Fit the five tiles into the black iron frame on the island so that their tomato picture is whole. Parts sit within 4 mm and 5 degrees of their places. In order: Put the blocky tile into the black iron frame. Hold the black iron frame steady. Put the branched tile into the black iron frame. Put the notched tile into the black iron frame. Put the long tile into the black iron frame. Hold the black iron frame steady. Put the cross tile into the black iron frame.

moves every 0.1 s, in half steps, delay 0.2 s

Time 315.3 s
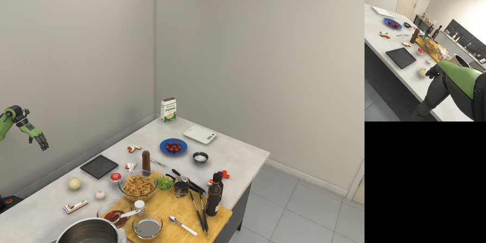C531 R303750583500600500594500465096t515488623i521606624m504606625r487607622e226750583

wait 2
Ri501500500r500489501
Ri502500500m501500500r500458494
Ri502500500m502500500r502437467
Rm502500500r503449447
Rr502478457
Rr501496479
Rr500499493
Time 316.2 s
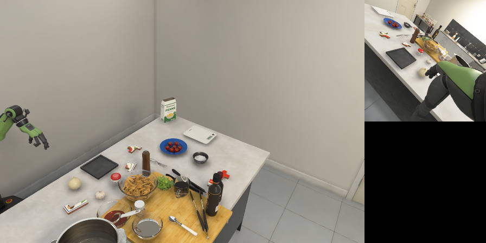C531 R303750583500600500594500465096t515488623i523606624m506606625r490540580e226750583

Rr500500495
R500498500
R500494500e500494500
R500486500e500486500
R500478500e500478500
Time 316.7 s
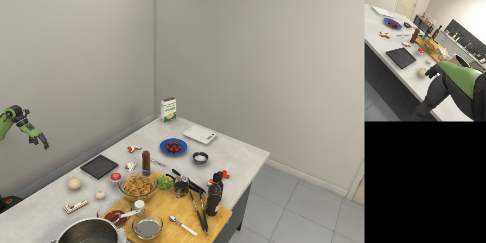C531 R303750583500600500594500465096t515488623i523606624m506606625r490540566e226750583

R500474500e500474500
R500468500e500468500
R500460500e500462500
R500454500e498456500
R502450500e496452501
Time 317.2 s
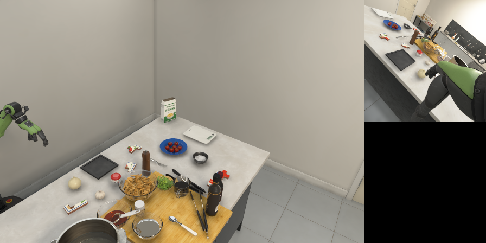C531 R303744583500600500594500465096t515488623i523606624m506606625r490540566e226744583

R502446500e494450501
R500446502e496450501
R502448502e498454500
R502454502e500456500
R502452500e500456500
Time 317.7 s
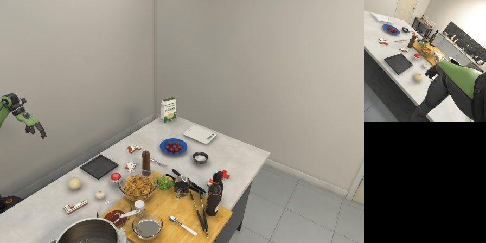C531 R303730583501600500594499465096t515488623i523606624m506606625r490540566e226731583

R502454500e500456500
R502450500e498454500
R502450502e498454500
R502450502e498454500
R502452502e498454500
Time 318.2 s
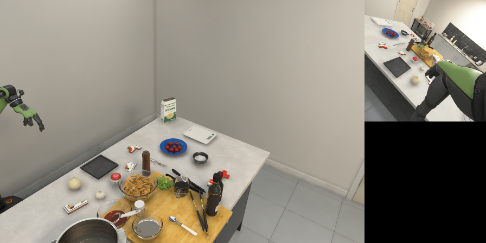C531 R303718583501600500594499465096t515488623i523606624m506606625r490540566e226719583

R502456500e500456500
R502454500e500456500
R504452499e500454500
R502450500e498454500
R502450502e498454500
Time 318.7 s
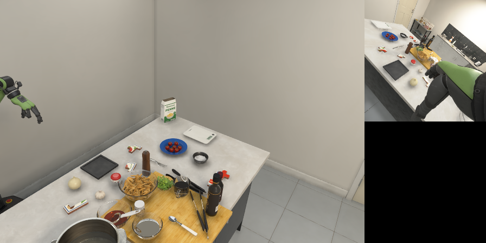C531 R303705583501600500594499465096t515488623i523606624m506606625r490540566e226706583

R502452502e500456500
R502454502e500456500
R502454500e500456500
R502452500e498454500
R502452500e498454500
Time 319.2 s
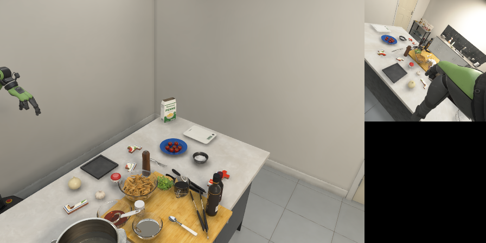C531 R303693583501600500594499465096t515488623i523606624m506606625r490540566e226694583

R502452500e498454500
R502452500e500456500
R502450502e500454500
R502452502e500456500
R502452502e500454500
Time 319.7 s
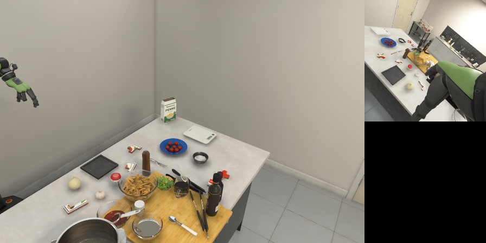C531 R303680583501600500594499465096t515488623i523606624m506606625r490540566e226681583

R502452500e500454500
R502450500e498454500
R502450500e498454500
R502454500e500456500
R502454502e500456500
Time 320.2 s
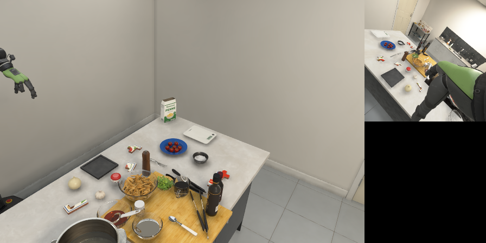C531 R303666583501600500594499465096t515488623i523606624m506606625r490540566e226666583

R502454502e500456500
R502456502e500456500
R502462500e504460499
R500470500e504466499
R500476500e500476500
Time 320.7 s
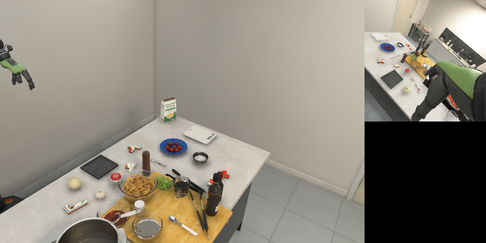C531 R303656583501600500594499465096t515488623i523606624m506606625r490540566e226657583

R500482500e500484500
R500488500
hold
hold
hold
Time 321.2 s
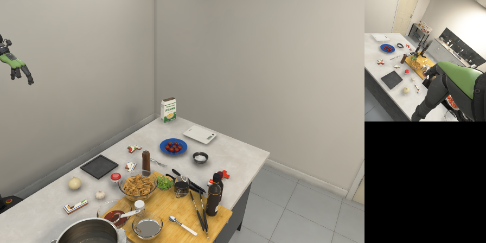C531 R303650583500600500594500465096t515488623i523606624m506606625r490540566e226650583

B501500501
B505500506
B512500516
B521500526
R509504502 B529501536
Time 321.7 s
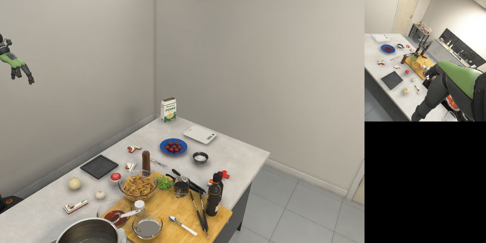C531 R305649585501600500594499467096t515488623i523606624m506606625r490540566e229650584

B536501545
B542502552
B549503560
B554503566
R505502505 B558504570
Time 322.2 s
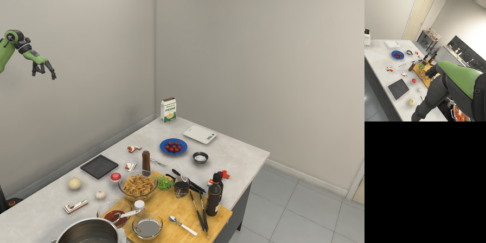C531 R327650603500600500598500482096t515488623i523606624m506606625r490540566e248651589

B562504576
B564505578
B566505580
B567505581
B566505579
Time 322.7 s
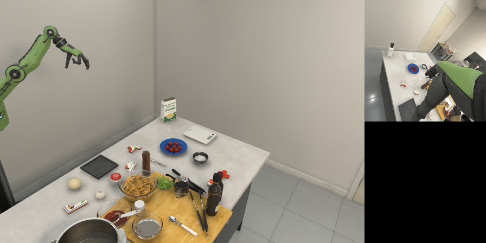C531 R358650644500600500600500510096t515488623i523606624m506606625r490540566e285650607

B564505579
B562505575
B559504571
B554504564
B549503559
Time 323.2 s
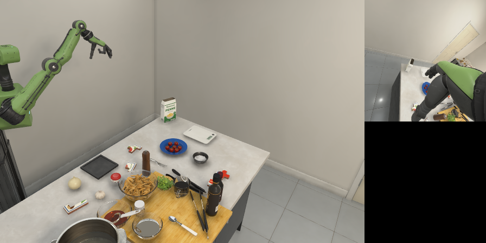C531 R379650699500600500591500541096t515488623i523606624m506606625r490540566e324650645

B543503552
R497496497 B537502544
B529502535
B522501525
B514501516
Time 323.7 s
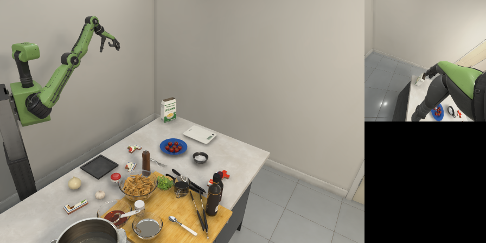C531 R382650731500600500583500556096t515488623i523606624m506606625r490540566e336650666

R499496494
hold
hold
hold
R501502504
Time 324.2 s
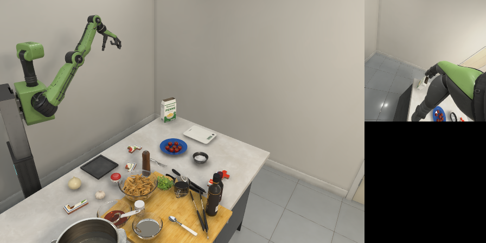C531 R383649737500600500581500559096t515488623i523606624m506606625r490540566e340650673

hold
R500500500
hold
hold
hold
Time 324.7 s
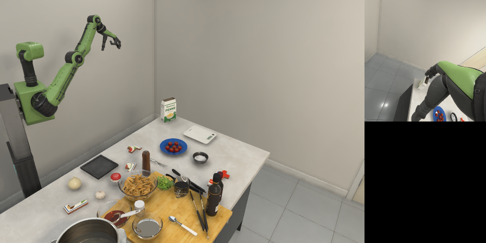C531 R382650738500600500580500560096t515488623i523606624m506606625r490540566e340650673

R527498502508498498500t500502501i500498501m500497500 B500500500
R555498500517496494500t500505501i500496501
R586504492525496493500t500502501i500498501m500498500
R606516479529498490500
R615528465530502486500
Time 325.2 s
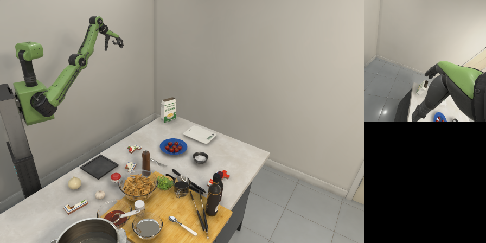C531 R392649738504599511579490561096t515491624i523602625m506604625r490540566e350659675

R613538455527508484500
R605546447523512485500
R597554438519514484500
R590562432515516483500
R584568425513516483500
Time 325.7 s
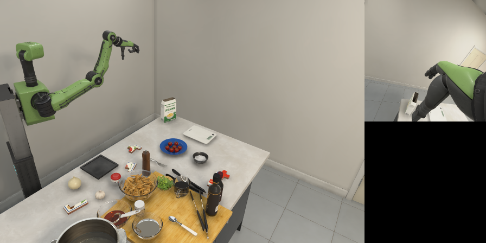C531 R420659728517593532580468551096t515490624i523603625m506604625r490540566e368682673

R575572421510518481500
R566574416506518482500
R557578412504520481500
R550580410502520481500
R544582409498518480500
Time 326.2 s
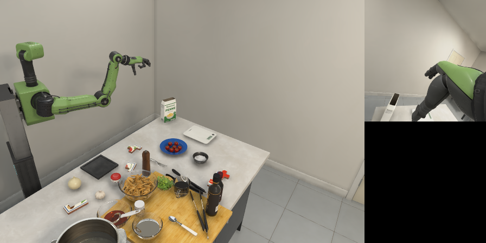C531 R442680705540584536579448533096t515490624i523603625m506604625r490540566e381718659

R535582407495518478500
R524582403493518477500
R518584402491516475500
R508586402486512472500
R500590404482510471500
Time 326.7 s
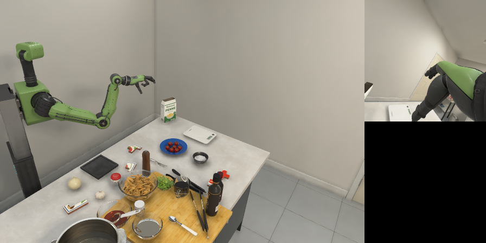C531 R451699682560575526572435523096t515490624i523603625m506604625r490540566e382741642

R491594408476504472500
R484598414472496473500
R474606426470486476500
R470614437468476482500
R468618447468468493500
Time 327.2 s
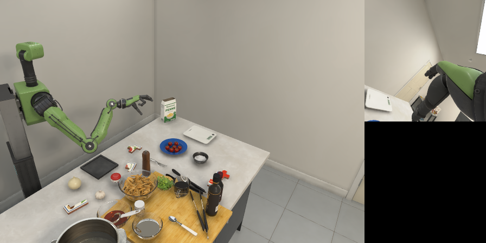C531 R450724657579560510553423536096t515490624i523603625m506604625r490540566e371762602

R468620458470464502500
R469622460472462512500
R472620455474462520500
R474614444477464525500e502380434
R476608436478466531500
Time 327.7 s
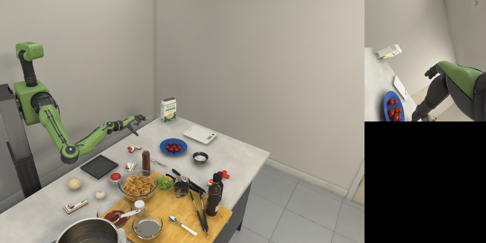C531 R442755644576563518535437569096t515490624i523603625m506604625r490540566e357746559

R476598425477468536500
R476590415476470542500
R482572408476472548500
R489556402472478551500
R498534406470482551500
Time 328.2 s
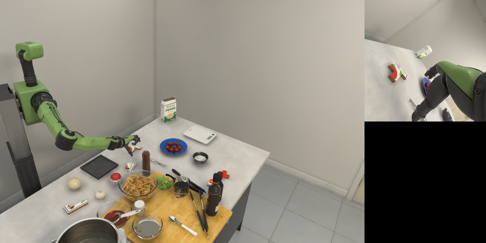C531 R434785622541589521525467591096t515490624i523603625m506604625r490540566e363711550

R502512414470486549500
R505496438476492540500
R508488461482496528500
R506490480489498515500
hold
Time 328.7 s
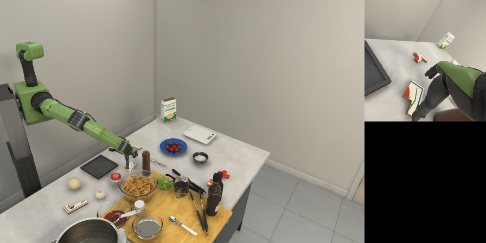C531 R432790602504600503522496598096t515490624i523603625m506604625r490540566e375695563

hold
hold
R499502504
R498504509500500498500
R497502507
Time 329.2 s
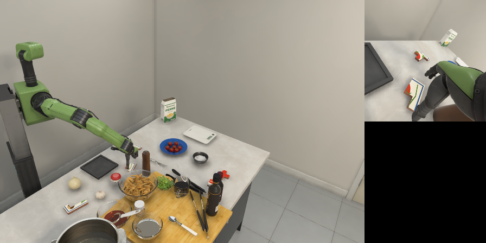C531 R433789601500600500521500598096t515490624i523603625m506604625r490540566e378694567

hold
hold
R500504500
R500518500e500518500
R500534500e500534500
R500542502e500542502
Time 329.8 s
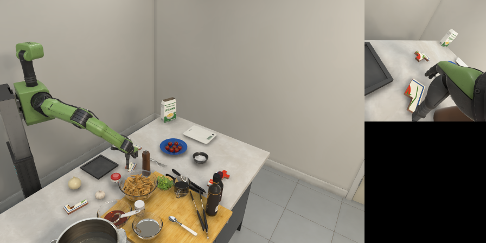C531 R432790602500600500521500598096t515490624i523603625m506604625r490540566e378694567

R502538502e500538502
R500526502e500526502
hold
hold
hold
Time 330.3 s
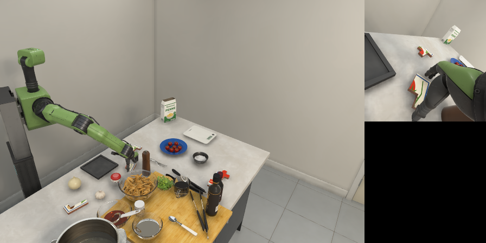C531 R432799602500600500521500598096t515490624i523603625m506604625r490540566e378703567

R500500498
hold
R500500500
hold
R498502502
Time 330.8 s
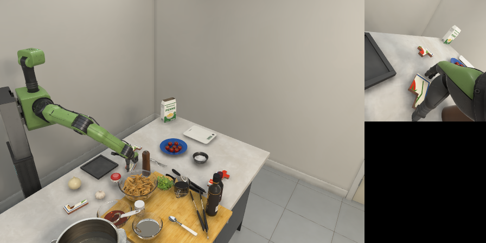C531 R432799601500600500521500598096t515490624i523603625m506604625r490540566e378703567

R500504500
R500508500
R500508500
R500508500e500508502
R500508500e500510502
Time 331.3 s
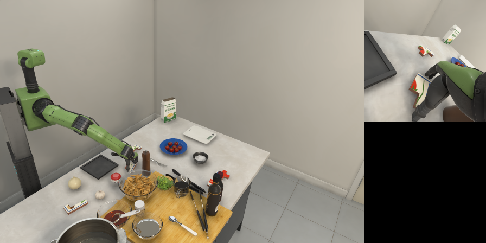C531 R432801602500600500521500598096t515490624i523603625m506604625r490540566e378704567

R500508500e500510502
R500508502e500508500
R500510500e500510500
R500500500e500498500
hold
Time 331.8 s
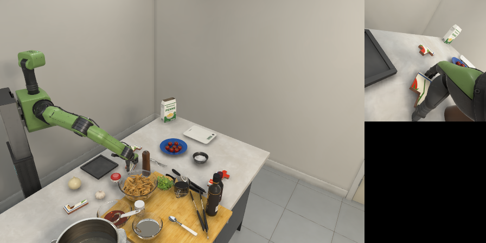C531 R432802602501600500521499598096t515490624i523603625m506603625r490540566e378706566

hold
hold
hold
R500498500
R500496500
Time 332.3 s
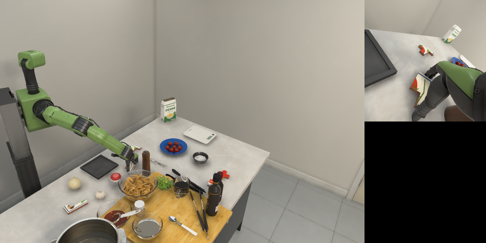C531 R432802602500600500521500598096t515490624i523603625m506604625r490540566e378706566

R500494500
hold
hold
hold
Rt500507501i500495500m500495500
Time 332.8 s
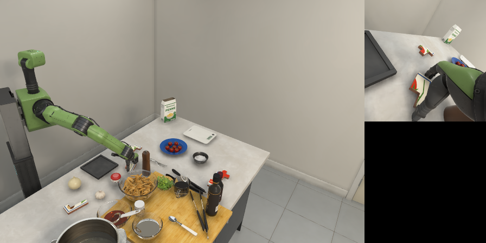C531 R432801602500600500521500598096t515490624i523603625m506604625r490540566e378705567

Ri500489500m500489500
Rt500506500i501493500
Rt500504500i501499500m500495500
Rt500510502i500497501m500497500
Rt501529501i499487501m500488499r500500497
Rt502544497i498478500m500480498
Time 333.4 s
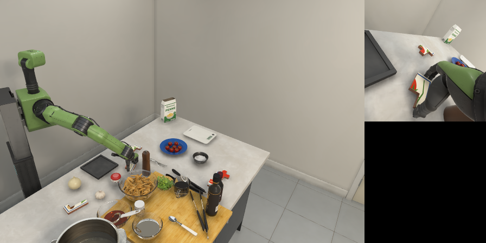C531 R432801602500600500521500598083t515497624i524595626m506595625r490540566e378705567

Rt502546495i499477500m500478497r500500497
Ri499477500m500477497r500500497
Rt502544495m500478497
Rt502543496i498478500m499479498r500500497
Rt502542496r500501497
R498492500e500492500
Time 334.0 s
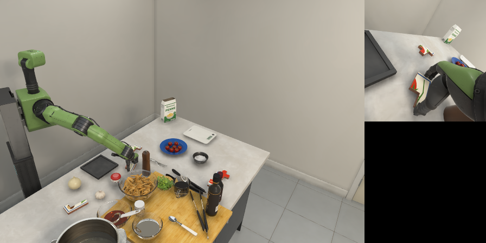C531 R432801602500600500521500598080t515500625i524594626m507595625r490540561e378705567

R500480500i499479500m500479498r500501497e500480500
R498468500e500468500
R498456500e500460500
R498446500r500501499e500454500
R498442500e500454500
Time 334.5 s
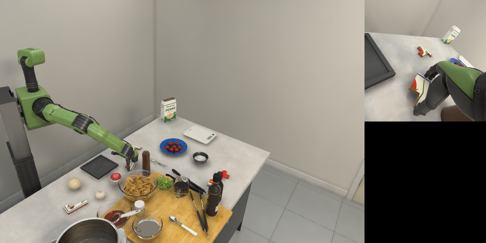C531 R433798602500600500521500598080t515500625i524594626m506594625r490541557e378701567

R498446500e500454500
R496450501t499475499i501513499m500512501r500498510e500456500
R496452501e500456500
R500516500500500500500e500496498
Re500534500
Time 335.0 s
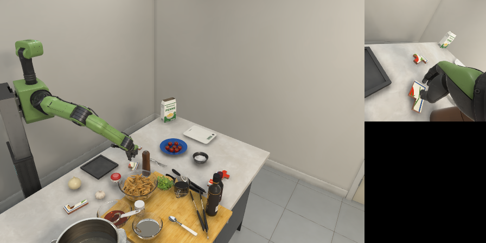C531 R433784602499600501520499598029t517533623i523578626m506578624r490541558e378688567

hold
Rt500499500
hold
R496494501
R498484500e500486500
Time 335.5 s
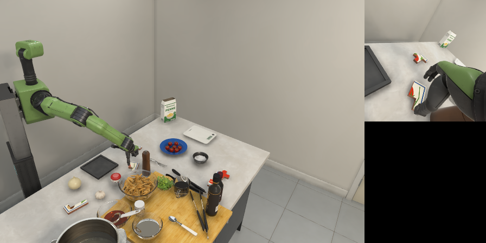C531 R433786602500600501521500598076t515501624i524592625m506592625r490540566e378690567

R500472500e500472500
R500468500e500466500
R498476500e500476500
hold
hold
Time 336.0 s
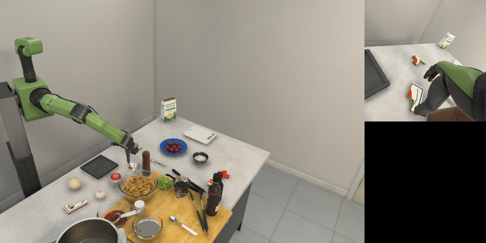C531 R433781602499600501520499598076t515501624i524592625m506592625r490540566e378686567

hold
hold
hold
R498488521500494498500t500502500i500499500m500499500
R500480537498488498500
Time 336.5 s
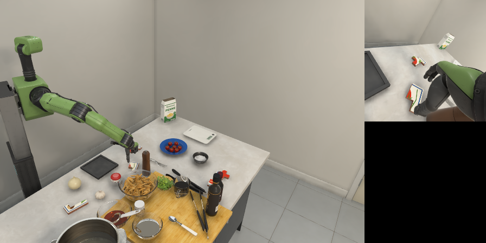C531 R433780601499600501520499598076t515501624i524592625m506592625r490540566e378684567

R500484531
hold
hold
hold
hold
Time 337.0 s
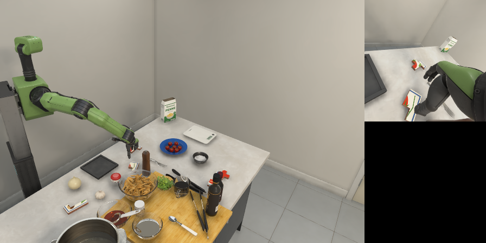C531 R433777607500600499515501599073t515503624i524591625m506591625r490540566e380682570

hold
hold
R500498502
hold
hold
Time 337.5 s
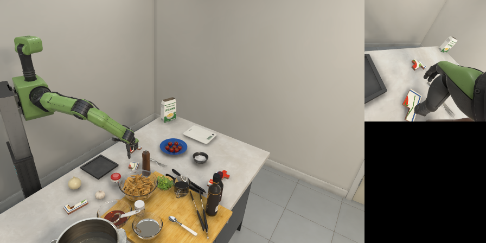C531 R433777607500600500515500599073t515503624i524591625m506591625r490540566e379682570

hold
R498504500
R498516500e500516498
R500534500e500534498
R502548500e500546500
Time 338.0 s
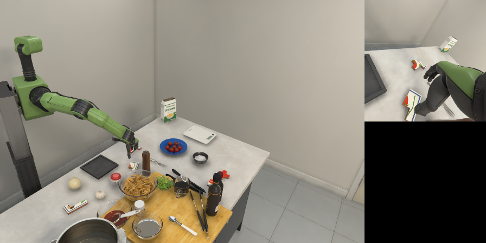C531 R433777607500600500515500599073t515503624i524591625m506591625r490540566e380682570

R502554502e500546500
R502552502e500546500
R502548502e500544500
R502540502e500544500
R502524502e500532500
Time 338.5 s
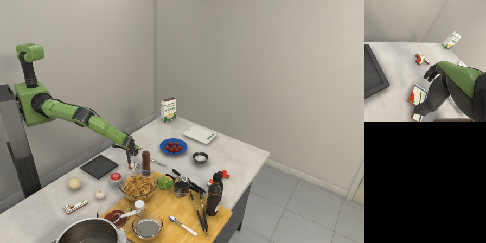C531 R433790607501600499516501599073t515503624i524591625m506591625r490540566e380693570

hold
hold
hold
hold
hold
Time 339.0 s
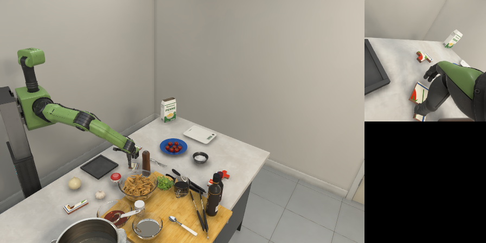C531 R433794607500600500515500599073t515503624i524591625m506591625r490540566e380699570

R497504503
R493504504500498500500
R495502503
hold
hold
hold
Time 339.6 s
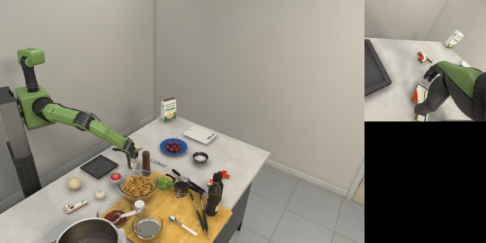C531 R432795607500600500514500599073t515503624i524591625m506591625r490540566e380699570

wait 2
R498508500e500510498
R500524500e500524498
R500532500e500534498
R502526500e500528500
hold
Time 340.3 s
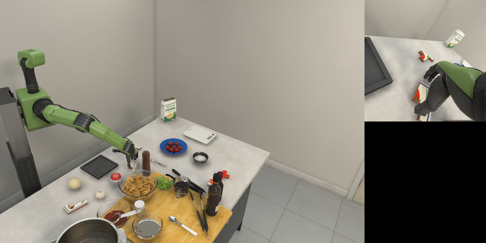C531 R432799607500600500514500599073t515503624i524591625m506591625r490540566e379702570

hold
R498498502
hold
hold
Rt500506500i500494500m500495500
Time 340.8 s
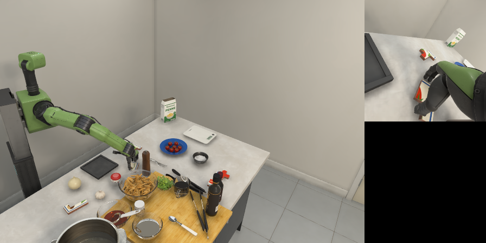C531 R432801608500600500514500599073t515503624i524591625m506591625r490540566e380705570

Rt500513500i500487500m500488500
Ri500488500m500488500
Rt500507500i500497500m500497500
Rt501521497i499492499m500493498r500500498
Rt503538491i498483498m500485496r500500497
Rt504542487i498478496m500480494
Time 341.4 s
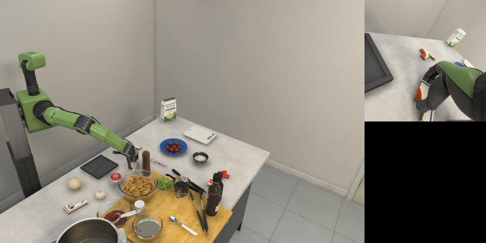C531 R432801608500600500514500599054t515512624i524581625m506581625r490540566e380705570

Ri498476495m500478494r500500497
Rt503535490i499479496m499480495r500500497
Rt502530493i499483498m499484497
Rt501523496i499486499m500488498r500501497
Rt501517497i499490499m500491498
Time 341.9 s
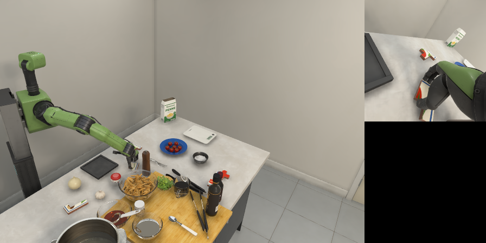C531 R432801608500600500515500599051t515515624i524581625m506581625r490540561e380705570

Rt501512498i499492499m500493499r500501497
R500502498t501509499i499494499m500495499r500501497
hold
Rt501515498i499491499m500492498r500501499
Rt502522496i499488499m500489498
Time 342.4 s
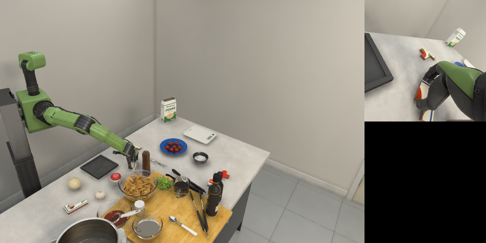C531 R432801608500600500514500599053t515514624i524581625m506581625r490542557e380705570

Rt502525496i499487499m499488498r500501500
hold
R500498500
R500488500t502523496m500489498e500490498
R500476500t502521497i499488499e500476498
R498462500t501520497i499489499m500490498e500464498
R496452501e500456498
R498442502t501520497m500491498e500452500
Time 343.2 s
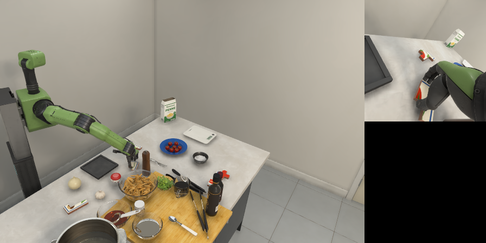C531 R432797607500600500515500599052t515514624i524580626m506581625r490543556e379703570

R500442500t501519497i500490499e500452500
R498448500e500454500
R496452501e500456498
R496452501e500456498
R496450499e500456498
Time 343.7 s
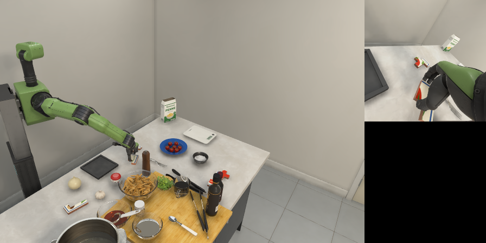C531 R432784607499600501514499599052t515514624i524580626m506581625r490543556e379690570

R496452499e500456498
R498452500e500456500
R498452500e500456500
R498452500e500456500
R496452499e500456498
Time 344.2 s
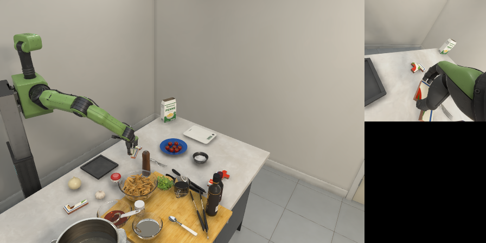C531 R432771608499600501514499599052t515514624i524580626m506581625r490543556e379678570

R496452501e500456498
R498458500e500458498
R498468500t501518497i499491499m499492498e500462498
R498482500e500480498
hold
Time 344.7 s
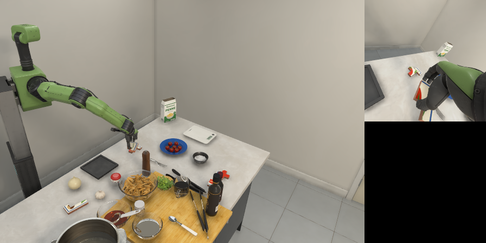C531 R432759607500600500514500599052t515514624i524580626m506581625r490543556e379665570

hold
R487524495502506500500t501520497i499490499m500491498
R468550493502514500500
R447574489502522500500
R432584488502528498500
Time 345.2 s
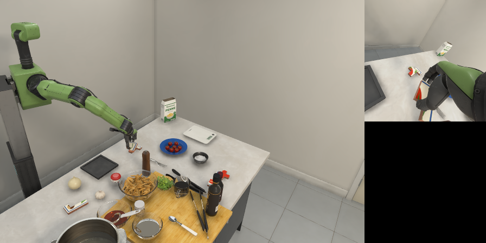C531 R430762607500600501518499598052t515514624i524580626m506581625r490543556e379664568

R420588490502530498500
R413582494500532498500
R408574499498534500500
R404560502498532500500
R421542503498526502500
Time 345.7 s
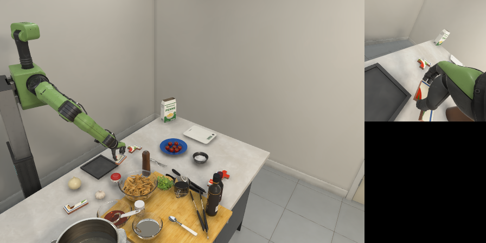C531 R410784604501600501544498590052t515514624i524580626m506581625r490543556e369677555

R444526504498520502500
R472512504
hold
hold
hold
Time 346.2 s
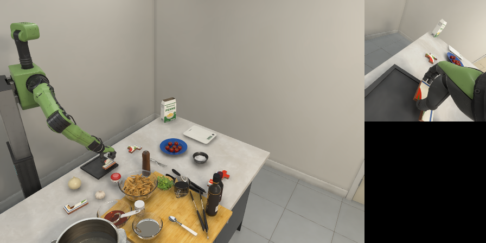C531 R394793605500600500559500581052t515514624i524580626m506581625r490543556e358687546

hold
hold
R494500501
R493500504500498500500
hold
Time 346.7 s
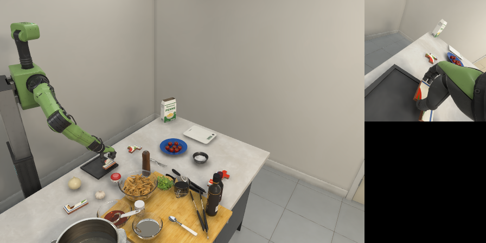C531 R394793605500600500559500581052t515514624i524580626m506581625r490543556e358687546

hold
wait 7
R498502500
R498504500
R500506502
R500508502
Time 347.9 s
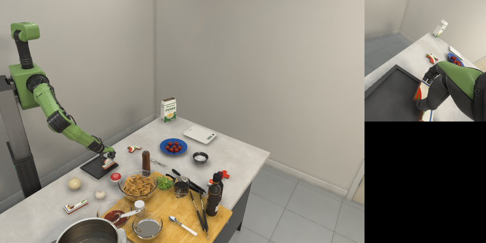C531 R394793605500600500558500581052t515514624i524580626m506581625r490543556e357687546

R500508502
R500508500
R500508500
R500508500
R500508502
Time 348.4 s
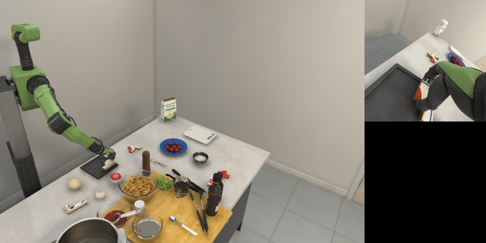C531 R394795605500600500558500581052t515514624i524580626m506581625r490543556e358690546

R500506502
R498504500
R498504500
hold
R500498500
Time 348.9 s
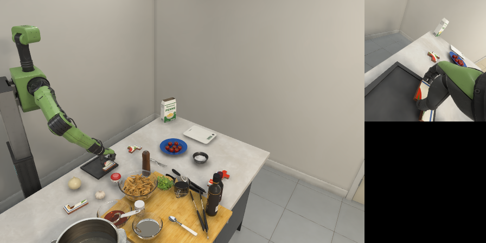C531 R394797605500600500558500581052t515514624i524580626m506581625r490543556e357692546

hold
R500500500
hold
hold
hold
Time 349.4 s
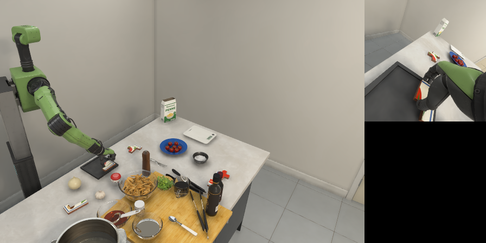C531 R393797605500600500558500581052t515514624i524580625m506580625r490543556e357692546

R500500502
R503498503
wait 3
Rt501510499i500495499m500496499
R500500500t499500500i500499500m500499500
Rt500498500i500501500m500501500
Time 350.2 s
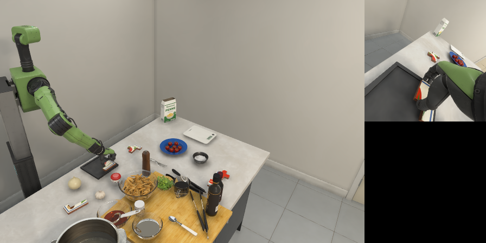C531 R394797606500600500558500581052t515514624i524580625m506580625r490543556e358691546

Rt500498500i500503500m500503500
Rt500497500i500504500m500504500
Rt500496500i500504500m500504500r500499502
Rt500497500r500499505
Rm500501500r500499505
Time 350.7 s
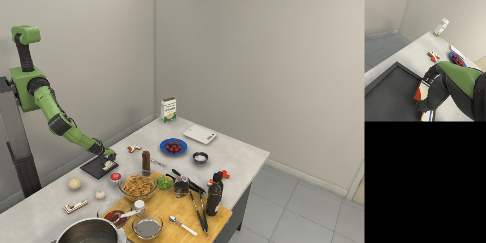C531 R394797606500600500558500581058t515510624i524583625m506584625r490543556e358692546

Rr500499506
Rr500499505
Rr500499504
hold
hold
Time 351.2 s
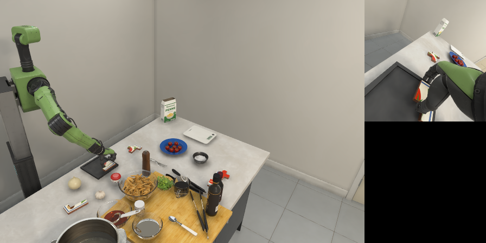C531 R394797606500600500558500581063t515508624i524586625m506586625r490541564e358691546

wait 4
R500496500
R500488500e500488500
R500482500e498482500
R498484500e498486498
hold
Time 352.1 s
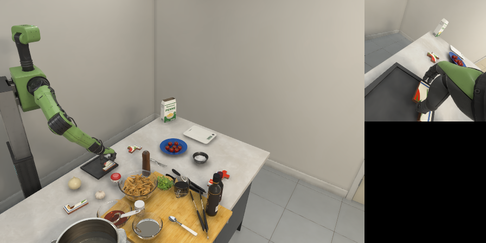C531 R394795605500600500558500581063t515507624i524586625m506586625r490541566e358690546

hold
hold
R515482521504496501500t500492500i500509500m500509500
R532460544511492504500t500483500i500517500m500517500
R546438564513490505500t500484499i500513500m500516500
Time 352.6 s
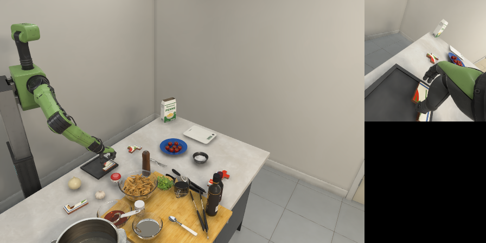C531 R394794606500600500558500581064t515507624i524586625m506586625r490541566e358689546

R554422572514488507500i500507499
R557412574511486506500i500503499
R556408572507488505500
R553406568501490504500
R551404567498492502500
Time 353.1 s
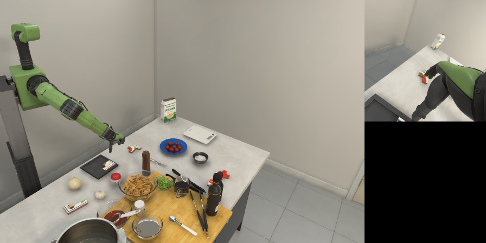C531 R407774624494599511549493587096t515490624i524603625m506603625r490541566e371675557

R551402569496494499500
R551402567493496495500
R549402565491496494500
R544404564490498492500
R532424555492500491500
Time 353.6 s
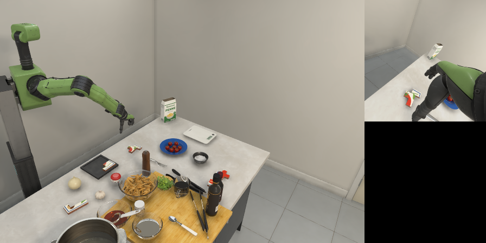C531 R422748642494600506543497590096t515490624i524604625m506604625r490541566e381652577

R520448539494502491500
R512472518
hold
hold
hold
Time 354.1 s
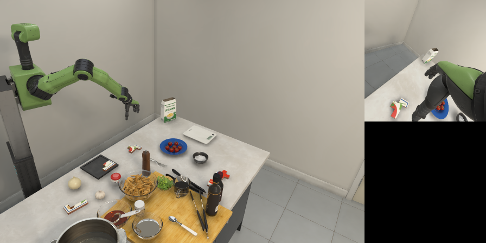C531 R428733652500600500543500590096t515490624i524604625m506604625r490541566e380637593

hold
R498506502
R498514500e500514500
R500524500e500524500
R502532500e500532500
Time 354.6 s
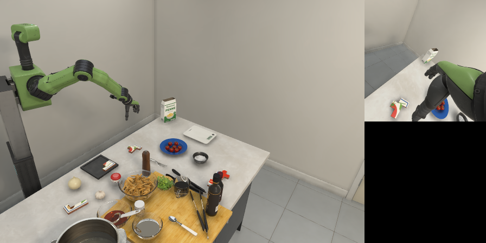C531 R428735652500600500543500590096t515490624i524604625m506604625r490541566e380637593

R500540500e500540500
R500548502e502542502
R500554502e503546503
R500554502e503546503
R500548502e500544500
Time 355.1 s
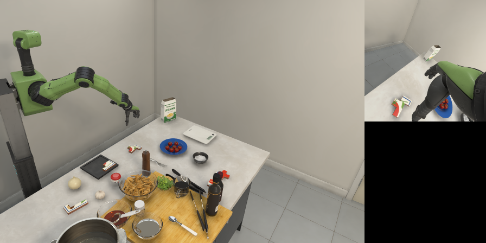C531 R428745652500600499544500590096t515490624i524604625m506604625r490541566e380646593

R500546502e500544500
R500544502e500544500
R500544502e500544500
R502544502e500544500
R502546502e500544500
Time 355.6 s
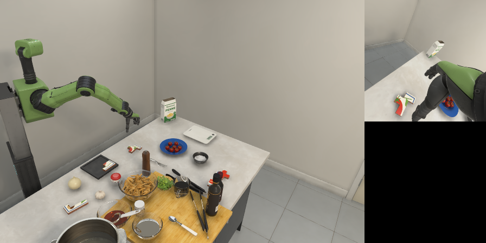C531 R428758652500600499544501590096t515490624i524604625m506604625r490541566e380659593

R500550502e500546502
R500548502e500546500
R500546502e500544500
R500544502e500544500
R500546502e500544500
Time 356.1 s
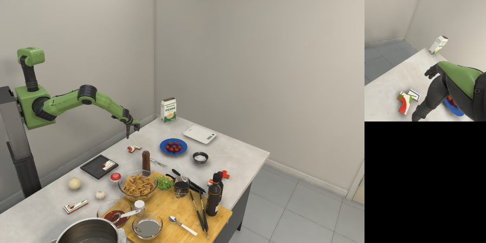C531 R428771652500600499544501590096t515490624i524604625m506604625r490541566e381672593

R500546502e500544500
R500546502e500544500
R500546502e500544500
R500546502e500544500
R500546502e500544500
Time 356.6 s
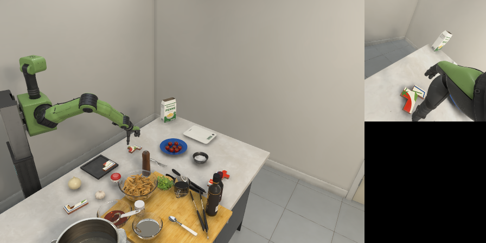C531 R428784652500600499544501590096t515490624i524604625m506604625r490541566e380687593

R502542502e500544498
R502534502e497542497
R500524502e497530497
R500512500
hold
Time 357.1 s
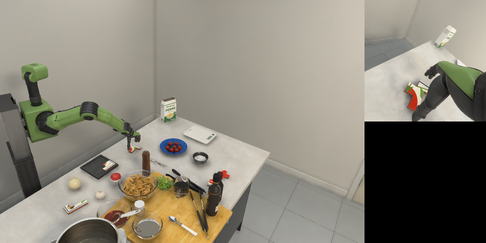C531 R428794652500600500543500590096t515490624i524604625m506604625r490541566e380696593

R498502498
hold
hold
hold
R500504502
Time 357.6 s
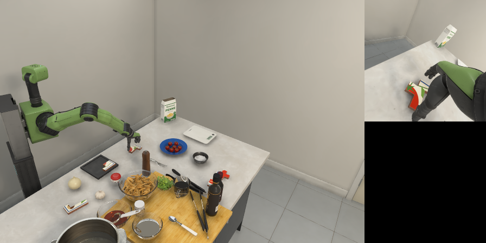C531 R428795652500600500543500590096t515490624i524604625m506604625r490541566e380698593

R500514502e500514500
R500526500e500526500
R500532500e500532500
R500528500e500528500
hold
hold
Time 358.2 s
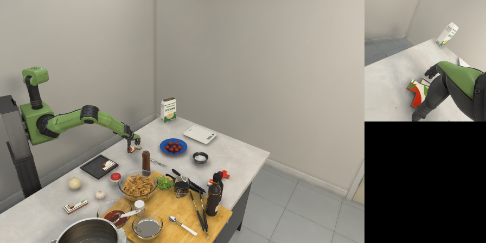C531 R428800652500600500543500590096t515490624i524604625m506604625r490541566e380703593

hold
hold
Rt500501501i500499501
Rt500507501i500493501m500491500
Ri500491501m500489500
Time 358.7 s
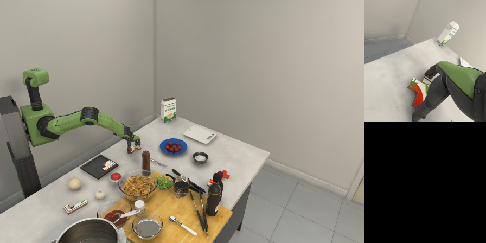C531 R428801652500600500543500590096t515490624i524604625m506604625r490541566e380705593

Rt500505501i500491500m500495500
Rt500501500i500507498
Rt501516504i499500501m500491500r500500499
Rt501535502i499488503m500482499r500500497
Rt502548497i498476503m500475496
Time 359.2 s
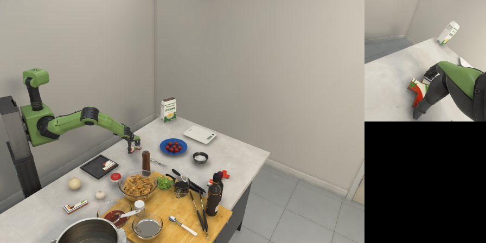C531 R428801652500600500543500590088t515496625i524600626m506596625r490541566e380705593

Ri499480502m500474496r500500497
Rr500500497
hold
Rr500500497
Rr500501497
hold
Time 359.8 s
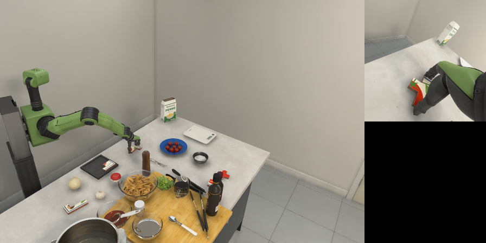C531 R428801652500600500543500590080t515500626i524596627m507595625r490541561e380705593

R500494500
R500480500t501545496r500501498e500480500
R498466500e500466500
R498458500e500460500
R498464500e500466500
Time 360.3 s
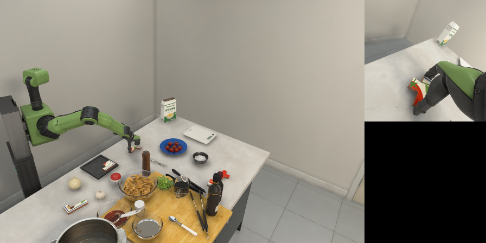C531 R429800652500600500543500590080t515500626i524596627m507595625r490542557e380703593

R500480500e500480500
R500494500
hold
hold
hold
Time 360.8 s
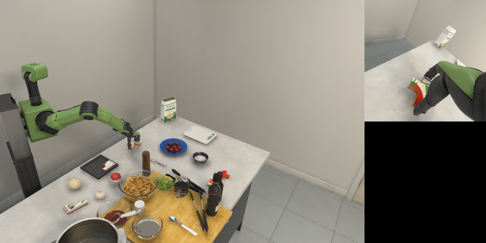C531 R428793652500600500543500590080t515500626i524596627m507595625r490542556e380696593

hold
R500492500
R500484500e500484500
R498476500e500476500
R498468500e500468500
R500458500e500460498
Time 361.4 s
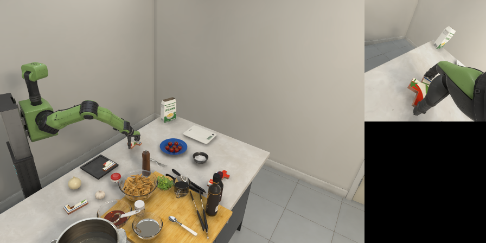C531 R428790652500600500543500590080t515500626i524596627m507595625r490542556e380693593

R500450500e497456497
R498444500e497452497
R498444500e497452497
R498450498e500456498
R498452498e500456498
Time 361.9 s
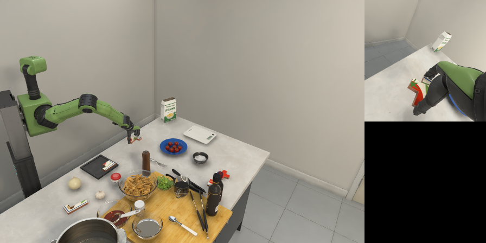C531 R429779652500600500543500590080t515500626i524596627m507595625r490542556e380683593

R498452498e500456500
R498454498e500456500
R498454498e500456500
R498454498e500456500
R500448498e498454500
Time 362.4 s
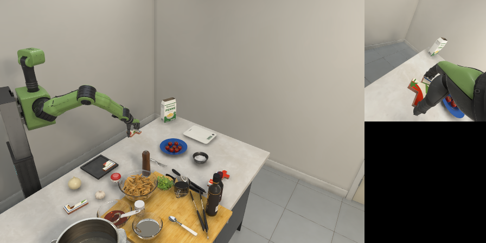C531 R428766652500600501543499590080t515500626i524596627m507595625r490542556e380671592

R500448498e498454500
R498452498e500454500
R498454498e500456500
R498454498e500456500
R498452498e500454500
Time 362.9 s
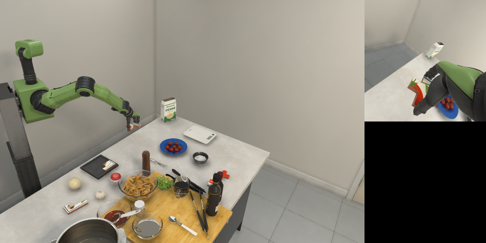C531 R429754652500600501543499590080t515500626i524596627m507595625r490542556e380658592

R498452498e500454500
R498452498e500454500
R498452500e500454500
R498454500e500456500
R498452498e500456500
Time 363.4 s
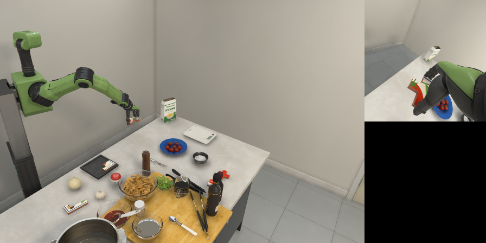C531 R429741652500600501543499590080t515500626i524596627m507595625r490542556e380646592

R498454498e500456500
R500462498e502458502
R498472498e503466503
R498480500e500478502
R500490502
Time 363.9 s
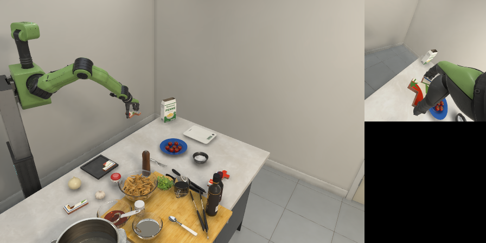C531 R428730652500600500543500590080t515500626i524596627m507595625r490542556e380634593

hold
hold
hold
hold
R487526488504508499500
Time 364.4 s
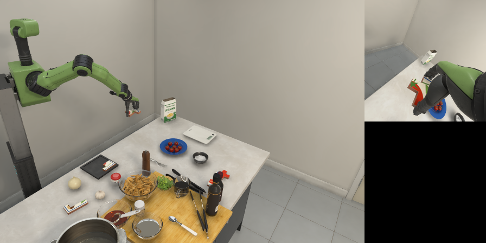C531 R428728652500600500543500590080t515500626i524596627m507595625r490542556e380631593

R476558474508518500500
R463584459512528499500
R454592446514538499500t501544497i499482502m499474497r500501499
R446590440514546497500
R446578438511550496500
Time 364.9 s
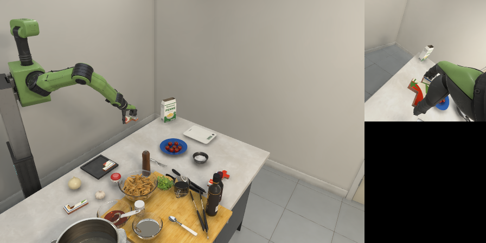C531 R423741646501600507557494582080t515500626i524596627m507595625r490542556e381639584

R449570433509556496500
R454564428508560498500
R459558421504564499500
R461554412502566500500
R460554410500566500500
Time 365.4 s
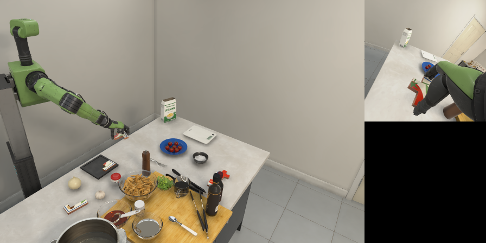C531 R410761628509599514590485542080t515500626i524596627m506595625r490543555e371667557

R457556411497566505500
R451560414495566507500
R446564419494566511500
R437570427495564515500
R433574435496560517500
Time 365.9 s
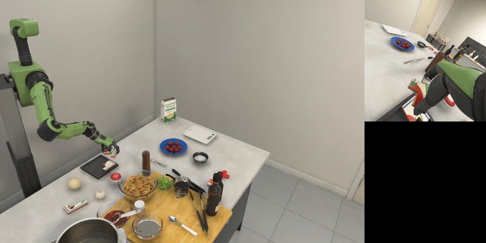C531 R398777604512599506598489482080t515500626i524596627m506595625r490543555e345698543

R443560455495546515500
R458542474497532513500
R478522490499516506500
hold
hold
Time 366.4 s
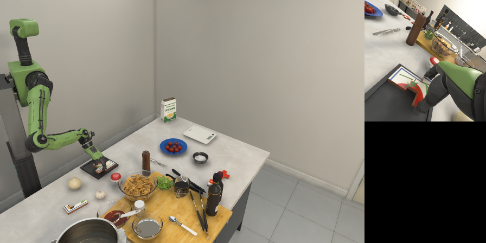C531 R383792591500600500582500443080t515500626i524596627m506595625r490543555e324719546

R500498500498500500500
hold
hold
hold
R500500502
R500502500
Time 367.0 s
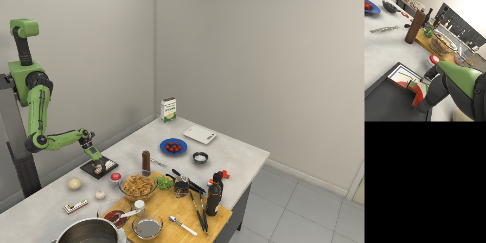C531 R383793591500600499581500442080t515500626i524596627m506595625r490543555e323720547

R500504500
R500506500e502506498
R500506500
R498508500
R498508502e500508500
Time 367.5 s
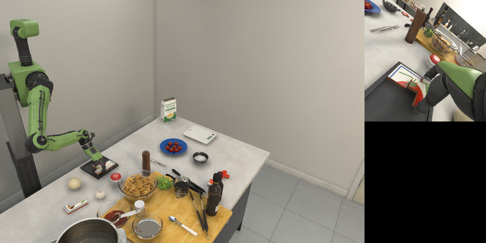C531 R383794591500600500582500442080t515500626i524596627m506595625r490543555e323721547

R500508502
R500508500
R500506500e500506498
R498506500e502508498
R498506500
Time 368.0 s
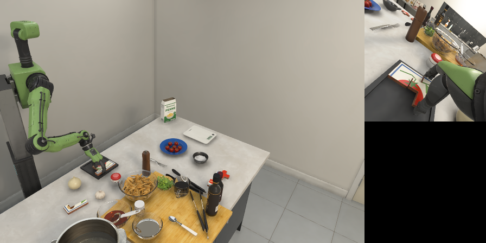C531 R383796591499600500581500442080t515500626i524596627m506595625r490543555e323724547

hold
R500502500
hold
hold
R500502502
R502502502
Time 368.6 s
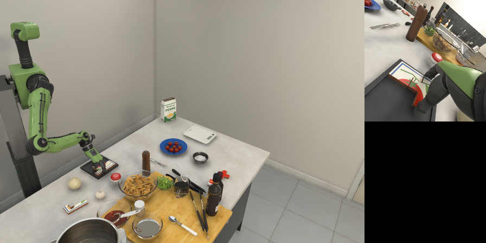C531 R383797591500600499582500442080t515500626i524596627m506595625r490543555e323725547

hold
R500502502
Rt500543497i500483502m500473497
hold
Rt500533500i500487502m500480499
Rt500511501i500496501m500493500
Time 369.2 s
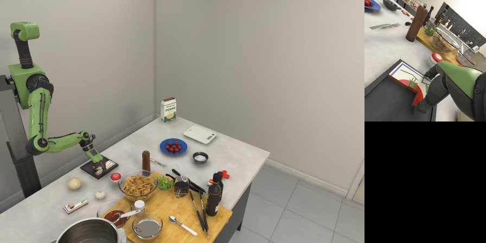C531 R383797591500600499581500442080t515500626i524596627m506595625r490543555e323725547

Rt501500500i499500500m499500500
hold
Rt500502500i500499500
R498504500
Rt500504501
Rt500505501m501499500
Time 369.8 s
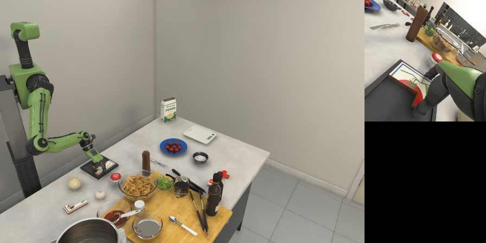C531 R383797591500600499581500442085t515497625i523597627m506596625r490543555e323725547

Rt500502501i500504499m501503500
hold
Ri500505499m500504501
hold
hold
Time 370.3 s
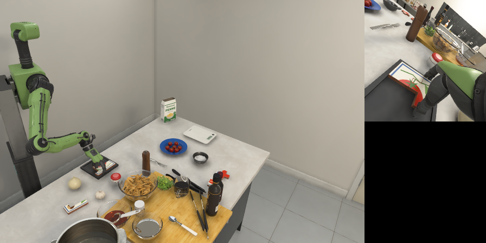C531 R383797591500600499582500442086t515497626i524598627m506597625r490543555e323725547

Ri500498500m500502500
Ri500496501
hold
hold
R500500502
R500488502t501500500e500488500
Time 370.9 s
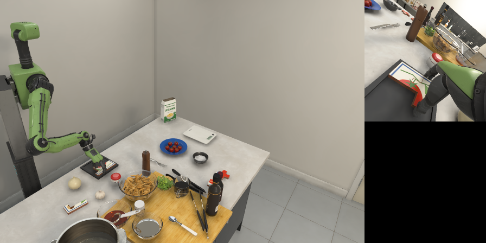C531 R383797591500600499582500442085t515498626i524598627m506599626r490543555e323725547

R498478502t501500500e498476500
R498476500t500499500r500500501e498474500
Rt500496499i500503499m500503500r500498505e498486500
Rt500495499i500505499r500499505
Rt500495499i500505499r500499505
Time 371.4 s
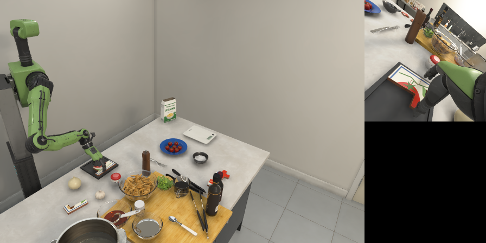C531 R383793591500600499582500442086t515497626i524597627m506600626r490543556e323721547

Rt500496499i500504499r500499505
Rr500499505
R501496504502498500500t500503500i500498500m500497499r500499504
R503482516505484497500t500512500i500489500m500489499
R507464531509466494500t500512500i500489500m500489500
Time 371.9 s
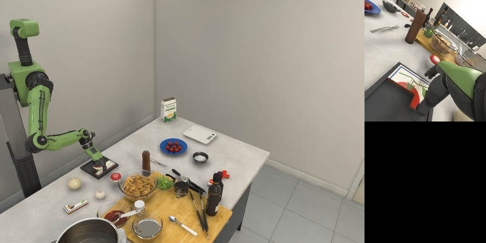C531 R383793591500600500582500442096t515491624i524603625m506603626r490541565e323721547

R505448554513450493500t500510499i500490499m500488500
R504438575515438495500t500511500i500489500m500488500
R498434586512432497500t500513500i500488500m500488500
R493434593508430500500t500502500i500497500m500496500
R491436594502430502500t500512499i500495500m500496499r500500499
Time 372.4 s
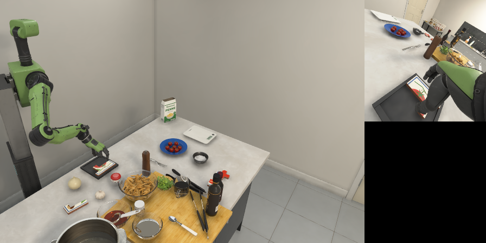C531 R385781605503599510598499480061t515509624i524585625m506585625r490541566e335704541

R491438592496432501500t500501500m500497500r500499500
R496440589491434498500t500503500i500495500m500495500
R501444582487438497500t500506500i500496500
R504456565487452495500t501523495i499489498m500490497r500501498
R505470544491468494500t500505500i500496500m500497500r500501500
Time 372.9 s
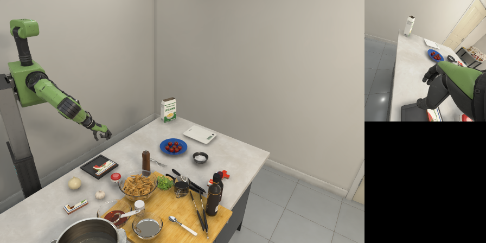C531 R383764629497600507591500542046t515517624i524578625m506577625r490540566e369672555

R504484520497484495500t499493501i500502500m500502501
R501494504m500505502
Rt500492501
hold
hold
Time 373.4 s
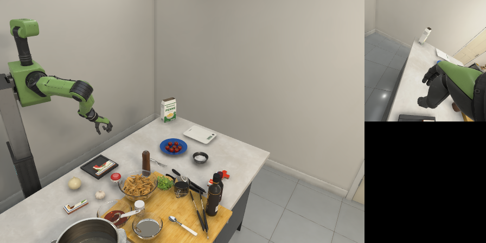C531 R384758636500600501580500559041t515519624i523576625m506576625r490541566e381657572

hold
hold
R500498500
hold
hold
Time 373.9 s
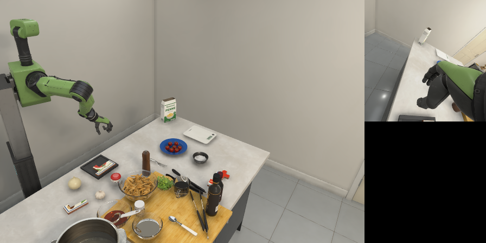C531 R384758636500600501580500559043t515518625i523576625m506576625r490541566e381657572

hold
B500500503
B500500512
B500500526
B500500540
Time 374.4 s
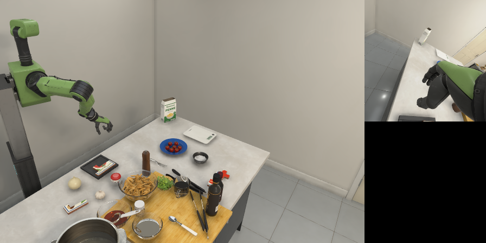C531 R384758638500600501580500560043t515518625i523576625m506576625r490541566e382657574

R501500504 B500500552
R501500504498498500500 B500500561
B500500568
B500500573
R498498500 B500500575
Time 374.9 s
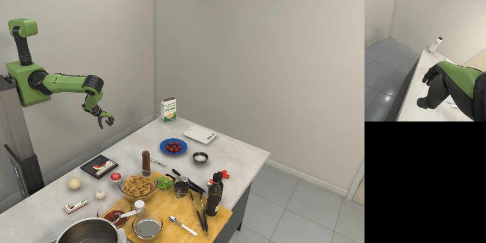C531 R383758658500600500568500574043t515518625i523576625m506576625r490541566e390657591

B500500576
B500500573
B500500568
B500500559
B500500549
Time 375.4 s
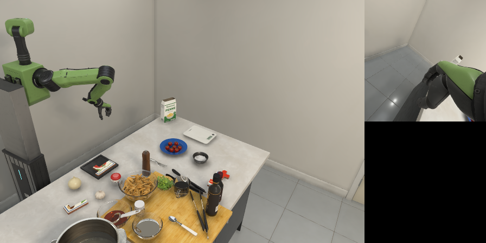C531 R372758691500600500543500591043t515518625i523576625m506576625r490541566e399656633

B500500538
R502500498 B500500525
B500500512
R502500498500502500500 B502500502
B507500498
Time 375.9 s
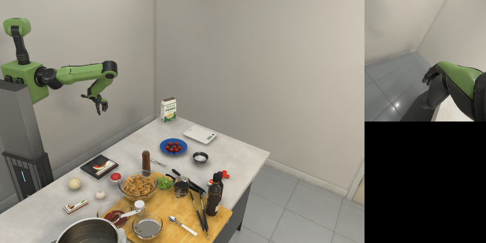C531 R365758703500600500531500595043t515518625i523576625m506576625r490541566e399657649

B513500496
B518500495
B524500494
B530500494
B535500492
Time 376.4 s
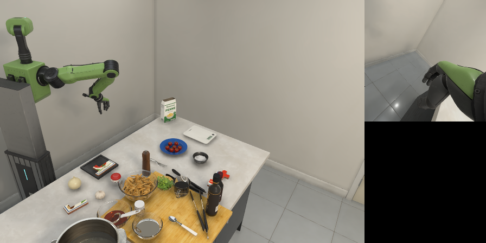C531 R367758707500600500533500595043t515518625i523576625m506576625r490541566e401657653

B540500491
B545500490
B549499489
B553499488
B557499489
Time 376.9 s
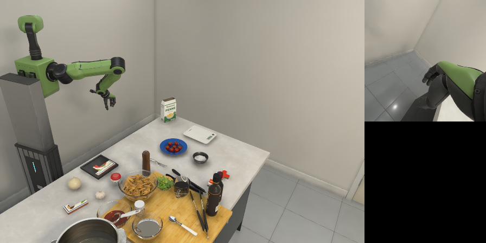C531 R376758724500600500535500593043t515518625i523576625m506576625r490541566e407657668

B561499489
B564499487
B567499487
B570499486
B572499485
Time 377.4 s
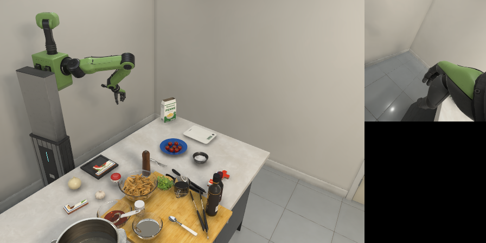C531 R391758749500600500540500592043t515518625i523576625m506576625r490541566e419656691

B572499485
B574499485
B574499484
B575499484
B575499484
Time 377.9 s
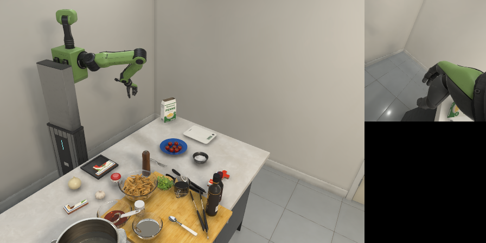C531 R413758782500600500546500589043t515518625i523576625m506576625r490541566e439656725

B574499485
B572499485
B570499485
B569499485
B566499486
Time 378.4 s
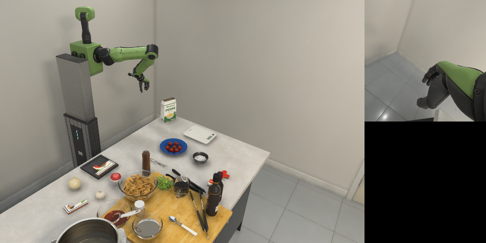C531 R433758808500600500550500586043t515518625i523576625m506576625r490541566e453656747

B563499487
B559499488
B556499489
B553499490
B549499491
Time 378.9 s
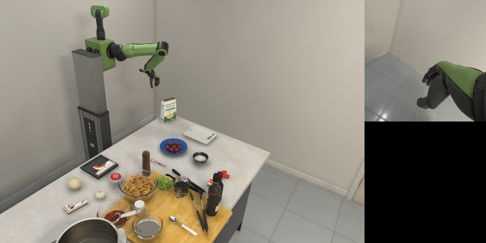C531 R453759832500600500555500584043t515518625i523576625m506576625r490541566e471656770

B543500492
B538500493
B533500493
B528500493
B522500495
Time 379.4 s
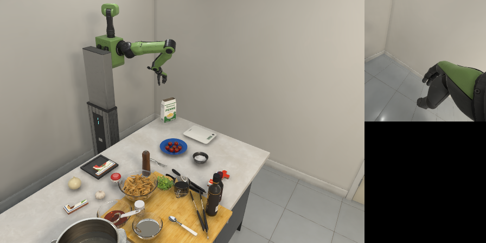C531 R467759848500600500557500582043t515518625i523576625m506576625r490541566e484656787

B517500496
B511500497
B506500498
B506500499
B515500499
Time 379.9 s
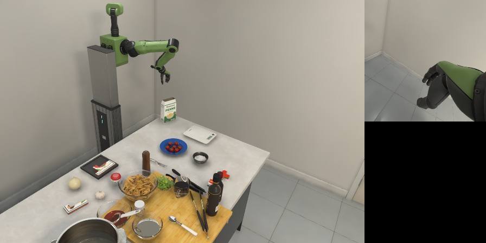C531 R473759855500600500559500581043t515518625i523576625m506576625r490541566e490656794

B529500500
B543500500
B553500500
B558500500
B561500500
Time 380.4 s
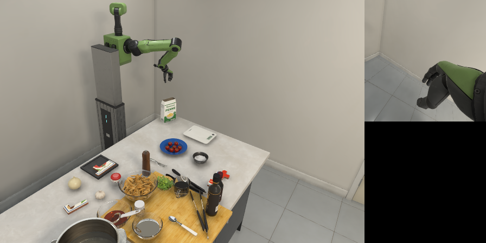C531 R481758865500600500559500581043t515518625i523576625m506576625r490541566e497657802

B559500500
B554500499
B545500499
B534500500
B520500500
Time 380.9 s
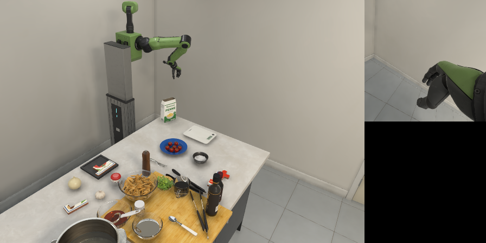C531 R500759891500600500559500581043t515518625i523576625m506576625r490541566e515656828

B508500499
B504500495
B508500488
B514500480
B520499473
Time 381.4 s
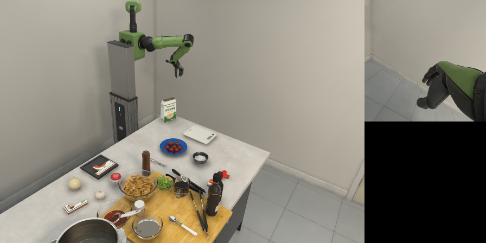C531 R505758896500600500560500580043t515518625i523576625m506576625r490541566e521656836

B526499467
B531499462
R500500498 B536499457
R500500498 B541498449
B545498443
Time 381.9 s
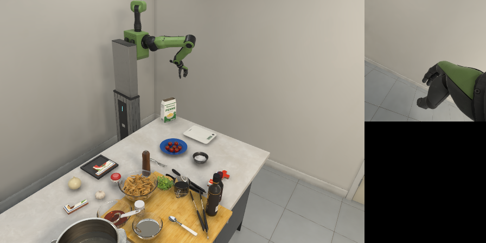C531 R516758893500600500569500573043t515518625i523576625m506576625r490541566e525656831

B548497439
B552497434
B556496430
B559496427
B561496424
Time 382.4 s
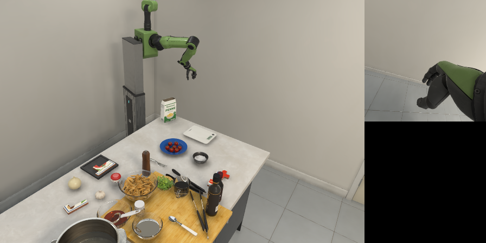C531 R537758884500600500583500555043t515518625i523576625m506576625r490541566e531657822

B564495421
B565495418
B566495417
B567494417
B568494415
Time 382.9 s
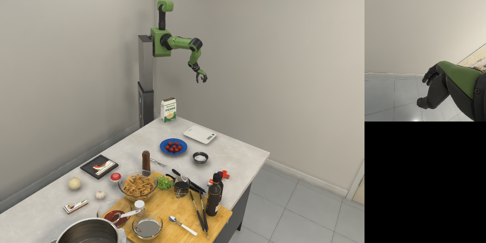C531 R560758865500600500596500528043t515518625i523576625m506576625r490541566e536657808

R500500498 B567494418
B566494419
B565494420
B564495422
B562495425
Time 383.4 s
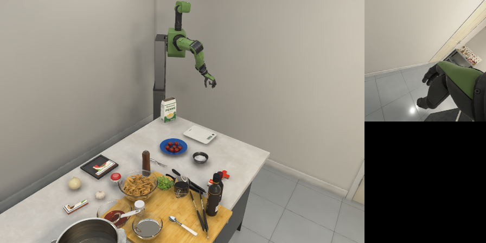C531 R578758838500600500600500496043t515518625i523576625m506576625r490541566e536657792

B559495426
B556495429
B553496434
B550496440
B546497445
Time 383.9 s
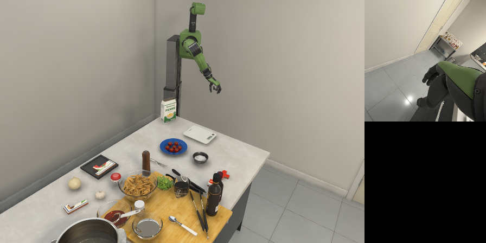C531 R585759811500600500595500468043t515518625i523576625m506576625r490541566e532657778

B541497451
B536498457
R498498500 B532498464
B527498471
B522499478
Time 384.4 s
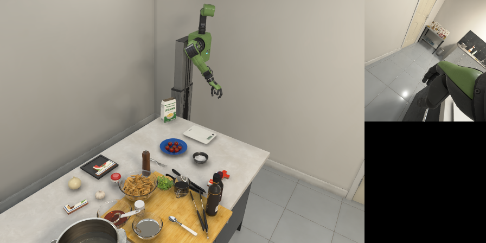C531 R586759790500600500586500449043t515518625i523576625m506576625r490541566e526657769

B516499485
R500498502 B511499490
B505499494
B503499498
B506499498
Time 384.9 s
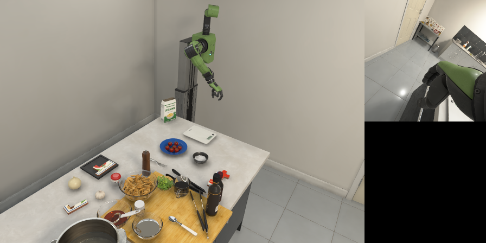C531 R586758782500600500582500443043t515518625i523576625m506576625r490541566e525657765

B512499499
B518499501
B525499504
B531500507
B537500511
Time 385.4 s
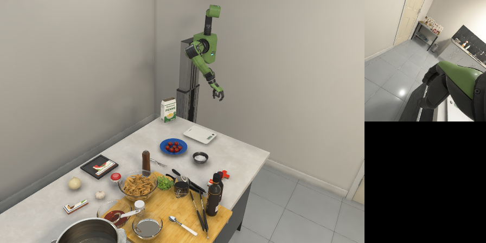C531 R589758779500600500581500442043t515518625i523576625m506576625r490541566e527657762

B542500510
B547501510
B552501510
B556501509
B560502507
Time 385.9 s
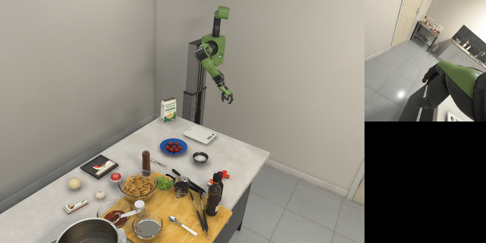C531 R607758766500600500582500442043t515518625i523576625m506576625r490541566e544657750

B564502507
B568502505
B569502503
B571502502
B573502501
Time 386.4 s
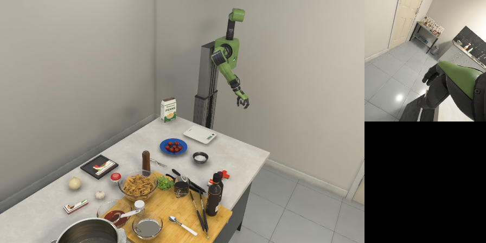C531 R637758747500600500582500443043t515518625i523576625m506576625r490541566e573657731

B574502500
B574501499
B574501498
B573501499
B572501499
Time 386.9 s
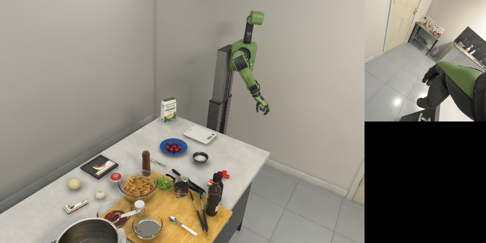C531 R671758725500600500583500444043t515518625i523576625m506576625r490541566e607657708

B571501499
B568501499
B565501498
B561501498
B558500498
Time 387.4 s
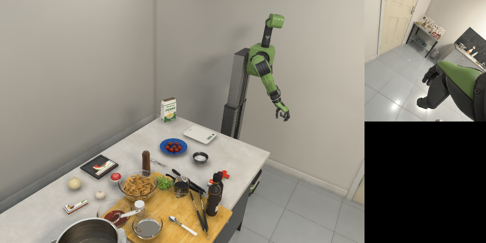C531 R703758703500600500583500444043t515518625i523576625m506576625r490541566e640657687

B554500499
B550500500
B545501500
B539500500
B533500499
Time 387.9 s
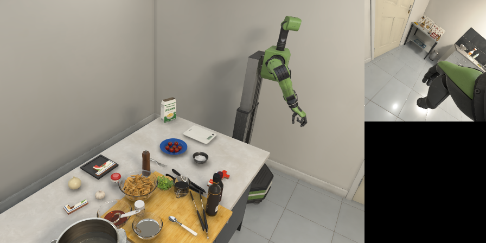C531 R727758687500600500583500444043t515518625i523576625m506576625r490541566e665657670

B527500499
R497498503 B521500499
B515500500
B509500500
hold
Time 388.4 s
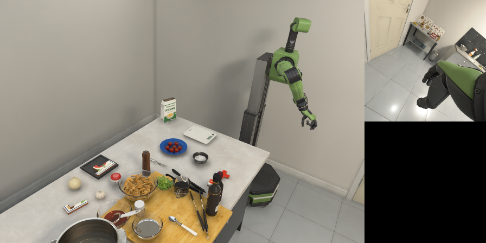C531 R741759678500600500583500444043t515518625i523576625m506576625r490541566e680656659

hold
hold
hold
hold
hold
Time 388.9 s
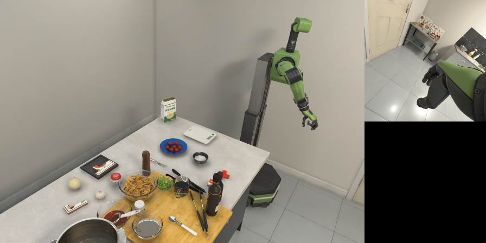C531 R741758678500600500583500444043t515518625i523576625m506576625r490541566e681657659

hold
hold
hold
B500500497
B500500493
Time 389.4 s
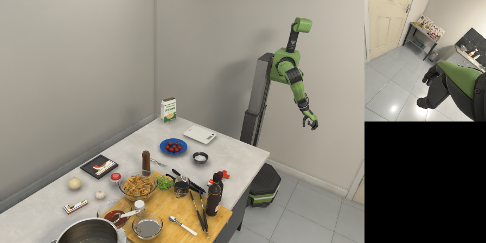C531 R741758678500600500583500444043t515518625i523576625m506576625r490541566e681656659

B500500492
B502500495
B509500494
B519500489
B531499482
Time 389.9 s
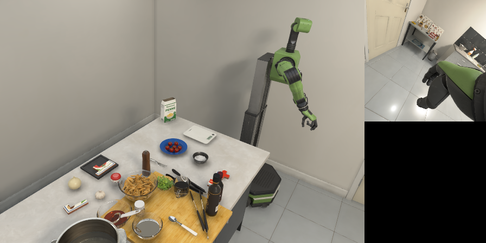C531 R739758677500600500582500443043t515518625i523576625m506576625r490541566e679656659

B541499476
B549499472
B556498468
B562498463
B565498463
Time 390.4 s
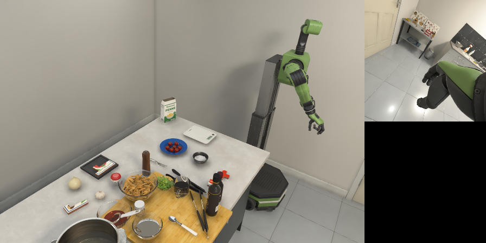C531 R748758663500600500577500437043t515518625i523576625m506576625r490541566e685657651

R500502498 B567497462
B568497462
B566498465
B562498467
B556498468
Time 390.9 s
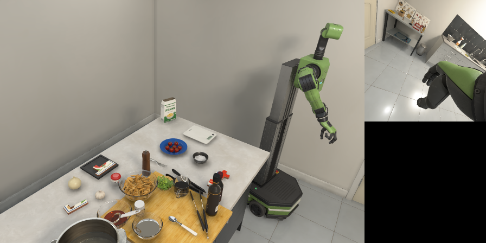C531 R758759633500600500567500426043t515518625i523576625m506576625r490541566e695657630

B549498472
B540499478
B531499484
R499496504 B521499490
R501496504 B510499496
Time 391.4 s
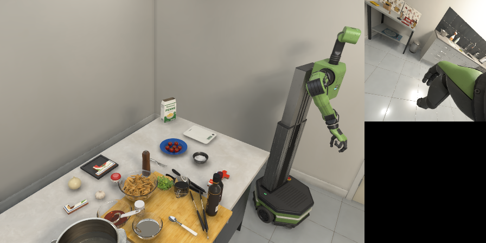C531 R762759614500600500560500420043t515518625i523576625m506576625r490541566e698657618

B504500497
R497498505 B506499491
B514499481
B521499474
B527499467
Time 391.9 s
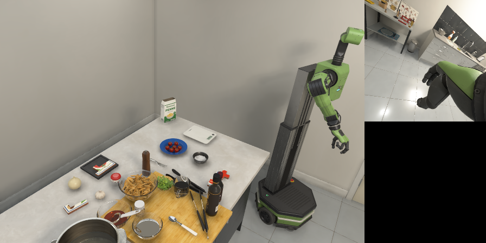C531 R762758611500600500557500418043t515518625i523576625m506576625r490541566e700656614

B533498460
R500500500 B538498452
B543498447
B548497440
B552497434
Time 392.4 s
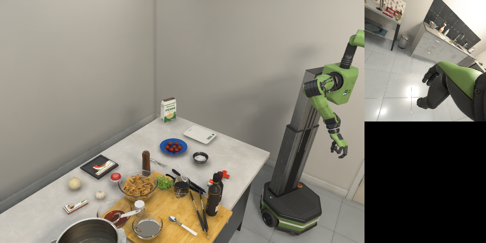C531 R753758598500600500544500410043t515518625i523576625m506576625r490541566e693657612

R499502496 B556496430
B559496426
B561495422
B563495420
B565495418
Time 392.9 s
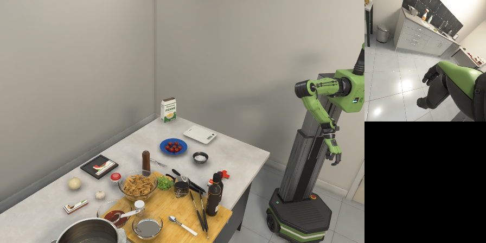C531 R732759578500600500515500401043t515518625i523576625m506576625r490541566e677657610

B565495418
B565495417
B564495419
B563495420
B560495424
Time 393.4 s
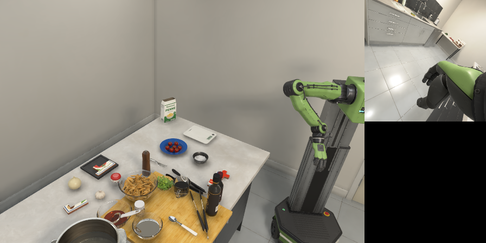C531 R704759565500600500484500401043t515518625i523576625m506576625r490541566e661657612

B557495428
B554496432
B550496438
B546496443
B541497450
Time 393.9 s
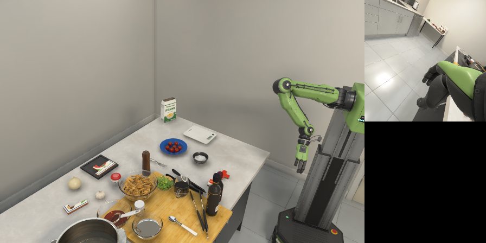C531 R679759561500600500460500408043t515518625i523576625m506576625r490541566e651657617

B536498458
R502498502 B530498465
R502498500 B524498472
B518499482
B512499490
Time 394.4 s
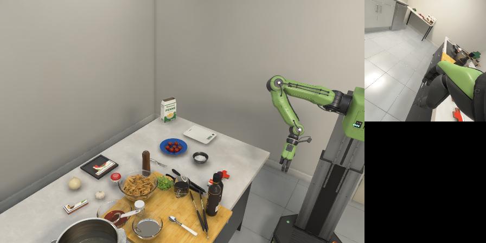C531 R661759562500600500444500417043t515518625i523576625m506576625r490541566e643657623

B505499496
B506499498
B516499498
B530499500
B542500507
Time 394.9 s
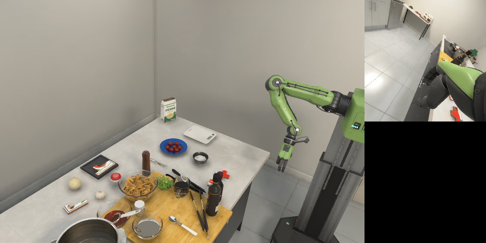C531 R657758562500600500441500419043t515518625i523576625m506576625r490541566e641657622

B552500510
B559500509
B562501508
R502498502 B562501508
B558501507
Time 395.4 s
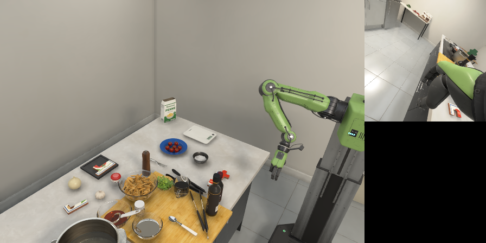C531 R641759541500600500441500420043t515518625i523576625m506576625r490541566e627657606

B551501506
B541502505
B529502504
B515501502
hold
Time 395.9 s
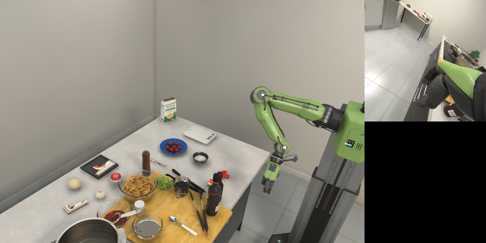C531 R625759517500600500442500419043t515518625i523576625m506576625r490541566e610656580

hold
hold
hold
hold
hold
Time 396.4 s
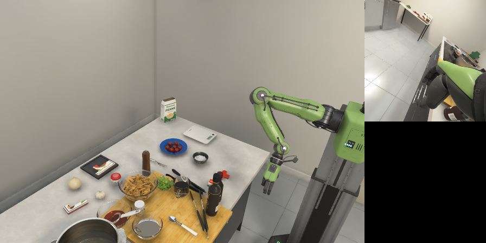C531 R625758516500600500442500419043t515518625i523576625m506576625r490541566e607657576

hold
hold
hold
R496504501 B500500500
R479526508499502494500
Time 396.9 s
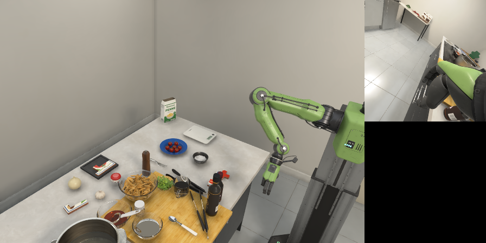C531 R625758516500600500442500419043t515518625i523576625m506576625r490541566e607657577

R462552522499504488500
R444574543498504482500
R431584562496504480500
R428584577494504483500
R435576589495504485500
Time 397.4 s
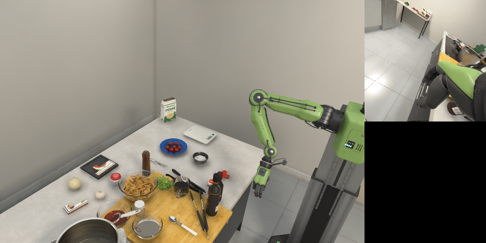C531 R615771522510599499440505420043t515518625i523576625m506576625r490541566e609664587

R441568598496502489500
R442556604496500493500
R441544609495496497500
R437530607497494503500
R422510596500488508500
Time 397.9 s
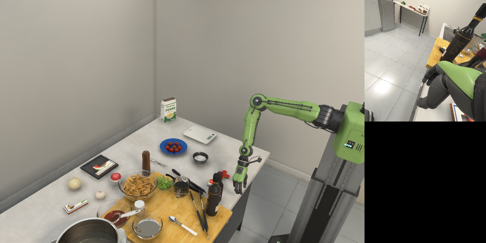C531 R598789548522597494440508421043t515518625i523576625m506576625r490541566e619680606

R406486579503484516500
R396462541505480523500
R395446508508480527500
R416448489507484521500
R445460483505490515500
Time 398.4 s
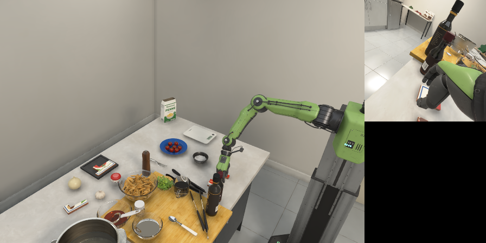C531 R574787568509600497451502413043t515518625i523576625m506576625r490541566e622683610

R473480489
R491494498501498504500
R500500500
hold
hold
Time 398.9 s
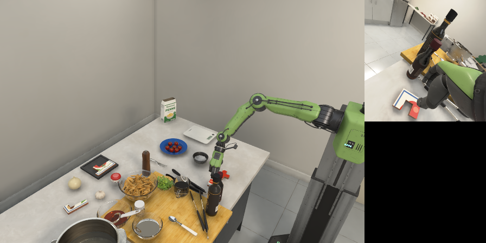C531 R564780566499600500457500410043t515518625i523576625m506576625r490541566e618678605

R500510500e500510500
R500526500e500526500
R500542500e500540500
R500550500e500546502
R498552498e500546502
R498544498e500544500
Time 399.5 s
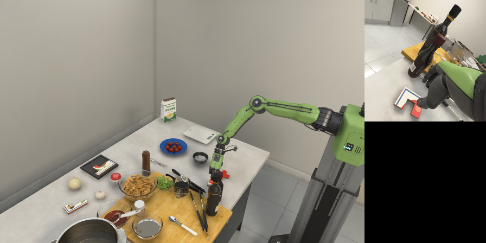C531 R564785566499600500457500410043t515518625i523576625m506576625r490541566e618684605

R500530498e497534497
R500514498
hold
hold
hold
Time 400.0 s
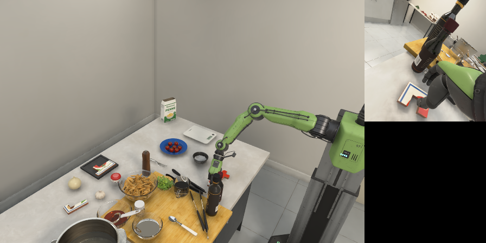C531 R564795566500600500457500410043t515518625i523576625m506576625r490541566e618693605

R502510500e500510500
R500526500e500526500
R500536500e500536500
R498530500e500530500
R500514500
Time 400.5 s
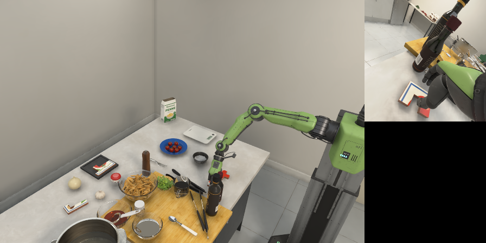C531 R564797566499600500457500410043t515518625i523576625m506576625r490541566e618696605

hold
hold
hold
hold
Rt500506500i500497500m500496500
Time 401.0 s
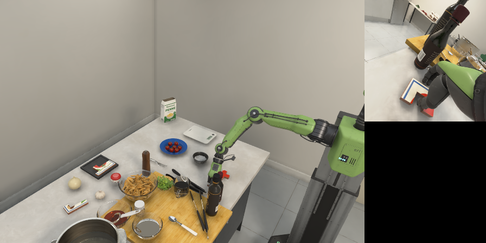C531 R564801566499600500457500410043t515518625i523576625m506576625r490541566e618700605

Rt500513500i500489500m500488500
Ri500489500m500488500
Rt500506500i500494500m500494500
Rt500501499i501500500
Rt501513496i499495498m500493497r500500499
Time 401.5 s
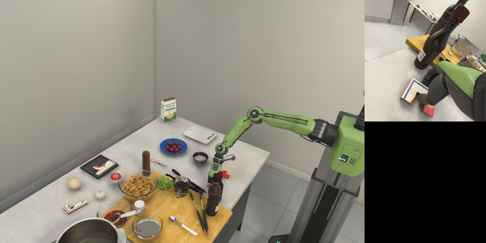C531 R564801566499600500457500410025t515527625i524567625m506567626r490541566e618700605

Rt502526491i499489497m499488495r500500497
Rt503532487i498485495m499484493
Rr500500497
Ri498485495r500500497
Rt503529488
Rt503528490i498486496r500500497
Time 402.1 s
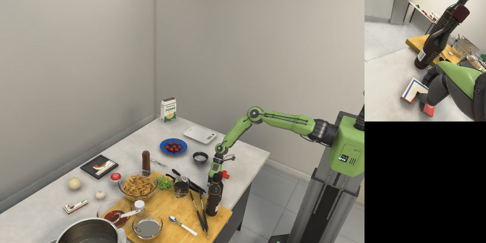C531 R564801566499600500457500410022t515529624i524567625m506566625r490541563e618700605

Rt502526490m500485494
Rt502525491i498487496m500486494r500501497
Rt502523492i499488497m500487495
Rt502522493i499489497m499488495r500501498
R498500502t502521493r500501498
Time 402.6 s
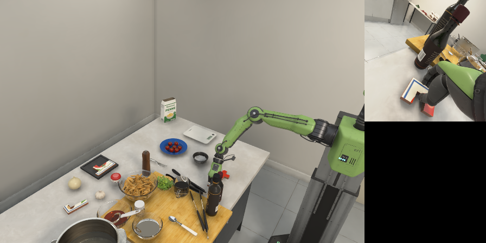C531 R564801566499600500457500410022t515529624i523567625m507566625r490541558e618700605

Rt502521493i498490497
Rt502520494m499489496r500501499
Rt502521493
Rt502522493
R500496498
R500482498t502523492i499489497m500488495e500484498
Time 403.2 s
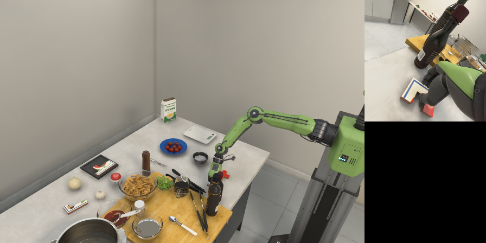C531 R564801566499600500457500410023t515529624i523566625m506566625r490543555e618700605

R500466500e500466500
R502452500e500456498
R504446499e497452497
R502448500e498452498
R502458502e500458502
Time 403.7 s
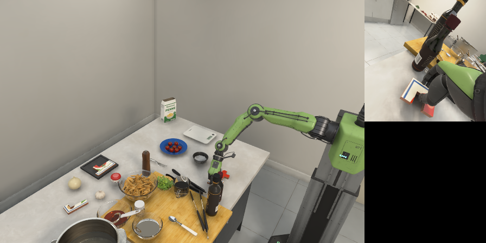C531 R563795566500600500457500410022t515529624i523566625m506566625r490543555e618694605

R504472501e503472503
Re500490502
hold
hold
R498500498
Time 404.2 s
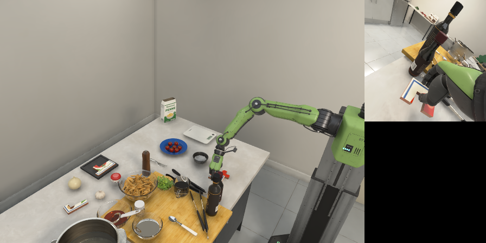C531 R564786566499600500457500410022t515529624i523566625m506566625r490543555e618685605

hold
R511504502500492500500
R535516509500478500500
R563528507500464500500
R588534489498456502500
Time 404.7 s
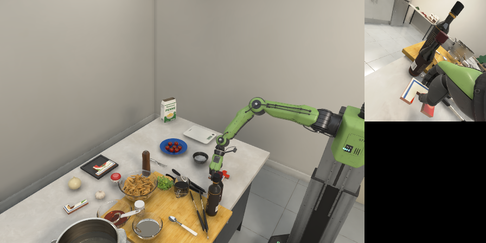C531 R564786566499600500459500409022t515529624i523566625m506566625r490543555e618685605

R596528463498458500500
R588514434502472498500
R575500410503488497500
R567490400505502497500
R565480400506510499500
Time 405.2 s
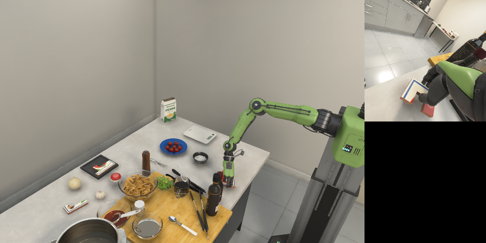C531 R587793557499600500492500400022t515529624i523566625m506566625r490543555e618685606

R564468405506518499500
R563460411504522499500
R563454419502526500500
R561448430500528502500
R559442440498530502500
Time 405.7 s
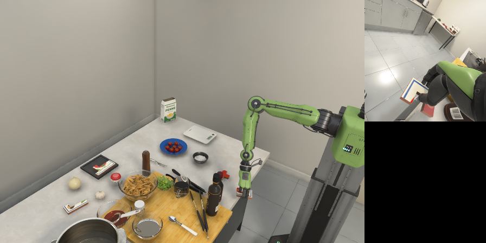C531 R603787534501600505480505402022t515529624i523566625m506566625r490543555e613678597

R559438453497532503500
R557432461495532503500
R549436471493530504500t501523492
R535450480493522504500
R520470490495514503500
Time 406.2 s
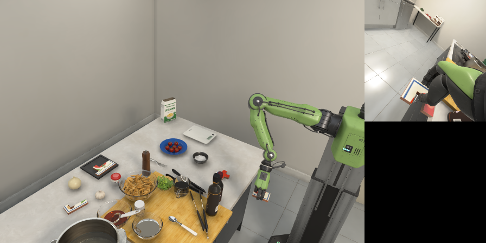C531 R619772519500600503453503412022t515529624i523566625m506566625r490543555e608668584

R509486496
hold
hold
hold
R500500500
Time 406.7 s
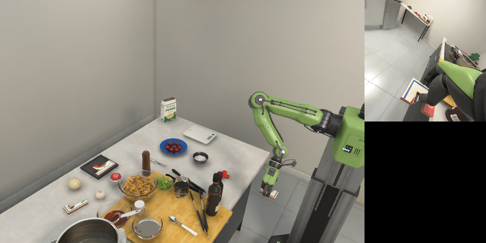C531 R624764516498600499443498418022t515529624i523566625m506566625r490543555e608664579

hold
B494500500
B482500500
B468500500
B456500500
B446500500
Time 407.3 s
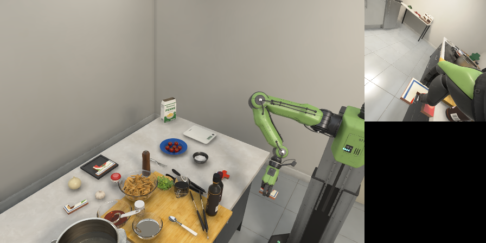C531 R625765518498600500443499418022t515529624i523566625m506566625r490543555e610664582

B440500500
B438500500
B439500500
B443500500
B450500500
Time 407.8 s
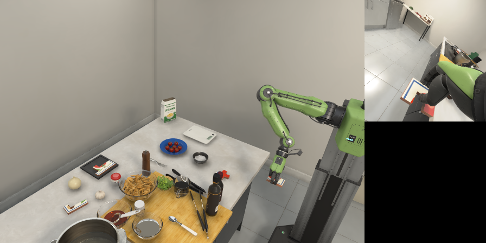C531 R643764542498600499443498418022t515529624i523566625m506566625r490543555e626664605

B461500500
B474500501
B488500501
B495500503
B494500508
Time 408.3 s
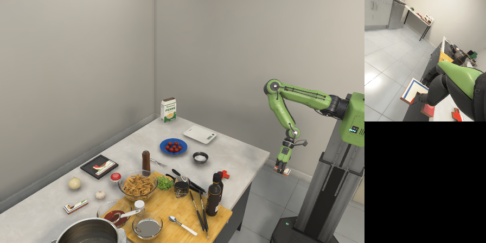C531 R657764562497600499444498417022t515529624i523566625m506566625r490543555e640664625

B489500515
B483500522
B477499529
B472499536
B467499541
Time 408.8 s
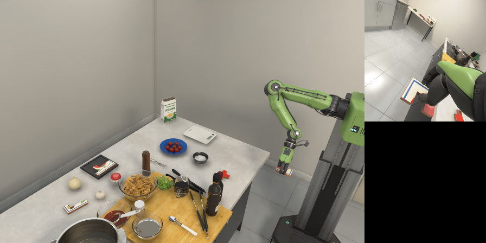C531 R661764561498600499447498415022t515529624i523566625m506566625r490543555e642664624

R500500498 B463498547
B458498554
B454497558
B450497562
R502498502 B447497567
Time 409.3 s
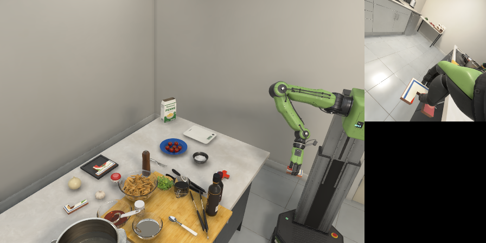C531 R677764560498600499462499408022t515529624i523566625m506566625r490543555e648664618

B443496571
B441496575
B439495577
B436495580
R500498500 B434495582
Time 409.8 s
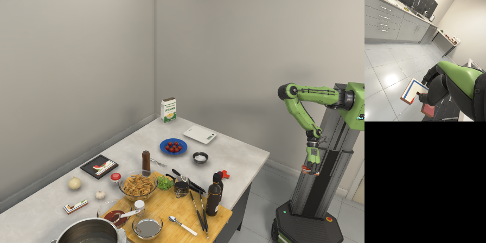C531 R706764565498600499489499401022t515529624i523566625m506566625r490543555e663664612

B434495582
B434494585
B433494585
B433494582
B434495581
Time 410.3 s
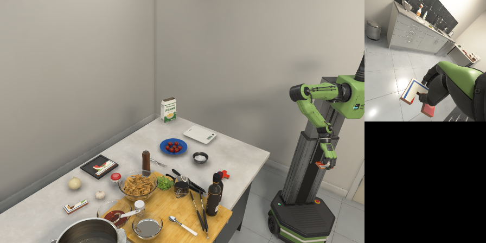C531 R732764578499600498518498402022t515529624i523566625m506566625r490543555e676663610

B435494581
B437495580
B439495576
B442495573
B444495570
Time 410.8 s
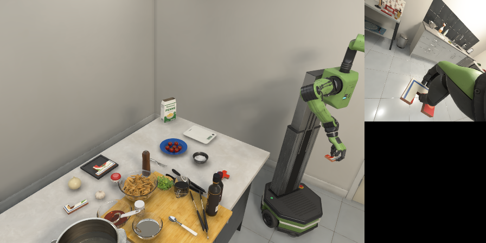C531 R755764599499600498548498412022t515529624i523566625m506566625r490543555e692663613

B447496564
B451496559
B455497555
R500502498502500500500 B460497549
B464498543
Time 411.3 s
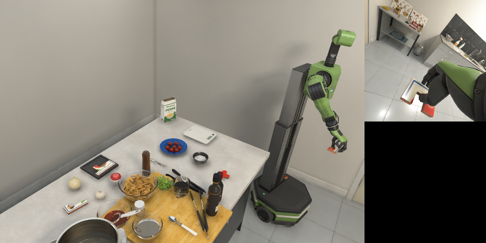C531 R768764622500600498569498428022t515529624i523566625m506566625r490543555e703663619

B469498536
B474498529
B478499522
B484499515
R498500500 B489499510
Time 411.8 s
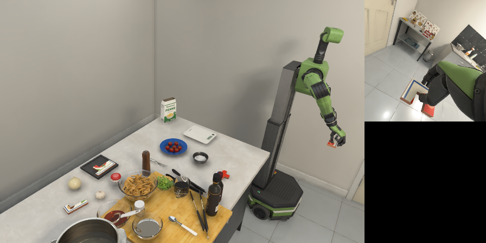C531 R773764638501600498580498441022t515529624i523566625m506566625r490543555e710664624

B495499506
B498499501
B496499501
B490499502
B484499500
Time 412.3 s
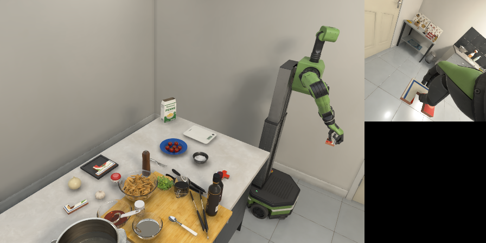C531 R772764643501600499582499443022t515529624i523566625m506566625r490543555e709664626

B479499497
B474499494
B470500492
B465500490
B461500490
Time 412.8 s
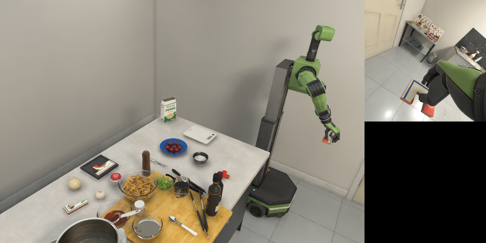C531 R767764649500600499584499445022t515529624i523566625m506566625r490543555e704664631

B456501490
B452501490
B448501492
Rt502522493i499488497 B444502493
B441502493
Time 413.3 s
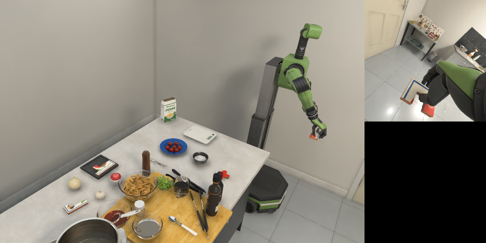C531 R749764661500600499583499445022t515529624i523566625m506566625r490543555e685664644

B438502496
B435502498
Rt502521494i499490497m499489496 B432502499
B431502500
B429502501
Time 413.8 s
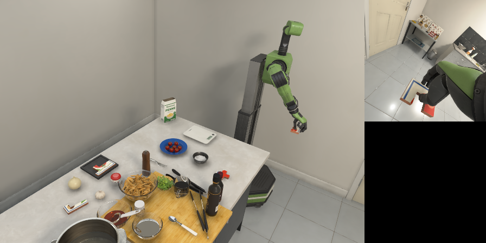C531 R721764679500600499583499444022t515528624i524566625m506566625r490543555e657664663

Rt502520494i499491497m500490496 B427501502
B426501503
Rt502519494 B425501503
B425501502
Rt502520494 B424501503
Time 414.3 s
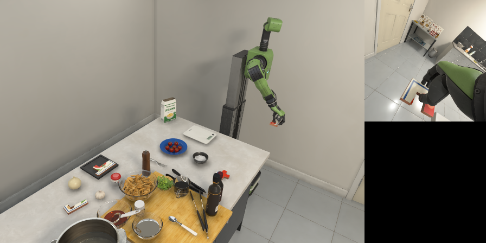C531 R689764702500600499582499443023t515528625i524566625m506566625r490543555e625664685

B424501502
B425500502
B427500502
B429500501
B430500500
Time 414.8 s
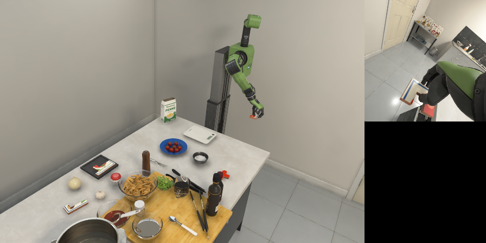C531 R656764726501600499582499443023t515528625i524566625m506566625r490543555e592664709

B432500501
B433500500
B437500500
B440500500
B443500500
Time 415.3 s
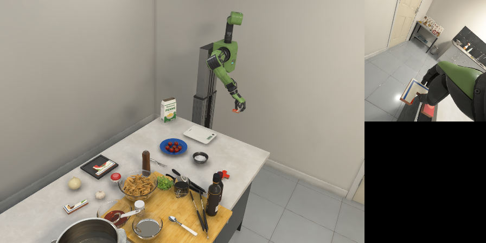C531 R622764749501600499583499444023t515528625i524566625m506566625r490543555e557664735

B447500500
B451500500
B454500500
B458500500
B463500500
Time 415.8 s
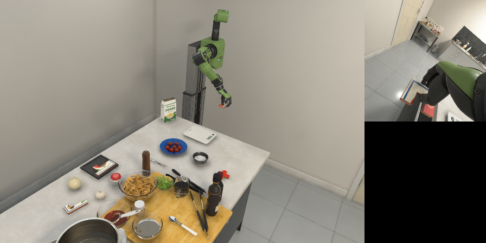C531 R601764765501600499583499444023t515528625i524566625m506566625r490543555e538664748

B469500500
B473500500
B478500500
B483500500
B488500500
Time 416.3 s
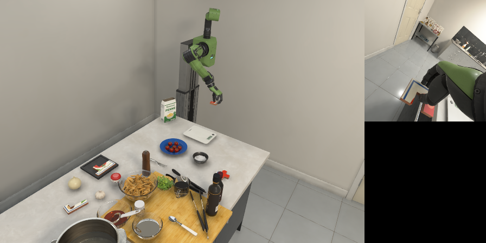C531 R585764776501600499583499444023t515528625i524566625m506566625r490543555e522664759

Rt503521493i498491497 B493500499
B497500500
B496500504
Rt502522493i499489497m499489496 B491500511
Rt502523493i499488497 B485500518
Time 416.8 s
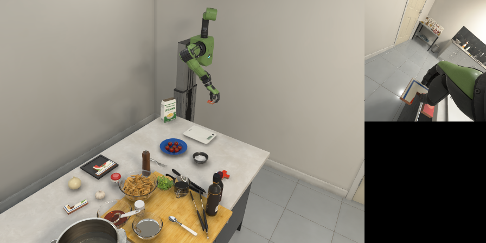C531 R581764779501600499583499444023t516528624i523566625m506566625r490543555e518664763

Rt502523492 B480500526
R499496504 B474499533
B469499541
Rt502521493i498489496m500490496 B464499546
B460498551
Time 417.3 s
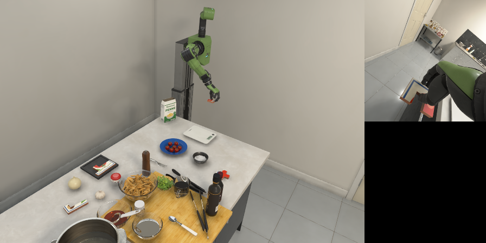C531 R582764787501600499587499450022t516528624i524566625m506566625r490543555e520664766

B455498558
B451497562
Rt502523492i499488497m500489496 B447497567
B444496571
B441496574
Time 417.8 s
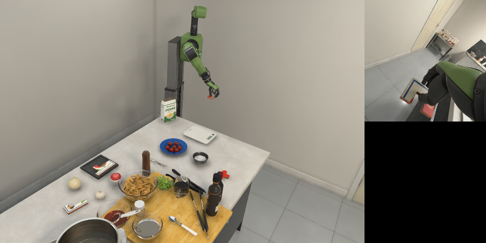C531 R582764807501600499595499468022t516528624i523566625m506566625r490543555e526663774

B438495577
Rt501522493 B436495580
B435495582
Rt501521493i498489497m499490496 B434495582
R502500500 B432494584
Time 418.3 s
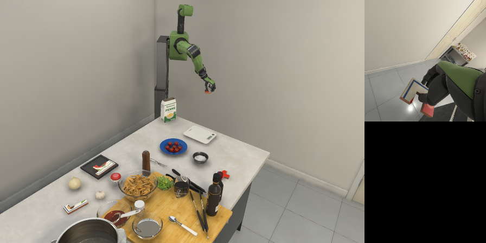C531 R575764835501600499600499496022t516529624i524566625m507566625r490543555e531663787

Rt501520494i499490497 B432494585
B432494583
B433494581
B434494580
B435495579
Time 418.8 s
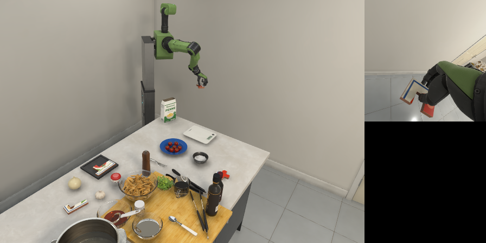C531 R558764862501600499596499528023t515528624i524566625m506566625r490543555e532663804

B437495576
B440495574
R500500500 B442495572
B446496566
Rt502520494 B449496561
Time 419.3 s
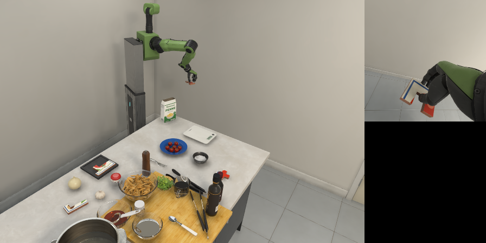C531 R535764882501600500583499555023t515528625i524566625m506566625r490543555e527663818

B453496557
B458497552
B462497545
B467498539
B471498532
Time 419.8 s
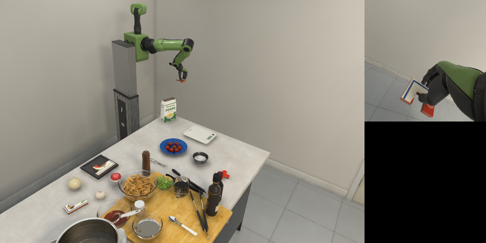C531 R513764892501600500568499573023t515528625i524566625m506566625r490543555e520663828

B476498525
R500502500 B482499518
R502502500 B488499511
B493499506
B496499503
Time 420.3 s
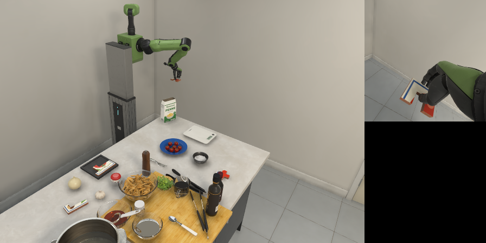C531 R500764895501600500558499581023t515528625i524566625m506566625r490543555e516663832

B493499501
B485499501
B475499499
B466499494
B457500491
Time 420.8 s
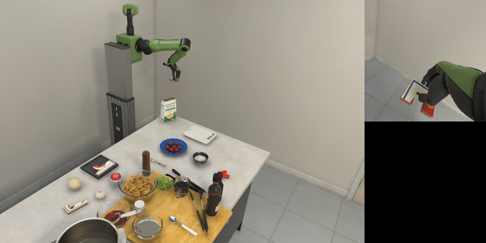C531 R498765894501600500557499582023t515528625i524566625m506566625r490543555e513664830

B449500489
R497498497 B443501490
B439501490
B435501492
B432502493
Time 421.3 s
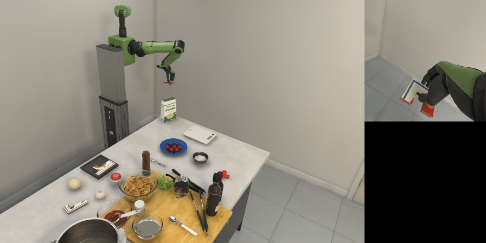C531 R483764874501600500556499583023t515528625i524566625m506566625r490543555e500664811

B430502493
B430502495
B432502497
B435502498
B439502500
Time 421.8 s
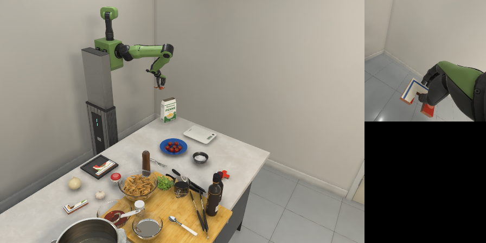C531 R462764842501600501557499582023t515528625i524566625m506566625r490543555e478664779

B444502501
B451502502
B458501503
B468501504
B476501502
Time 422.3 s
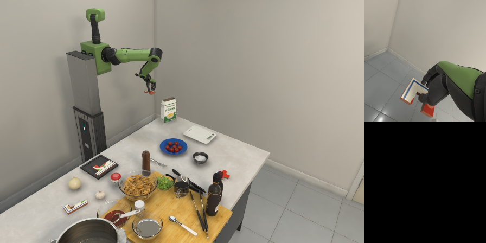C531 R442764813502600501558498581023t515528625i524566625m506566625r490543555e456664749

B485501501
B493501501
B493501495
B485501485
B473502475
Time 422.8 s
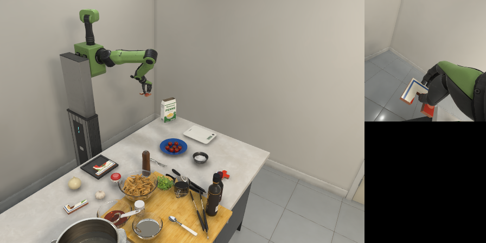C531 R436764807502600501558498582023t515528625i524566625m506566625r490543555e452664743

B462502468
B452503462
B445503456
R498498498500502498500 B439503450
B436504446
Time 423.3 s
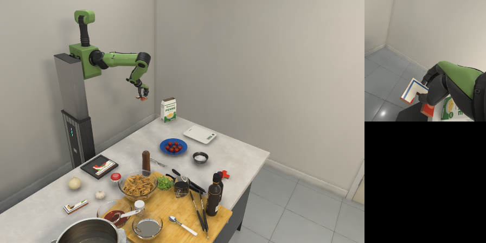C531 R429764783501600500566499575023t515528625i524566625m506566625r490543555e437664718

B434504443
B433504444
B434504445
B439503448
B445503455
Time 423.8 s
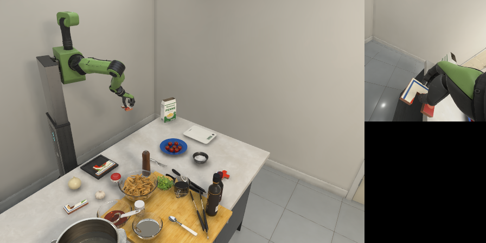C531 R404764735502600500581499558023t515528625i524566625m506566625r490543555e399664670

B453502461
B461502469
R503502505 B471501478
B482501488
R506500507 B493500497
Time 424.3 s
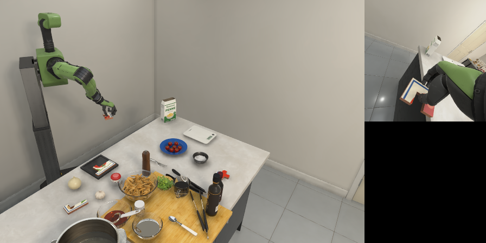C531 R377764700502600500590498543023t515528625i524566625m506566625r490543555e360664638

hold
R507502505
hold
hold
hold
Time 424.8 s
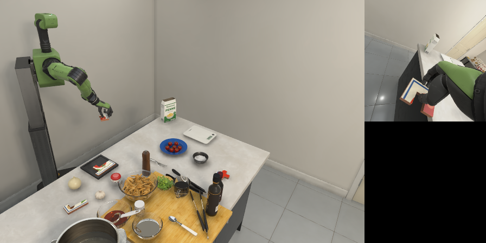C531 R373764698502600499591499542023t515528625i524566625m506566625r490543555e355664635

hold
hold
hold
hold
R517518486498494500500
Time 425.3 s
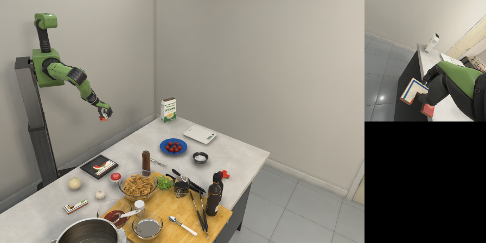C531 R372764697502600499591498541023t515528625i524566625m506566625r490543555e354664635

R538538469497488503500m500491497
R555552449497484505500
R561558432497480505500
R560558416499480504500
R550552408499480504500
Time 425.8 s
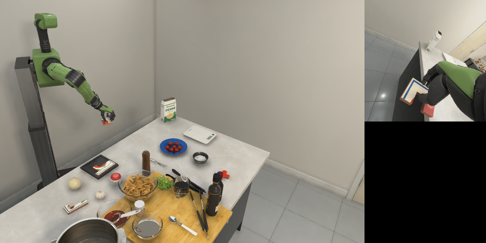C531 R379771691500600497588501548023t515528625i524566625m507566625r490543555e352667631

R541546397500478502500
R532540391500478502500
R520532383500480502500
R509524378502480500500
R494516377502480500500
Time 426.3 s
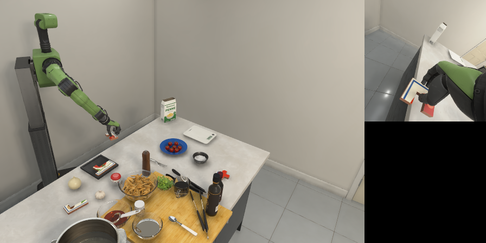C531 R392785664497600497576504565023t515528625i524566625m507566625r490543555e343676623

R482508377502480498500
R472502377502480498500
R463496385503482497500
R465494411503486497500
R473494440502492498500
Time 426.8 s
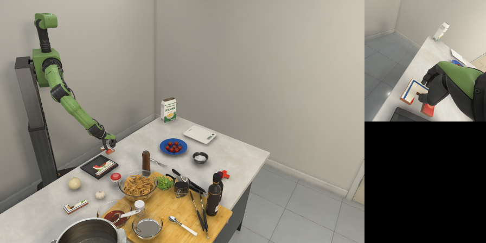C531 R390789631499600499563502578023t515528625i524566625m507566625r490543555e333684617

R486494472500496500500
R494496493
hold
R500500502
hold
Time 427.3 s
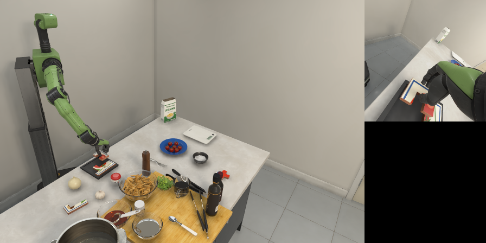C531 R384788616501600501557499582023t515528625i524566625m507566625r490543555e329687616

R503500503
R503500505498502500500
hold
R500498502
hold
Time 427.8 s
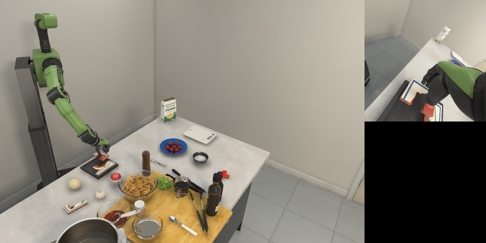C531 R384788617501600500557499582023t515528625i524566625m507566625r490543555e329687616

R500498500
Rt502519494i498490497
R500508502e498510500
R500522502e498524500
R500530500e500532500
R502524498e500526500
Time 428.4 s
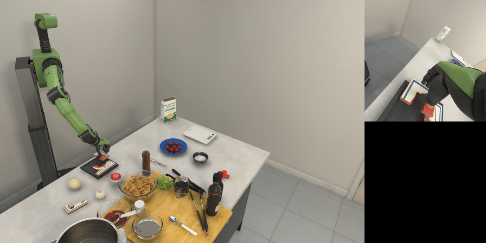C531 R385788617501600500557500582023t515528624i523566625m507566625r490543555e329688616

hold
hold
hold
R498498502
hold
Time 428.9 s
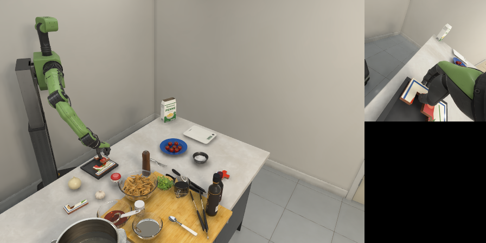C531 R385793617501600500558500582023t515528624i523566625m507566625r490543555e329692616

hold
R500500500
R500502502
R498504502e498508500
R500506500e498510500
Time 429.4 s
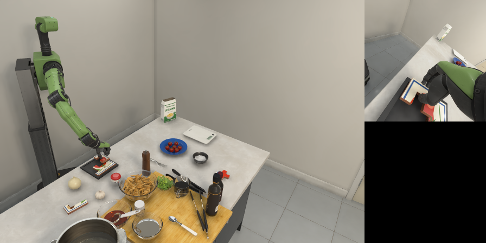C531 R385793617501600500557500582023t515528624i523566625m507566625r490543555e329692616

R500508500e500512500
R500508500e500510500
R500508500e500510500
R500506500e500512500
R500506500e500510500
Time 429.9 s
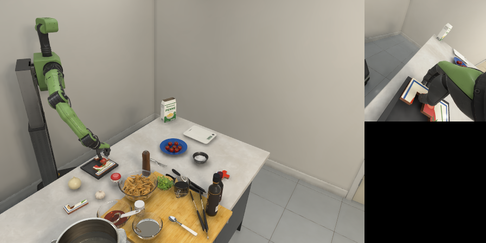C531 R385795617501600500557500582023t515528624i523566625m507566625r490543555e329694616

R500506502e500508500
R500506502e500508500
R500498500t502521494
hold
hold
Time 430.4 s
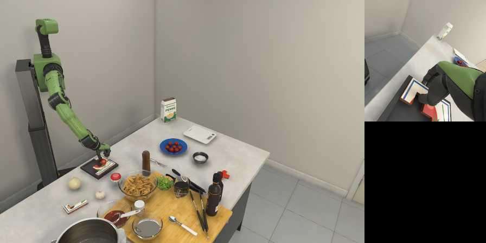C531 R385797617501600500557500582023t515527625i523565625m507565625r490543555e329696616

hold
hold
hold
R500496500
R500490500
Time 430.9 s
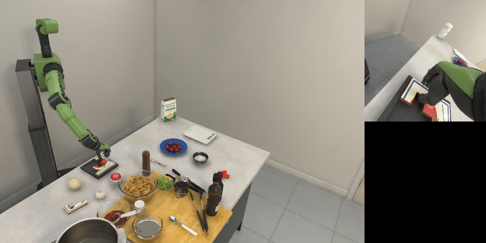C531 R385797617501600500557500582023t515528625i523566625m507566625r490543555e329696616

R500490502
R498494502
hold
hold
hold
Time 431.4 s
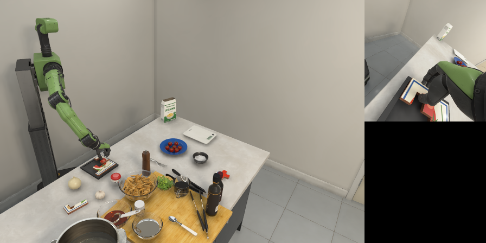C531 R385795617501600500557500582023t515528625i523566625m507566625r490543555e329694616

R500496500
R500492500
R500488500
hold
hold
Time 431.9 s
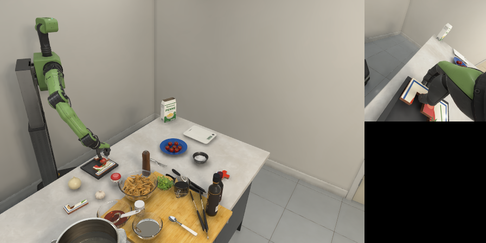C531 R385794617501600500557500582023t515528625i523566625m507566625r490543555e329694616

hold
hold
R500498500500498500500
R498496498
R498496498500498500500
hold
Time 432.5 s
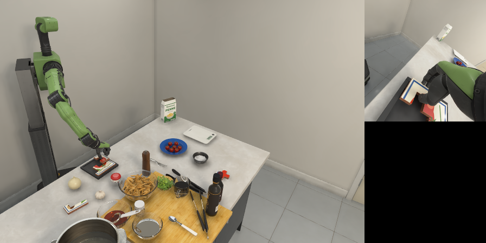C531 R385793617501600500557500582023t515528625i523566625m507566625r490543555e329693616

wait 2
R500500500
R500502500
R500504500
R500506500
R500506502
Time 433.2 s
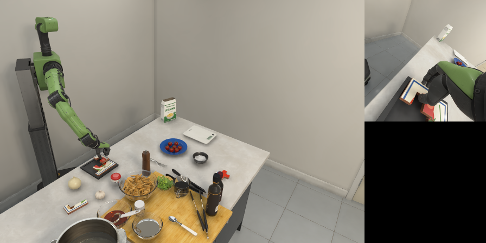C531 R384794617501600500556500583023t515528625i523566625m507566625r490543555e329693616

R500508502e500510500
R500508502e500510500
R500508500e500510500
R500506500e500508500
R500506500e500508500
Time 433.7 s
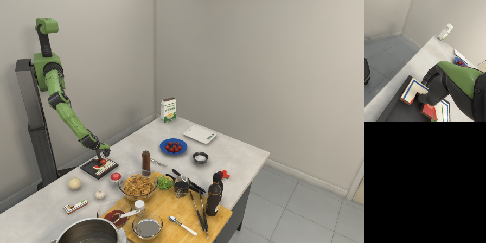C531 R384796617501600500556500583023t515528625i523566625m507566625r490543555e329695616

R500506500e500508500
R500504500e500506500
hold
hold
Rt501520494i499491498
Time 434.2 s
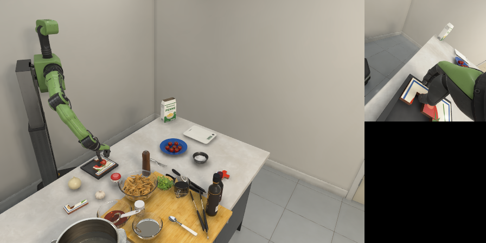C531 R384797617501600500556500583023t515528625i523566625m507565625r490543555e329697616

hold
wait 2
Rt501514496i500494498m499494498
Rt500504499i500498499m500498499
Rt500499500i500501500m500501500
Rt500498500i499502500m500502500
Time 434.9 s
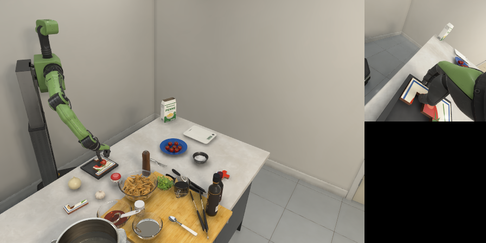C531 R384797617501600500556500583023t515528625i524566625m506566625r490543555e329697616

Rt500497500i500504500m500504500
Rt500496499i500505500m500505500
Ri500505500m500505500r500498505
Rm500502500r500497506
Rt500500501m500501500r500497507
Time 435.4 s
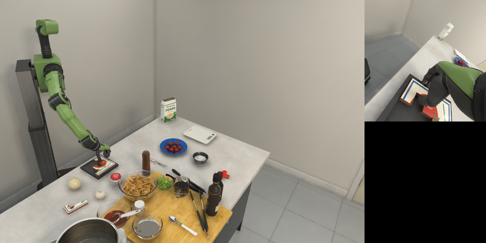C531 R384797616501600500556500583032t515523624i523570625m506570625r490543556e329697616

Rt500501500r500499506
Rt500501500
Ri501501501
hold
R500498500r500500501
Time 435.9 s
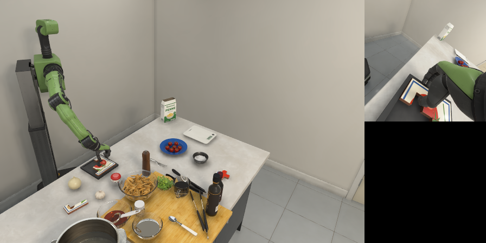C531 R384797616501600500556500583035t515522624i524573625m506572625r490540565e329697616

R500492500e500492500
R500484502e500482500
R498482502i500498499e500480500
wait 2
R500500500
hold
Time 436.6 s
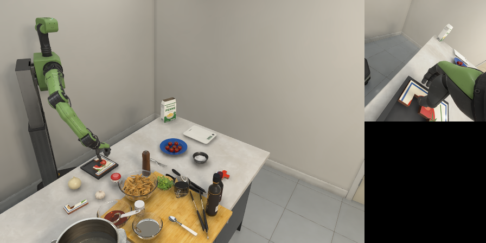C531 R384794617501600500556500583034t515522624i524572625m506572625r490540566e329694616

hold
R525480495499510504500t500495500i500505500m500504500
R555460488497522507500
R580444483496534509500
R592434480496542511500
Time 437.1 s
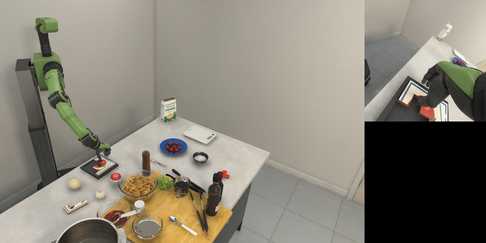C531 R388792616499600500560501580038t515520624i524574625m506574625r490540566e332692617

R598426479496548509500m500501500
R597424477495552505500
R597424477496554501500
R597426477495554497500
R597424477496556491500
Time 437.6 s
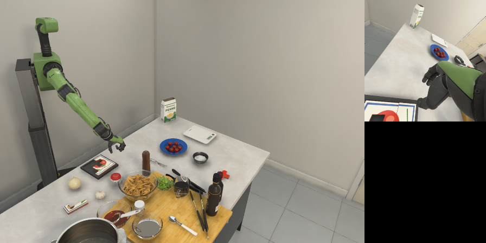C531 R410775611491600498585509552043t515518624i524576625m506576625r490540566e343684623

R592426480499554488500
R572440485499544488500
R549458490500530490500
R525478493500516492500
hold
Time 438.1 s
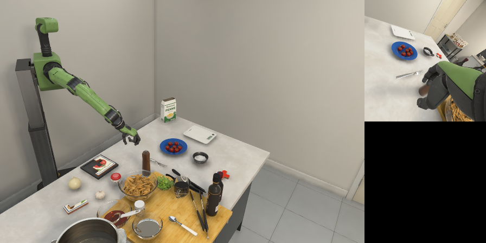C531 R434756605497600500600503507044t515518624i524576625m507576625r490540566e353678632

hold
hold
R500500502
hold
B502500497
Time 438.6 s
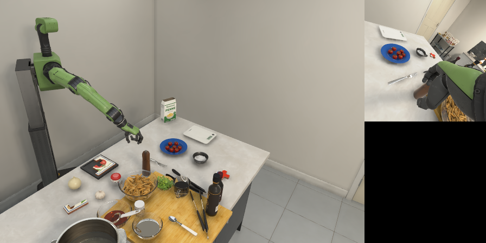C531 R437753604501600500600499500044t515518624i524576625m507576625r490540566e354677633

B506500490
B513500479
B521499467
R502502498 B528499456
B534498447
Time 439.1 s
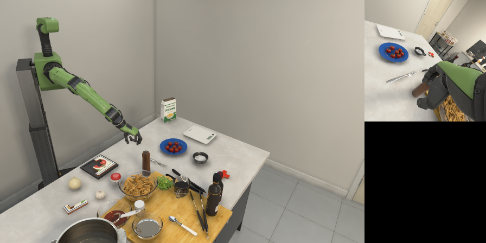C531 R436753600501600500600499497044t515518624i524576625m507576625r490540566e354677631

B539498439
R500500498 B543497433
B547497427
B549497424
B550496422
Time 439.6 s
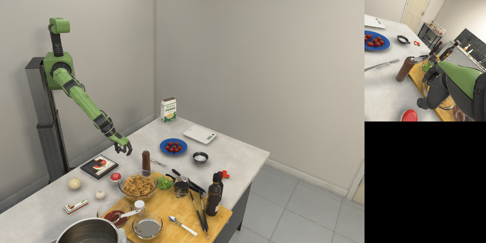C531 R424753572501600500597499476044t515518624i524576625m507576625r490540566e350677620

B550496421
R496500499 B549496423
R498500498 B547497428
B544497431
B540497437
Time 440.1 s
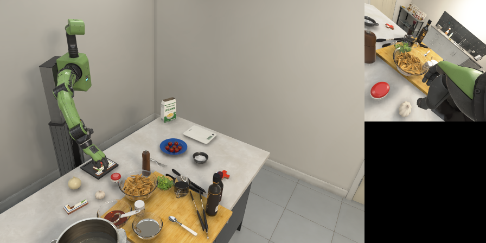C531 R399753538500600500586499449044t515518624i524576625m507576625r490540566e342677606

R500500502 B535498445
B530498456
R500498502 B523499464
B516499475
R502498502 B509499486
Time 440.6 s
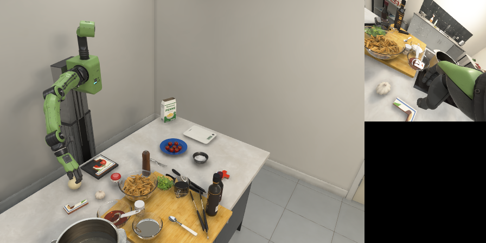C531 R373754518501600500573500431044t515518624i524576625m507576625r490540566e333677597

R503498503
hold
hold
hold
hold
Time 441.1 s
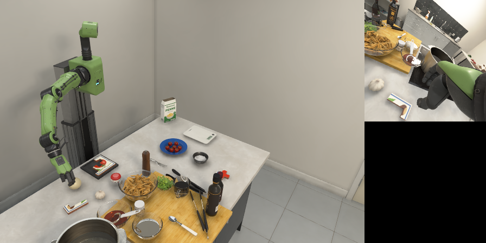C531 R368753515501600500569499428044t515518624i524576625m507576625r490540566e331677595

hold
hold
hold
R509500504 B500500500
R517500504
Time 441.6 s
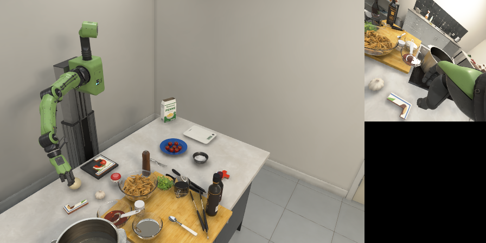C531 R368753515500600500569499428044t515518624i524576625m507576625r490540566e331677595

R515500503500500502500
hold
hold
hold
hold
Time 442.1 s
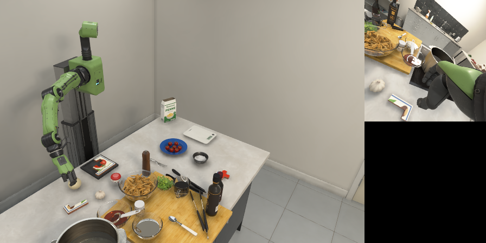C531 R370754516500600500569500428044t515518624i524576625m507576625r490540566e333677595

R500506502e498506500
R500516502e498518500
R500530500e498530500
R500540500e500540500
R500550500e500544500
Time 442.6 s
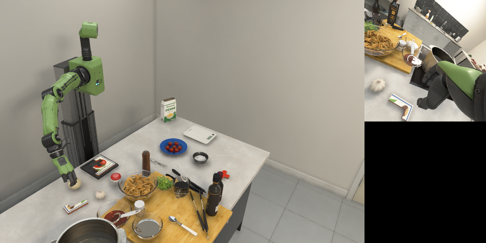C531 R370755516500600500569500428044t515518624i524576625m507576625r490540566e333678595

R502552500e500544500
R502550500e500544500
R502544500e500544500
R500544498e498544500
R500544498e498544500
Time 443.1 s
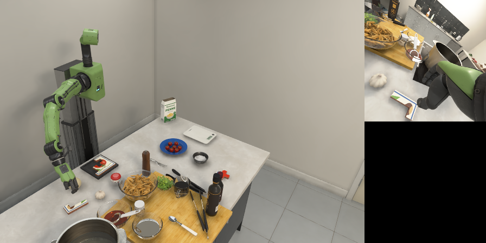C531 R370768516499600500569500427044t515518624i524576625m507576625r490540566e333690595

R500546498e498544500
R502548500e500544500
R502546500e500544500
R502546500e500544500
R500544498e498544500
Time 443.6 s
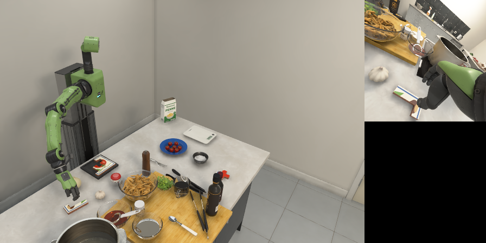C531 R370781516499600499569500427044t515518624i524576625m507576625r490540566e333702595

R500544498e498544500
R500538498e500542500
R502528500e500538500
R502516500e500522500
hold
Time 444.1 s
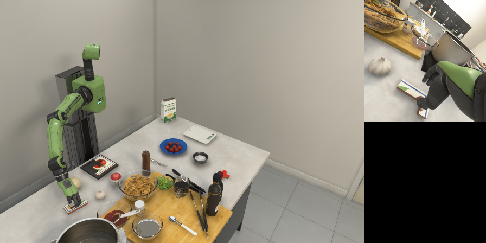C531 R370793516500600500569500428044t515518624i524576625m507576625r490540566e333717595

hold
hold
hold
hold
R500504502
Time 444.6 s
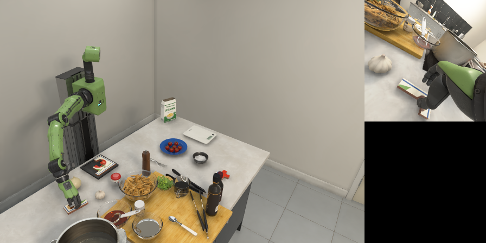C531 R370795516500600500569500428044t515518624i524576625m507576625r490540566e333717595

R500516502e498516500
R500528500e498532500
R500534498e498538500
R500526498e500528500
hold
hold
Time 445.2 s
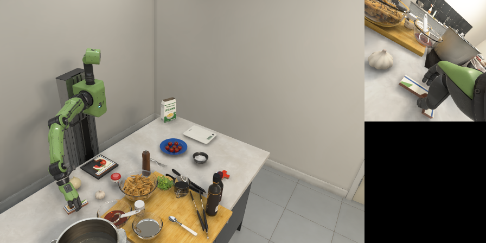C531 R370801516500600500569500428044t515518624i524576625m507576625r490540566e333724595

hold
R500500502
hold
Rt500506500i500495500m500494500
Rt500512500i500489500m500488500
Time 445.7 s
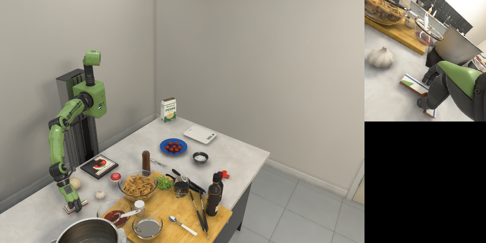C531 R370801516500600500569500428044t515518624i524576625m507576625r490540566e333724595

Rt500512500i500489500m500488500
Rt500502500i499500500m500499500
Rt501512497i499496499m499495498r500501498
Rt503528489i498488496m499488494r500500497
Rt505540480i498480493m499480490r500500497
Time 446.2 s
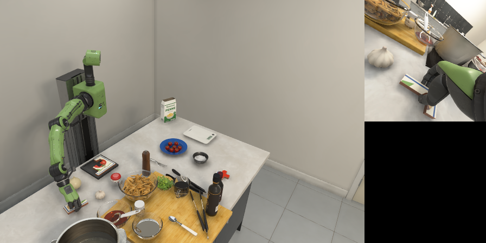C531 R370801516500600500569500428026t515527624i523568625m506568625r490540566e333724595

Rt504538481r500500497
Rt504538481i497478492m499478490r500500497
Rt504537482r500500497
Rt503534484i498480493m499480491r500501497
Rt503532485i499482494m500482492r500501497
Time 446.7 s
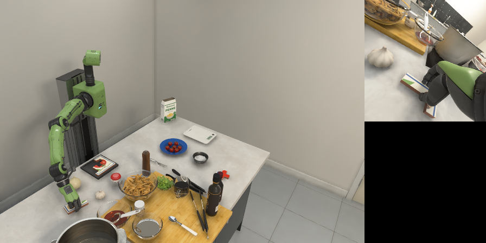C531 R370801516500600500569500428021t516531623i523567625m506567625r490540561e333724595

Rt502529488i499483495m500484494r500501497
Rt502526490i499485496m500485495
R500492502t501525491i499486497m499486495r500501498
R500484502t501523492i498487497m499487495
R500472502t501522493i498489497m499488495r500501499e500474500
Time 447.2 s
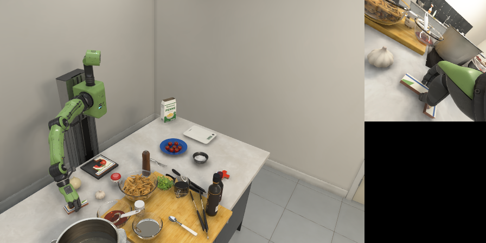C531 R370801516500600500569500428022t516530624i524567625m507567625r490542557e333724595

R500462502t501520494i498490497m499489496e500466500
R500452500t501519494i499491497m500490496r500501500e500458500
R500446502e500454500
R500440502e500454500
R500444502t502520493e500454500
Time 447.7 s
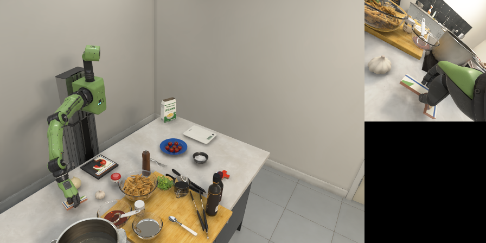C531 R370792516500600500569500428023t515528624i523566625m506566625r490543556e333716595

R501450504t502522493i499490497m499489496e500456500
R499454504t502523492i499489497m499488495e500456500
R498454502t502524492e498456500
R498450502e500456500
R501450504t502524491e500456500
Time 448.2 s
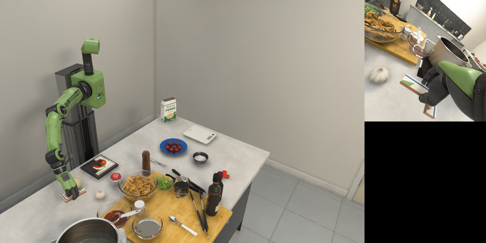C531 R370778516500600501570500428022t515529624i524566625m506566625r490543556e333703595

R501452504e500456500
R501454504e498456500
R498452502e498456500
R498452502e498456500
R499452504e498456500
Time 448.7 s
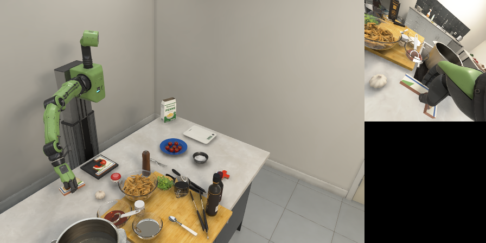C531 R370765516500600501569500428022t515529624i524566625m506566625r490543556e333691595

R501452504e500456500
R501452504e500456500
R500452502t502523492i498488496e500456500
R498454502e498456500
R499458504e498456500
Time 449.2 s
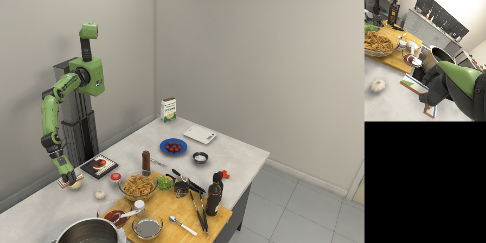C531 R370753516500600501569500428022t515529624i524566625m506566625r490543556e333678595

R499468504e498460500
R500478502e498474500
hold
hold
R506516507497502497500
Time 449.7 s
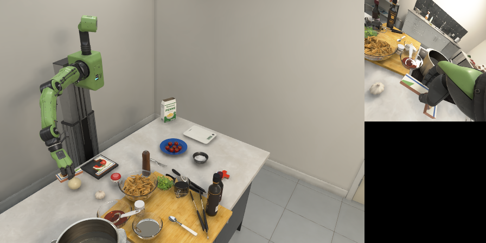C531 R370745516500600500569500428022t515529624i523566625m506566625r490543556e333667595

R510536516492504493500
R510552529488506492500
R512556538484508491500
R514554546483512489500
R513546552483514489500
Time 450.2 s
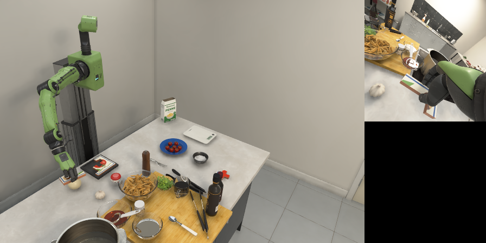C531 R372754520504600494566492426022t515529624i523566625m506566625r490543556e329668595

R512536555483516489500
R508526558485520489500
R504518558485522489500
R501512561485524489500
R496506560487528488500
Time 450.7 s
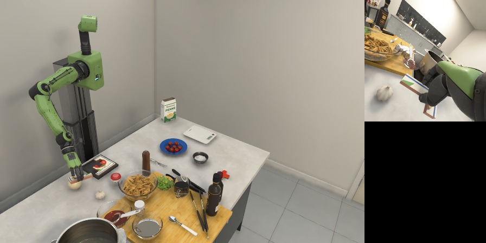C531 R376764533512597477553475419022t515529624i523566625m506566625r490543556e317672596

R492500559489530488500
R484496559492534490500
R478498558494538489500
R472504559498544490500
R469514564504548491500
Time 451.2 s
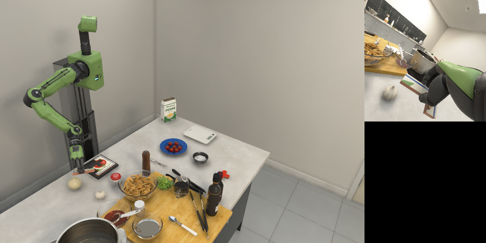C531 R373765551513592463521461410022t515529624i523566625m506566625r490543556e302687601

R466528571510552492500
R469544576519556492500
R481560584527554494500
R492572588532550495500
R505578591535542499500
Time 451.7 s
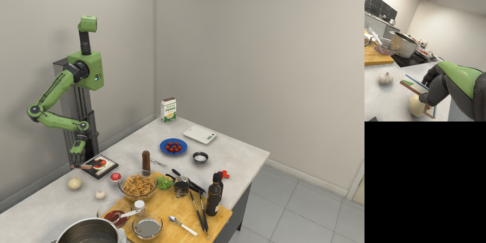C531 R365772568504595469478471407022t515529624i523566625m506566625r490543556e296715614

R516574586535534499500
R519558570529524500500
R517540550520514500500
R510520527510506500500
hold
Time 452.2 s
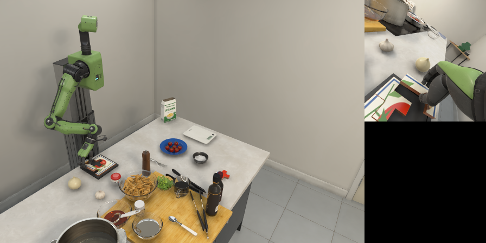C531 R367791591500600497448497414022t515529624i523566625m506566625r490543556e308743632

hold
hold
R502498500500504500500
R502496500500508500500
hold
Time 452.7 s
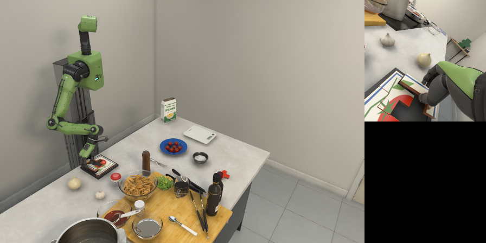C531 R368792593500600500447500415022t515529624i523566625m506566625r490543556e310745635

R500498502500502500500
hold
hold
R502498500500502500500
hold
R500498502
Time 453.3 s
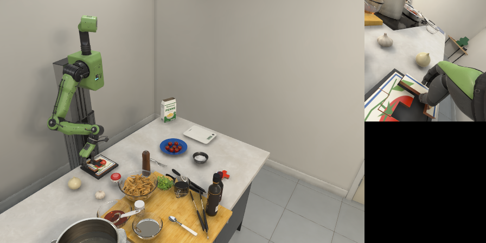C531 R368792593500600500444500417022t515529624i523566625m506566625r490543556e311745635

hold
hold
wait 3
R500502500
R500504500
R500504502e500508500
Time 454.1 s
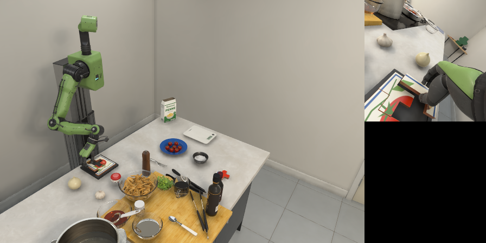C531 R368792593500600500443500418022t515529624i523566625m506566625r490543556e311745635

R500506502e500510500
R500506500e500510500
R500506500e500508500
R500508500e500510500
R500508502e500512500
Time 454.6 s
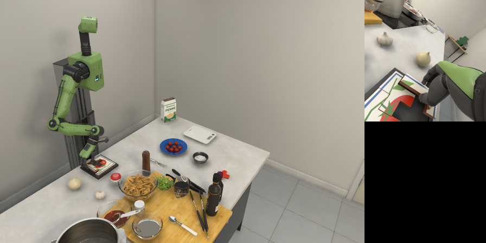C531 R368793593500600500443500418022t515529624i523566625m506566625r490543556e311747635

R500508502e500510500
R502508500e500510500
R502508500e502510500
R500508502e500510500
R500506502e500508500
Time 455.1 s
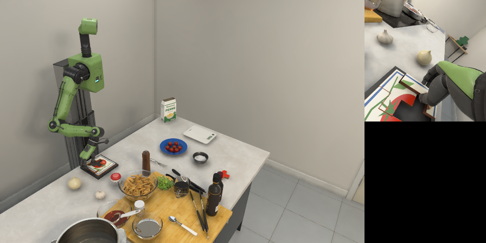C531 R368796593500600500443500418022t515529624i523566625m506566625r490543556e311750635

R500504500
R500502500
hold
hold
hold
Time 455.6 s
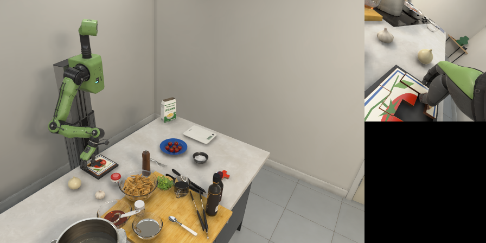C531 R368797593500600500443500418022t515529624i523566625m506566625r490543556e311751635

R500502502t502517495i499491497m500491496
Rt500505499i500497499m500497499
Rt500499500i500501500m500501500
Rt500498499i500502500m500502500
Rt500498499i500504500m500504500
Rt500498499i500504500m500504500
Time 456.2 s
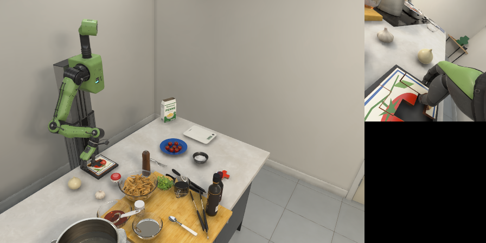C531 R368797593500600500443500418025t515526624i523567625m506567625r490543556e311751635

Rt500498500i500504500m500504500
Rm500503501
Ri500503501
Rm500502501
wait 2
R500500498
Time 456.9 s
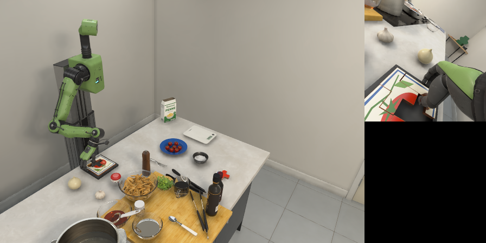C531 R368797593500600500443500418033t515523624i523572625m506571625r490543556e311751635

R500494498i500501500
R500484500e500486500
R502482500t500499501i500498500m500499500r500499503e500480502
R500490500r500497506
R500498502r500497507
Rr500499506
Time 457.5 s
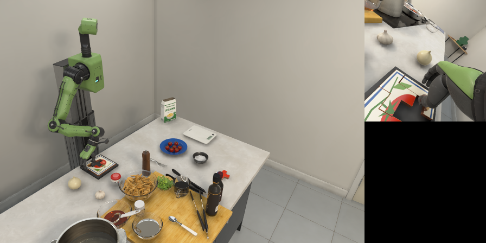C531 R368795593500600500443500418034t515523624i523572625m506572625r490543557e311748635

Rr500500504
R500500500
R500496500498498498500t500495500i501505500m500505500
R503480495492488491500t500487500i501514500m500513500r500500501
R509462492485474485500t500479500i500521500m500520500
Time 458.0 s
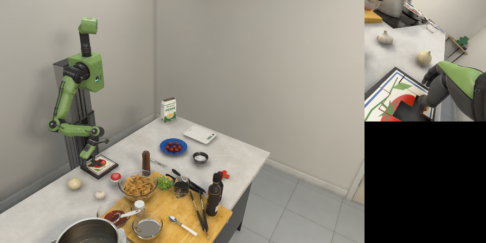C531 R368794593500600500443500418034t515522625i523571625m506572625r490540565e311748635

R519444494479460480500t501475500i500525500m500524500
R527430502477450478500t501480499m500520500
R536424517479444480500
R543424530482442483500i500504499
R549426539485440485500
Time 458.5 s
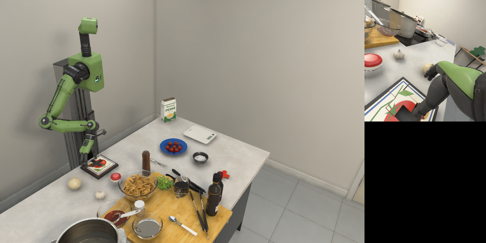C531 R373783591515598487467493406090t515494625i524600626m506599626r490540566e299739629

R551430548487440488500
R551436557491438494500
R550440561491438496500
R550448563490438500500
R548454563489438504500
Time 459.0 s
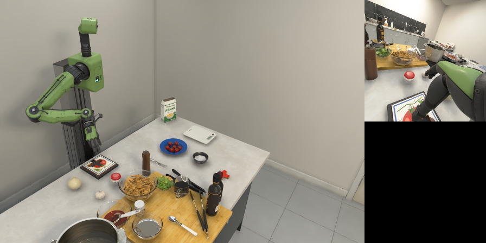C531 R387761604535593489527479406096t515491624i524604625m506604626r490540566e294707609

R547460556488438509500
R546462545486440513500
R551464530481444516500
R553466517477450515500
R544470505478462513500
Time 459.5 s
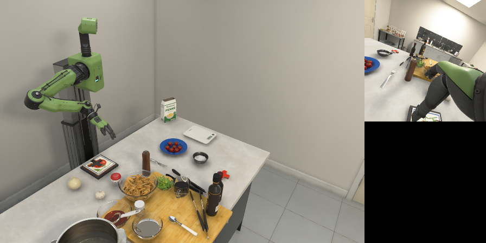C531 R398751618533594498570474434096t515491624i524604625m506604626r490540566e308681599

R531478500483476508500
R514488497
R503496497498498500500
hold
hold
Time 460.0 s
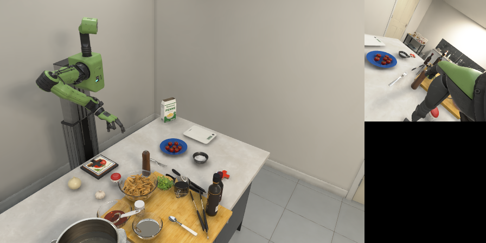C531 R408744619524597491589474462096t515491624i524604625m506604626r490540566e328657598

hold
B500500504
B500500509
B500500516
B500500522
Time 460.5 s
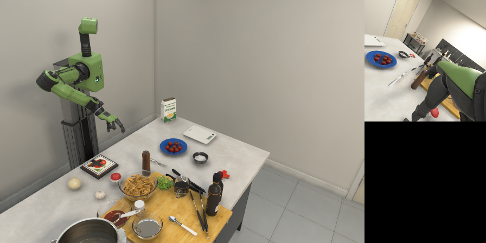C531 R408744619524597491589474463096t515491624i524604625m506604626r490540566e329657598

R502498502 B500500528
B500500534
B500500540
B500500545
B500500550
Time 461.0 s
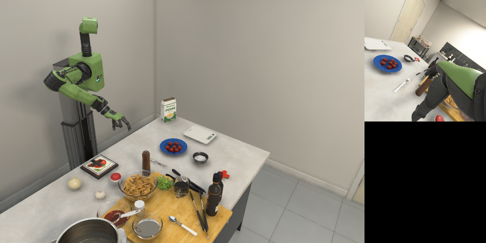C531 R417744626525597493592474471096t515491624i524604625m506604626r490540566e340656598

B500500555
R500500502 B500500560
B500500564
R500500502500498500500 B500500568
B500500571
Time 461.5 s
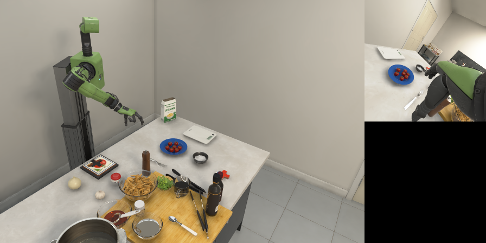C531 R435744644526597498596474489096t515491624i524604625m506604626r490540566e365656602

B500500575
B500500578
B500500580
R500498502 B500500582
R500498502 B500500584
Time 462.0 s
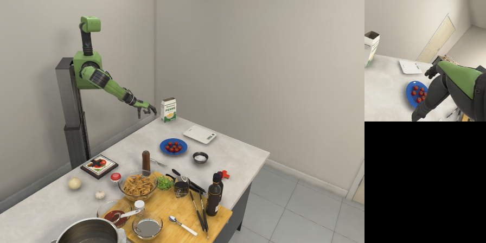C531 R453744675525597506595474516096t515491624i524604625m506604626r490540566e397657615

B500500586
B500500586
B500500586
B500500587
B500500586
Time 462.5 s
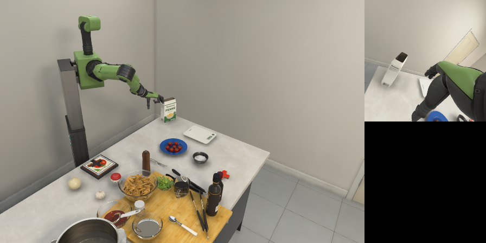C531 R463744715522597513586474545096t515491624i524604625m506604626r490540566e428656641

B500500585
B500500583
B500500581
B500500579
B500500575
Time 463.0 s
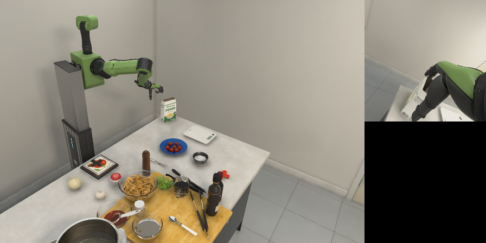C531 R460744757517597519567474569096t515491624i524604625m506604626r490540566e450656675

B500500572
B500500569
B500500566
B500500560
B500500555
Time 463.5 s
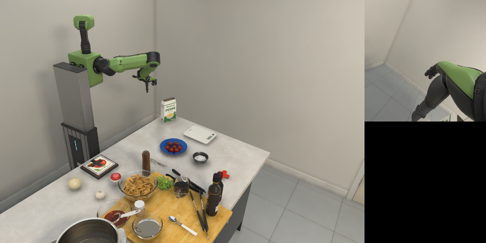C531 R446744791511597523545474585096t515491624i524604625m506604626r490540566e460656710

R500500498 B500500551
B500500546
B500500541
B500500534
B500500529
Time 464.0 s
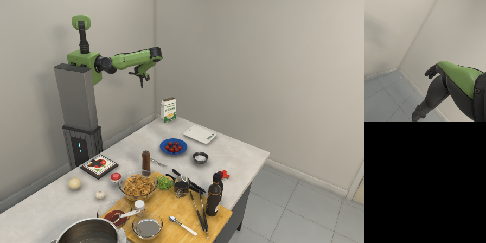C531 R431744812506597525527474593096t515491624i524604625m506604626r490540566e461657736

B500500523
B500500517
R502500498500502500500 B500500511
hold
B503500499
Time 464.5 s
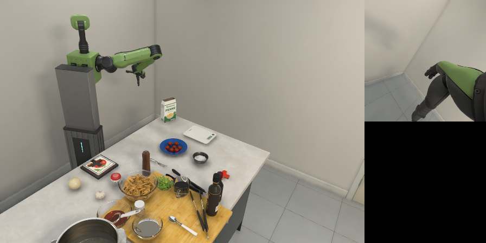C531 R421744822504597526517474595096t515491624i524604625m506604626r490540566e459657748

B510500495
B517500492
B525500490
B532500487
B539499484
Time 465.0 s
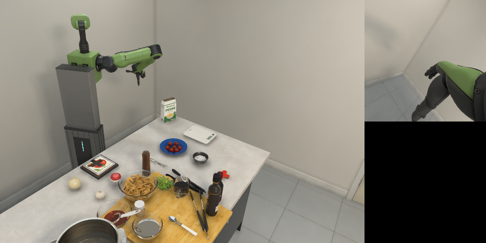C531 R422744824504596526518474595096t515491624i524604625m506604626r490540566e460657752

B544499481
B550499481
B555499479
R501502504 B560499476
B565498474
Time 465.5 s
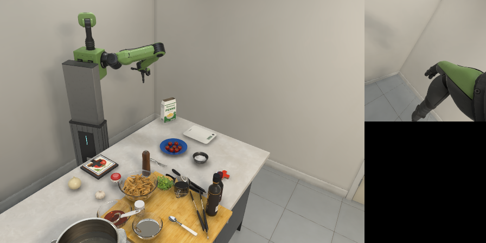C531 R432744840505596526524474593096t515491624i524604625m506604626r490540566e465657765

B568498473
B570498473
B571498473
B572498472
B572498472
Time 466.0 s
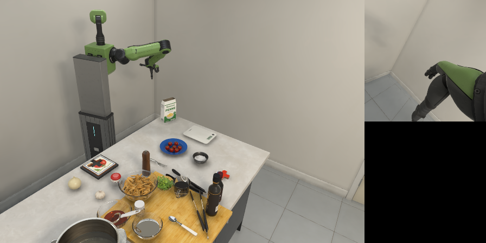C531 R451744865508597525533474591096t515491624i524604625m506604626r490540566e476657787

B571498472
B570498473
B568498474
B565498475
B561499476
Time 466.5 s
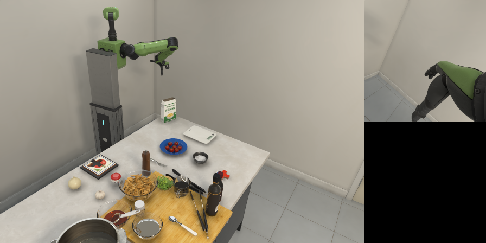C531 R474744889510597524543474587096t515491624i524604625m506604626r490540566e490657809

B556499479
B552499479
B546499481
B540499485
B533499488
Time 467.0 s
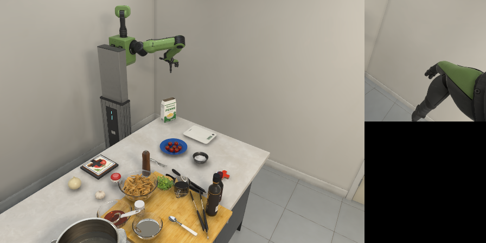C531 R495744908512597523550474583096t515491624i524604625m506604626r490540566e504657826

B526500491
B518500494
B511500495
B505500496
B504500494
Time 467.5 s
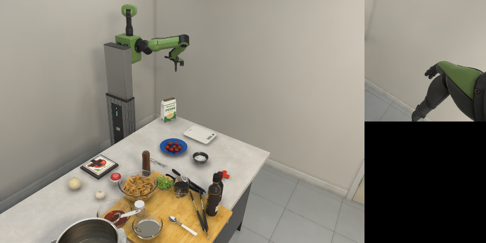C531 R506744917513597522554474580096t515491624i524604625m506604626r490540566e512657835

B507500489
B513499482
B519499475
B525499470
B530499465
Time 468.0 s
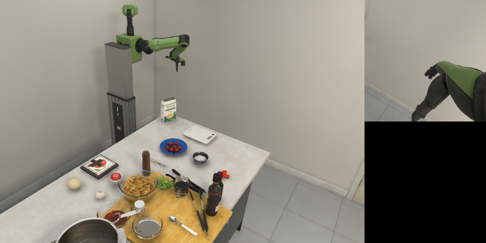C531 R510744915514596522556474578096t515491624i524604625m506604626r490540566e513657834

B534499458
B539498451
B543498446
R502502500 B548497442
B551497436
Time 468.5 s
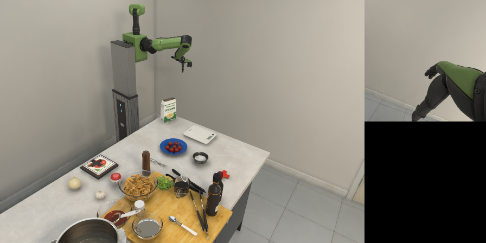C531 R529744909518597519569474568096t515491624i524604625m506604626r490540566e519657827

B555496432
B558496428
B560496425
B562495422
B565495419
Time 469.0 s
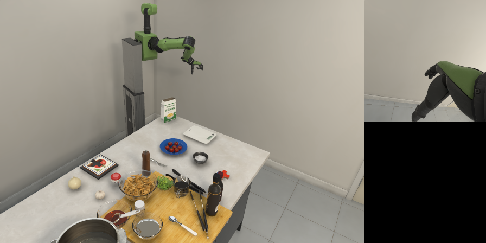C531 R552744896522597515582474551096t515491624i524604625m506604626r490540566e523657819

B566495419
B567494417
B567494415
R499500496 B567494417
B567494417
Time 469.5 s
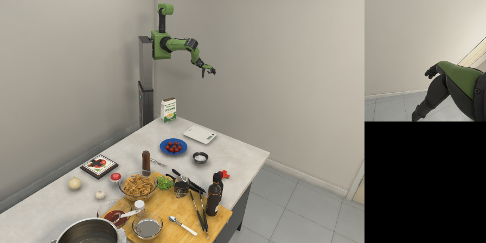C531 R578744870525597507594474523096t515491624i524604625m506604626r490540566e527657806

B566494418
R500500500500500500500 B565494420
B563495424
B561495426
B558495429
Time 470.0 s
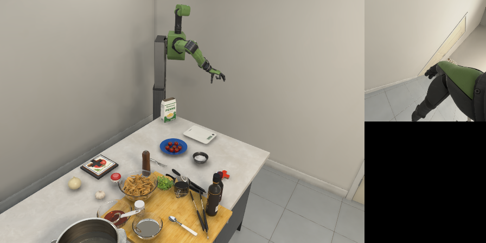C531 R596744833526597498596474489096t515491624i524604625m506604626r490540566e525657789

B555496433
B551496439
B547497443
B544497449
B540498455
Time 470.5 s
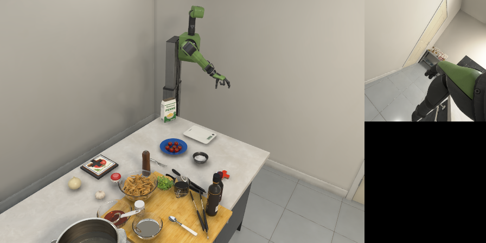C531 R600744805525597492590474466096t515491624i524604625m506604626r490540566e521657780

B535498460
B530498467
B525499473
R498498502 B520499481
B514499486
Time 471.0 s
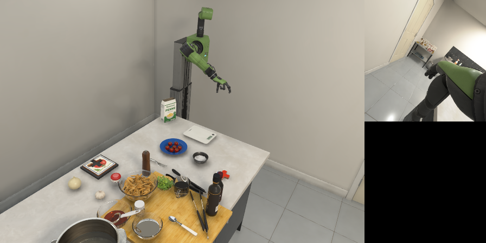C531 R599744783523597488583474450096t515491624i524604625m506604626r490540566e517657773

R500498502 B509499492
B504499496
B505499499
B513499498
B524499500
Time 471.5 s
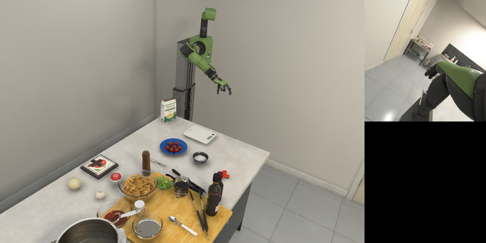C531 R599744776522597486580474446096t515491624i524604625m506604626r490540566e517657771

B534500505
B543500509
B551501509
B558501509
B562501508
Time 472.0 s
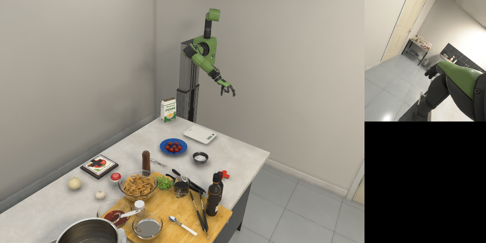C531 R608744768522596486579474445096t515491624i524604625m506604626r490540566e526657764

B566502506
B568502506
B568502503
R502500502 B567502502
B563502501
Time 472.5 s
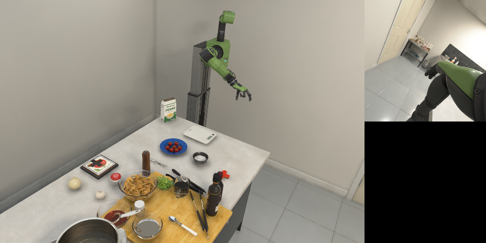C531 R641744747522596486580474446096t515491624i524604625m506604626r490540566e562657740

B558502500
B552501498
B545501497
B536501498
B527501498
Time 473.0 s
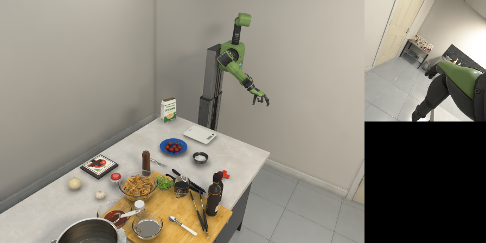C531 R667744731522597487580474446096t515491624i524604625m506604626r490540566e585656726

B516501498
B507501498
B504501498
B509501496
B517501494
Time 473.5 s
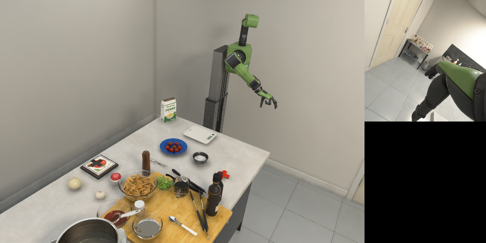C531 R677744724522597487580474446096t515491624i524604625m506604626r490540566e595656719

B524501491
B530501487
B536500483
B541500481
B547500480
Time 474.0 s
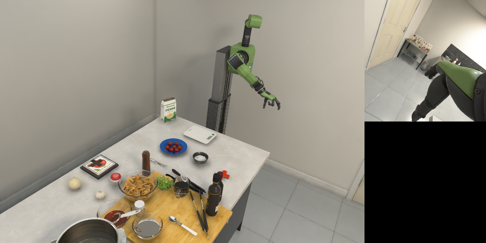C531 R683744718522597486579474445096t515491624i524604625m506604626r490540566e601657714

B552500478
B557499476
R503502497 B561499474
B565498474
B567498473
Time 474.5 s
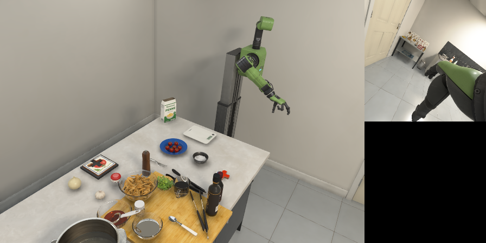C531 R696744700521597485575474440096t515491624i524604625m506604626r490540566e614657701

B570498473
B572498473
B573497473
B574497473
B574497475
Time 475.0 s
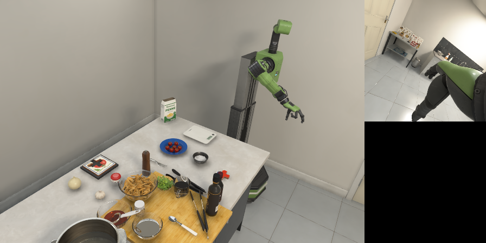C531 R712744672520596483570474433096t515491624i524604625m506604626r490540566e631657681

B573498476
B571498477
B570498477
B567498477
B564498479
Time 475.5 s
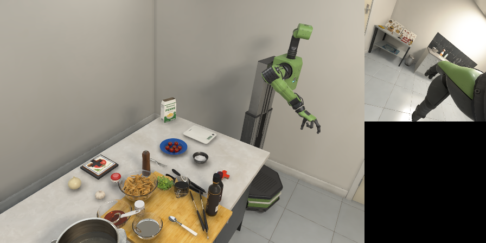C531 R727744641518597481563474427096t515491624i524604625m506604626r490540566e647657658

B560498481
B557498483
B551499484
B546499486
B541499487
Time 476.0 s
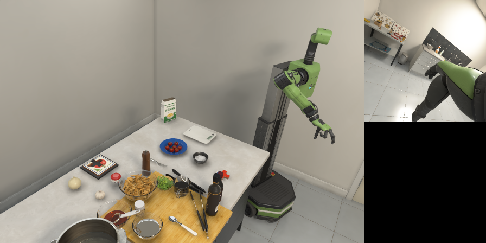C531 R738744613516597479556474422096t515491624i524604625m506604626r490540566e659657637

B535499489
B528499492
B522499494
B516499496
B509499498
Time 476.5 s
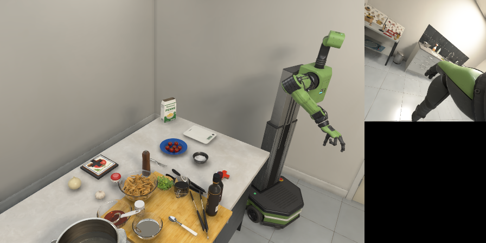C531 R744744596515597479553474419096t515491624i524604625m506604626r490540566e666657623

hold
hold
hold
hold
hold
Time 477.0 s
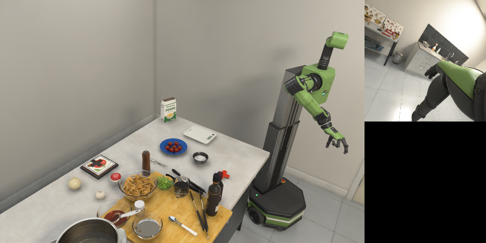C531 R745744593515597479552474419096t515491624i524604625m506604626r490540566e668657620

hold
hold
hold
R487514476502504500500 B500500500
R473532449504510499500
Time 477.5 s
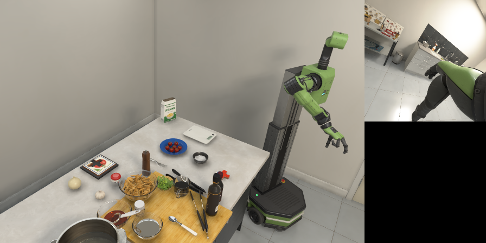C531 R745744592515597479552474419096t515491624i524604625m506604626r490540566e668657620

R453548424508516498500
R439554415508518498500
R425556416508518498500
R416554424508518498500
R408552432506518501500
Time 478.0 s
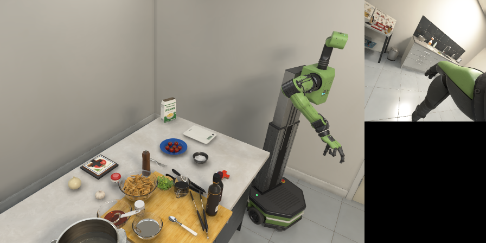C531 R736753578514597482543477413096t515491624i524604625m506604626r490540566e665662621

R401550439506518501500
R397548446506518501500
R392544454507518503500
R388540463507518503500
R384538472507518503500
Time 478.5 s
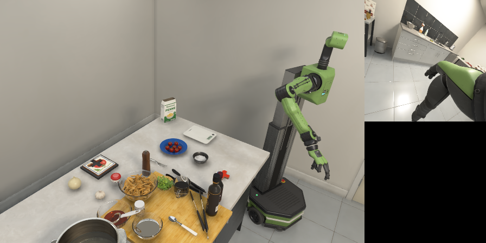C531 R710768560512598487528484405096t515491624i524604625m506604626r490540566e659672624

R381534480507518503500
R381530487505516503500
R378528495505516505500
R378524502507516505500
R377518508507516505500
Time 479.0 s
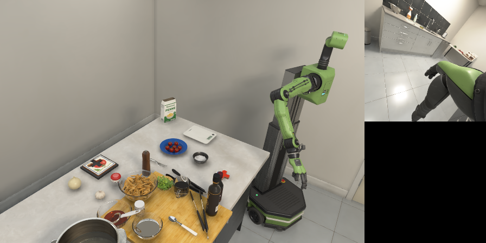C531 R678778553509599491513490401096t515491624i524604625m506604626r490540566e654679629

R379514516505516505500
R378512524505516505500
R378506530505516505500
R381502536505516505500
R388498538505514505500
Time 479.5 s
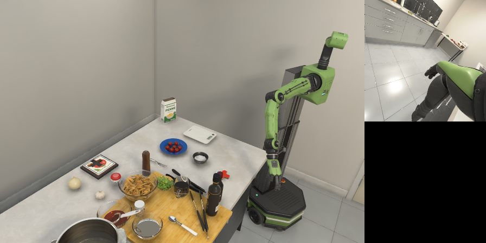C531 R645783557504600496499496400096t515491624i524604625m506604626r490540566e650685634

R411496533505512505500
R440496525503508503500
R470496513500504502500
hold
hold
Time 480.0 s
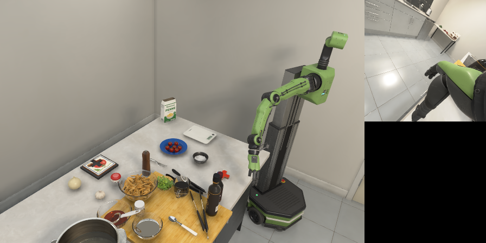C531 R618782566501600500487500401096t515491624i524604625m506604626r490540566e647689639

hold
hold
R479498515502506500500
R453498530504510499500
R432494545505516497500
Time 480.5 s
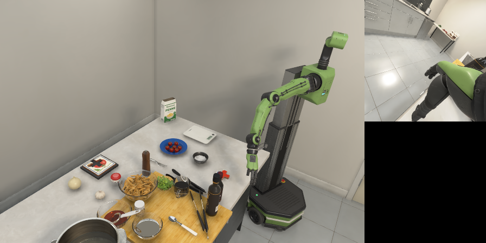C531 R617782566501600500487500401096t515491624i524604625m506604626r490540566e646689640

R419490554503520497500
R414488557502524500500
R414488557500524502500
R416486559498526502500
R420486558497526503500
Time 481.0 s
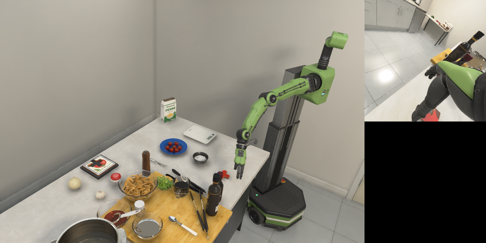C531 R597780579503600503469504405096t515491624i524604625m506604626r490540566e643692646

R437488548497522503500
R456492534498516502500
R479496517498508502500
hold
hold
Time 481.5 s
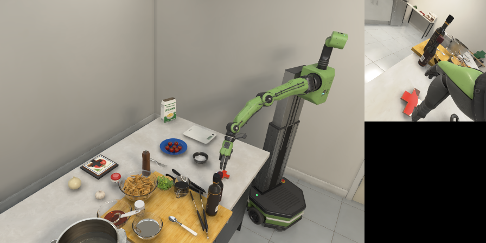C531 R580777591501600500452501412096t515491624i524604625m506604626r490540566e641695651

hold
hold
hold
R500508500e500508500
R500524500e500526500
R500542500e500540500
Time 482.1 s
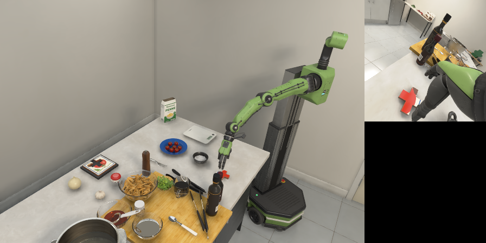C531 R580777592501600500451501413096t515491624i524604625m506604626r490540566e641695651

R500552500e500546502
R500554498e500548502
R500550498e500546502
R500540498e500542498
R498526500e501532496
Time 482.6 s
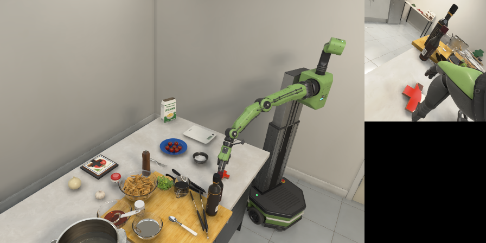C531 R580790592500600500451500413096t515491624i524604625m506604626r490540566e641705652

hold
hold
R502498502
hold
hold
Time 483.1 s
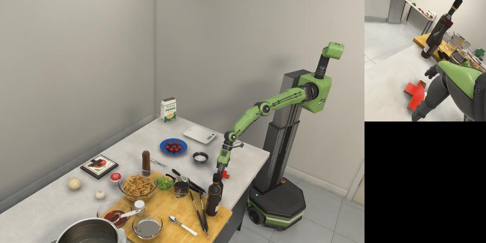C531 R579794592501600500451501413096t515491624i524604625m506604626r490540566e641712651

R500504500
R500514500e500514500
R502526500e500528498
R500534500e500536498
R500528498e500528498
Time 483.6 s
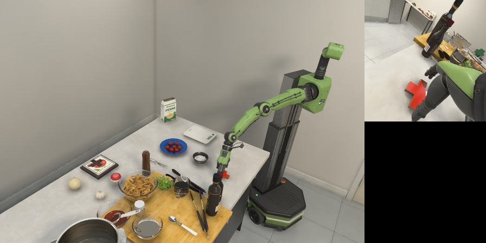C531 R580797592501600500451500413096t515491624i524604625m506604626r490540566e641713652

hold
hold
hold
hold
hold
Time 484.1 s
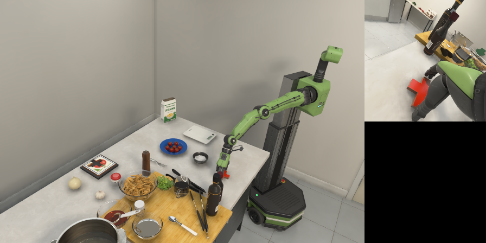C531 R580801592501600500451500413096t515491624i524604625m506604626r490540566e641719651

Rt500506501i500494501m500497500
Rt500507501i500493501m500489500
Ri500494500
Rt499504500i500496500m500496500
Rt499498500i500496500m500502500
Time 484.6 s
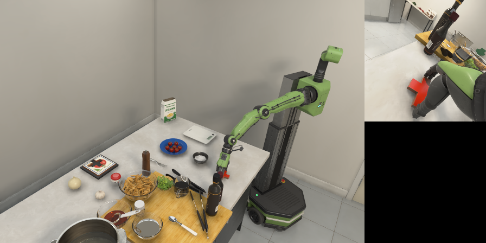C531 R580801592501600500451500413086t516496625i524597626m506597626r490540566e641719651

Rt500507501m500496500
Rt501527501i499488501m500486499r500500498
Rt502546497i498479501m500477497r500500497
Rt502549494i498475500m499476496
Rm499475497r500500497
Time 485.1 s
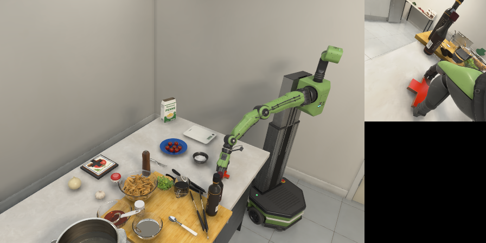C531 R580801592501600500451501413081t515499625i524594626m506595626r490541565e641719651

Rt502547494m499476497r500500497
Rt502545495i499476500
Rm500477497r500501497
hold
R500492500e500492500
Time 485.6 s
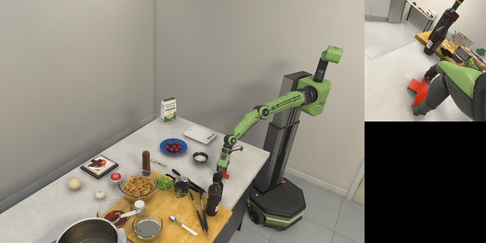C531 R580801592501600500451501413080t515500625i523594626m506594625r490541561e641719651

R500478500t502546494m500476497r500501497e500480500
R500462502e500464500
R502450502e500454498
R502440502e501450496
R502444502t501545495r500501499e501452496
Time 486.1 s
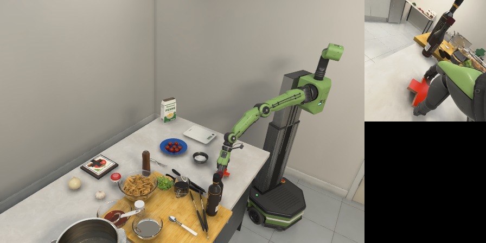C531 R579795592501600500451501413079t515500625i524594626m507594625r490542556e641715651

R502450502e500454498
R503452503t502544495i498477500m499477497e500456500
R503452503e500456500
R503454503e500456500
R505456503t502543495e500456500
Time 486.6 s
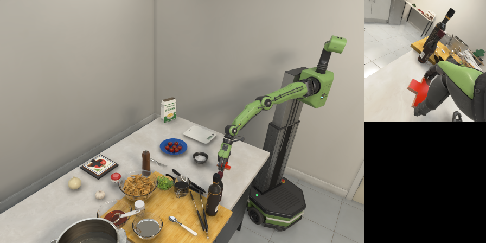C531 R579781591502600501452501413080t514500625i524594626m506594625r490543555e641702651

R504462501e500458502
R502476502e498470502
Ri499478500m500478497
R500498500t502542496
hold
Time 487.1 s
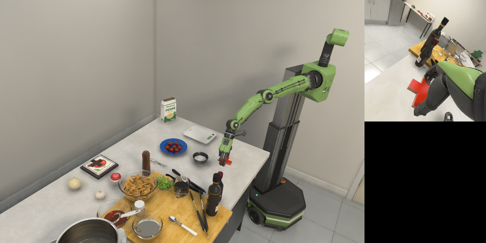C531 R580773592501600500451501413080t514500625i523594626m506594625r490543555e641690651

hold
hold
R524504479498496498500t502541496i499479500
R550512455497492497500
R574516435495488497500
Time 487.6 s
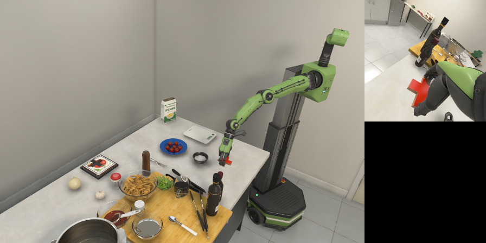C531 R580773591501600500451500413080t514500625i524594626m506594625r490543555e641691651

R590518426495486495500
R600514423493484495500t503540497m499479498
R605508426493482495500
R606504432493482495500
R609500436493484495500
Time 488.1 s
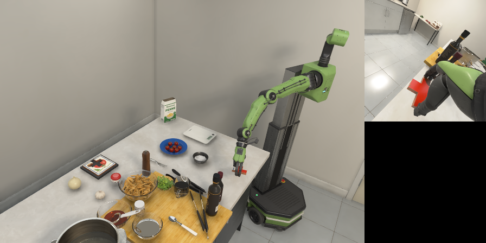C531 R603777573505600495463498407080t515499625i524594626m506594625r490543555e643688645

R614496441493484495500
R615490445493482495500
R616486451491482496500
R619482456491482496500
R621476462491482496500
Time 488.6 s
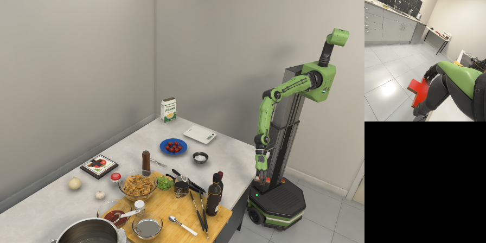C531 R633777556510599490478492403080t515499625i524594626m506594625r490543555e647684638

R622472468493482497500
R621468474491484498500
R623466480491482498500t501539497i499480500m500480498
R622460488491482498500
R622458496491482498500
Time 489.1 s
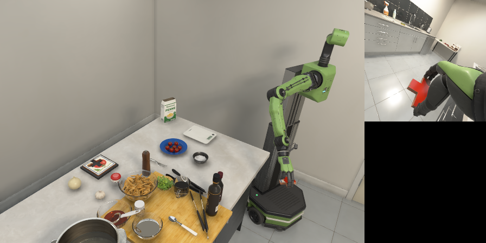C531 R666770547514598484493485401080t515499625i524594626m506594625r490543555e651678632

R621454503489480498500
R619450509489480498500i499481500
R616448518490482500500
R614446527490482500500t502538497
R612444535490480500500
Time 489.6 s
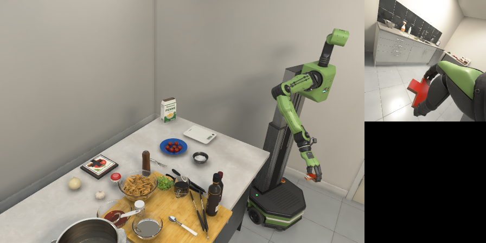C531 R699758547518596479511476403080t515499625i524594626m506594625r490543555e655671628

R607440543490480500500
R603438552490478500500
R596438559488478503500t502537498i499482501m500481498
R590438569488480503500
R584438576488480503500
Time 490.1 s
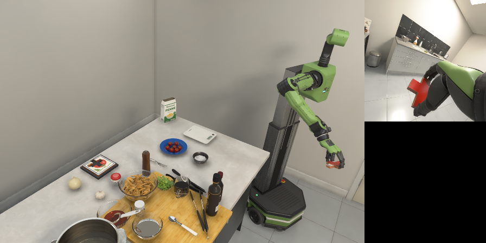C531 R728742558521594473528468410080t515499625i524593626m506594625r490543555e660661624

R576436586486478503500
R566438588487480505500t502539497i499481500m499480498
R546452574491484504500
R530468553495488503500
R514484528
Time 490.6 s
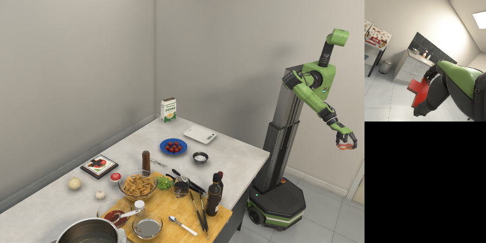C531 R748725579523591466546459421080t515499625i524593626m506594625r490543555e665650623

R504496507500498500500
R500500500
Rt502538497m500481498
hold
hold
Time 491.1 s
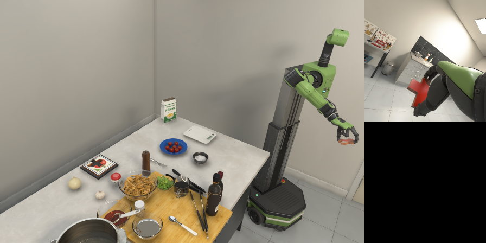C531 R750722584523591465549458424080t515499625i524593626m506594625r490543555e667646623

Rt502537498i498482500 B498500501
B492500503
B484500507
B476500510
Rt502536498m499482498 B468500514
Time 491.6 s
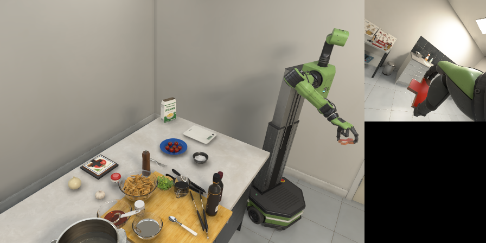C531 R750723585523591465549458424080t515499625i523593626m506594625r490543555e666646624

B460499517
Ri499483501 B453499520
Rt502535499 B446499521
B441499523
Rt502536498 B437498526
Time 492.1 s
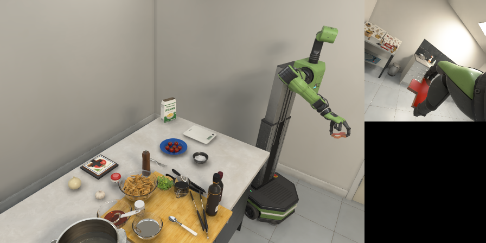C531 R747723603525591467554458427080t515499625i523594626m506594625r490543555e662646635

Rt502538497i500482500m500481498 B434498528
Rt502539497i499481500 B431498528
B430498528
Rt502538497 B429498529
Rt501537498i499482501 B429498529
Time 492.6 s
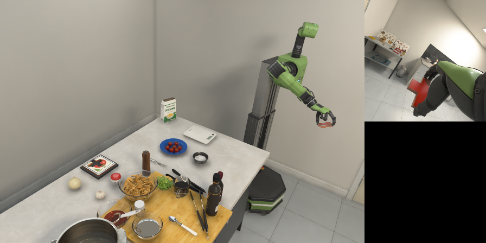C531 R737722636529591470562458434080t515499625i523594626m506594625r490543555e648646660

B431498529
B434498527
B437498525
Rt501538497i499481500 B442499523
B447499521
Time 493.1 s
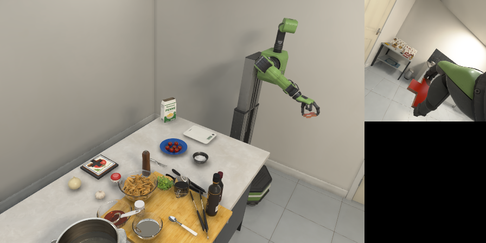C531 R725722666532591473569458441080t515499625i523594626m506594625r490543555e633646679

Rt501539497m500480498 B454499519
B461499517
B468499513
Rt502537498i499482501m500481499 B476500509
B484500505
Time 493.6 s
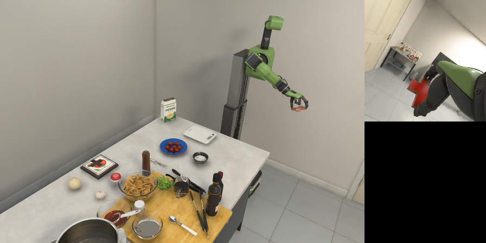C531 R715722683534591475572458445080t514499625i523593626m506594625r490543555e624646690

hold
Rt502540497i499481500m499480498 B496500502
Rt502542496i499480500m499479497 B491500502
B482500502
B474500501
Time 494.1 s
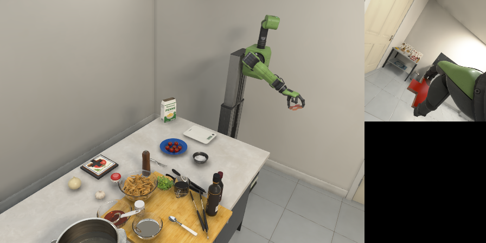C531 R712723687534591476573458446080t514499625i524593626m506594626r490543555e620646694

B466500499
Rt502541497 B458500499
B452500500
B446500500
B441500500
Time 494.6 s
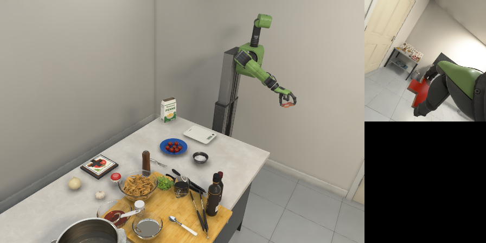C531 R699723698534591476573458446080t514499625i524593626m506594626r490543555e609646702

B437500500
B434500501
B431500501
B429500501
B428500501
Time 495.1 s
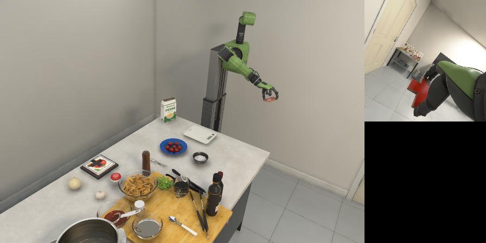C531 R672722717534591476573458446080t514499625i524593626m506594626r490543555e582646721

B429500501
B430500501
B432500501
B436500501
B440500501
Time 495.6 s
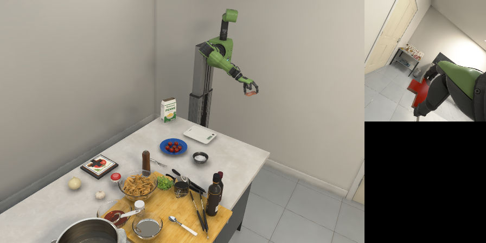C531 R641722740534591476573458447080t514499625i524593626m506594626r490543555e552646743

B445500501
B451500500
B457500500
B465500500
B473500500
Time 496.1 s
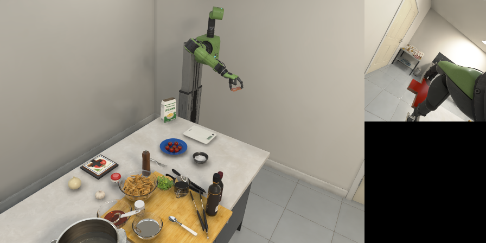C531 R616722757535591476573458447080t514499625i524593626m506594626r490543555e526646761

B480500500
B488500501
B495500501
B496500505
B492500511
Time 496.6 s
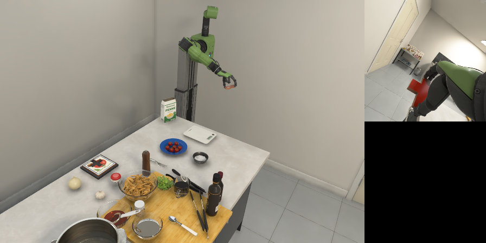C531 R607722764535591476573458447080t514499625i524593626m506594626r490543555e515646769

B486500519
B481499525
B475499532
B470499537
R500498502 B465499542
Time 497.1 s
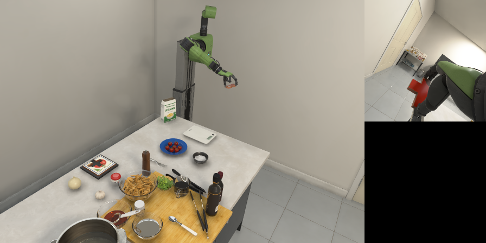C531 R610722772536591478577458452080t514499625i524593626m506594626r490543555e517646771

R498498502500498500500 B461498549
R498498502 B457498556
B453497559
B449497564
B445496568
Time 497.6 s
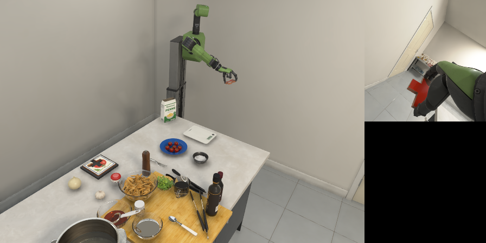C531 R612722795539591485585458467080t514499625i524593626m506594626r490543555e521646777

B442496572
B439496575
B438495578
R498498500 B436495581
B434495582
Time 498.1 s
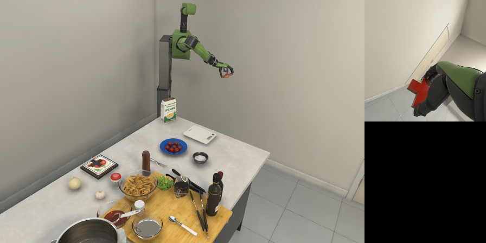C531 R608722829542591496590458491080t514499625i524593626m506594626r490543555e525646787

B433495583
B433494585
B433494584
B433494583
B434494581
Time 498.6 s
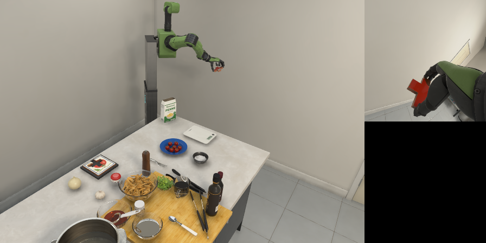C531 R592722867541591510589458520080t514499625i524593626m506594626r490543555e527646800

B435495580
B437495577
B440495576
B442495573
B445495568
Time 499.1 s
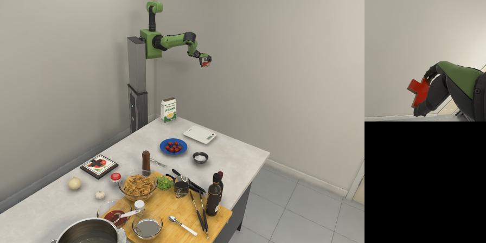C531 R563722899535591523577458548080t514499625i524593626m506594626r490543555e523646816

B448496563
B452496558
B455497553
B459497547
R502500500 B465498540
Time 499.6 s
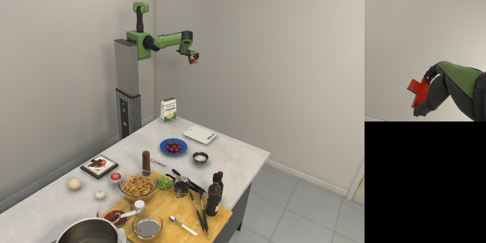C531 R536722915529591531563458566080t514499625i524593626m506594626r490543555e517646825

B470498534
B474499528
B479499521
R500500500 B484499515
B490499509
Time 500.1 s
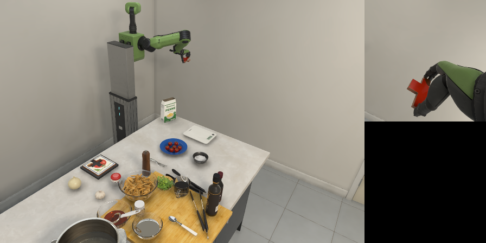C531 R519722921524591534553458574080t514499625i524593626m506594626r490543555e513646828

R502502500 B496499504
R502502502 B496499502
B490499502
B481499501
B472499496
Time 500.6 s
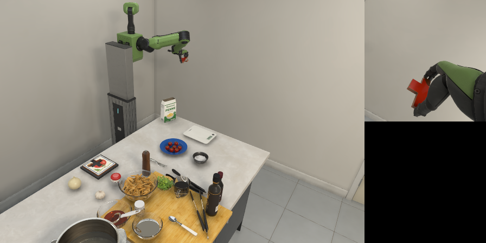C531 R516723921523591535552458575080t514499625i524593626m506594626r490543555e512647827

B463500492
B455500490
B448501491
B442501491
Rt503540497i499482500m500480498 B437502492
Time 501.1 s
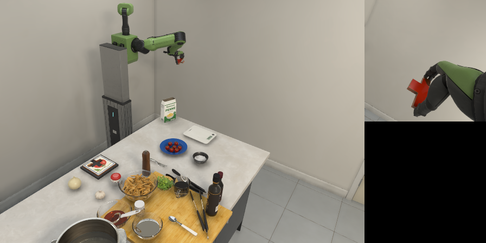C531 R505723907523591535551458575080t514499625i524593626m506594626r490543555e503647816

B433502493
B431502495
B430502497
B430502497
B431502499
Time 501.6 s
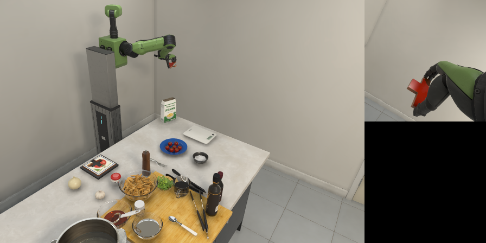C531 R486722875523591535552458575080t515499625i524593626m506594626r490543555e484647786

B434502501
B438501502
Rt501539497 B444501502
B450501502
B458501502
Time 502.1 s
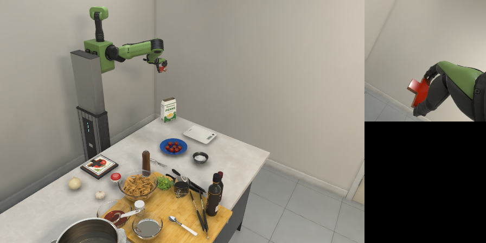C531 R466722845524591535552458574080t515499625i524593626m506594626r490543555e463647755

B465501502
B474501502
B483501502
B492501502
hold
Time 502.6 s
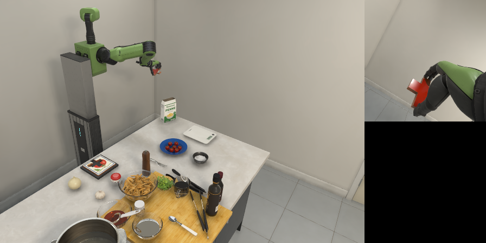C531 R454722829524591535552458574080t515499625i524593626m506594626r490543555e450647737

hold
hold
hold
hold
hold
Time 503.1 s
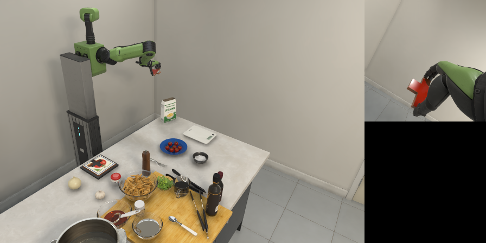C531 R454723830523591535552458575080t515499625i524593626m506594626r490543555e450647736

hold
hold
B500500499
B501500495
B502500488
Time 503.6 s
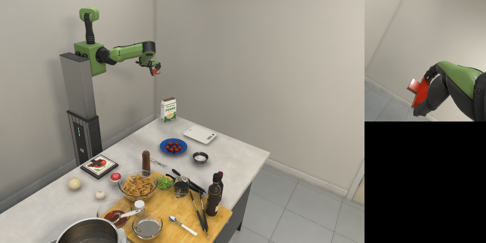C531 R454723829524591535552458574080t515499625i524593626m506594626r490543555e449647736

B503500480
B503500473
B504500466
B506500459
R500500498 B507500453
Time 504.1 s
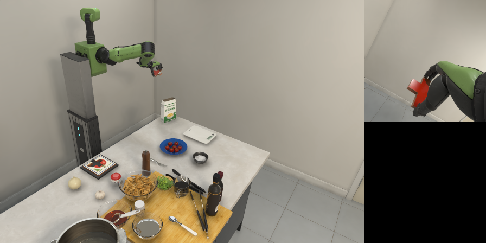C531 R458723822526591533557458571080t515499625i524593626m506594626r490543555e448647731

B507500447
B508500442
B509499436
B510499430
B510499427
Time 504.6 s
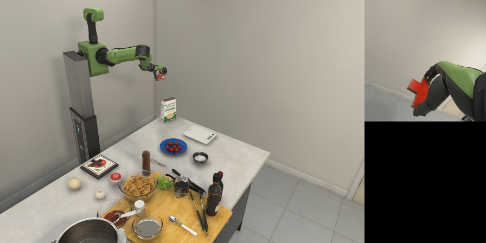C531 R468723799532591528569458559080t515499625i524593626m506594626r490543555e441647712

B511499423
B511499420
R498498498500502500500 B511499417
Rt500539497i499483500m500481498 B512499415
B512499414
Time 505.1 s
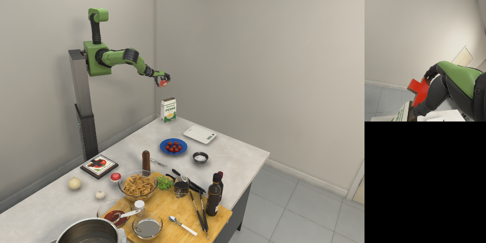C531 R474723764538591518583458538080t515499625i524593626m506594626r490543555e425647688

R500500500 B512499413
B512499413
B513499413
Rt502538498 B512499414
B511499417
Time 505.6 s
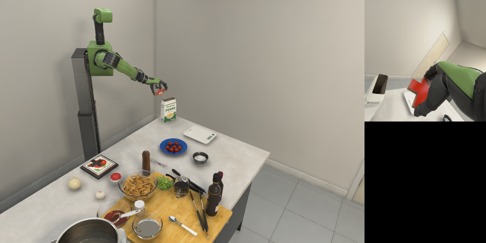C531 R468723718542591504590458506080t514499625i524593626m506594626r490543555e393647663

B511499419
B511499422
B511499425
B510499430
R500498502 B509499435
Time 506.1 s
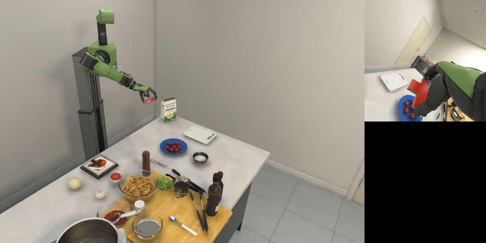C531 R452723687541591492589458482080t514499625i524593626m506594626r490543555e368647654

Rt503537498 B508499440
B508499446
B507500452
B506500459
Rt502536498i499484500m500482498 B505500465
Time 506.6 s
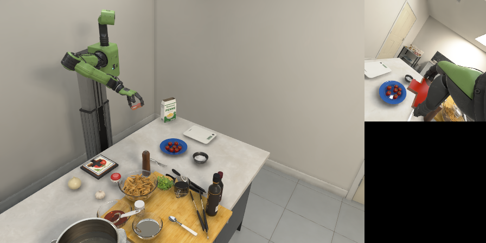C531 R431723663538591482582458461080t514498625i524593626m506594626r490543555e339647652

R500498502500498500500 B504500471
B503500478
Rt502535499i499485501m499483499 B502500486
R502498502t502534499 B501500493
hold
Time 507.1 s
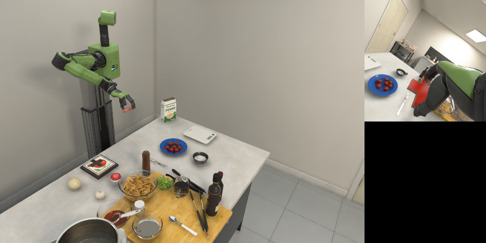C531 R421723655537591479578458454080t514499625i524593625m506594626r490543555e328648653

Rt502535498m500482498
Rt503538498i499483501m500481498
hold
hold
R500498500
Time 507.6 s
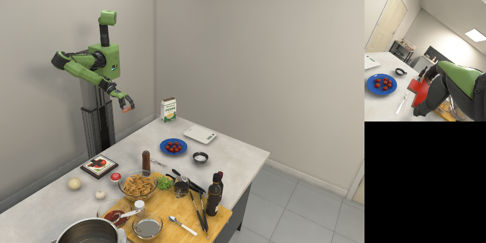C531 R421722655537591479578458453080t515499625i524594626m506594626r490543555e328647653

R500488502t501539497i499482500m500480498e500488500
R500474502e500474500
R500466502e498466500
R498470500e498474500
Rt501538498
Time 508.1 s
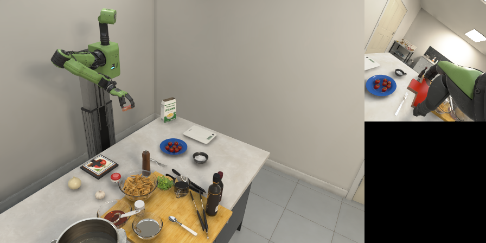C531 R422719655537591479578458453080t515499625i524594626m506594626r490543555e328644653

hold
hold
hold
hold
R487518497509508494500
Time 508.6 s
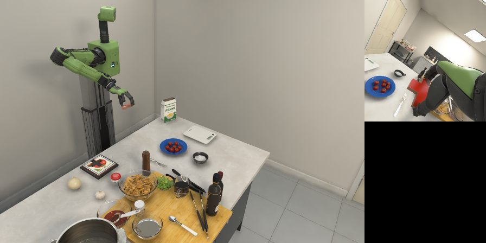C531 R421716655536591479578458453080t515499625i524593626m506594626r490543555e328641653

R473542487520520490500
R457562472525532484500
R450574457527540482500
R447584444527548484500
R445588434524554487500
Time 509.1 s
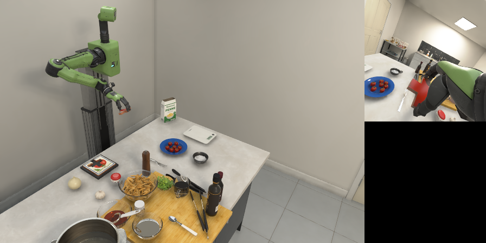C531 R415726651542590485564460435080t515499625i524593626m506594626r490543555e317659652

R446590430517556492500
R445590426514556497500
R443590426515554501500
R443592426513554505500
R446592428514554509500
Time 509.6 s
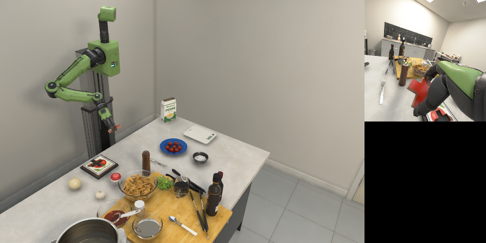C531 R400750632541589481520471407080t515499625i524593626m506594626r490543555e302701667

R449592431517552511500
R447594432520554516500
R445592434523556520500
R451584441527556523500
R455572450530552524500
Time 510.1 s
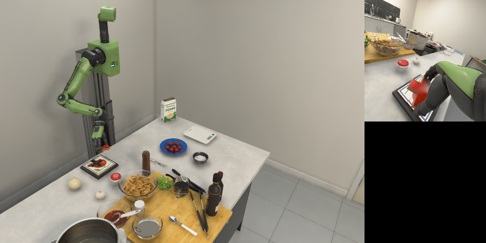C531 R385778614521596481474487404080t515499625i524593626m506594626r490543555e312727680

R469546468527540519500
R477520480519528514500
R486502491508514509500
hold
R496496499498502500500
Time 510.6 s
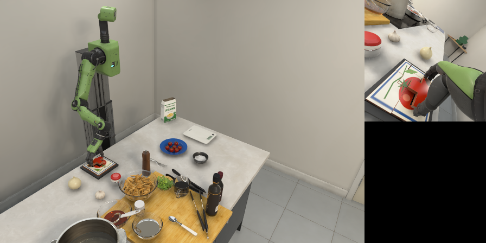C531 R376793606500600500442500418080t515499625i524593626m506594626r490543555e336734678

hold
hold
hold
hold
R500496498
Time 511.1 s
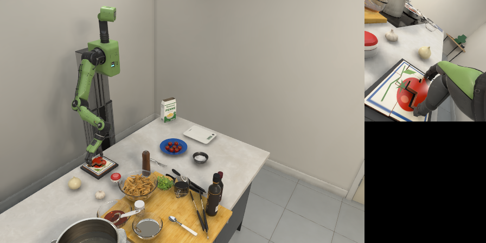C531 R375793605500600500441500419080t515499625i524593626m506594626r490543555e337734677

R502496498500498500500
R503498497
hold
hold
hold
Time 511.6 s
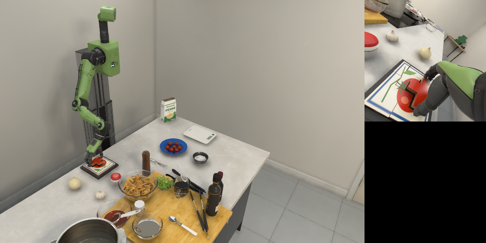C531 R376792605500600500442500419080t515499625i524593626m506594626r490543555e337734677

hold
R500500500
R500504500
R500506502e500508500
R500506502e500512500
R500506500e500512498
R500506500e500508500
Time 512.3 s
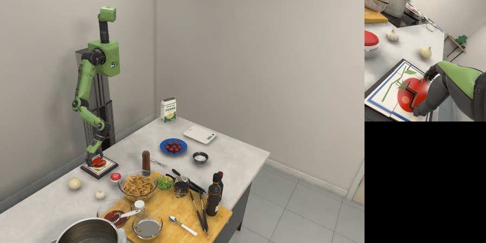C531 R376793605500600500442500419080t515499625i524593626m506594626r490543555e337734677

R500506500e500508500
R500506502e500508500
R500498502
R500498500
hold
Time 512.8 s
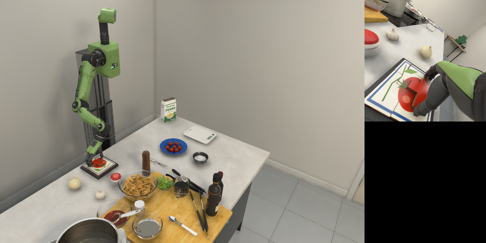C531 R376794605500600500442500419080t515499625i524593626m506594626r490543555e337736677

hold
hold
Re500494502
R500494500
R500490500e500490500
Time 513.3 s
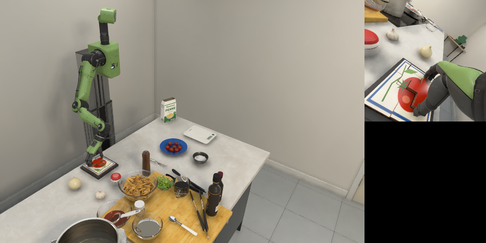C531 R376794605500600500442500419080t515499625i524593626m506594626r490543555e337736677

R500490500e500492500
hold
hold
hold
R500498502
R501496504
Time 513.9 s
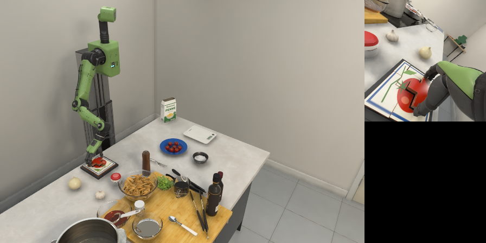C531 R376793605500600500442500419080t515499625i524593626m506594626r490543555e337734677

R501496504500502500500
R500498502
hold
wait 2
R500500500
R500502500
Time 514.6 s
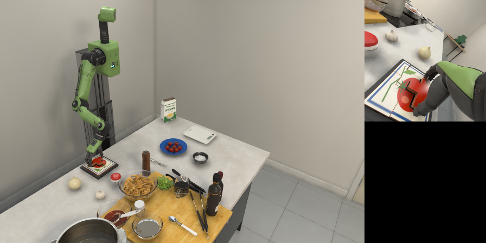C531 R376793605500600500441500419080t515499625i524593626m506594626r490543555e337734677

R500504502e498506500
R500506502e498510500
R500506500e500510500
R500506500e500508500
R500506500e500508500
R500506500e500506500
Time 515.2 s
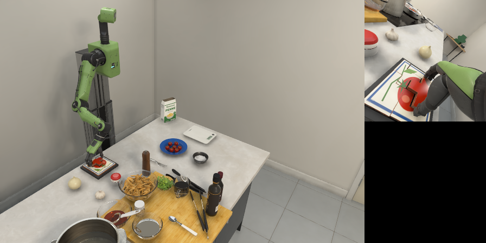C531 R375794605500600500441500419080t515499625i524593626m506594626r490543555e337736677

R500498502e500498500
hold
R500498500
hold
hold
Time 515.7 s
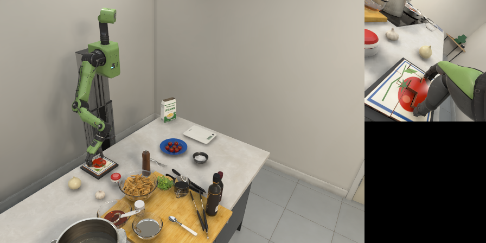C531 R376794605500600500441500419080t515499625i524593626m506594626r490543555e337736677

hold
R500494500
R500488500e500492500
Re500490500
R500496502
hold
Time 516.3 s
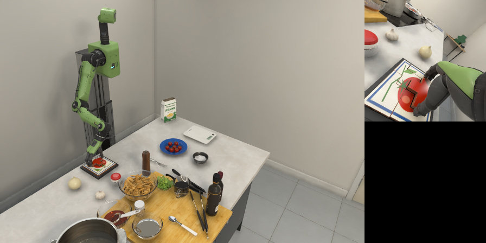C531 R375794605500600500441500419080t515499625i524593626m506594626r490543555e337736677

hold
hold
hold
R500498502
hold
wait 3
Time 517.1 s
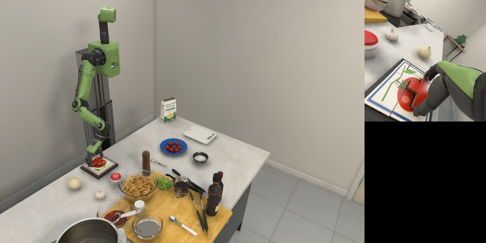C531 R376793605500600500441500419080t515499625i524593626m506594626r490543555e337735677

hold
R500498502500498500500
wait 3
R502500500
R502502500
R500504502
R500506502e498508500
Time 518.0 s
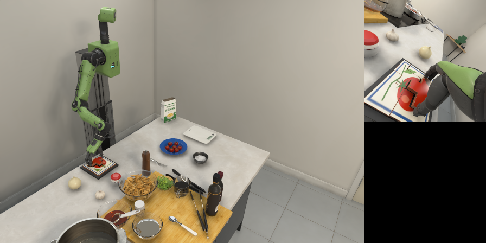C531 R376793605500600500442500419080t515499625i524593626m506594626r490543555e336735677

R500506502e500510500
R500504500e500508500
R500504500e500504500
hold
R500500500
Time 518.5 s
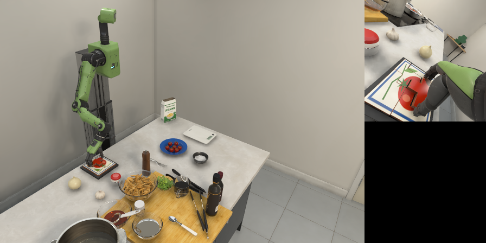C531 R376794605500600500442500419080t515499625i524593626m506594626r490543555e336737677

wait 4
Rt502531500i500486501m499485499
Rt500512501i500495501m500494500
Rt500499500i500501500m500501500
Rt500498500i500502500m500502500
Rt500497500i500503500m500503500
R500500500
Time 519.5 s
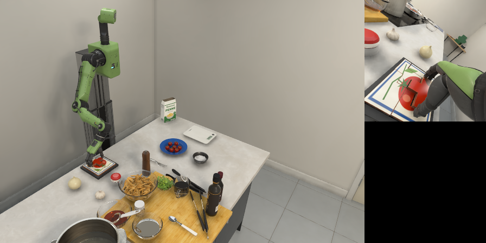C531 R376794605500600500442500419083t514497625i524595626m506595626r490543555e337737677

hold
Ri500502500m500502500r500498504
Ri500502500m500502500r500497506
Rt501499500i500502500r500497507
Rr500499506
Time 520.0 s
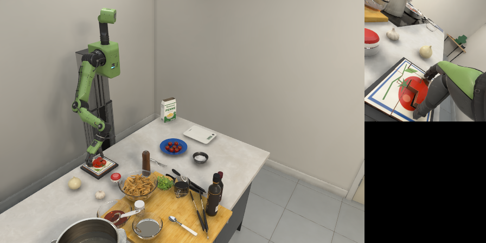C531 R376795605500600500442500419090t514494625i524599626m506599626r490541559e337737677

Rm500501500r500500505
Rm500501499
Rt500502500i500497500m500498499
Rt500504500i500496500m500496500
Ri500496500m500495500
Rt500503500i500496500m500495500
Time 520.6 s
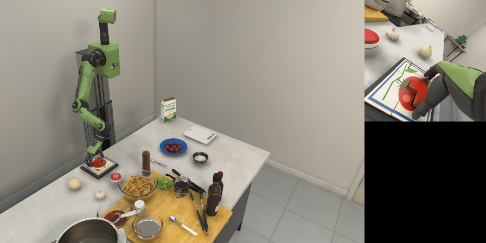C531 R376795605500600500442500419090t515494625i524599626m506599625r490540566e337737677

Rt500503500
Rt499500500i500501500m500499500
Rt500508501i499498500m500497500r500500499
Rt501520501i499491501m500490500r500500497
Rt500500499i500499500m500499500r500500501
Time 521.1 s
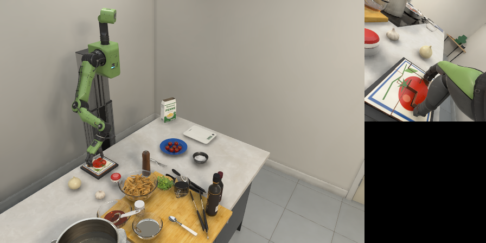C531 R376795605500600500442500419080t515499625i524594626m506593625r490540566e337737677

Rt500500499i500499500m500499500r500500501
Rt499490499i500504499m500505500r500500502
Rm500503500
hold
hold
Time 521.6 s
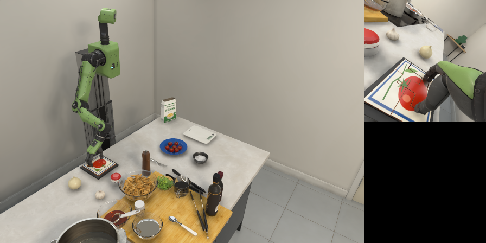C531 R376795605500600500442500419071t515504625i523591626m506590625r490540566e337737677

hold
hold
R500494500e500492500
R500484500e500484500
R500480500e500480500
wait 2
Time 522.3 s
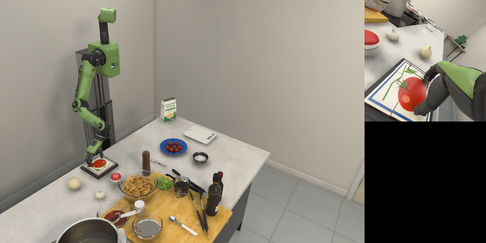C531 R376792605500600500442500419077t515501625i523593625m506592625r490540566e337734677

hold
hold
hold
R502474500498500502500t500492500i500509500m500509500
R504448499497500505500t500489499i500508500m500512500
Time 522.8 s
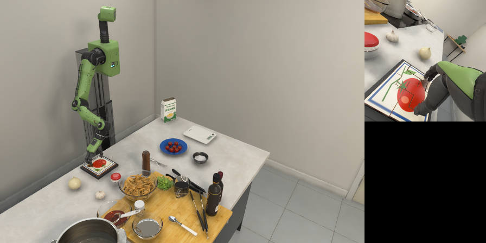C531 R376792605500600500442500419077t515501625i523593625m506592625r490540566e337734677

R505426497495500505500i500506500
R505412495493498508500i500503500
R503406495493498508500m500501500
R503410495491500506500
R503430497493500504500i500501500
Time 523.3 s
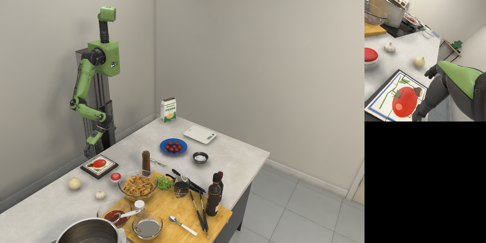C531 R377774604495600495443493418096t515490624i524603625m506604625r490540566e335731674

R502452498495500503500
R500474498
hold
R500500500500500500500
hold
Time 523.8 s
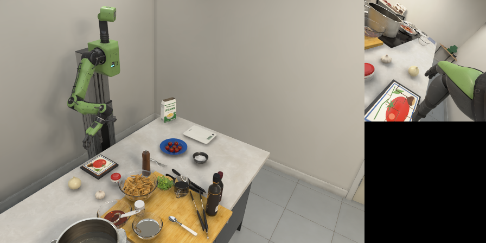C531 R377760603493599490443488419096t515490624i524604625m506604625r490540566e333726670

hold
hold
hold
hold
hold
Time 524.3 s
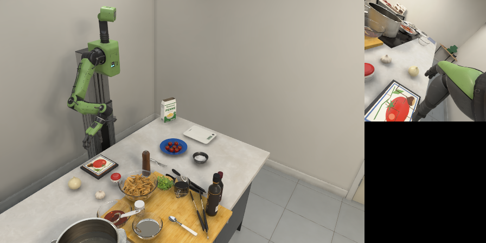C531 R377761603493599490443488419096t515490624i524604625m506604625r490540566e333726670

hold
hold
hold
hold
hold
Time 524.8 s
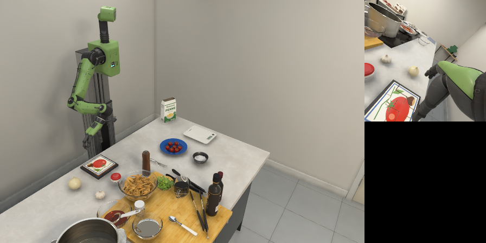C531 R377761603493599490443488419096t515490624i524604625m506604625r490540566e333726670

done
